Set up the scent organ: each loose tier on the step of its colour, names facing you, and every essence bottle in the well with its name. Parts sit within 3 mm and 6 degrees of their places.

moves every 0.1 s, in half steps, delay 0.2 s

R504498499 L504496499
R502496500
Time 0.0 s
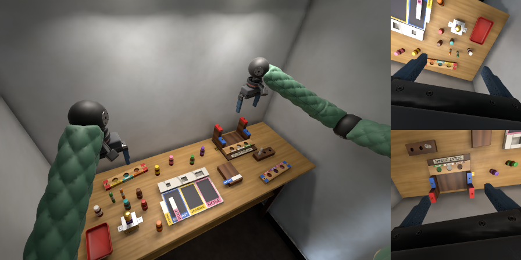C541 R576633447500600500416500446110e688624408 L439630342500600500416500446110e451624226

R497492497500500502500
R490486494503500503500
R481478490505500503500e475486508
R472468486507500502500e472476513
R463460482508498506500e466472514
R455454478508498508500e463468515
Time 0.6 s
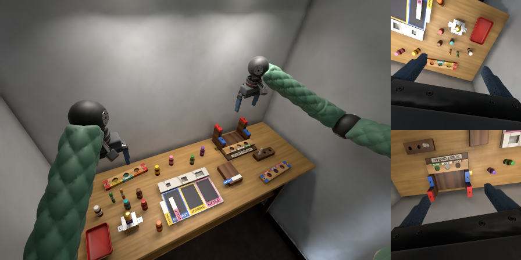C541 R574631446499600502416500446110e686623409 L439630342500600500416500446110e451624226

R451446475510498508500e459464516
R447440468513498509500e455458517
R441434463513498509500e453452518
R438430458513498511500e449448517
R435428452514498513500e450444516
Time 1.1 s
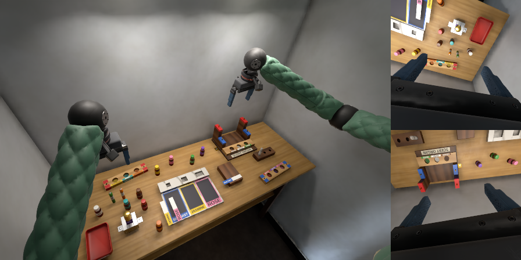C541 R560618440493599511417500445110e679613413 L439630342500600500416500446110e451624226

R435424446515498513500e450436516
R439424445515496513500e452434514
R441424438514496513500e449434511
R442424434514496513500e453428510
R446428431514496513500e452420508
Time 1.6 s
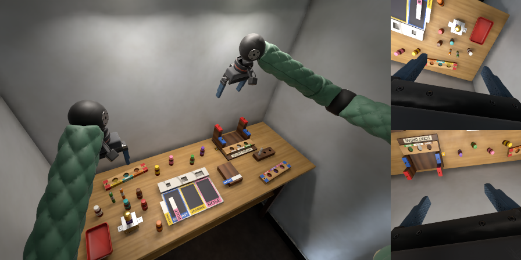C541 R542599427482595524418499443110e669596418 L438630342500600500416500446110e451624226

R450432430513496511500e451424504
R456438430513496511500e457430500
R462442431513496511500e463430499
R467448434511496512500e466428496 Le502508518
R472452435511494510500e468428494
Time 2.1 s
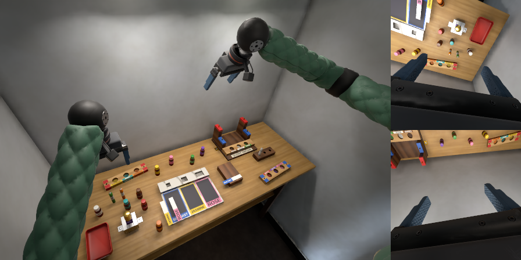C541 R527581408471589536420498440110e658574420 L438630342500600500416500446110e451623226

R474454436509494510500e469428491
R479464441508496508500e471442491
R485468448508498506500e473448490
R489472453508498506500e477450489
R489476457506496507500e479458489
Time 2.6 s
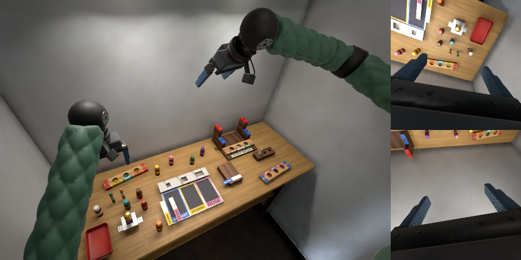C541 R518569391462582543423497437110e651554418 L439630342500600500416500446110e451624226

R493482465505496505500e483464490
R497486472503498503500e484474492
R499488478503498503500e486480493
R500490484e486486493
R503492489
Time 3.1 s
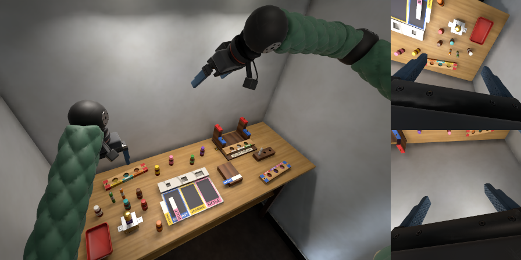C541 R515564381457577547424497435110e648540416 L439630342500600500416500446110e451624226

R502494493
hold
R504498499
hold
hold
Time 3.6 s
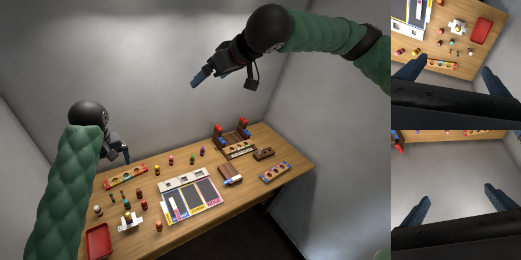C541 R514563379456576547425497434110e647537415 L439630342500600500416500446110e451624226

hold
R506496499
R507494496
hold
R506496499
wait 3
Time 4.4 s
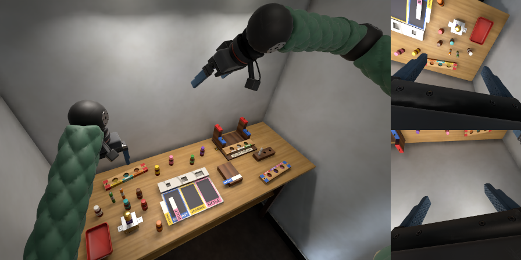C541 R515563378456577547425497434110e647537415 L439630342500600500416500446110e451624226

L509498502
L522504513500506502500e501498520
L545512530500512502500e499494529
L571520544502516501500e499492537
L592530554502522501500e500494543
L607536556502526501500e500490549
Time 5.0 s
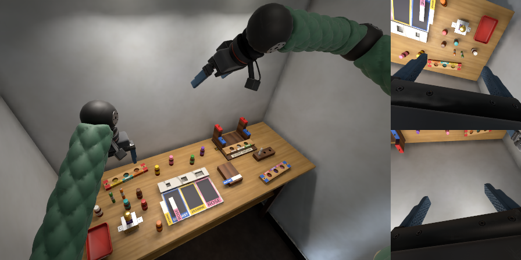C541 R515563378456577547425497434110e647537415 L445633347499600500413499451110e451623228

L623544554502528500500e501488553
L627548547502530500500e501486553
L622548536501528498500e502486549
L611544524501526498500e503486545
L592536514500522498500e501486539
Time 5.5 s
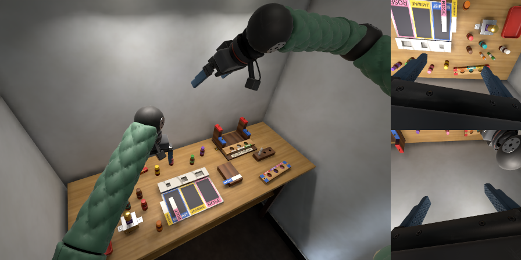C541 R515563379456577547425497434110e647537415 L475645361498600502403499474110e450619238

L572528507500516498500e502492533
L544516502500508498500e503498522
L520506499500504498500
hold
L504498499
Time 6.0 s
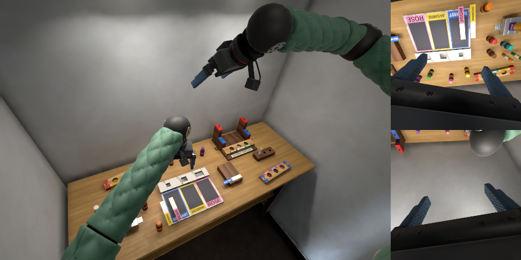C541 R515563378456577547425497434110e647537415 L493653364500600501401500489110e450616245

hold
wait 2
L506496499
L506494499
L506494499
hold
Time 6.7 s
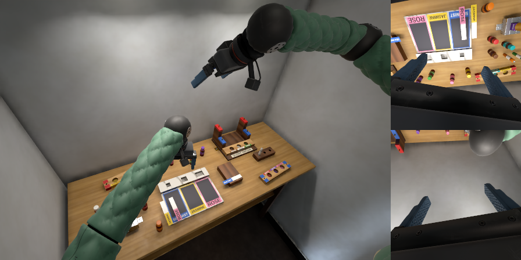C541 R515563378456577547425497434110e647537415 L494654364501600501401501489110e450616246

hold
hold
B502499500
B505496501
B508492502
B511489503
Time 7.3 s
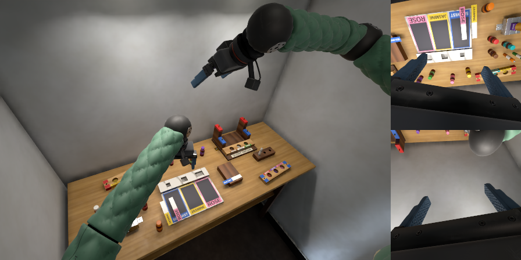C541 R515562379456576547425497434110e647537415 L494653364501600501401501489110e450616246

B515487503
B518484503
B521481504
B523479505
B524478505
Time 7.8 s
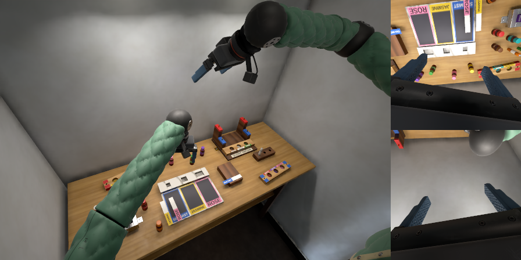C541 R515563388456577547425497433110e647537424 L494653373501600501401501488110e452616254

B527476505
B528475505
B528475505
B528474505
B528474506
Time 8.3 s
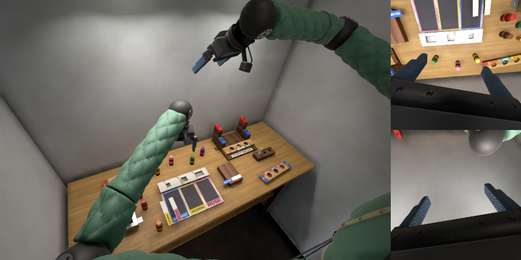C541 R515563404455577546427497432110e646537443 L494653389501600501401501486110e454616268

B528475506
B526477505
B524478504
B522480504
B520482504
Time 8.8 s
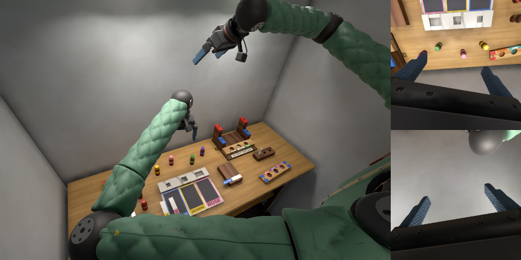C541 R515563422454577545428497430110e645537463 L495653406501600501401501484110e457616284

B517485504
B514487503
B511490502
B507494501
B504497501
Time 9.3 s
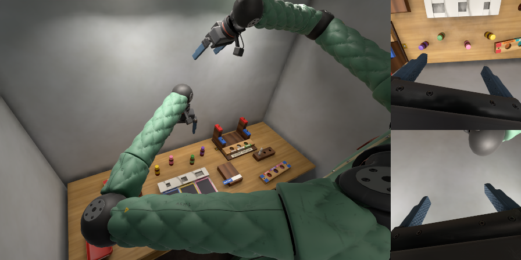C541 R515563433453577544429497429110e644537477 L495653417501600501401501483110e459616295

hold
hold
hold
hold
hold
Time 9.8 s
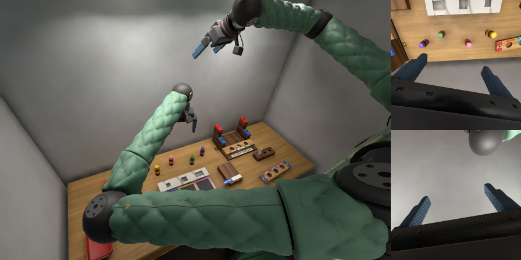C541 R514562434453576544429497429110e643537479 L494653418501600501402501483110e459616297

L531504499500500500460
L559512496500500500460
L582518492500504500460
L597522491500510500478
L605524491500518502500
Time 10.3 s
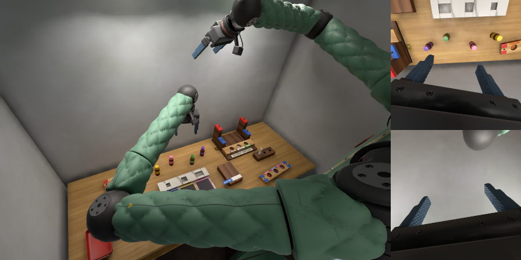C541 R514563435453577544429497429110e644537480 L502656418501600501401501483075e460618299

L605524493500522502500
L605526493500526500500
L605526491500528498500
L605526491500530500500
L603524491500532500500e527522551
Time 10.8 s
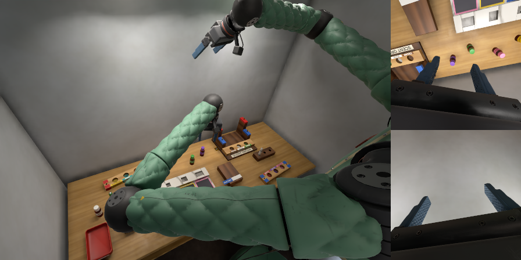C541 R514563434453577544429497429110e644537479 L530663415500600502400500502063e465626307

L605524491500534500500e528520555
L603524491498534500500
L603524491498534500500
L605524493500536500500
L605526493500536500500
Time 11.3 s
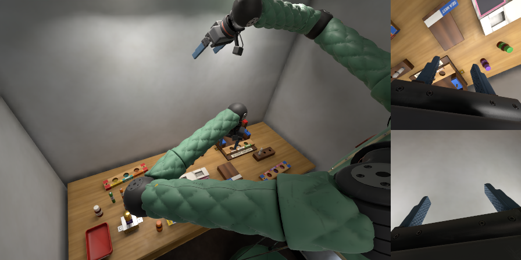C541 R514563434453577544429497429110e643537479 L557671413500600501406500533063e472633320

L605526491500534500500
L605524491500534500500
L605524491500534500500
L603526491500532500500
L605526491500530500500
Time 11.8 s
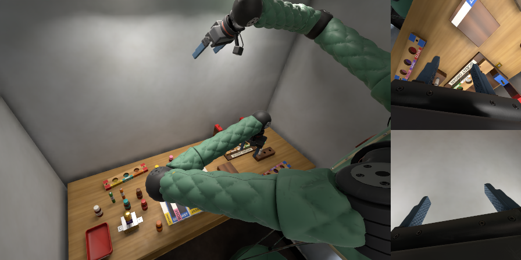C541 R515563434453577544429497429110e643537479 L585678411500600501421500562063e484640336

L603526491500528500500
L600528490500526500500
L599534490500524500500
L593538492500520500500
L582548490
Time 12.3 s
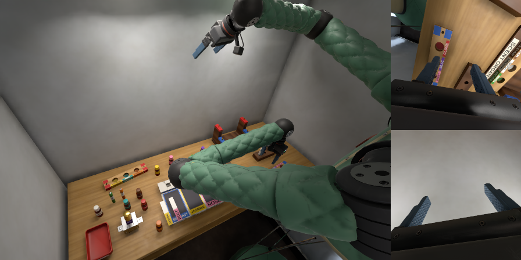C541 R515563435453577544429497429110e643537479 L613686409500600500441500581063e501647352

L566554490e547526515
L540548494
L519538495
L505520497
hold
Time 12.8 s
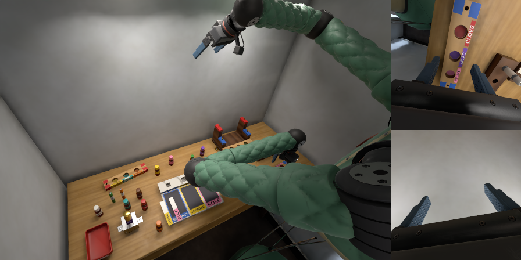C541 R515563435453576544429497429110e643537479 L630700408499600500446500584063e516654359

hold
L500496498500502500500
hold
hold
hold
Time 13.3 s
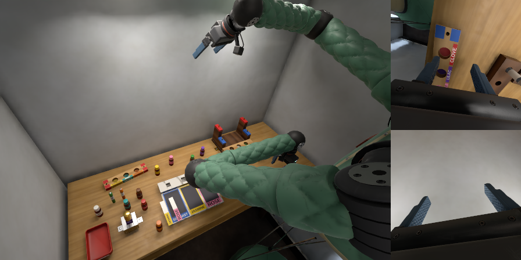C541 R515563435453577544429497429110e643537479 L631701408499600500447500585063e517655359

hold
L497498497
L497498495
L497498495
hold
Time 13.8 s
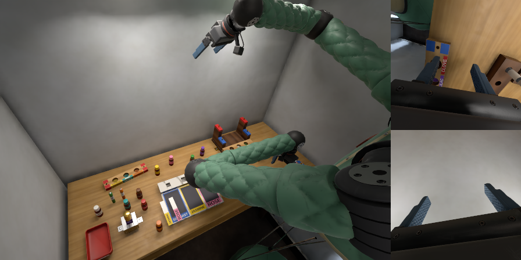C541 R515563435453577544429497429110e643537479 L630701408499600500447500585063e516655359

hold
L527500500
L554502503
L580502505500498500500
L590506505
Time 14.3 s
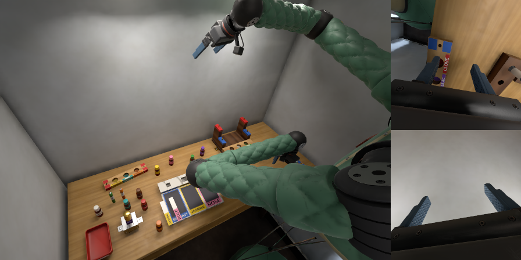C541 R515563435453577544429497429110e643537479 L634702408500600500447500585063e518655359

L581522505
L558536502
L528538497501500498500
L507534496
L498520499
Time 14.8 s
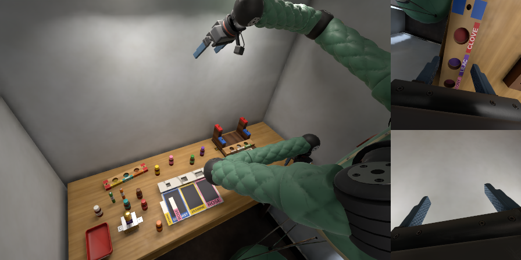C541 R515562435453576544429497429110e643537479 L653708409499600500446500584063e536661366

L498506499
hold
hold
hold
hold
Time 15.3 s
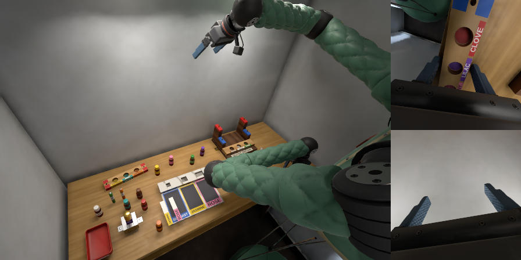C541 R515563435453577544429497429110e643537479 L653712410500600500446500584063e537662364

L499496496500500500460
L499496496500500500460
L500498498500500500460
L500498498500500500460
L501498498500500500490
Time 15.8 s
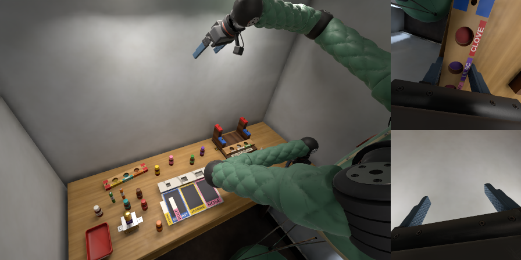C541 R515563435453577544429497429110e643537479 L653712409500600500446500584050e537662364

L501498498500500500490
L500482498500496500490
L499454496500492500500
L494424501500486500500
L483402508500476500500e486474520
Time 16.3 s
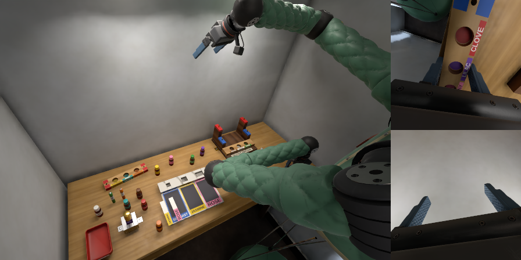C541 R515563435453577544429497429110e643537479 L653709410500600500445500583049e537662365

L469398518500468500500e465438544
L454410530500464500500e444408555
L440428542500462500500e442428533
L428444549500462500500e438438515
L420458553500464500500e434438508
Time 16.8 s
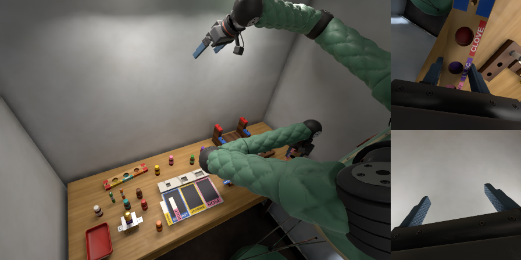C541 R515563435453576544429497429110e643537479 L645686415500600500424500566049e530650373

L415464558500466500500e439452494
L418472553500470502500e449472484
L430476544500480502500e459480485
L450480533500466500500
L479490514500432500500
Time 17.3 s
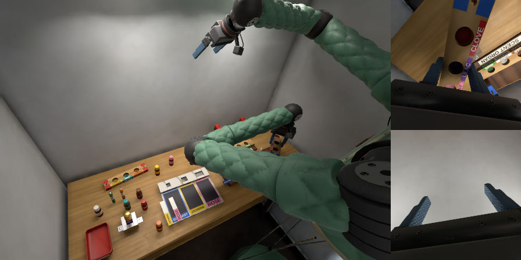C541 R515563435453577544429497429110e643537479 L624676430500600500408500539049e515637373

L496496501502406501500
L503498495500396502500
L501498496500398500500
L499498496500400500500e534556469
L499498496500398502500
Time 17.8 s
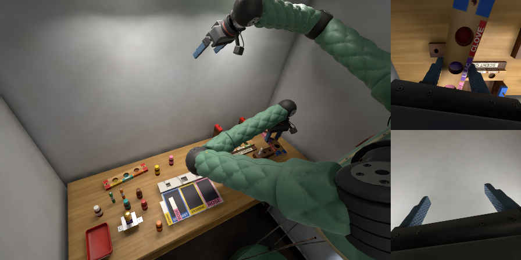C541 R515562435453576544429497429110e643537479 L620675434500600500406500467049e517646368

L500498498500398502500
L501498498502398500500e550560467
L501496498502398500500e545550472
L487502505500418502500e506512490
L464508521500458502500e451462512
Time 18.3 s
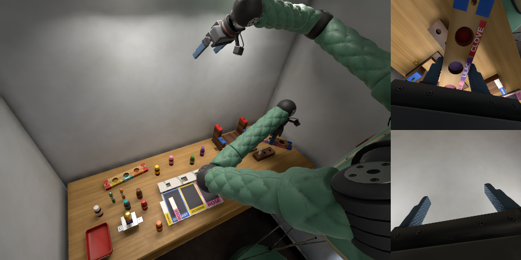C541 R515563435453577544429497429110e643537479 L619675434500600500473500404049e529663359

L442514539500478500500e417430523
L426520549500476498500e413422522
L422520550500470498500e439450505
L424518550502468500500e468482494
L428518549502466501500e483498490
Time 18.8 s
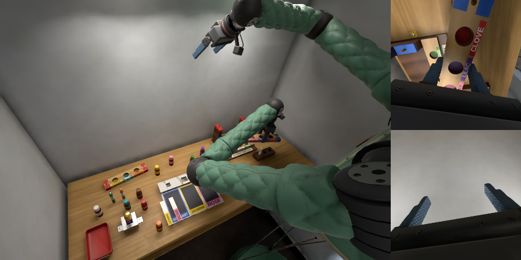C541 R514563435453577544429497429110e643537479 L606679443500600499512499401049e518655360

L428516549502466501500e490498492
L429518546500470500500e490496494
L431520546500476500500e491494498
L442516539502486500500e492492502
L453508528502494501500
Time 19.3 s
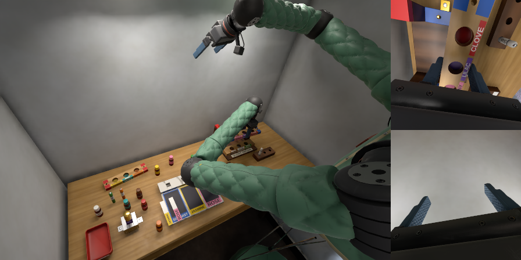C541 R515562435453576544429497429110e643537479 L586686457500600499541499409049e513652358

L475502514
L491498504500500500500
hold
hold
hold
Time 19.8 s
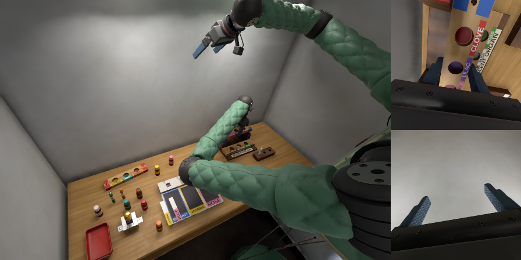C541 R515563435453577544429497429110e643537479 L578688463500600500546500411049e511651358

hold
L500504498
L501510498
L501514498
L501514498
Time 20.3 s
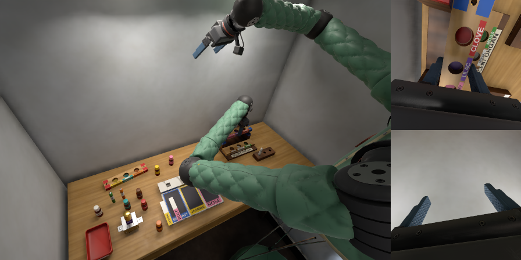C541 R515563435453577544429497429110e643537479 L578689463500600500546499411049e511651358

L500516498
L499514496
L499506496
hold
hold
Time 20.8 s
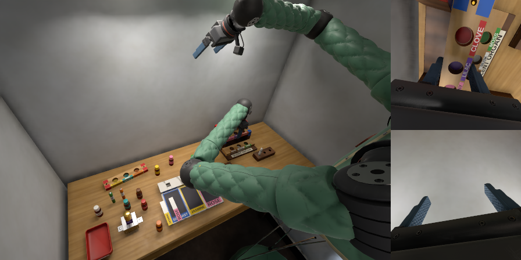C541 R515563435453576544429497429110e643537479 L578694463500600500546500411050e512653357

L501498498500500500514
hold
hold
hold
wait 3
L499496496
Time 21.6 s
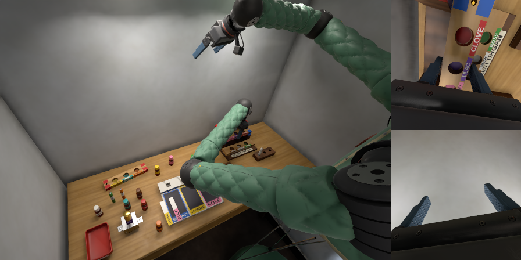C541 R515563435453577544429497429110e643537479 L578694463500600500546500411064e512653357

L497480497
L494454493e488482511
L478432487e475472506
L455422476
L432428465
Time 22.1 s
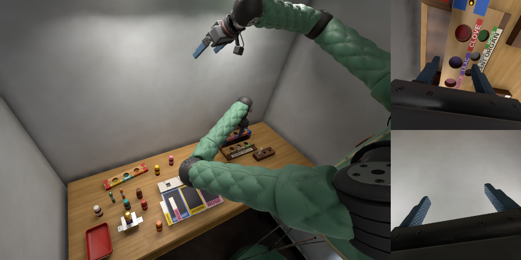C541 R515563435453576544429497429110e643537479 L577688462500600500545500411063e511652357

L413448458
L402472452e437482445
L399488451500498500500e437482437
L399498451e442486434
L399500451500496500500e448488430
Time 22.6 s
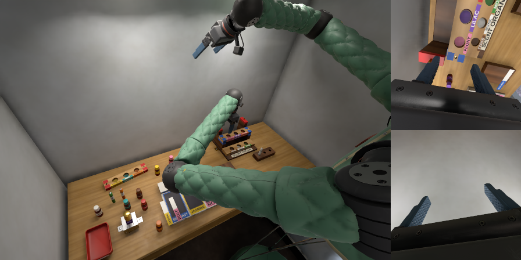C541 R515563434453576544429497429110e643537479 L556675453500600500546500411063e496646347

L403502450e453488433
L404502452500496500500e457486432
L399504451e458484432
L399502451499496502500e461482435
L399502451499496502500e464482437
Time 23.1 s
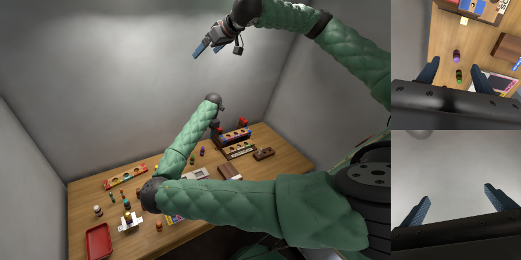C541 R514563434453576544429497429110e643537479 L528676440501600500549500413063e481642327

L402500452500496500500e468480438
L404502454500496500500e471480439
L404502454500496500500e474478443
L404502452500496500500
L404500454500496500500
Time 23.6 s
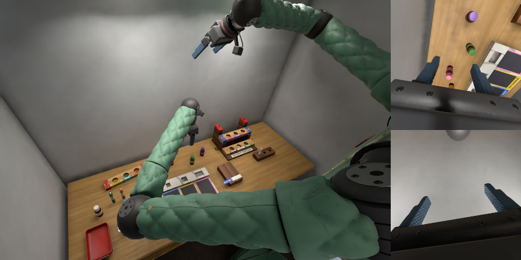C541 R514563434453577544429497429110e643537479 L501677427500600500552500414063e471637307

L402502452499494502500
L402502452
L406500453500496500500e483474457
L402500452500496500500
L404500454500496500500
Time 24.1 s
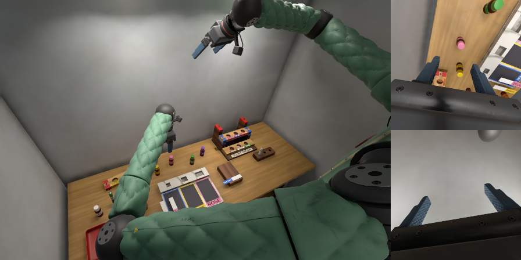C541 R514563434453577544429497429110e644537479 L473678414500600500555500416063e465631289

L404502454
L402504452500498502500
L406508453500498502500e492482477
L408520453e494486483
L411536458
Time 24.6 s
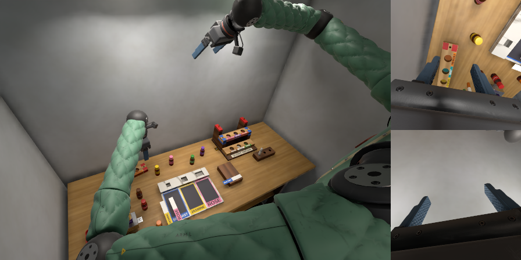C541 R514563434453577544429497429110e644537480 L446680401500600500557500418063e462624276

L430556466
L451570475
L471572482
L490556492
L498534499
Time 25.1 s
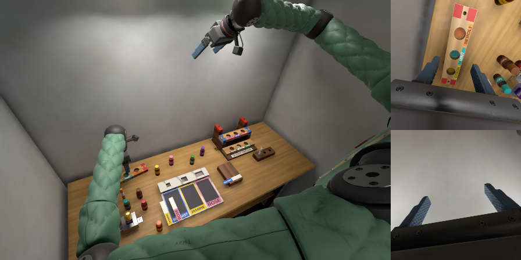C541 R514563434453577544429497429110e644537480 L426695392500600500558500418063e461623270

L502512500
hold
hold
hold
hold
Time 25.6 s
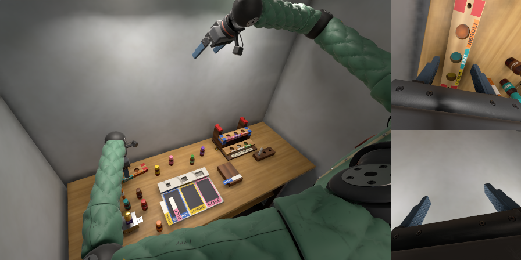C541 R514563434453577544429497429110e644537480 L425701391500600500558500418063e463627271

hold
L507496502
hold
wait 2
L502518500500498500500
L502542500e509518527
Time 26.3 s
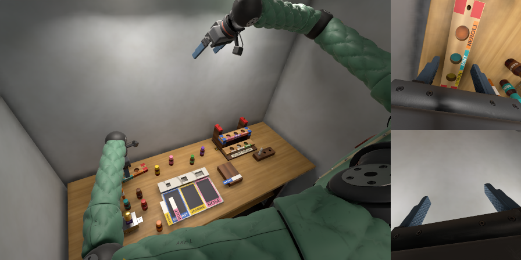C541 R514563434453577544429497429110e644537480 L425702391500600500558500418063e463627271

L504548501
L502536501
L504518499
hold
hold
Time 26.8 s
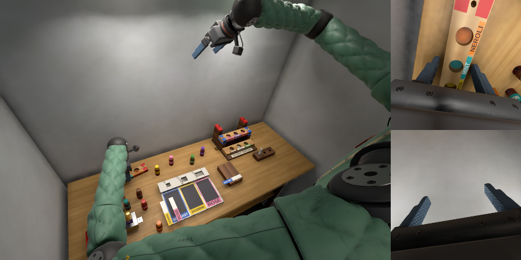C541 R514563434453577544429497429110e644537480 L426711392500600500558500419063e464630273

L502496500
L502496500500500500460
L502496500500500500460
L502496500500500500460
L502496500500500500490
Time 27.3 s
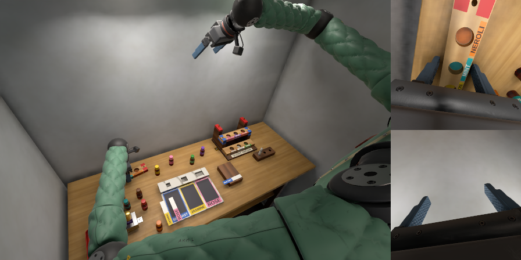C541 R514563434453576544429497429110e644537480 L426712391500600500558500419063e465630273

L502492500500500500490
L502468500500500500490
L504436501
L514410507
L530398513
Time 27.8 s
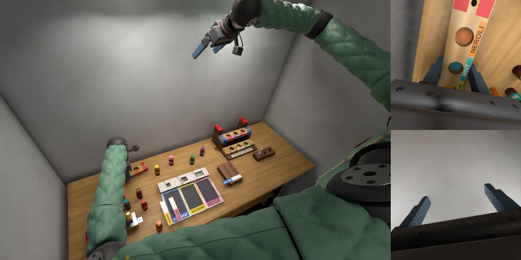C541 R514563434453577544429497429110e644537480 L425708392500600500558499419049e464629273

L549404525e489482523
L567418537e492488533
L582438548500502500500
L591458552
L595472553500502500500
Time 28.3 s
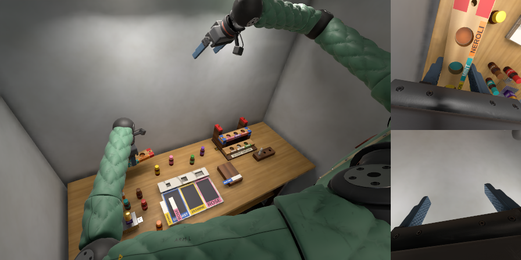C541 R514563434453576544429497429110e644537480 L437685398500600500558500419049e461623273

L598480554500504500500
L597484552500504500500e512522565
L600484554500504500500e513520569
L598482554500504500500e516522572
L600482556500504500500e521524575
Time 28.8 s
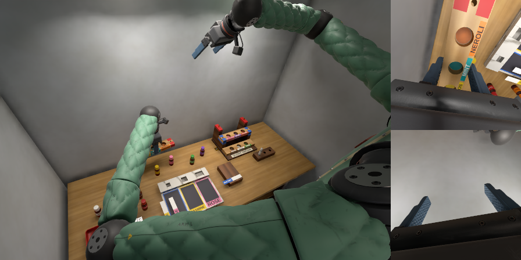C541 R514563434453577544429497429110e644537480 L463679413500600500556500417049e463627284

L596482555500504500500e523522575
L596482555500504500500e525522578
L597484552500504498500e528522580
L598484554500504500500e528520582
L598484556502504500500e531516583
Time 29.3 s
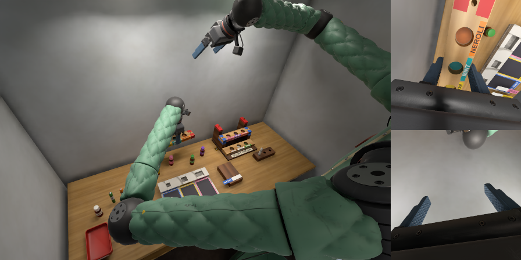C541 R514563434453577544429497429110e644537479 L489675428500600500553500415049e468632302

L600484554502504500500
L599482552500504500500
L600482554500504500500
L596482555500504500500e544508586
L598484554500504500500e546504587
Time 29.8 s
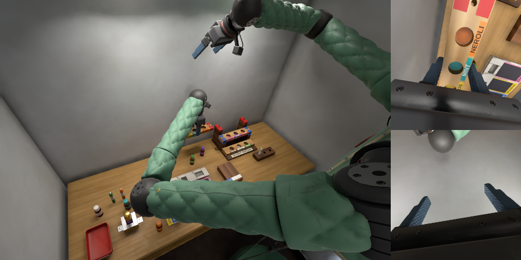C541 R514563434453577544429497429110e644537479 L515672443500600500549500413049e476637322

L597484552e550504585
L598484554502504500500e554504586
L600482556e558502587
L597484552500502500500e560500584
L597486552e563498581
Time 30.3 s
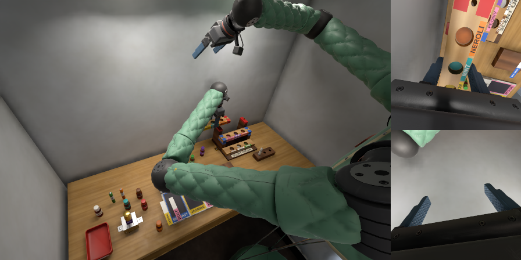C541 R514563434453577544429497429110e643537479 L541669458500600500546500411049e488639344

L595492553e566496576
L591502550e567498570
L578512542
L556522527
L530526513
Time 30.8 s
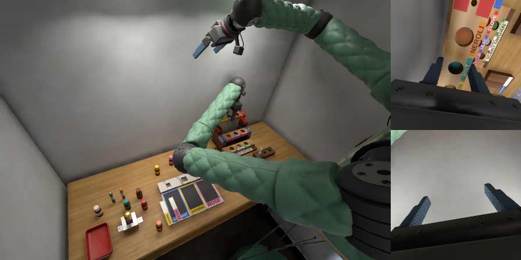C541 R515563435453577544429497429110e643537479 L566668473500600499546499411049e504639364

L511516501
hold
hold
hold
L500496498
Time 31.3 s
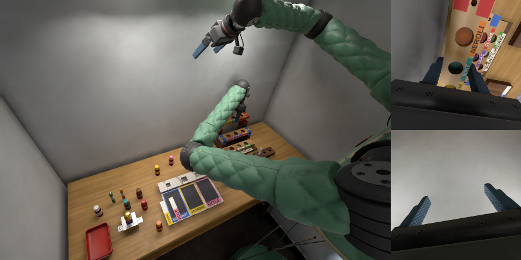C541 R515563435453577544429497429110e643537479 L572673476500600500546500411049e511641368

hold
L499496496
L497496495
hold
hold
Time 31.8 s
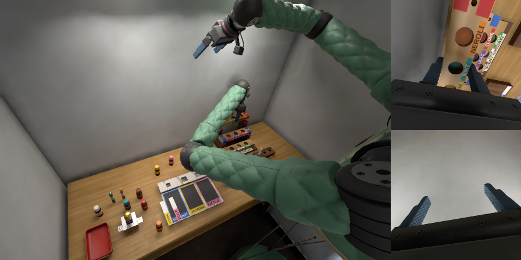C541 R515563435453576544429497429110e643537479 L572673476500600500546500411049e511641368

hold
hold
L499504496
L499512496
L499514496
L499514496
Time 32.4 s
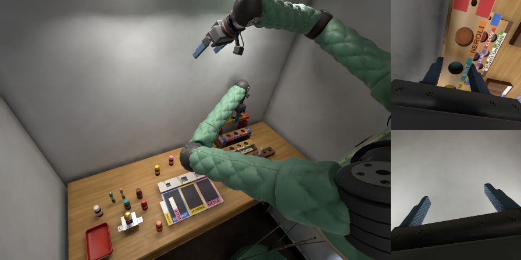C541 R515563435453576544429497429110e643537479 L572673476500600500546500411049e511641367

L499516496
L501514498
L501508498
hold
hold
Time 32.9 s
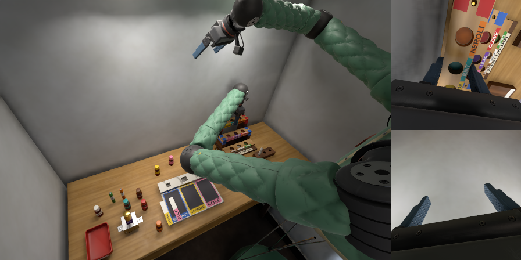C541 R515563435453577544429497429110e643537479 L572678476500600500546500411049e512643366

hold
hold
L499498496
hold
hold
L501498496500500500514
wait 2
L499498496
hold
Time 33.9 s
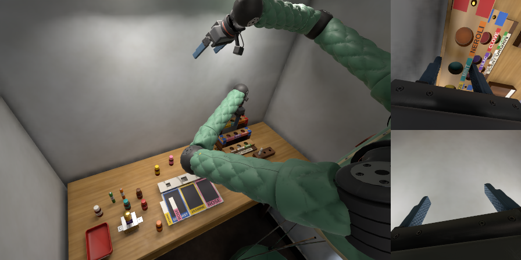C541 R515563435453577544429497429110e643537479 L572679476500600500546500411064e512643366

hold
L497482495e496488507
L491456490e487480507
L475440473e473480492
L453444450e455486468
L432464434e442494448
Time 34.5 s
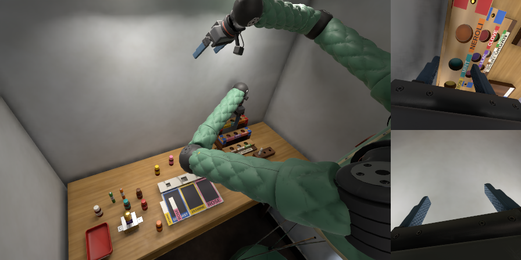C541 R515563435453577544429497429110e643537479 L571675475500600500546500411063e510642366

L425486428500502500500e441502436
L430502433500512500500e447502437
L441508443500526500500e451494444
L453512452498534500500e458488455
L459510459498538500500
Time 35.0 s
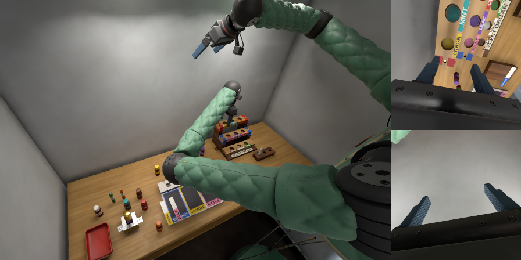C541 R515563434453576544429497429110e643537479 L554668459500600501543500409063e495640351

L462508462500538500500
L464508464500538500500
L467506465500538500500
L469506466500536500500
L470506468500536500500
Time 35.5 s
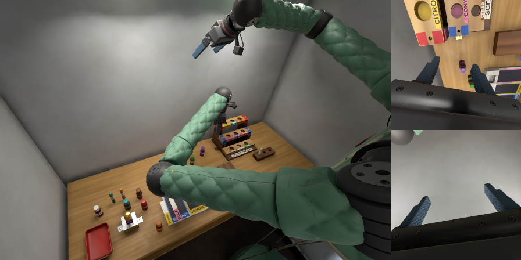C541 R515563435453577544429497429110e643537479 L542671448500600500509500400063e484637338

L470506470500538500500
L470506470498538500500e473478474
L470506468498536500500
L472504470500536500500
L471508468500538500500
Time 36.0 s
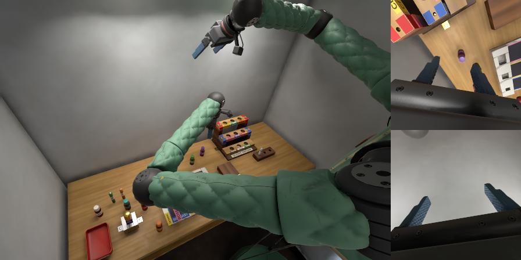C541 R514563434453577544429497429110e643537479 L533674439500600500474500404063e475633328

L471508468500536500500
L470508470500536500500
L468510469500538500500
L470512468500538500500
L470516468500536500500
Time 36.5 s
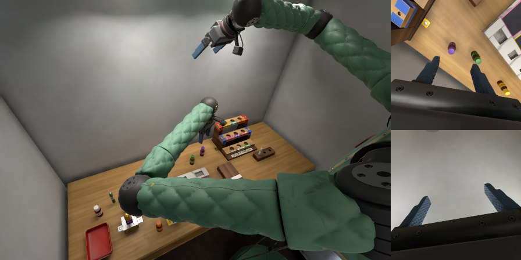C541 R514563434453577544429497429110e643537479 L524676431500600500442500418063e469628318

L469520466500536500500e484484469
L467528465500536500500
L467538467500536502500
L472544472500528502500
L486542483500512500500
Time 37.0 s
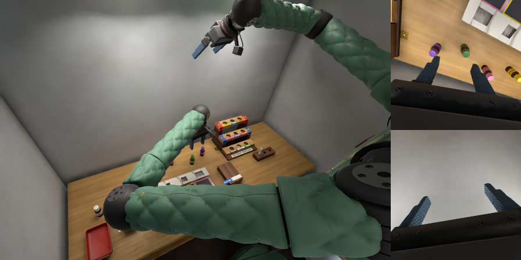C541 R514563434453577544429497429110e643537479 L515682422501600500418501443063e464624307

L496530493
L501512498
hold
hold
hold
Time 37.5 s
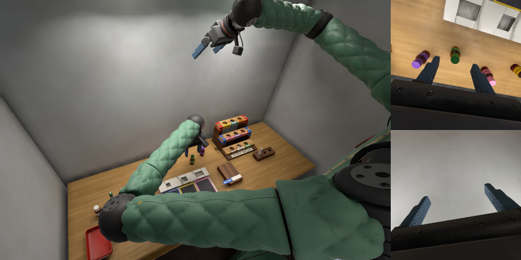C541 R514563434453577544429497429110e644537479 L511692418500600500411501454063e464625301

hold
hold
L505496503
hold
hold
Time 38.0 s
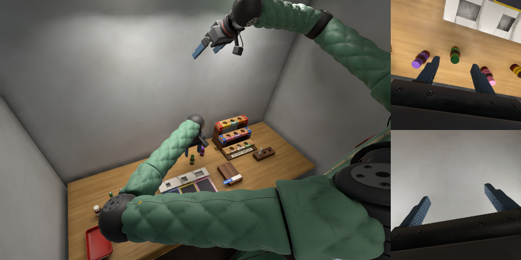C541 R514563434453577544429497429110e644537479 L510692418500600500411500454063e464625301

hold
hold
L503516497498502500480
L505534497
L506538499
L504528499
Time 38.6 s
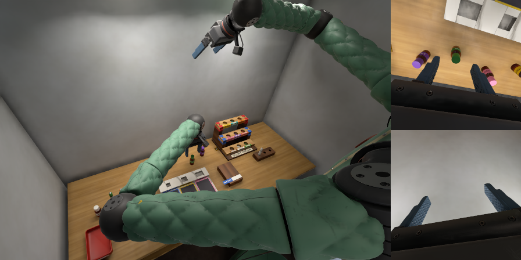C541 R514563434453577544429497429110e644537479 L511693418500600500411500455063e464626302

L504516499
hold
hold
hold
hold
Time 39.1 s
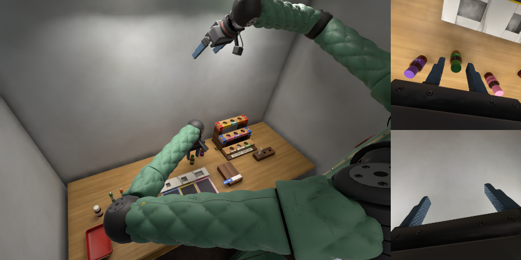C541 R514563434453577544429497429110e644537479 L511700418500600500411500455043e466629302

hold
L502496500500500500460
L502496500500500500460
L502496500500500502460
hold
L504498499500500500479
hold
L504482499e499492511
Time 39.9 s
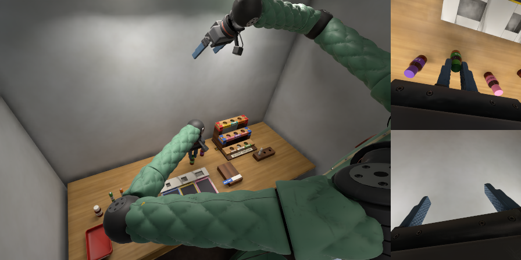C541 R514563434453577544429497429110e644537479 L511700418500600500411500455018e465629302

L504456499e492482510
L505426503e489474513
L513408503e490472519
L528398512e494472532
L550408521
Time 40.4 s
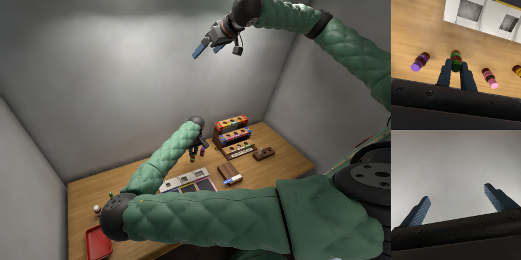C541 R514563434453577544429497429110e644537479 L511692418500600500411500455018e464625302

L571428530
L585450537
L593468543
L599482543e536516586
L603492543e542518588
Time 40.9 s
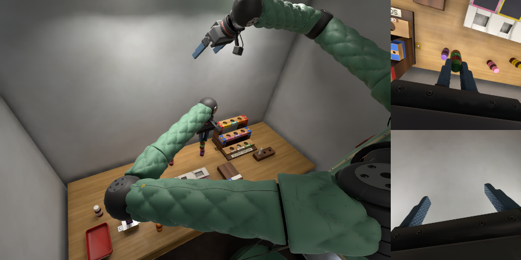C541 R514563434453577544429497429110e644537479 L525671425500600500411500455018e465621315

L599496542e546518586
L601496543502500500500
L602496545
L599498542
L601498541
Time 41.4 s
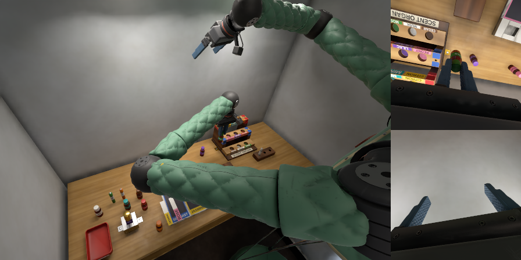C541 R514563434453577544429497429110e643537479 L552669437500600500411500455018e476626338

L601500543e565512581
L599504543e569510578
L594516541e568514568
L592534537
L573552529
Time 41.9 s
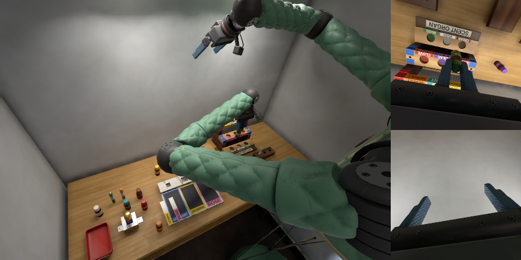C541 R515563435453577544429497429110e643537479 L579670449500600500411500455018e493630359

L554566520
L531566511
L513552503
L502532500
L501512496
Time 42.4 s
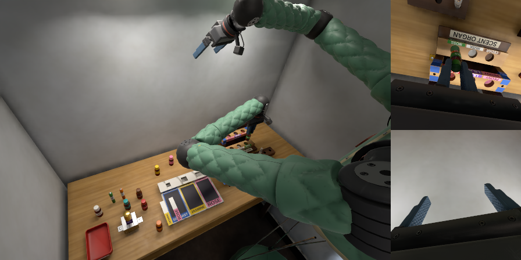C541 R515563435453577544429497429110e643537479 L597685457500600500411500455018e508637368

hold
hold
hold
hold
hold
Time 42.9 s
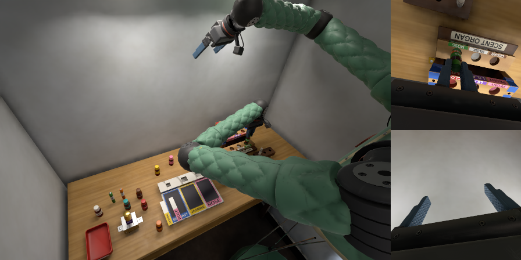C541 R515563435453576544429497429110e643537479 L597689457500600500411500455018e509640367

L497496495
hold
hold
hold
hold
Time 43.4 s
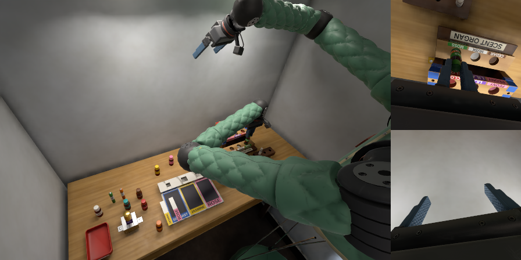C541 R515563435453577544429497429110e643537479 L597689457500600500411500455018e509640367

L500504498
L499512496
L499518496
L497518497e504502501
L499518496e502500501
L500514498e504504501
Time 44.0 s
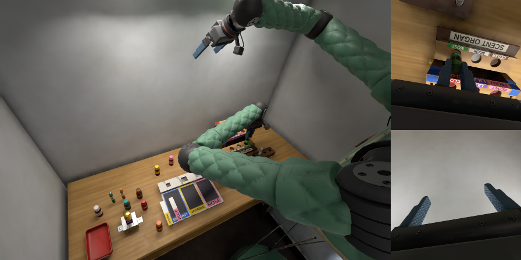C541 R515563435453577544429497429110e643537479 L597693457500600500411500455018e509641366

L501508498
hold
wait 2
L499498496500500500526
hold
hold
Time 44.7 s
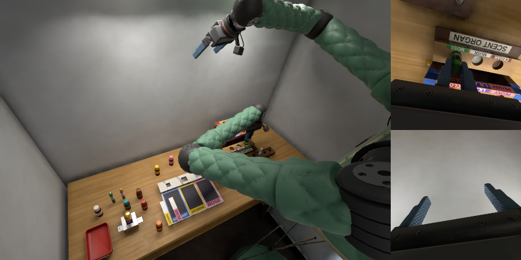C541 R515563435453576544429497429110e643537479 L597695457500600500411500455018e509641366

L501498498
L499482496
L497452495
L477434483
L446440466
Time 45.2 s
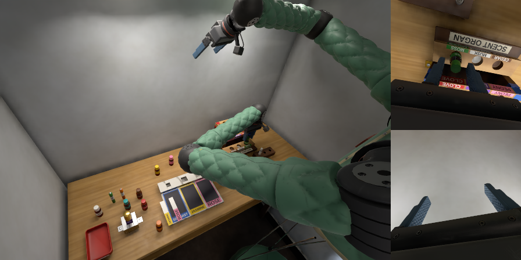C541 R515563435453577544429497429110e643537479 L597695457500600500411500455044e509641366

L420454450e432476451
L409478442e428484435
L407494439e430490427
L404500437e431490420
L405498439e434486417
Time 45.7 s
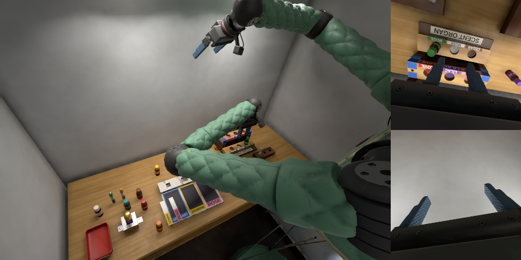C541 R515563434453576544429497429110e643537479 L581682448500600501411500455044e495635356

L405498439e440484416
L407498441e444482415
L407498441e448480416
L405498439e450478413
L407498441e456476414
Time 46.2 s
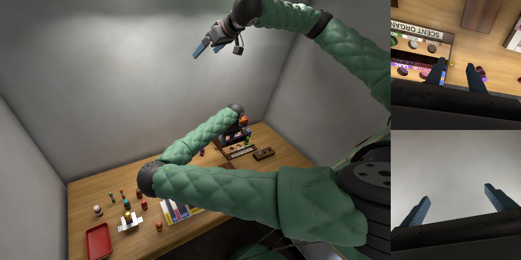C541 R515563434453576544429497429110e643537479 L555682431500600501411500455044e477631333

L407498441e460474413
L407498441e464474414
L408498442e469474415
L405496441e471468415
L407496441
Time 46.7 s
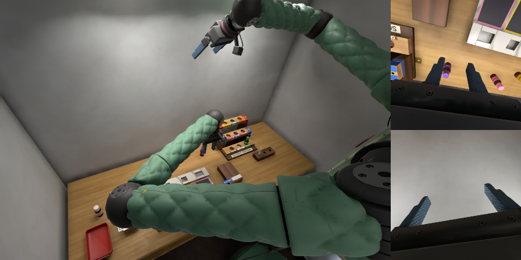C541 R514563434453577544429497429110e643537479 L529683415500600500411500455044e464624307

L407496441
L409498442
L407498441
L409498442e489462431
L407496441
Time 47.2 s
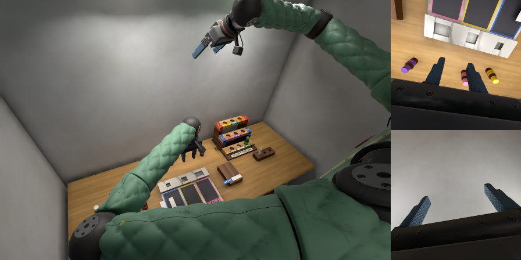C541 R514563434453577544429497429110e644537479 L502682399500600500411500455044e457615281

L405496441
L409498442
L405498439
L407496441
L409496442
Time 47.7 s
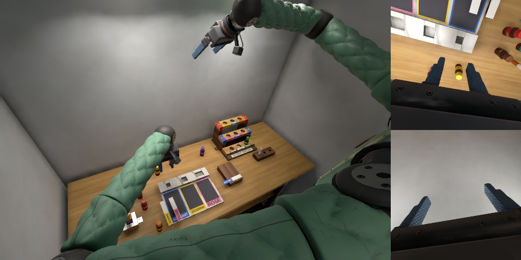C541 R514563434453577544429497429110e644537480 L476683383500600500411500455044e456605260

L409496440e503472460
L407496441
L408496442
L408496442
L407496441
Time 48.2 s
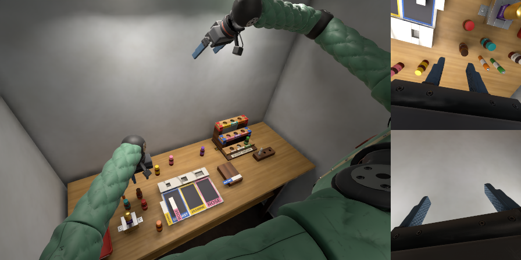C541 R514563434453577544429497429110e644537480 L450683366500600500411500455044e457596243

L407498441
L409502440
L414512443e501496496
L419522448e498502507
L441530463
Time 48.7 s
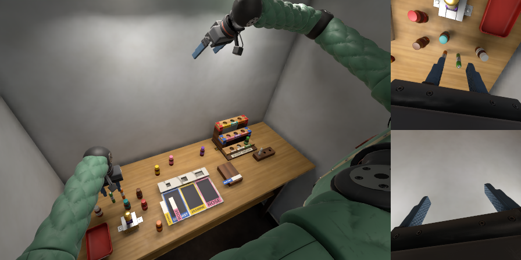C541 R514563434453577544429497429110e644537480 L424683351500600500411500455044e459590234

L466536478
L487528489
hold
L504498499
hold
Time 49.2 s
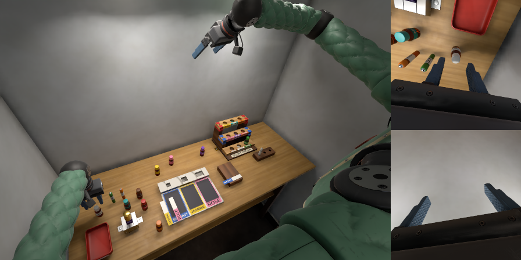C541 R514563434453577544429497429110e645538480 L409692342500600500411500455044e460591233

hold
hold
hold
L505496503
hold
L504496501
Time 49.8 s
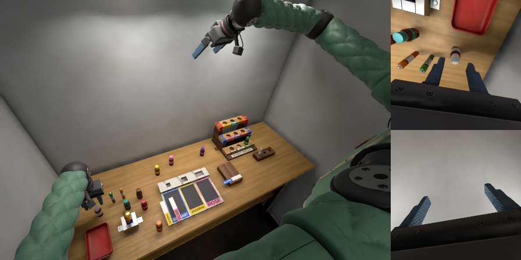C541 R514563434453577544429497429110e644537480 L410692342500600500411500455044e460591233

L504496499
hold
L504498499
L502512500
L502530500500498500500
L501536498
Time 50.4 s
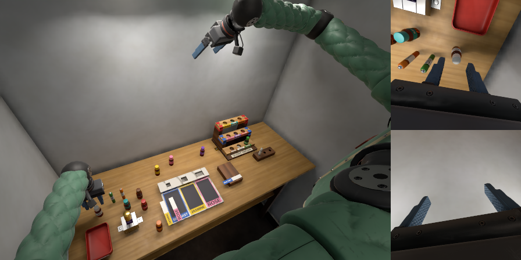C541 R514563434453577544429497429110e645537480 L410692342500600500411500455044e460591233

L501530498
L502514501
hold
hold
hold
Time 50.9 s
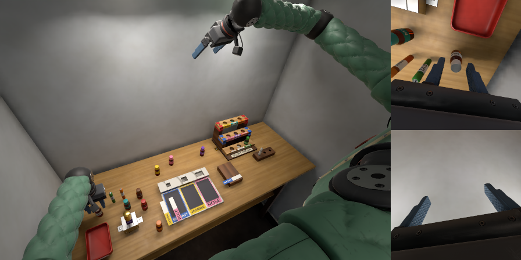C541 R514563434453577544429497429110e644537480 L410700342500600500411500454044e459594235

L504496499500500500460
L502496500500500500460
L502496500500500500460
L502496500500500500465
hold
hold
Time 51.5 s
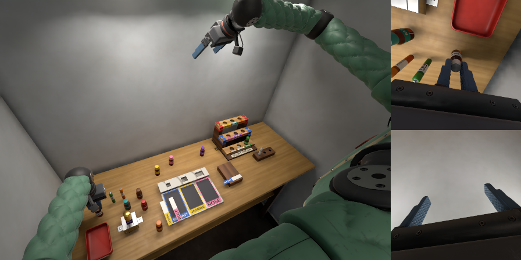C541 R514563434453577544429497429110e644537480 L410700342500600500411500454018e459594235

L504494499
L504470499
L504440499
L509412502
L516396508
L536400522
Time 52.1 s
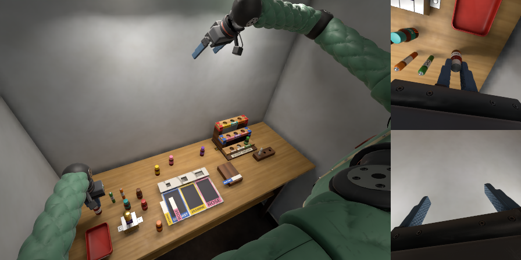C541 R514563434453577544429497429110e645537480 L410692342500600500411500454018e460592234

L558418533e492488516
L575436545
L588456555
L595478559
L597488559
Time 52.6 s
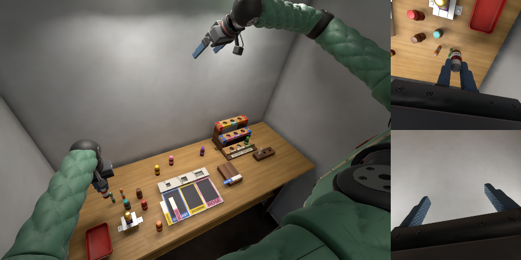C541 R514563434453577544429497429110e645537480 L423671350500600500411500454018e460586231

L599494558
L597496559
L597496559e487530563
L597496559e487528565
L596496557e489530571
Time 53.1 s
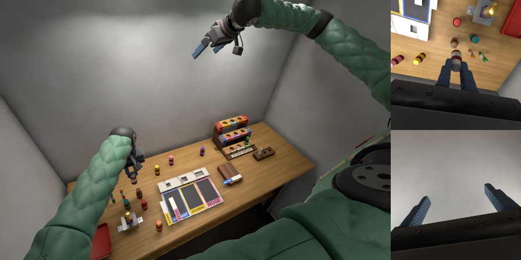C541 R514563434453577544429497429110e644537480 L449669366500600500411500454018e457591240

L596498557
L594496557
L596496557
L596496557
L597496559
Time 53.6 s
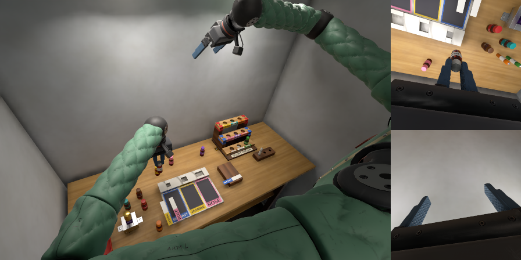C541 R514563434453577544429497429110e644537480 L474669382500600500411500454018e455598256

L594496557e502532592
L596498557
L597496559
L596498557
L599496558
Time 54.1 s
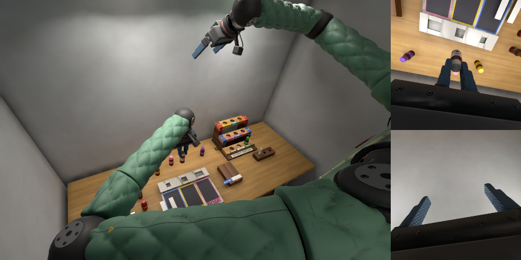C541 R514563434453577544429497429110e644537480 L500669398500600500411500454018e455608278

L596496557
L594496557e528528604
L597498559500502500500e530526606
L594498557e536526602
L596496557e541526599
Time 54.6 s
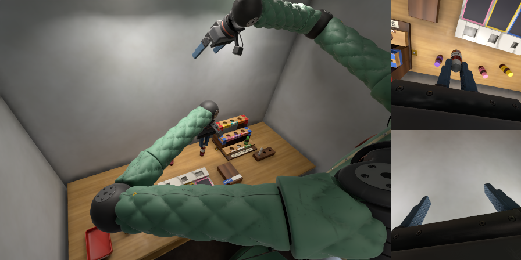C541 R514563434453577544429497429110e644537479 L525669414500600500411500454018e460617304

L598496556e548526602
L596496557e549524599
L594496557e553520598
L597496559
L596502557
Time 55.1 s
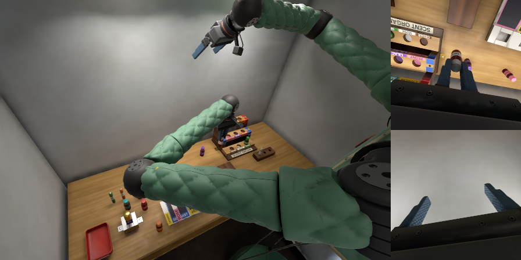C541 R514563434453577544429497429110e643537479 L551669430500600500411500455018e471623330

L596508555
L592522554
L587540551e569522570
L565558539
L546568526
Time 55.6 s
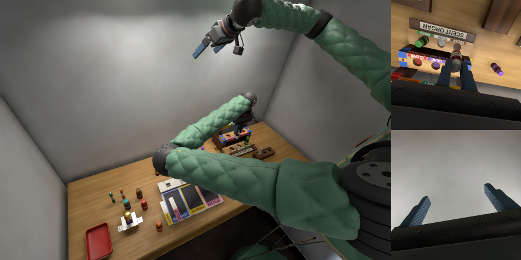C541 R515563435453577544429497429110e643537479 L576673445500600499411500455018e488629353

L523564511
L509548502
L500526498
hold
hold
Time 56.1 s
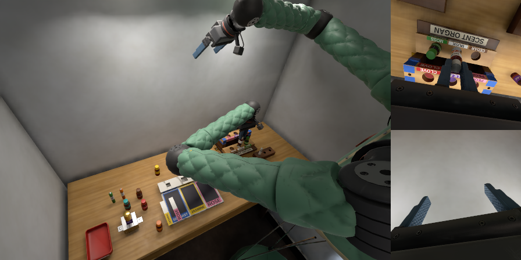C541 R515563435453577544429497429110e643537479 L585689451500600500411500455018e498636359

hold
hold
hold
L499496496
L497496495
hold
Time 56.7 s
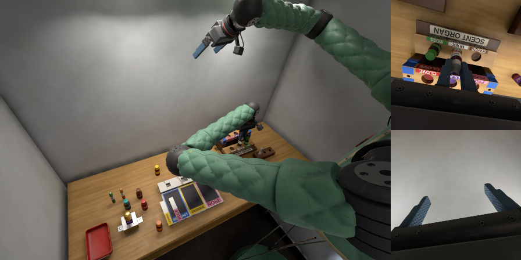C541 R515563435453577544429497429110e643537479 L585689451500600500411500455018e499637359

hold
L501498498
hold
L501504498
L501512498
L501516498
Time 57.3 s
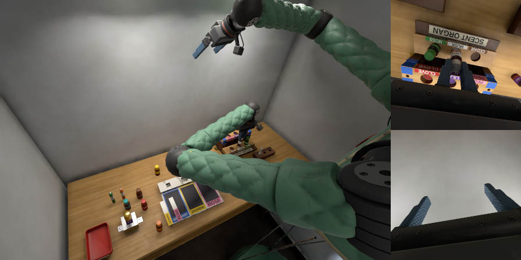C541 R515563435453577544429497429110e643537479 L584690451500600500411500455018e498637359

L500516498
L500518498
L500516498
L501508498
hold
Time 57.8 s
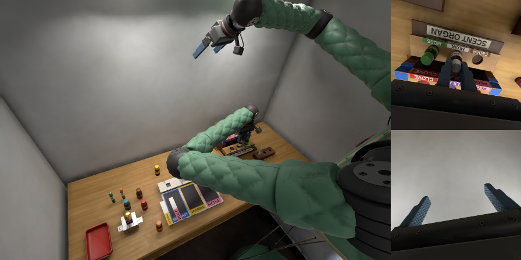C541 R515563435453577544429497429110e643537479 L584695451500600500411500455018e499639358

hold
hold
L499498496500500500526
hold
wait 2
L501498498
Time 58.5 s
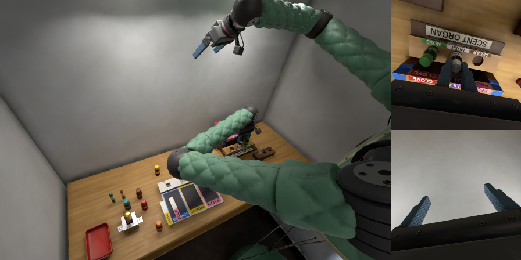C541 R515563435453577544429497429110e643537479 L584696451500600500411500455023e500639358

hold
L499484496e498490509
L495458495e490480509
L480442486e477474498
L453442468
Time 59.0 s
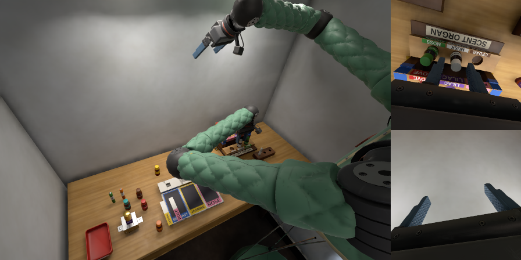C541 R515563435453577544429497429110e643537479 L584694451500600500411500455044e499639358

L430454451
L416474442
L411490440
L409496440e440482422
L411498440e444478423
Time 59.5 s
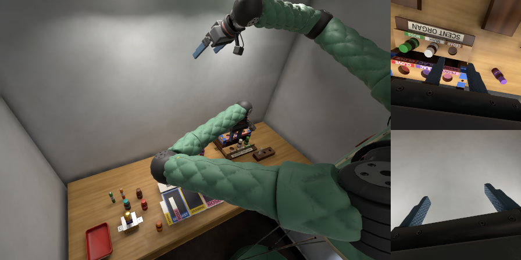C541 R515563434453576544429497429110e643537479 L568683440500600500411500455044e487633348

L411498442e449480420
L413496441e456480420
L411496440e457478416
L414496443e461476419
L409496442e463472416
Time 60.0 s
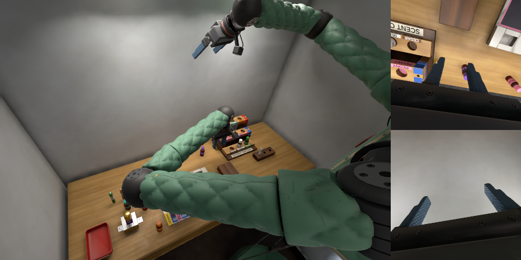C541 R514563434453577544429497429110e643537479 L543683424500600500411500455044e471627324

L411496442
L413496441
L414496443
L414498443
L411496442e481464422
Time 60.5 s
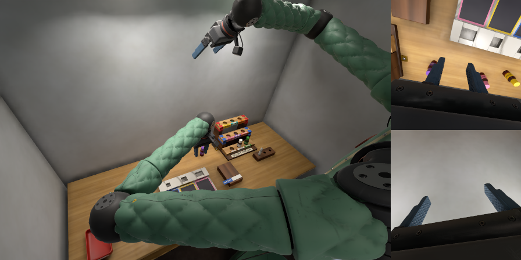C541 R514563434453577544429497429110e643537479 L518682408500600500411500455044e461620299

L411496440
L411494442
L411496442
L414496443
L414496443
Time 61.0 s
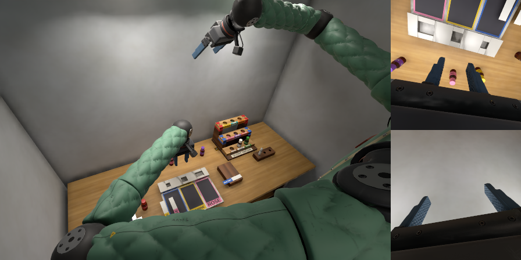C541 R514563434453577544429497429110e644537479 L493682392500600500411500455044e456610275

L411496442e498466441
L411496442
L411498442
L411504440
L419512446
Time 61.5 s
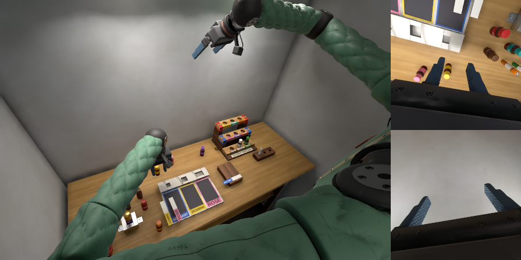C541 R514563434453577544429497429110e644537480 L469682377500600500411500455044e455601255

L428526450
L443536462
L468536479
L492528492
hold
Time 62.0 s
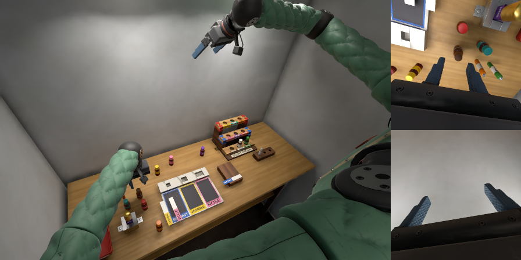C541 R514563434453577544429497429110e644537480 L449689364501600500411501455044e457596243

L504498499
Le496500516
L502496500
hold
hold
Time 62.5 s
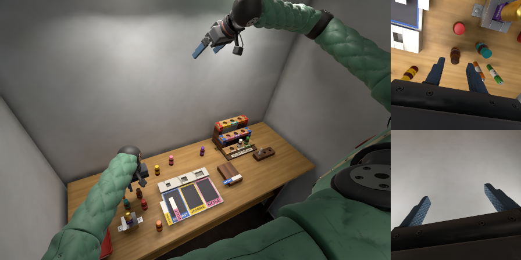C541 R514563434453577544429497429110e644537480 L448692364500600500411500455044e458597243

hold
hold
L506496501
L507496502
hold
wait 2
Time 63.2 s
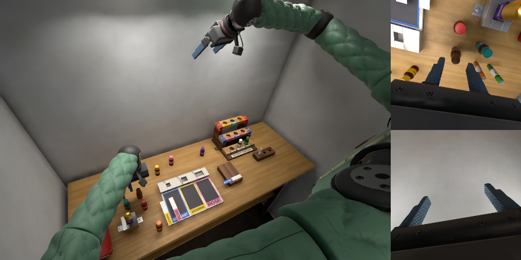C541 R514563434453577544429497429110e644537480 L449692364500600500411500455044e457597244

L503516497
L503534497
L504536499
L502528500500498502500
L502514500
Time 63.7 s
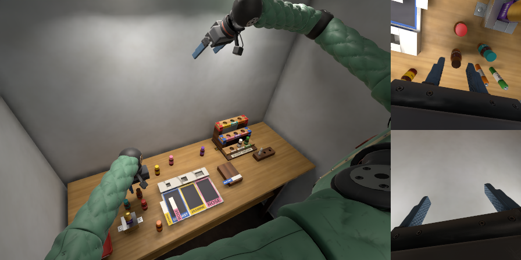C541 R514563434453577544429497429110e644537480 L449697364500600500411500455044e457598244

hold
hold
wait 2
L502496500500500500460
L502496500500500500460
L502496500500500500460
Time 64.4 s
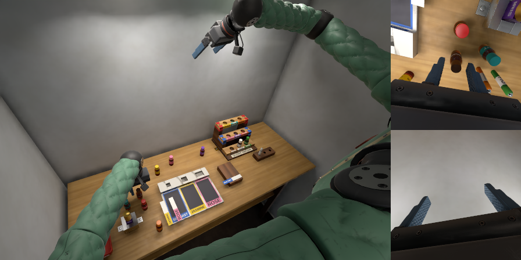C541 R514563434453577544429497429110e644537480 L449700364500600500411500454044e458600245

L504496499500500500465
hold
hold
L502480500
L502452500
L507424502
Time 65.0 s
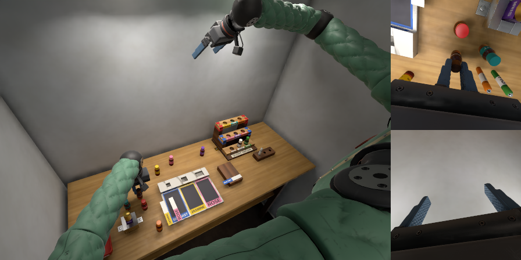C541 R514563434453577544429497429110e644537480 L449700364500600500411500454018e458600245

L512402507
L529398518
L550410529e490488527
L568430543
L584448556
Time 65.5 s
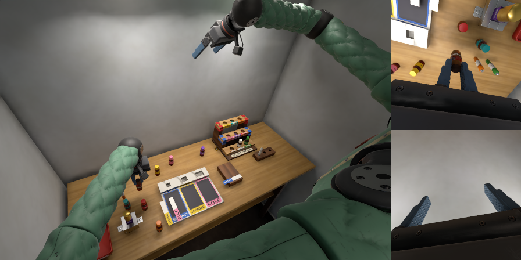C541 R514563434453577544429497429110e644537480 L452680366500600500411500454018e457594242

L591474558
L595484561
L597494559e494536584
L594496557e495530588
L595496559
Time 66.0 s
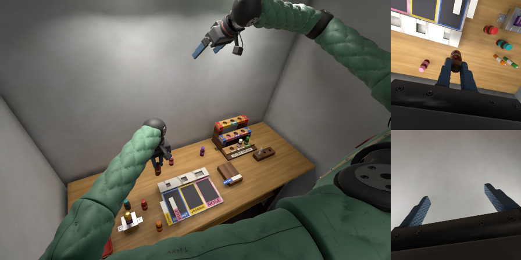C541 R514563434453577544429497429110e644537480 L473669380500600500411500454018e455598256

L597496560500502500500
L595498559
L595498559
L595496561e514534599
L597496560e518530605
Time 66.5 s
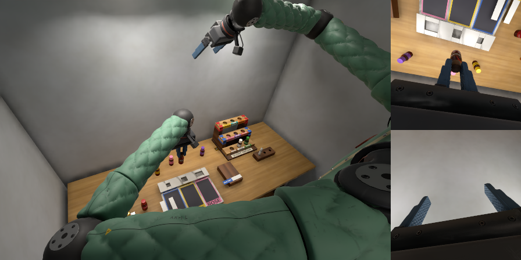C541 R514563434453577544429497429110e644537480 L498669396500600500411500455018e455607278

L597496560e522530604
L597498559e527532602
L595496559
L595496559
L597496560
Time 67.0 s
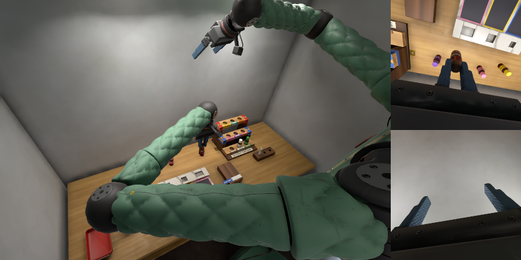C541 R514563434453577544429497429110e644537479 L524669413500600500411500455018e460615305

L595498559
L593500559e549518597
L595504559e553516596
L592514558e557522591
L590530554
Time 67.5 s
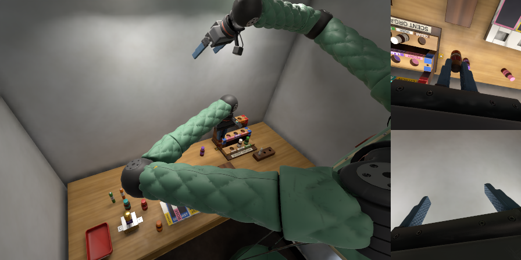C541 R514563434453577544429497429110e643537479 L549669429500600499411500455018e471622332

L575548545
L558568533
L533570519
L514554507
L504534499
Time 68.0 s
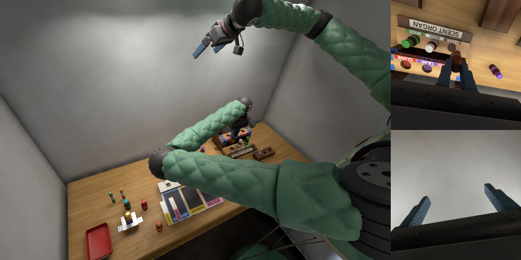C541 R515563435453577544429497429110e643537479 L570681443500600499411499455018e486630350

hold
L499500496
hold
hold
hold
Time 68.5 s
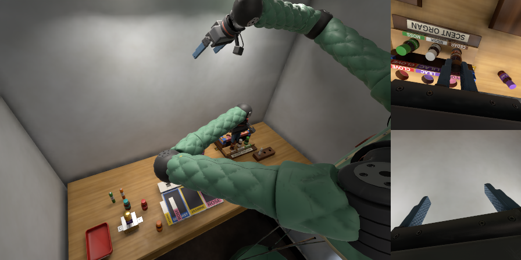C541 R515563434453577544429497429110e643537479 L572689444500600500411500455018e489634350

hold
L497496497
hold
hold
L501498498
hold
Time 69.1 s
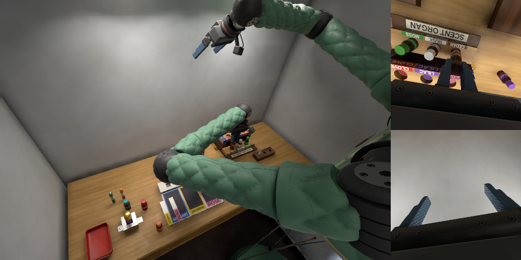C541 R515563435453577544429497429110e643537479 L572689444500600500411500455018e489634350

hold
L501504498502500501500e500498502
L501514498504500501500e500502498
L501518498504500501500
L501520498
L500518498
L500518498
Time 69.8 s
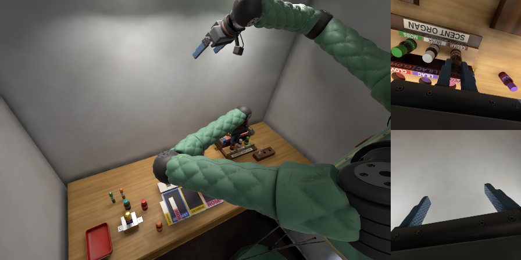C541 R515563435453577544429497429110e643537479 L572692444499600502411500455018e489634349

L501510498
hold
hold
L501502498500500498526
hold
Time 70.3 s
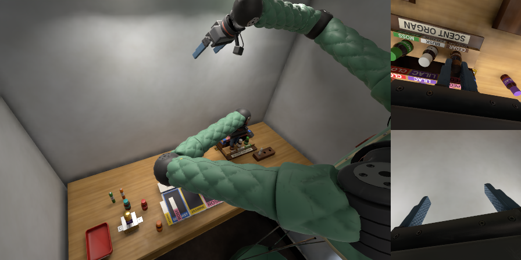C541 R515563434453576544429497429110e643537479 L572696444499600502411500455018e489636348

hold
hold
hold
hold
L501480498
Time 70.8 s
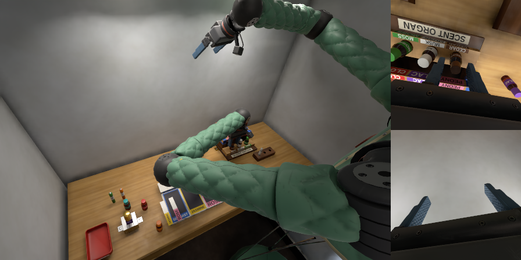C541 R515563435453577544429497429110e643537479 L572696444500600502411501455044e489636348

L499456496
L484438485
L460436464
L440448449e448468449
L424472434e442470430
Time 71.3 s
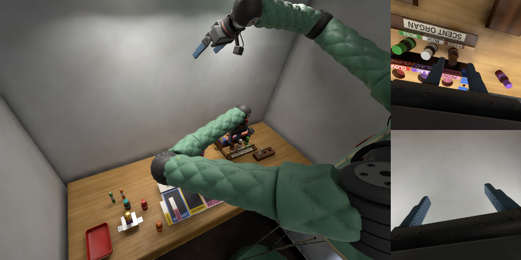C541 R515563435453577544429497429110e643537479 L569687442500600502411501455044e487634348

L419494431
L417500430
L419498431
L419498429
L422498433e460470415
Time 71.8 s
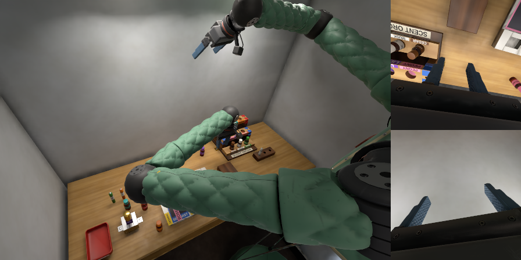C541 R514563434453577544429497429110e643537479 L548682425500600502411501455044e472627327

L422498433498500500500
L419496431
L422498433
L420498433
L420498433
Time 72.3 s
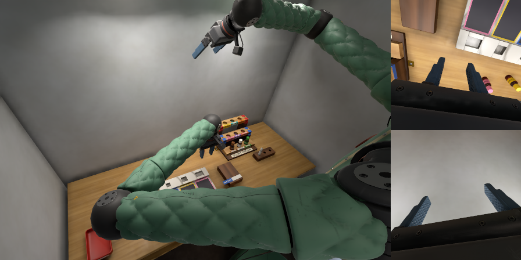C541 R514563434453577544429497429110e643537479 L525682406500600502411501455044e461620300

L419498431498500500500e483462416
L421496431
L420496433
L422498433
L419498431
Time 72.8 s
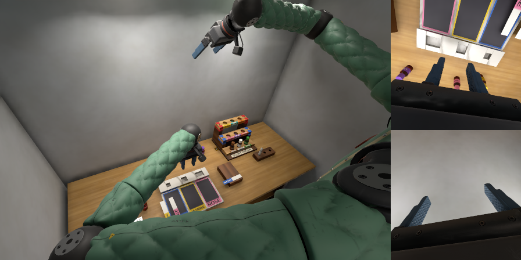C541 R514563434453577544429497429110e644537479 L503682388500600501411501455044e456610274

L419496431
L419496431498500500500e504460431
L421498431e505460437
L420500433e508466442
L419506431e511470444
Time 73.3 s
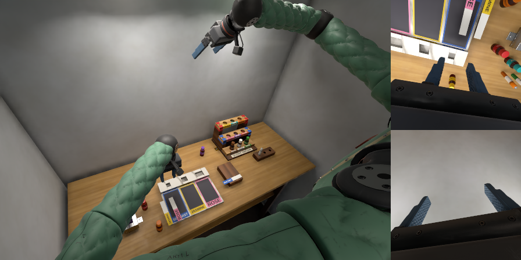C541 R514563434453577544429497429110e644537480 L480682369500600501411500455044e456599250

L425512436
L434524442
L453530458
L471534474
L491526490
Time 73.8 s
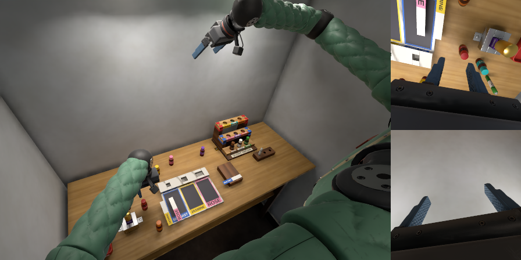C541 R514563434453577544429497429110e644537480 L460687352500600500411500455044e459590233

L499512496
hold
hold
hold
hold
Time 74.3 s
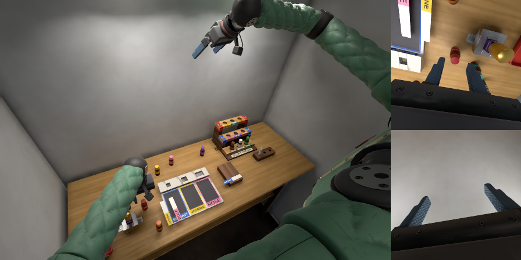C541 R514563434453577544429497429110e644537480 L457692350500600500411500455044e460590232

L502496501
L505496503
hold
hold
hold
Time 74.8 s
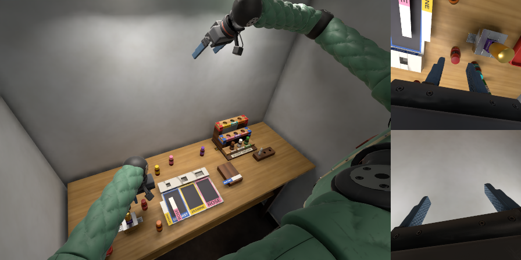C541 R514563434453577544429497429110e644537480 L457692350500600500411500455044e460591232

L504514499
L504532499
L504538499
L500528500498498500500
L502514500
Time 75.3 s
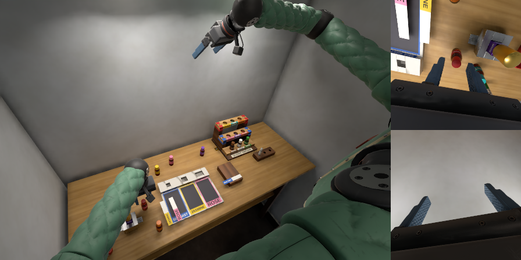C541 R514563434453577544429497429110e644537480 L458697350500600500411500455044e460592233

hold
L504496499
hold
L502496500500500500460
L502498500500500500460
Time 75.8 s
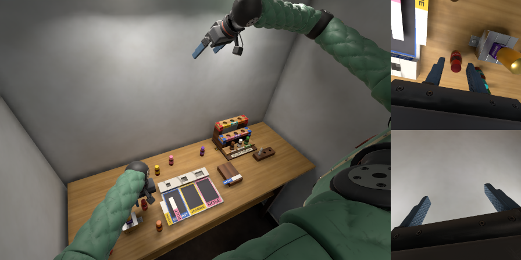C541 R514563434453577544429497429110e644537480 L457700350500600499411500454044e460594234

L502498500500500500460
L502496500500500500469
hold
hold
L504492499
L504468499
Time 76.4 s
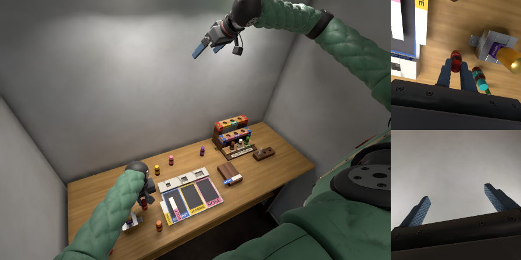C541 R514563434453577544429497429110e644537480 L457700350500600499411500454018e460594234

L504438501
L508412506
L517398512
L535402526e490482517
L552418543500500500500
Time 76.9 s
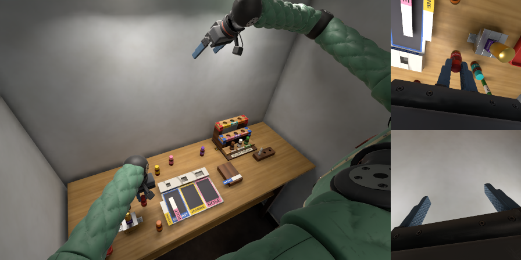C541 R514563434453577544429497429110e644537480 L458689351500600500411500454018e460590232

L566438560
L576462566
L581478571
L586490572
L586496572
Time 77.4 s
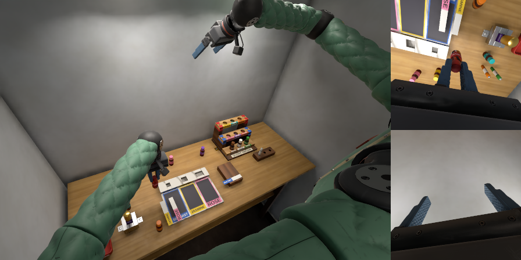C541 R514563434453577544429497429110e644537480 L472670363500600500411500454018e457590240

L588496573e490542599
L586496574e493538605
L586496572e497536606
L583496570
L586496574
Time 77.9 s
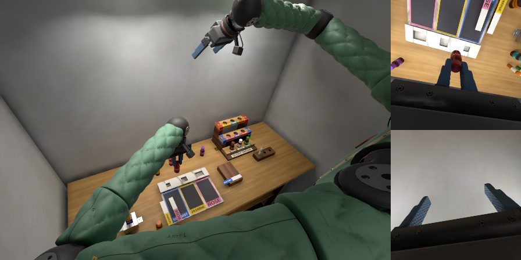C541 R514563434453577544429497429110e644537480 L494669384500600500411500454018e454601265

L584498572
L584498572
L586496572e521530612
L586496572e525526611
L586496574e531526610
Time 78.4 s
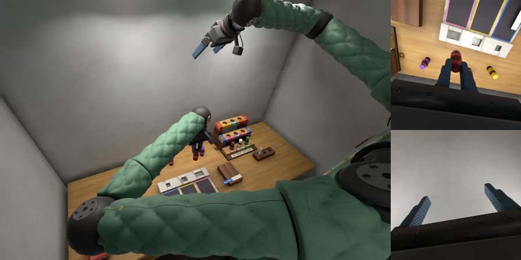C541 R514563434453577544429497429110e644537479 L516669403500600499411500454018e457611293

L584496572
L586496572
L585498570
L583498570
L584496572e552512601
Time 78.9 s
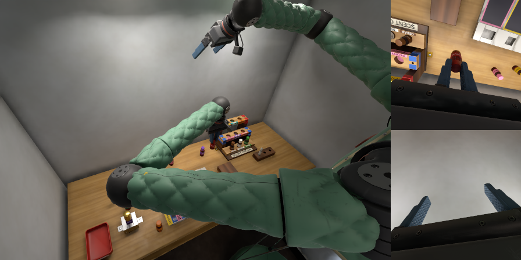C541 R514563434453577544429497429110e644537479 L539669423500600499411500454018e465617322

L584496572502502500500
L584496572
L586498572
L586496572
L583498570e571502588
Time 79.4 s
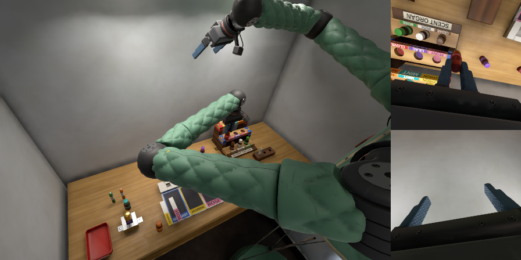C541 R514563434453577544429497429110e643537479 L561669443500600500411500455018e480621348

L581500569e572498581
L578506565e574502574
L568512557
L549516539
L530518521
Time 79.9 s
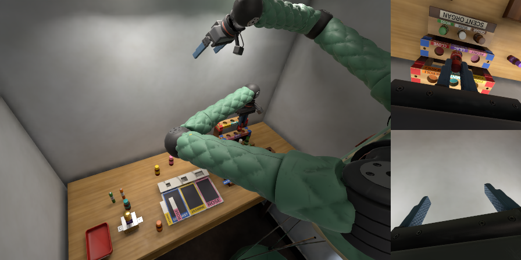C541 R515563435453577544429497429110e643537479 L583670463500600499411500455018e499622370

L510512508
hold
hold
hold
hold
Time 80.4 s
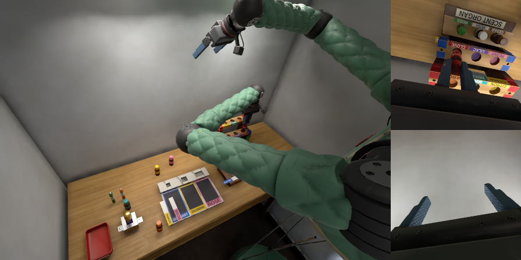C541 R515563435453577544429497429110e643537479 L591674470500600500411500455018e506624376

hold
L499496496
L499496494
hold
hold
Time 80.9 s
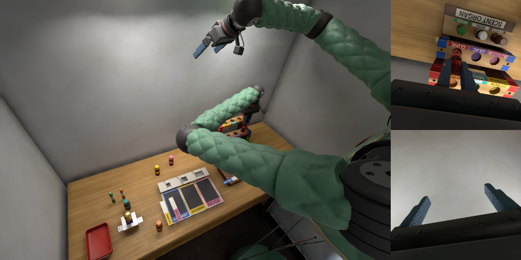C541 R515563435453576544429497429110e643537479 L591674470500600500411500455018e506624376

L499498496
hold
L500502498
L501508498500500502500
L501514496
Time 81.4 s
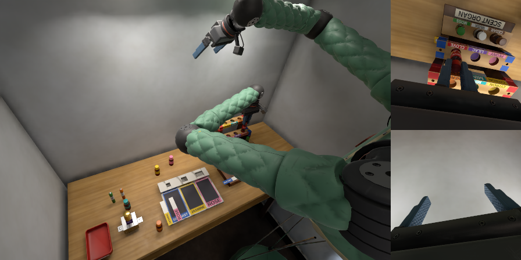C541 R515563435453577544429497429110e643537479 L591674469500600500411500455018e506624376

L499516496
L499518496
L500516498
L501512498
hold
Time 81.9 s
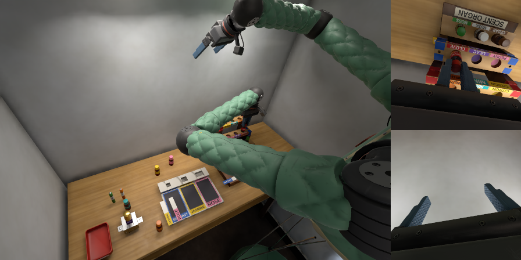C541 R515563435453577544429497429110e643537479 L591679469499600500411499455018e507626375

hold
L499498496
hold
hold
L499498496500498500526
hold
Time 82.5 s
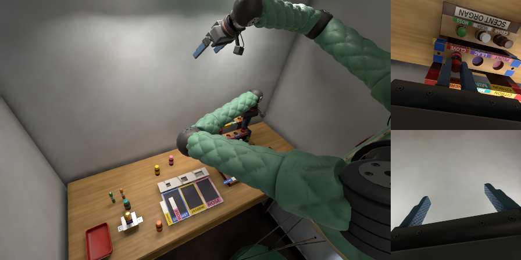C541 R515563435453576544429497429110e643537479 L591681469500600500411500455018e507627375

hold
hold
L500492498
L497472497
L490450492e487476505
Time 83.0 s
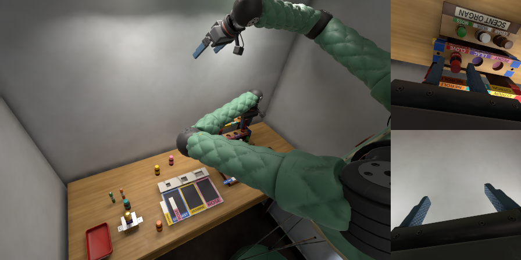C541 R515563435453577544429497429110e643537479 L591681469500600500411500454044e507627375

L464448478
L435462462
L418486452
L413506449
L411516450e443500436
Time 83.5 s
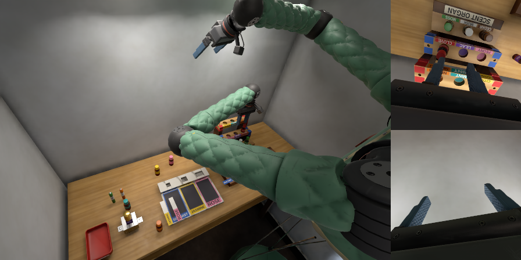C541 R515563435453576544429497429110e643537479 L581671464499600501411500454044e499623371

L410518452e445496435
L414516453e449498434
L416518453e453500433
L412518452
L412518452
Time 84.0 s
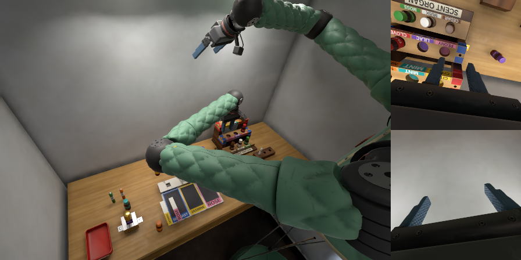C541 R515563435453577544429497429110e643537479 L557676451500600501411500454044e483622352

L416522453
L419528454
L426536459e476500444
L442540467
L464538480
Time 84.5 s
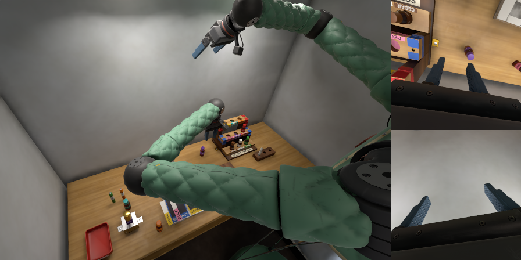C541 R514563434453577544429497429110e643537479 L533683439500600500411500454044e471622331

L483534490
L495518497
hold
hold
hold
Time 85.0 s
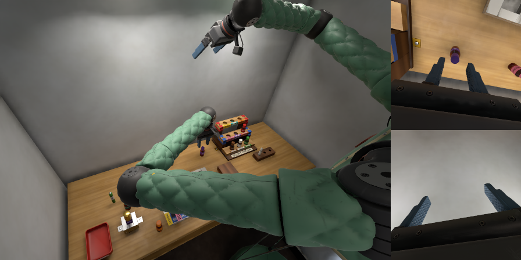C541 R514563434453577544429497429110e644537479 L525692435500600500411500454044e469624323

hold
hold
L504498501
L507498502
L506496501
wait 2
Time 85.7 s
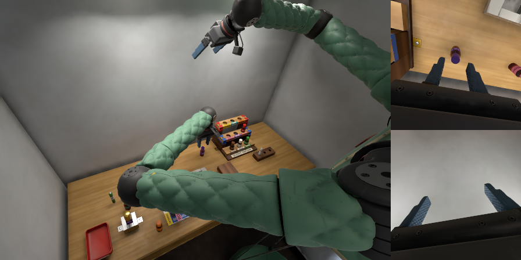C541 R514563434453577544429497429110e643537479 L526692435500600500411500454044e469624323

hold
L502516500
L502534500500502500500
L503538497
L501530498
L502516500
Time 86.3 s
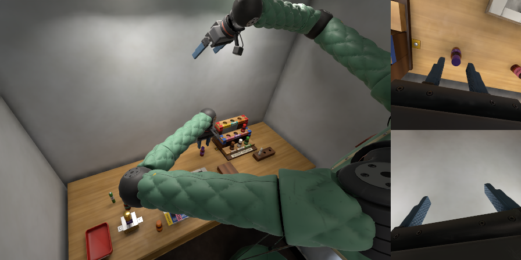C541 R514563434453577544429497429110e643537479 L526696435500600500411500455044e470625323

hold
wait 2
L502496500500500500460
L502496500500500500460
L502498500500500500460
hold
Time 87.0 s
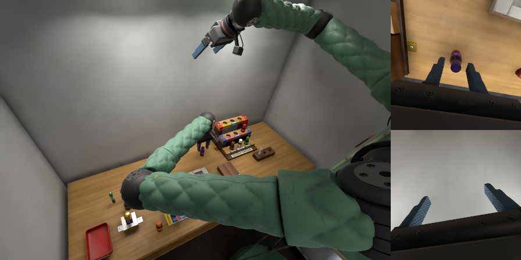C541 R514563434453577544429497429110e643537479 L526700435500600500411500455044e471627323

L504498499500500500478
hold
L504482499
L504458499e495482514
L507430504e493470520
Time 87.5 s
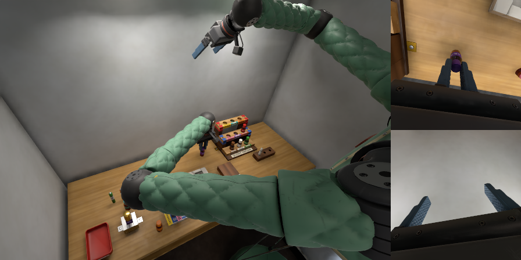C541 R514563434453577544429497429110e643537479 L526700435500600500411500455018e471627323

L516412508e495468528
L537406516
L556416527
L574436540
L585460545
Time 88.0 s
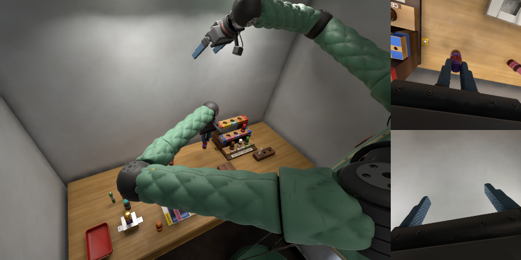C541 R514563434453577544429497429110e643537479 L530682437500600501411500455018e468620327

L592476547e548504585
L594488547e554506586
L594494547e557510583
L594498547
L592498545500500500500
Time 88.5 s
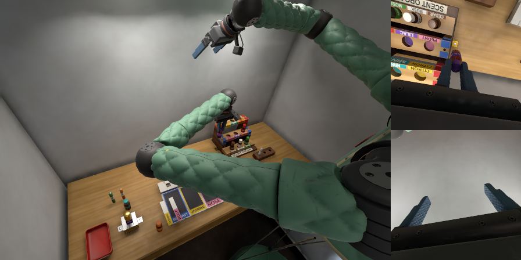C541 R514563435453577544429497429110e643537479 L552672449500600500411500455018e478619347

L582500541
L570504534
L551506522
L530504511
hold
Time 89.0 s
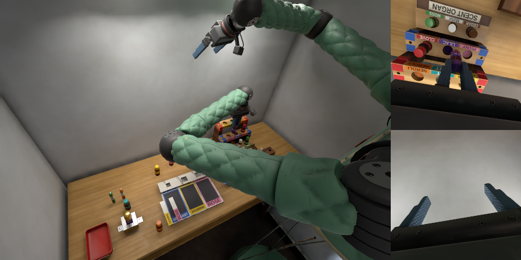C541 R515563435453577544429497429110e643537479 L574673461500600499411499455018e494623365

L500496498
hold
hold
hold
hold
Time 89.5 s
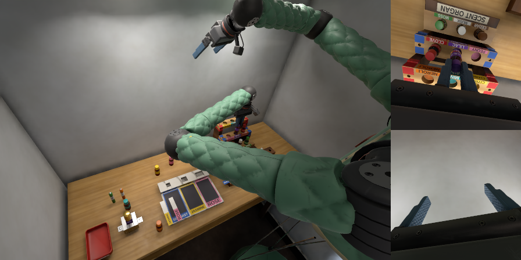C541 R515563434453577544429497429110e643537479 L578674463500600500411500455018e497624368

L497498495
hold
hold
hold
L500504498
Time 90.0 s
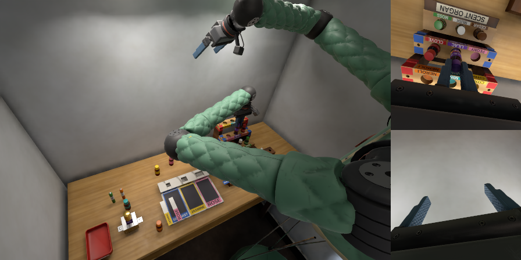C541 R515563435453577544429497429110e643537479 L578675463500600500411500455018e497624367

L500512498e504504501
L501516496e504504501
L501516496
L501518498
L500516498
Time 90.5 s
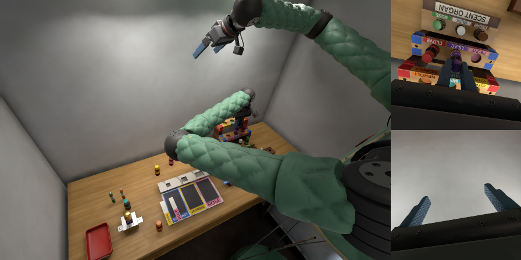C541 R515563435453577544429497429110e643537479 L578678463500600500411500455018e497624367

hold
hold
hold
L501498498500500500526
hold
hold
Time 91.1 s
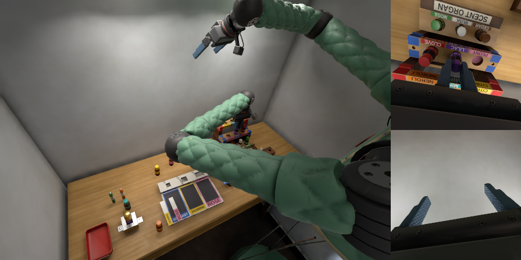C541 R515563435453577544429497429110e643537479 L578681463500600500411500455018e497626366

hold
hold
L499496496
L497482495
L492456494
L471452482
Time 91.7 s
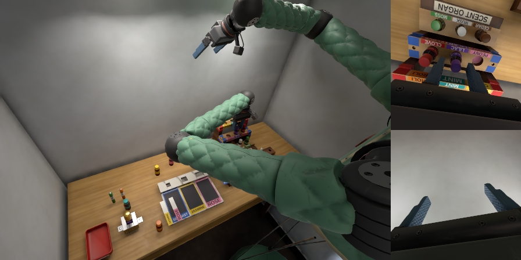C541 R515563435453577544429497429110e643537479 L578681463500600499411500455044e497626366

L436472466
L410494454e441490438
L403504450e440490430
L405510449e445494429
L403512450e449496426
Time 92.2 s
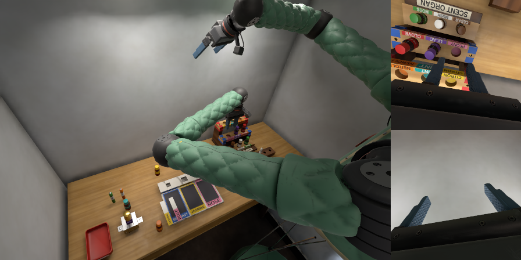C541 R515563435453576544429497429110e643537479 L563674456500600500411500455044e487622358

L403512450e451494426
L408512453e458494428
L406512451e459492428
L403512450e463492427
L408512451e468492430
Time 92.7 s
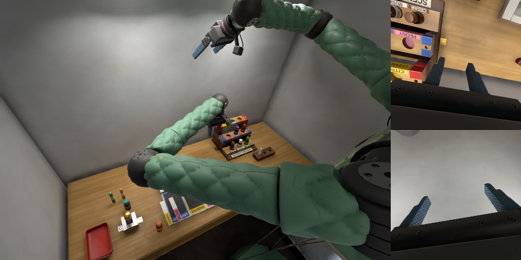C541 R514563434453577544429497429110e643537479 L536678443500600500411500455044e473620337

L406512451e471490431
L406512453e474488434
L406512453e476488436
L408512453e481488439
L408514453e483490440
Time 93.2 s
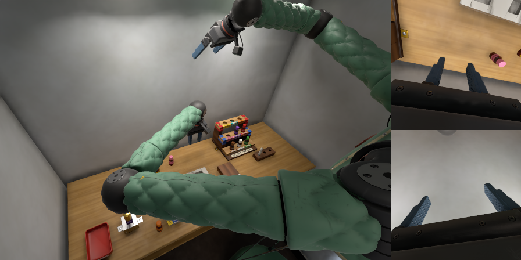C541 R514563434453577544429497429110e643537479 L510682430500600500411500455044e463616315

L410518454e487492448
L418524459e491496455
L437524468
L459526477
L481522488
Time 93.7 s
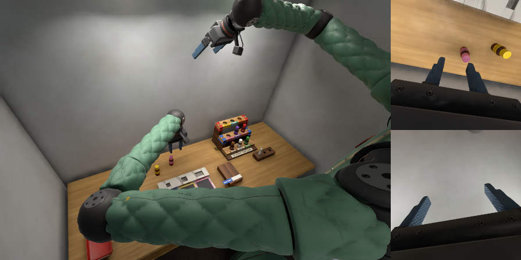C541 R514563434453577544429497429110e644537479 L485688418500600500411500455044e458612297

hold
L502498500
hold
hold
hold
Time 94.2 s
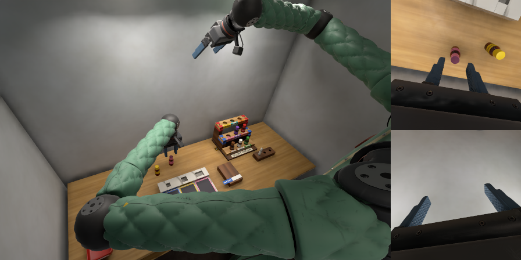C541 R514563434453577544429497429110e644537480 L481692415500600500411500455044e457613293

hold
L504496501
L505496503
hold
hold
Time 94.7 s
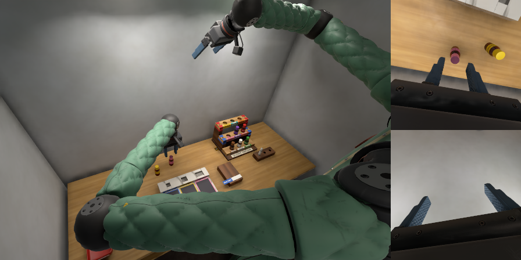C541 R514563434453577544429497429110e644537479 L481692415500600500411500455044e457613293

hold
L503516497
L503534497
L504538499
L504528499
L504514499
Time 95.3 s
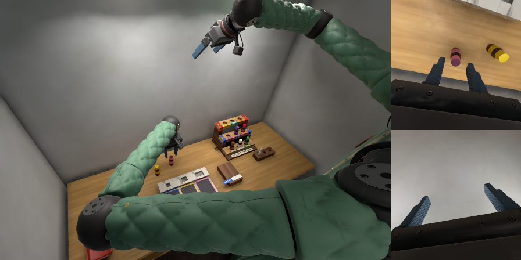C541 R514563434453577544429497429110e644537479 L481696415500600500411500455044e458615294

hold
hold
hold
L504496499500498500460
L502498500500498500460
L502498500500500500460
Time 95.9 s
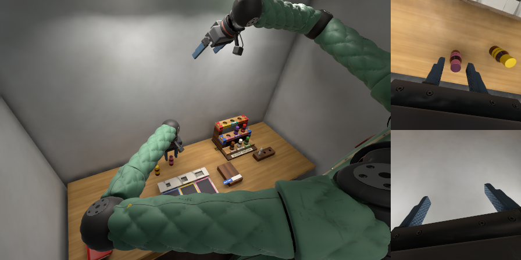C541 R514563434453577544429497429110e644537479 L481700415500600500411500455044e459617294

L502496501500500500470
hold
L504496499
L504482499
L504454499
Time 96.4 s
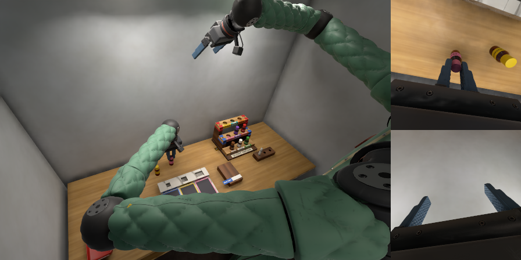C541 R514563434453577544429497429110e644537479 L481700416500600500411500454018e459617294

L506424501e490470509
L511404503
L528400512
L551410522500500500500
L572426534
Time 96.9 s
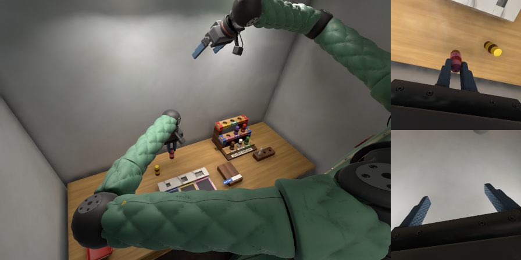C541 R514563434453577544429497429110e644537479 L483683416500600500411500454018e457611293

L586450541e511500571
L596470546e518508580
L598484546e524518583
L600494545e529524584
L600496547e532522587
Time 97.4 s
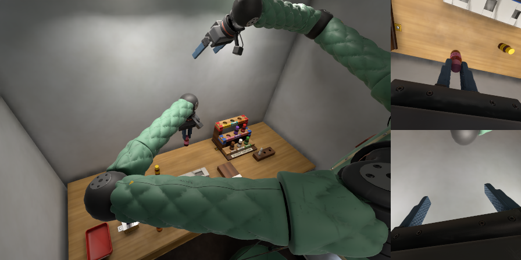C541 R514563434453577544429497429110e644537480 L504669427500600500411500454018e458608307

L602496547
L602496545
L602496547
L598496548
L602498547e550514587
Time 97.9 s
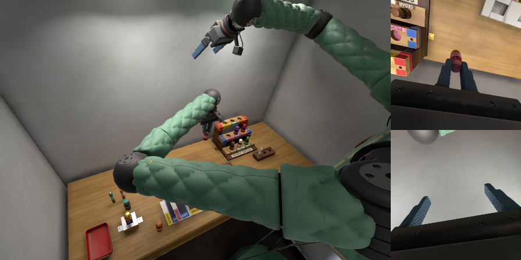C541 R514563434453577544429497429110e643537479 L530669439500600500411500454018e466614328

L598500546
L597502544
L588510540
L572514532
L548520519
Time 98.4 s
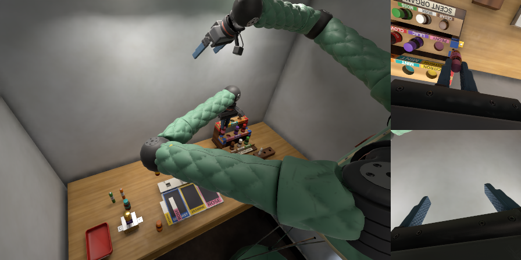C541 R515563434453577544429497429110e643537479 L557670452500600500411500454018e480618350

L525516508
L509506502
L500498498502500500500
hold
hold
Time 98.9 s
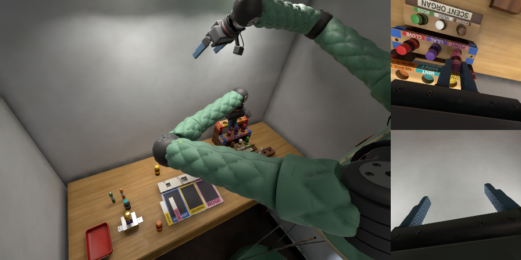C541 R515563435453577544429497429110e643537479 L566674457500600500411500454018e488622358

hold
hold
L500498498
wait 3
L499504496
L499512496e503500503
L500516498e505502505
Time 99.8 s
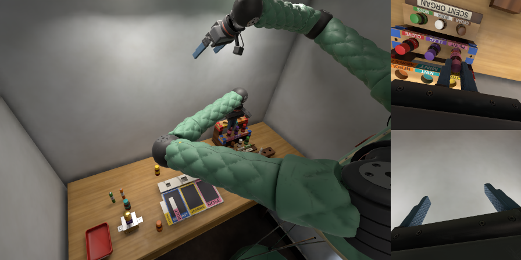C541 R515563435453577544429497429110e643537479 L566674457500600500411500454018e487622358

L501516498
L503518495
L501516498
hold
L501500498
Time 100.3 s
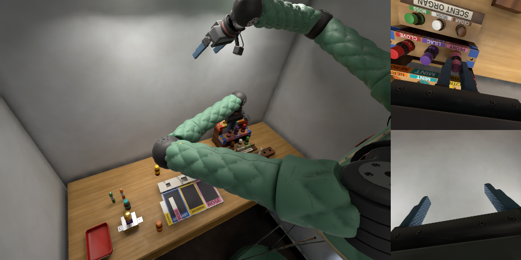C541 R515563435453577544429497429110e643537479 L565680456500600500411500454018e488623357

hold
hold
L501498498500500500526
hold
hold
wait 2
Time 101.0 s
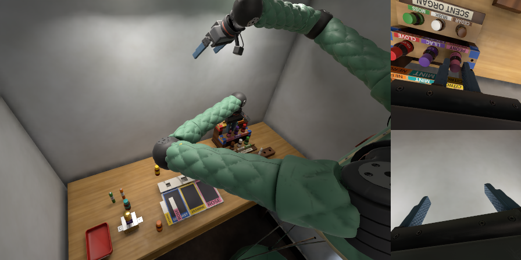C541 R515563435453577544429497429110e643537479 L565681456500600500411500454036e488624357

hold
L499482496
L497454495
L484446475
L463464441
L446486416e448492430
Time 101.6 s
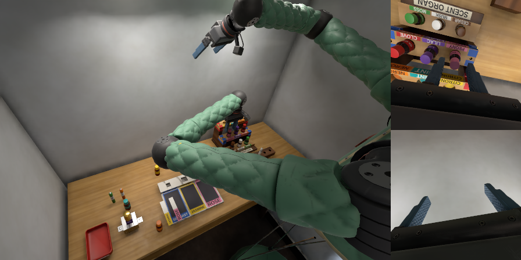C541 R515563435453577544429497429110e643537479 L565676456500600500411500454044e487623357

L438498408
L436506407
L440508408
L440508408
L440508408e461488407
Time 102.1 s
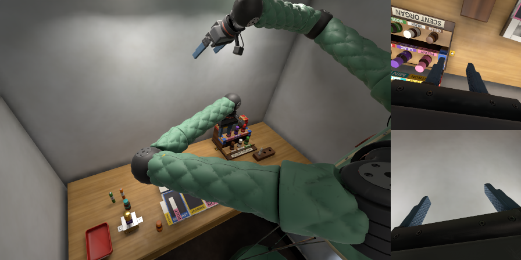C541 R515563434453576544429497429110e643537479 L551673436500600501411501454044e473620337

L441508410e460480403
L441508410
L443508411
L440508408
L443508411
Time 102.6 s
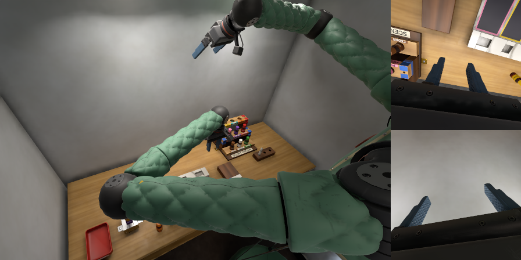C541 R514563434453577544429497429110e643537479 L534676411500600501411501454044e461617308

L441508410e483470397
L443508411
L441508410
L443508411
L441506410
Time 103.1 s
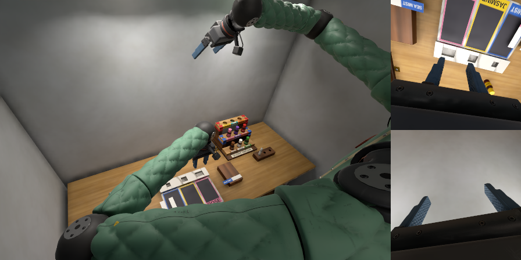C541 R514563434453577544429497429110e644537479 L517679386500600501411501454044e456609277

L441506410
L441508410e510452405
L440508408e513448404
L441506412e518450413
L443510409
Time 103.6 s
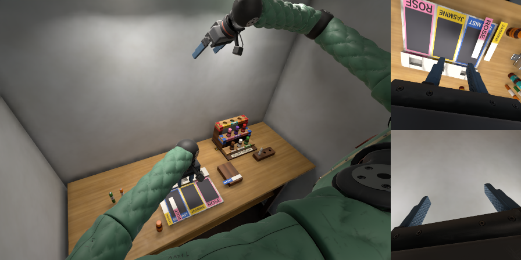C541 R514563434453577544429497429110e644537480 L500682362500600500411501454044e457598246

L441512410
L444516415
L447522418
L460526438
L476528463
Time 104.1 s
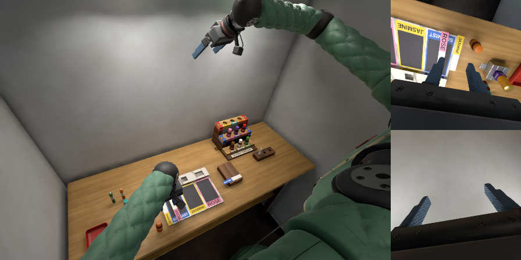C541 R514563434453577544429497429110e644537480 L484685337500600500411501454044e464583221

L489524480
hold
hold
hold
hold
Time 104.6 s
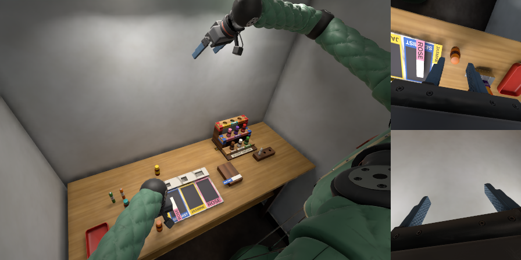C541 R514563434453577544429497429110e644538480 L477692328500600500411501454044e466580215

hold
hold
L504498501
hold
hold
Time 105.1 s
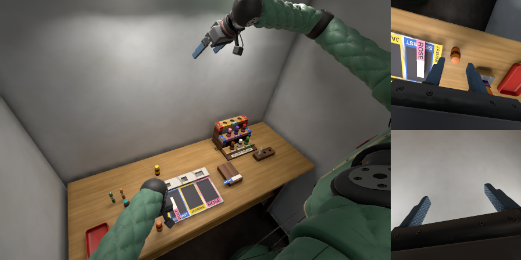C541 R514563434453577544429497429110e644537480 L477692328500600500411500454044e467580215

hold
hold
L502516500
L502534501499502502500
L502536501
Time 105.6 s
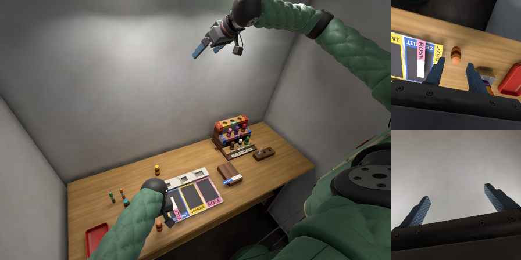C541 R514563434453577544429497429110e644537480 L477692328500600500411500454044e466580215

L502528500500500500500
L502514500
L504502499
hold
hold
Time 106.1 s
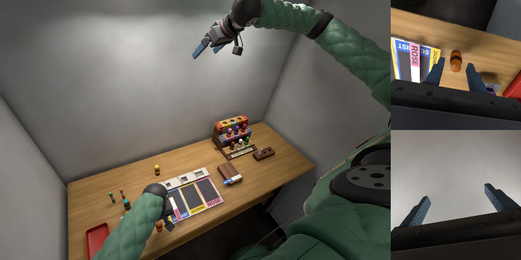C541 R514563434453577544429497429110e644537480 L477700328500600500411500455044e465584218

L502496500500500500460
L502496500500500500460
L502496500500500502460
L502498500500500502478
L504492499500500500500
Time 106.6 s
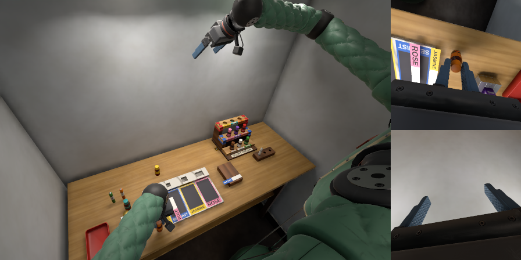C541 R514563434453577544429497429110e644537480 L477700328500600500411500455018e465584218

L504470501
L505442503
L509416510
L517402520
L533408541
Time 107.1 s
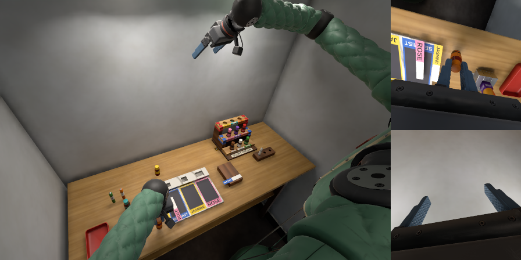C541 R514563434453577544429497429110e644537480 L478692329500600500411500455018e466581216

L543424559
L553442573e469532567
L557458581e466540587
L562472586e465546599
L565482587e469554607
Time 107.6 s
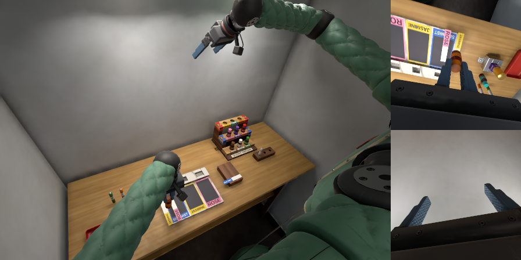C541 R514563434453577544429497429110e644538480 L488672343499600500411500455018e463582222

L565484587e474556611
L564484585e478550612
L565484587
L564486585
L562486586
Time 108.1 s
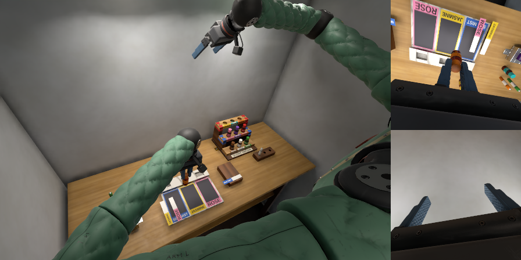C541 R514563434453577544429497429110e644537480 L504668367500600500411500455018e455595249

L563486588
L565486587e503530623
L565486587
L565484587
L564484585
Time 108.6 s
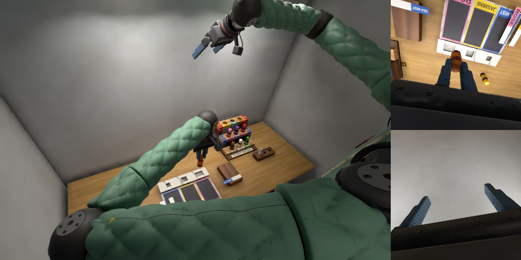C541 R514563434453577544429497429110e644537480 L521665391500600500411500455018e454605281

L565484587
L562486586e530514614
L565486587e534510613
L565484589e538508612
L565484587
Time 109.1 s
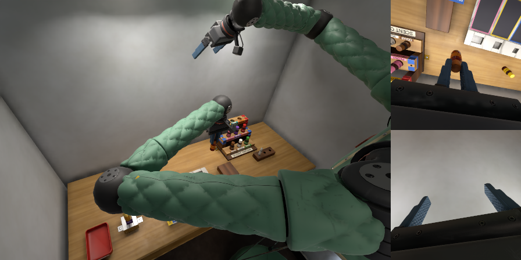C541 R514563434453577544429497429110e644537479 L537661415500600500411500455018e460611312

L565484587
L564486585
L562486586
L562484586
L562484586e560494592
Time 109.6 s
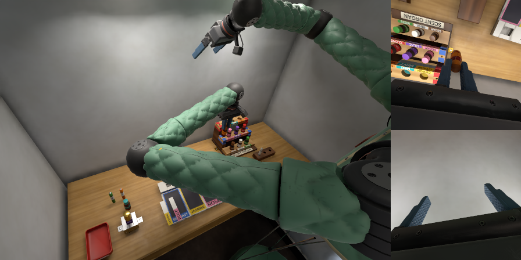C541 R514563434453577544429497429110e643537479 L554658439500600499411499455018e472613341

L562486584e561490588
L562486584e566492585
L562488586e572494583
L562490586e573492579
L559500580e574496573
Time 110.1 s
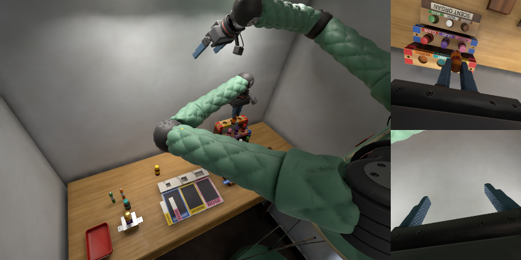C541 R515563435453577544429497429110e643537479 L571655463500600499411499455018e488611365

L552508570e568500559
L534518547
L516522525
L506516507
hold
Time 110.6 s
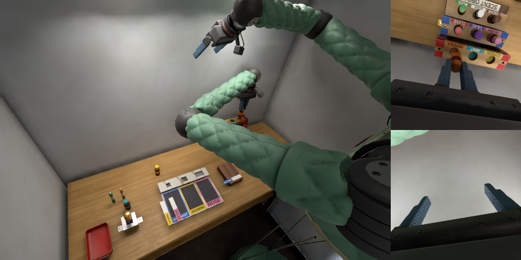C541 R515563435453576544429497429110e643537479 L584658481499600499411499455018e505610382

hold
hold
hold
hold
L499496496
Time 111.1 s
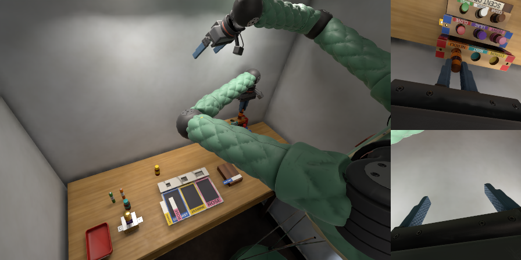C541 R515563435453576544429497429110e643537479 L584659482500600500411500455018e507611383

L497496495
hold
hold
hold
hold
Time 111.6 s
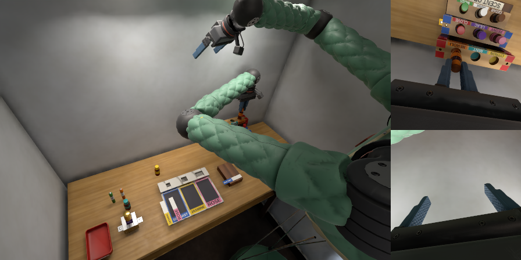C541 R515563435453577544429497429110e643537479 L584659482500600500411500455018e506611383

L501504496
L501512496
L501518496
L501516498
L500516498
L499514496
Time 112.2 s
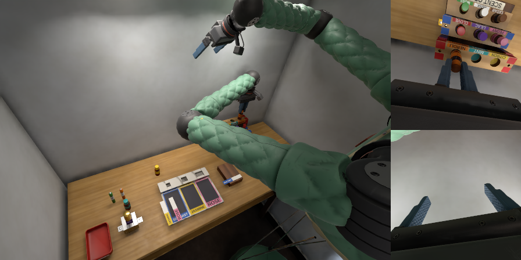C541 R515563435453576544429497429110e643537479 L584662482500600500411500455018e507613382

L499508496
hold
hold
L501500496500500500526
hold
hold
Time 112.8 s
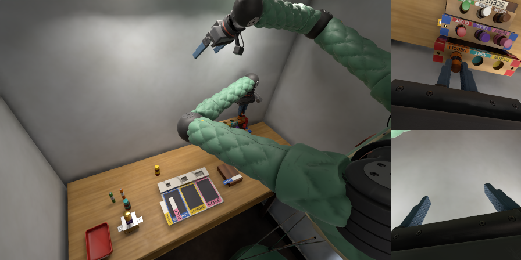C541 R515563435453576544429497429110e643537479 L584666482500600500411500455018e507614382

hold
L500496498
hold
L497480495
L494452491
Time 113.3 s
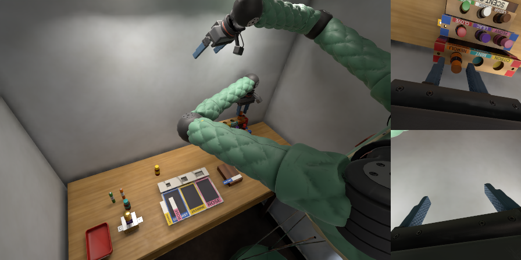C541 R515563435453577544429497429110e643537479 L584666482500600500411500455044e507614382

L475442475e473474490
L448456449
L427478431
L417500422
L416514420e431512422
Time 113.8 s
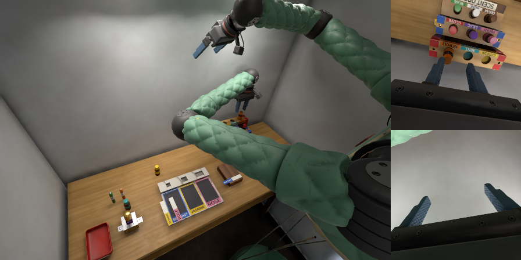C541 R515563435453576544429497429110e643537479 L579657477499600500411500455044e500610378

L419518423e435508421
L420516425e439508418
L417516424e442508413
L419516423e445506413
L419516423e451506411
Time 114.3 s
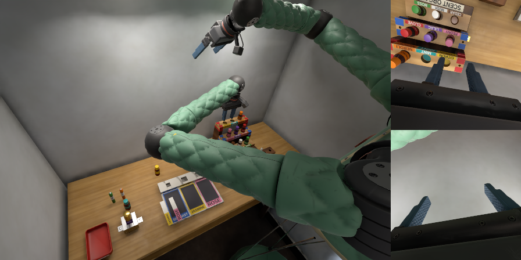C541 R515563434453577544429497429110e643537479 L556660456500600500411500455044e481612356

L417518424e453502409
L417516424e457498408
L422518425e461496409
L420516425
L420516425
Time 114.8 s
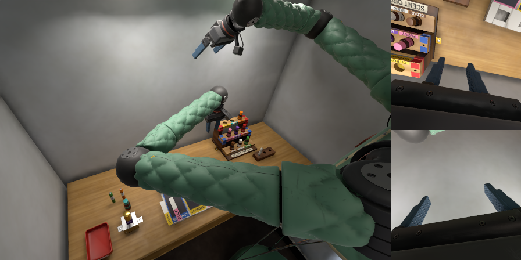C541 R514563434453576544429497429110e643537479 L533665436500600500411500455044e466612329

L420516425
L422516425
L422516427e480484410
L422516425e484482411
L420516425e489482412
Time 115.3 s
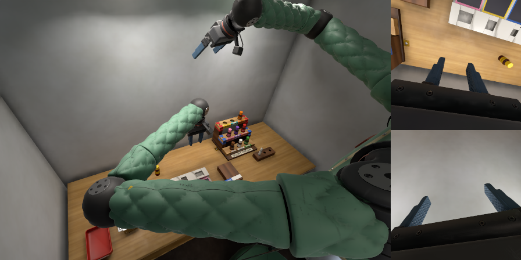C541 R514563434453577544429497429110e644537479 L510670415500600500411500455044e457610301

L420518425e491480414
L420518425
L420516425
L420514425
L422516425
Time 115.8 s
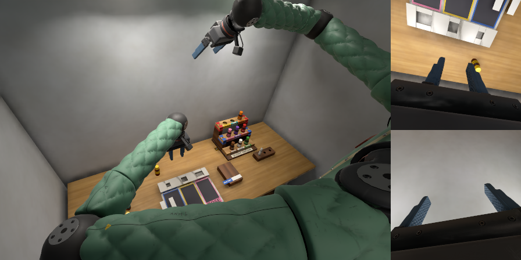C541 R514563434453577544429497429110e644537479 L488676395500600500411500455044e454603274

L420516425
L422516427e506476441
L422516425e506472443
L420516425
L422518427
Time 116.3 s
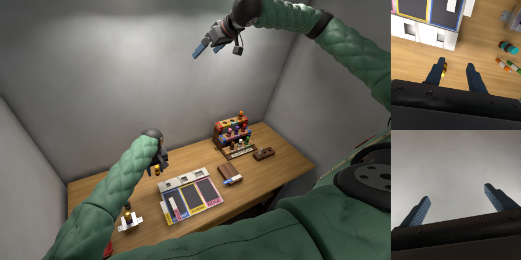C541 R514563434453577544429497429110e644537480 L465681375500600500411500455044e455596252

L423520428
L430522435
L443526444
L462526464
L481520480
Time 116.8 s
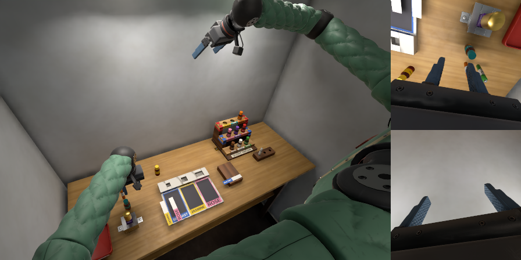C541 R514563434453577544429497429110e644537480 L444687355500600500411500455044e459590236

L494506493
hold
hold
hold
hold
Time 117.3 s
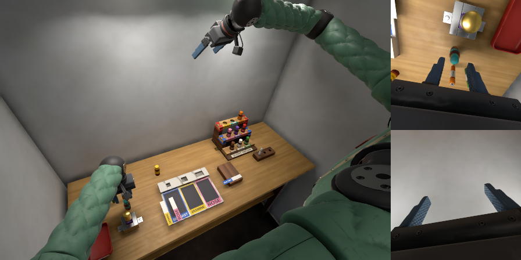C541 R514563434453577544429497429110e644537480 L438692350500600500411500455044e459590233

L504496501
L505496503
hold
hold
L504496499
hold
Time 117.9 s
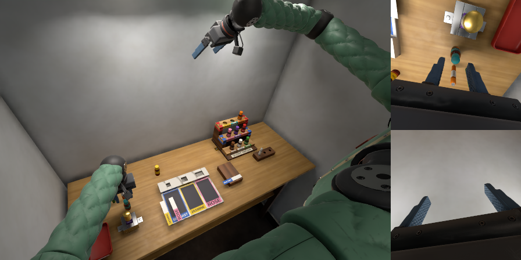C541 R514563434453577544429497429110e644537480 L438692350500600500411500455044e459590233

L504500499
L504516499
L502532500
L502534500500498500500
L502528500
L502514501
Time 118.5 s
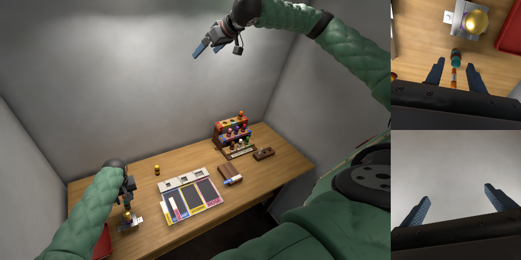C541 R514563434453577544429497429110e644537480 L438697350500600500411500455044e459592235

L504500501
hold
hold
L504496499500500500460
L502496500500500500460
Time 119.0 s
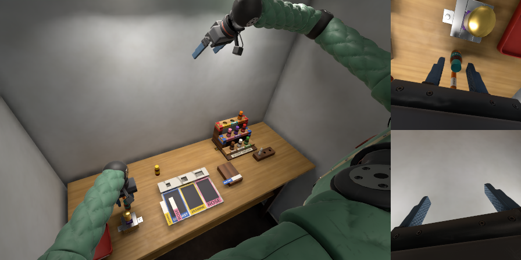C541 R514563434453577544429497429110e644537480 L438700350500600500411500454044e459593236

L502498500500500500460
L502498500500500500460
hold
hold
L504492499e495500514
L504466499
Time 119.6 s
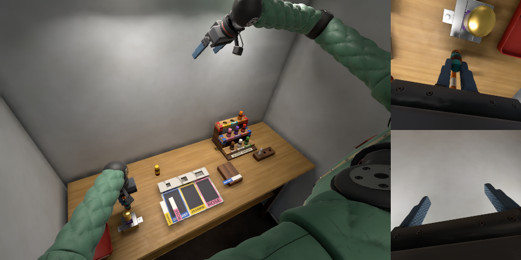C541 R514563434453577544429497429110e644537480 L438700350500600500411500454018e459593236

L505436503
L513412509
L525402519
L542406537
L559420554
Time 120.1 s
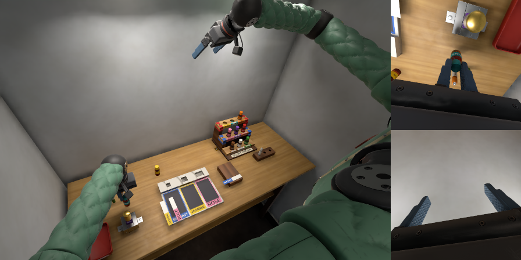C541 R514563434453577544429497429110e644537480 L439689351500600500411500454018e459589233

L572444565
L577460572e481520566
L580474575e481524575
L582480574e483528582
L586484574
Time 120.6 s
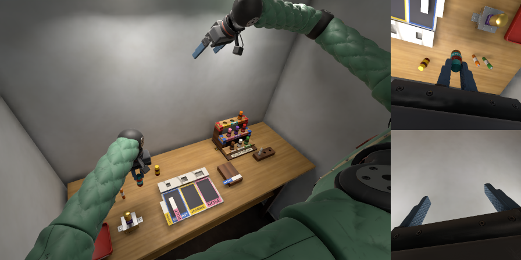C541 R514563434453577544429497429110e644537480 L455671366500600500411500454018e456589242

L582484573
L585484576
L587484575
L584486574e498528601
L585486576e501524605
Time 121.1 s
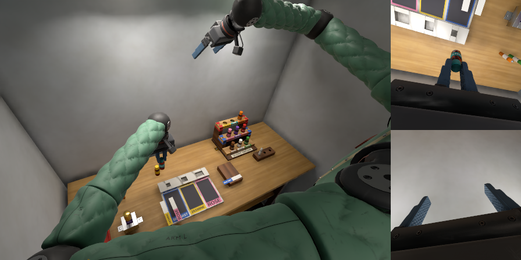C541 R514563434453577544429497429110e644537480 L477667386500600500411500454018e453597263

L580484575e505524604
L583482576e510526607
L587484575e515526610
L587484575e519522611
L585484576
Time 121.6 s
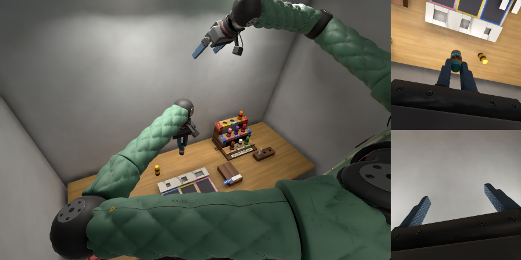C541 R514563434453577544429497429110e644537480 L498664407500600500411500454018e454603289

L583484576
L582484573502502500500
L582484573
L584484572e541508607
L584484574e545504608
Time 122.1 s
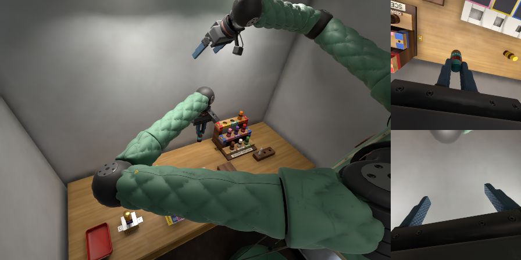C541 R514563434453577544429497429110e644537479 L521660428500600500411500454018e460608317

L585484578e552504609
L584486574
L582484573
L584484574
L582486574
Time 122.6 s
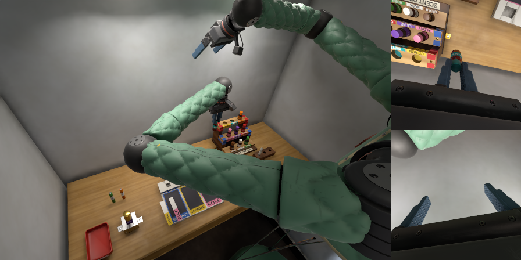C541 R514563434453577544429497429110e643537479 L543657448500600500411500455018e472609344

L582490573e570496592
L579498569
L569506561
L547516542
L526522522
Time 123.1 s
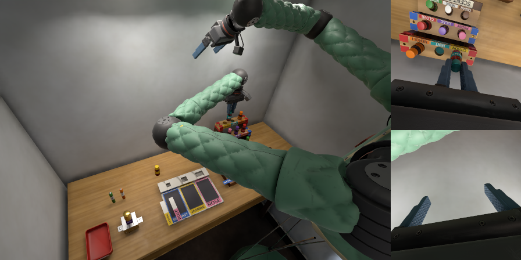C541 R515563435453577544429497429110e643537479 L565655469500600500411500455018e489609368

L510516506
L501504498
hold
hold
hold
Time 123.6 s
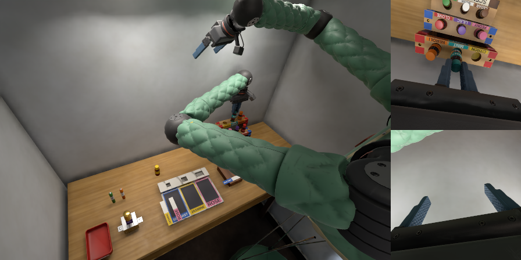C541 R515563435453577544429497429110e643537479 L572659476500600500411500455018e496611374

hold
hold
L499498496
hold
L499496494
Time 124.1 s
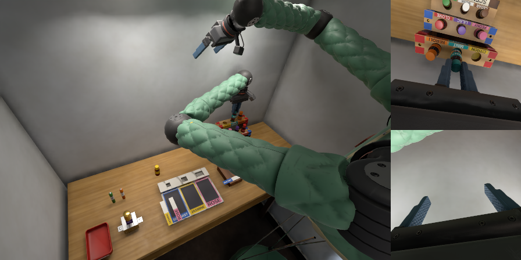C541 R515563435453576544429497429110e643537479 L572659476500600500411500455018e497611374

hold
hold
L500504498
L500512498
L499518496
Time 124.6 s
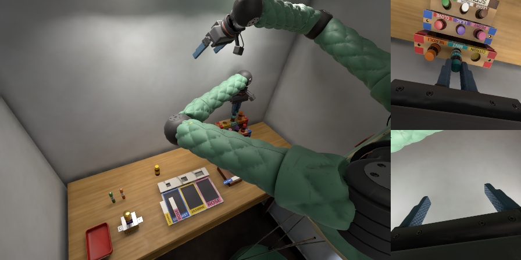C541 R515563435453577544429497429110e643537479 L572659475500600500411500455018e496611374

L499516496500500502500
L499516496
L501514498
L501508498
hold
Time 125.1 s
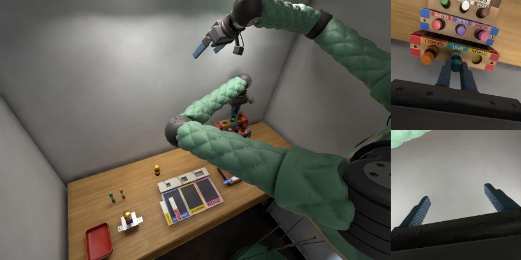C541 R515563435453577544429497429110e643537479 L571664475499600500411500455018e497613374

hold
L499498496500500500526
hold
hold
hold
hold
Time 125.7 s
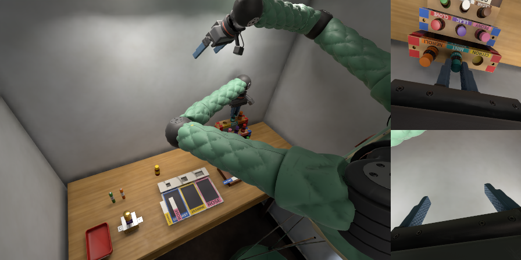C541 R515563435453576544429497429110e643537479 L572666476499600500411500455030e497614374

hold
L499480494e501490506
L494454491e493474506
L474446478
L444462456
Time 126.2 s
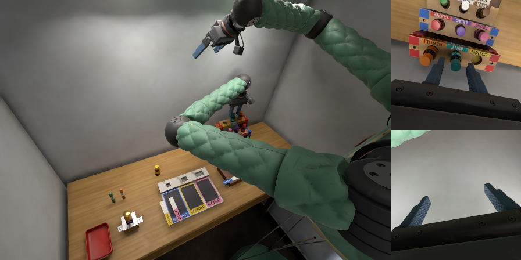C541 R515563435453577544429497429110e643537479 L571663475499600500411499455044e497613374

L421486439
L411508433
L413522433
L414526435e448508424
L412526435e450502422
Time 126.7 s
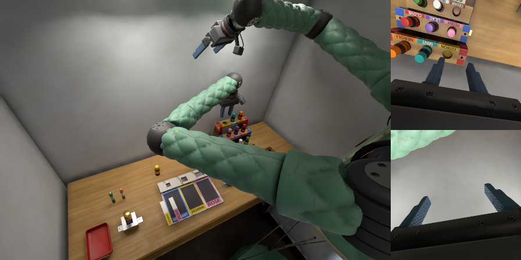C541 R515563434453576544429497429110e643537479 L553659462499600501411500455044e484610360

L414526437e454502421
L416526436
L416526434
L413524433
L412524435
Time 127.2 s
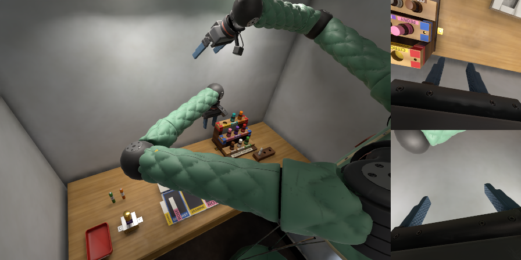C541 R515563434453577544429497429110e643537479 L530667445500600500411500455044e469611337

L414526437e473496422
L414526437e475492426
L417524438e480494427
L416524436e482494426
L416524436
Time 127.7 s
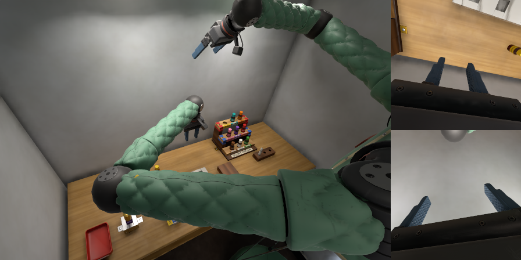C541 R514563434453577544429497429110e643537479 L505674427500600500411500455044e460610312

L414526435
L416526436
L416526436
L421528439e495492448
L425530444e497492455
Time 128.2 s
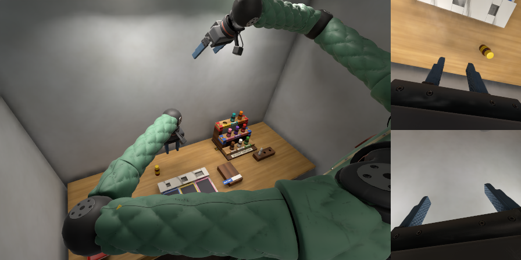C541 R514563434453577544429497429110e644537479 L481682410500600500411500455044e455608289

L440532455
L462530470
L482520484
L494508493
hold
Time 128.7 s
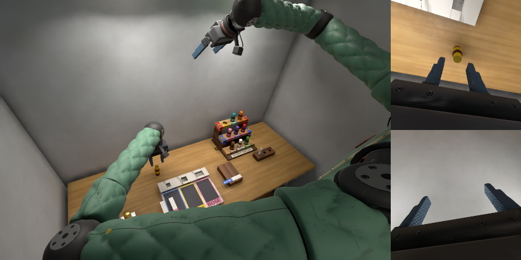C541 R514563434453577544429497429110e644537480 L465691398500600500411500455044e455606275

hold
hold
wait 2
L504496501
hold
hold
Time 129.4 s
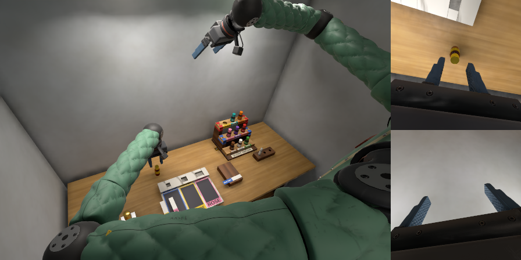C541 R514563434453577544429497429110e644537480 L464692398500600500411500455044e455606274

hold
L504514501
L504532501
L504536499
L504528499500500498500
L502514500
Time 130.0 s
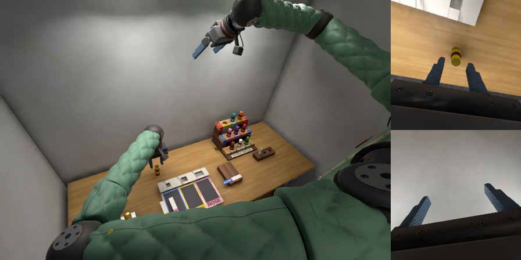C541 R514563434453577544429497429110e644537480 L465696398500600500411500455044e455608276

L502502500
hold
hold
L504496499500500502460
L502496500500500502460
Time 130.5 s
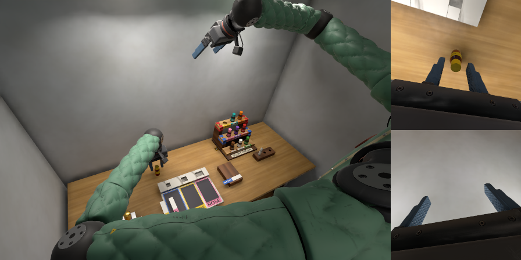C541 R514563434453577544429497429110e644537480 L465700398501600500411500455044e456610276

L502498500500500500460
L502498500500500500463
hold
hold
L504492499
L504468499
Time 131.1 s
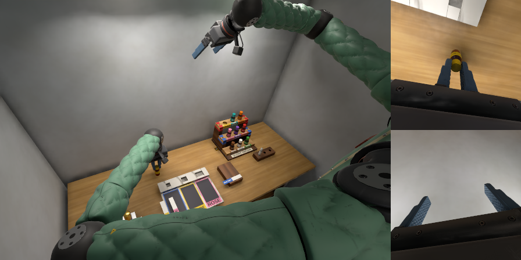C541 R514563434453577544429497429110e644537480 L464700398500600500411500455018e456610276

L505440503e493478512
L515414509
L529404518
L545408532
L560418545
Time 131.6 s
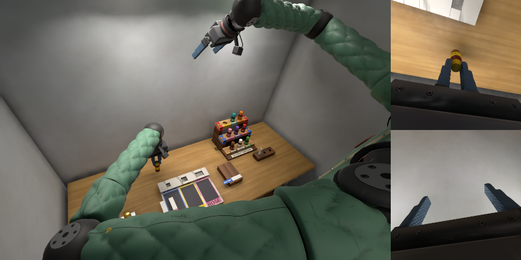C541 R514563434453577544429497429110e644537480 L466689399500600500411500455018e454605276

L573438554
L580454558e505504585
L585466561
L590472562
L588478563
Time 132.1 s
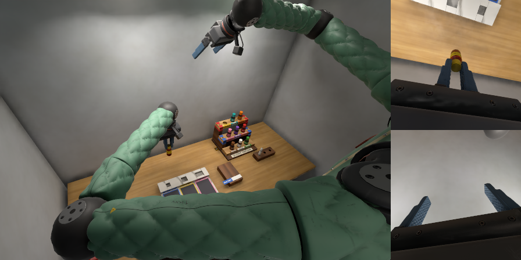C541 R514563434453577544429497429110e644537480 L482671411500600500411500455018e454603288

L590478562
L590478564e524512599
L590478564e529510600
L588478563e532510597
L588478563e537510598
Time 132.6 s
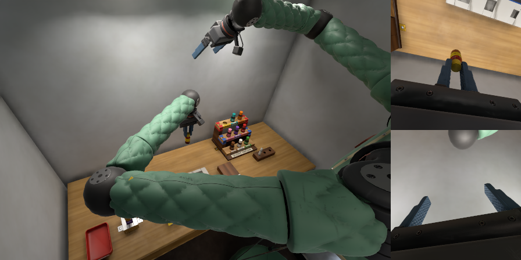C541 R514563434453577544429497429110e644537479 L505665429500600500411500455018e458606311

L588478563e540508597
L587480561e544508596
L587478561e548506595
L585478561e552504594
L590478564e558506595
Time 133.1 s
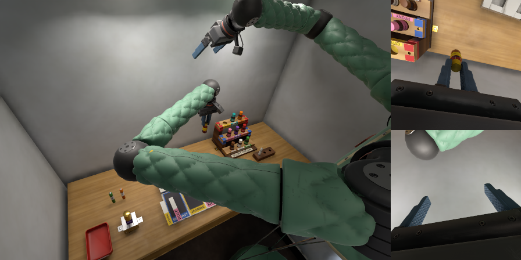C541 R514563434453577544429497429110e643537479 L528660446500600500411500455018e467607336

L588484563e559504590
L582492558e559504582
L573498552e559506574
L554508536
L532516521
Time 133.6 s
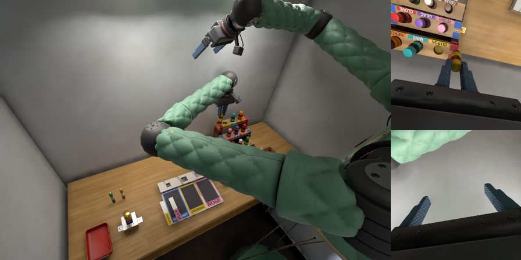C541 R515563435453577544429497429110e643537479 L551656463500600500411500455018e481608359

L514512507
hold
hold
hold
hold
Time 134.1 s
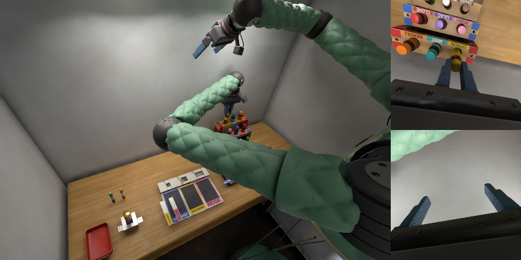C541 R515563435453577544429497429110e643537479 L559659470500600500411500455018e488609366

hold
hold
L499498496
hold
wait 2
L501504498
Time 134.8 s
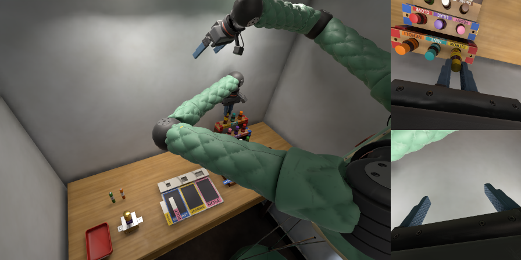C541 R515563435453577544429497429110e643537479 L559659469500600500411500455018e487609365

L501512498
L499518496
L500516498
L501516498500498500500
L501514498
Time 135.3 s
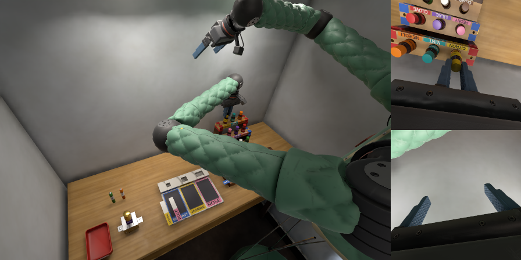C541 R515563435453577544429497429110e643537479 L559663469500600500411500455018e488611365

L501508498500500500500
hold
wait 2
L500498498500500500526
hold
hold
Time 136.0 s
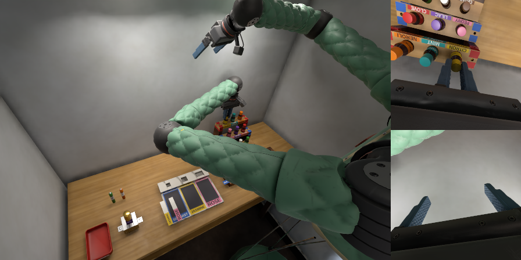C541 R515563435453576544429497429110e643537479 L559666469500600500411500454018e488613365

hold
hold
hold
L501484496
L501460496
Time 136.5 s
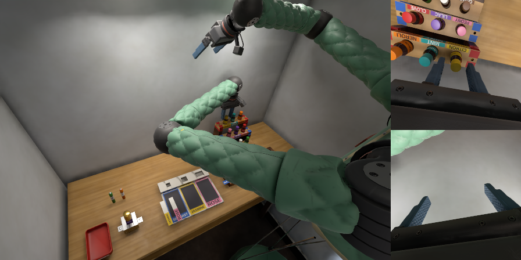C541 R515563435453577544429497429110e643537479 L559666469500600500411500454044e488613365

L505440488e496474509
L514426474e491470504
L525440451e488484495
L538466427e486500483
L540488420
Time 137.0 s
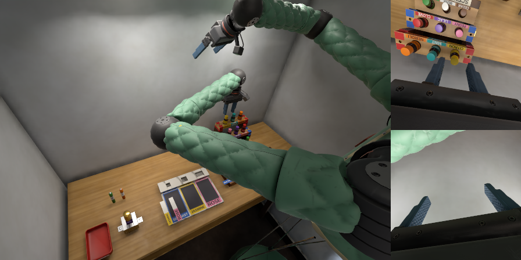C541 R515563435453577544429497429110e643537479 L561653466500600500411500454044e486608365

L537494423
L532498437
L523500453
L516498471
L507498488
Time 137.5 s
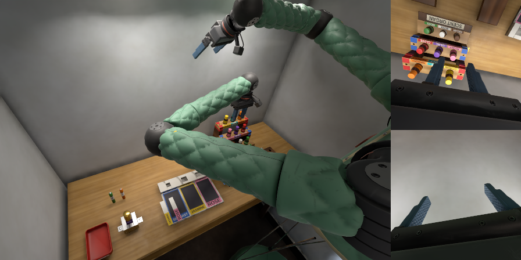C541 R515563434453576544429497429110e643537479 L570651447500600500411500454044e482609359

hold
L501498498
hold
hold
hold
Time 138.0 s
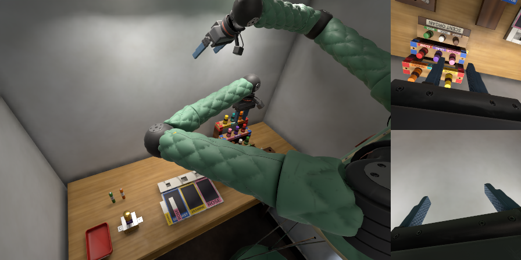C541 R515563435453577544429497429110e643537479 L571651445500600500411500454044e482610358

L501496498
hold
hold
hold
hold
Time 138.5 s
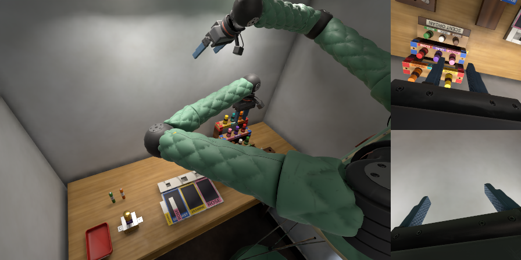C541 R515563434453577544429497429110e643537479 L571651445500600500411500454044e482610358

done
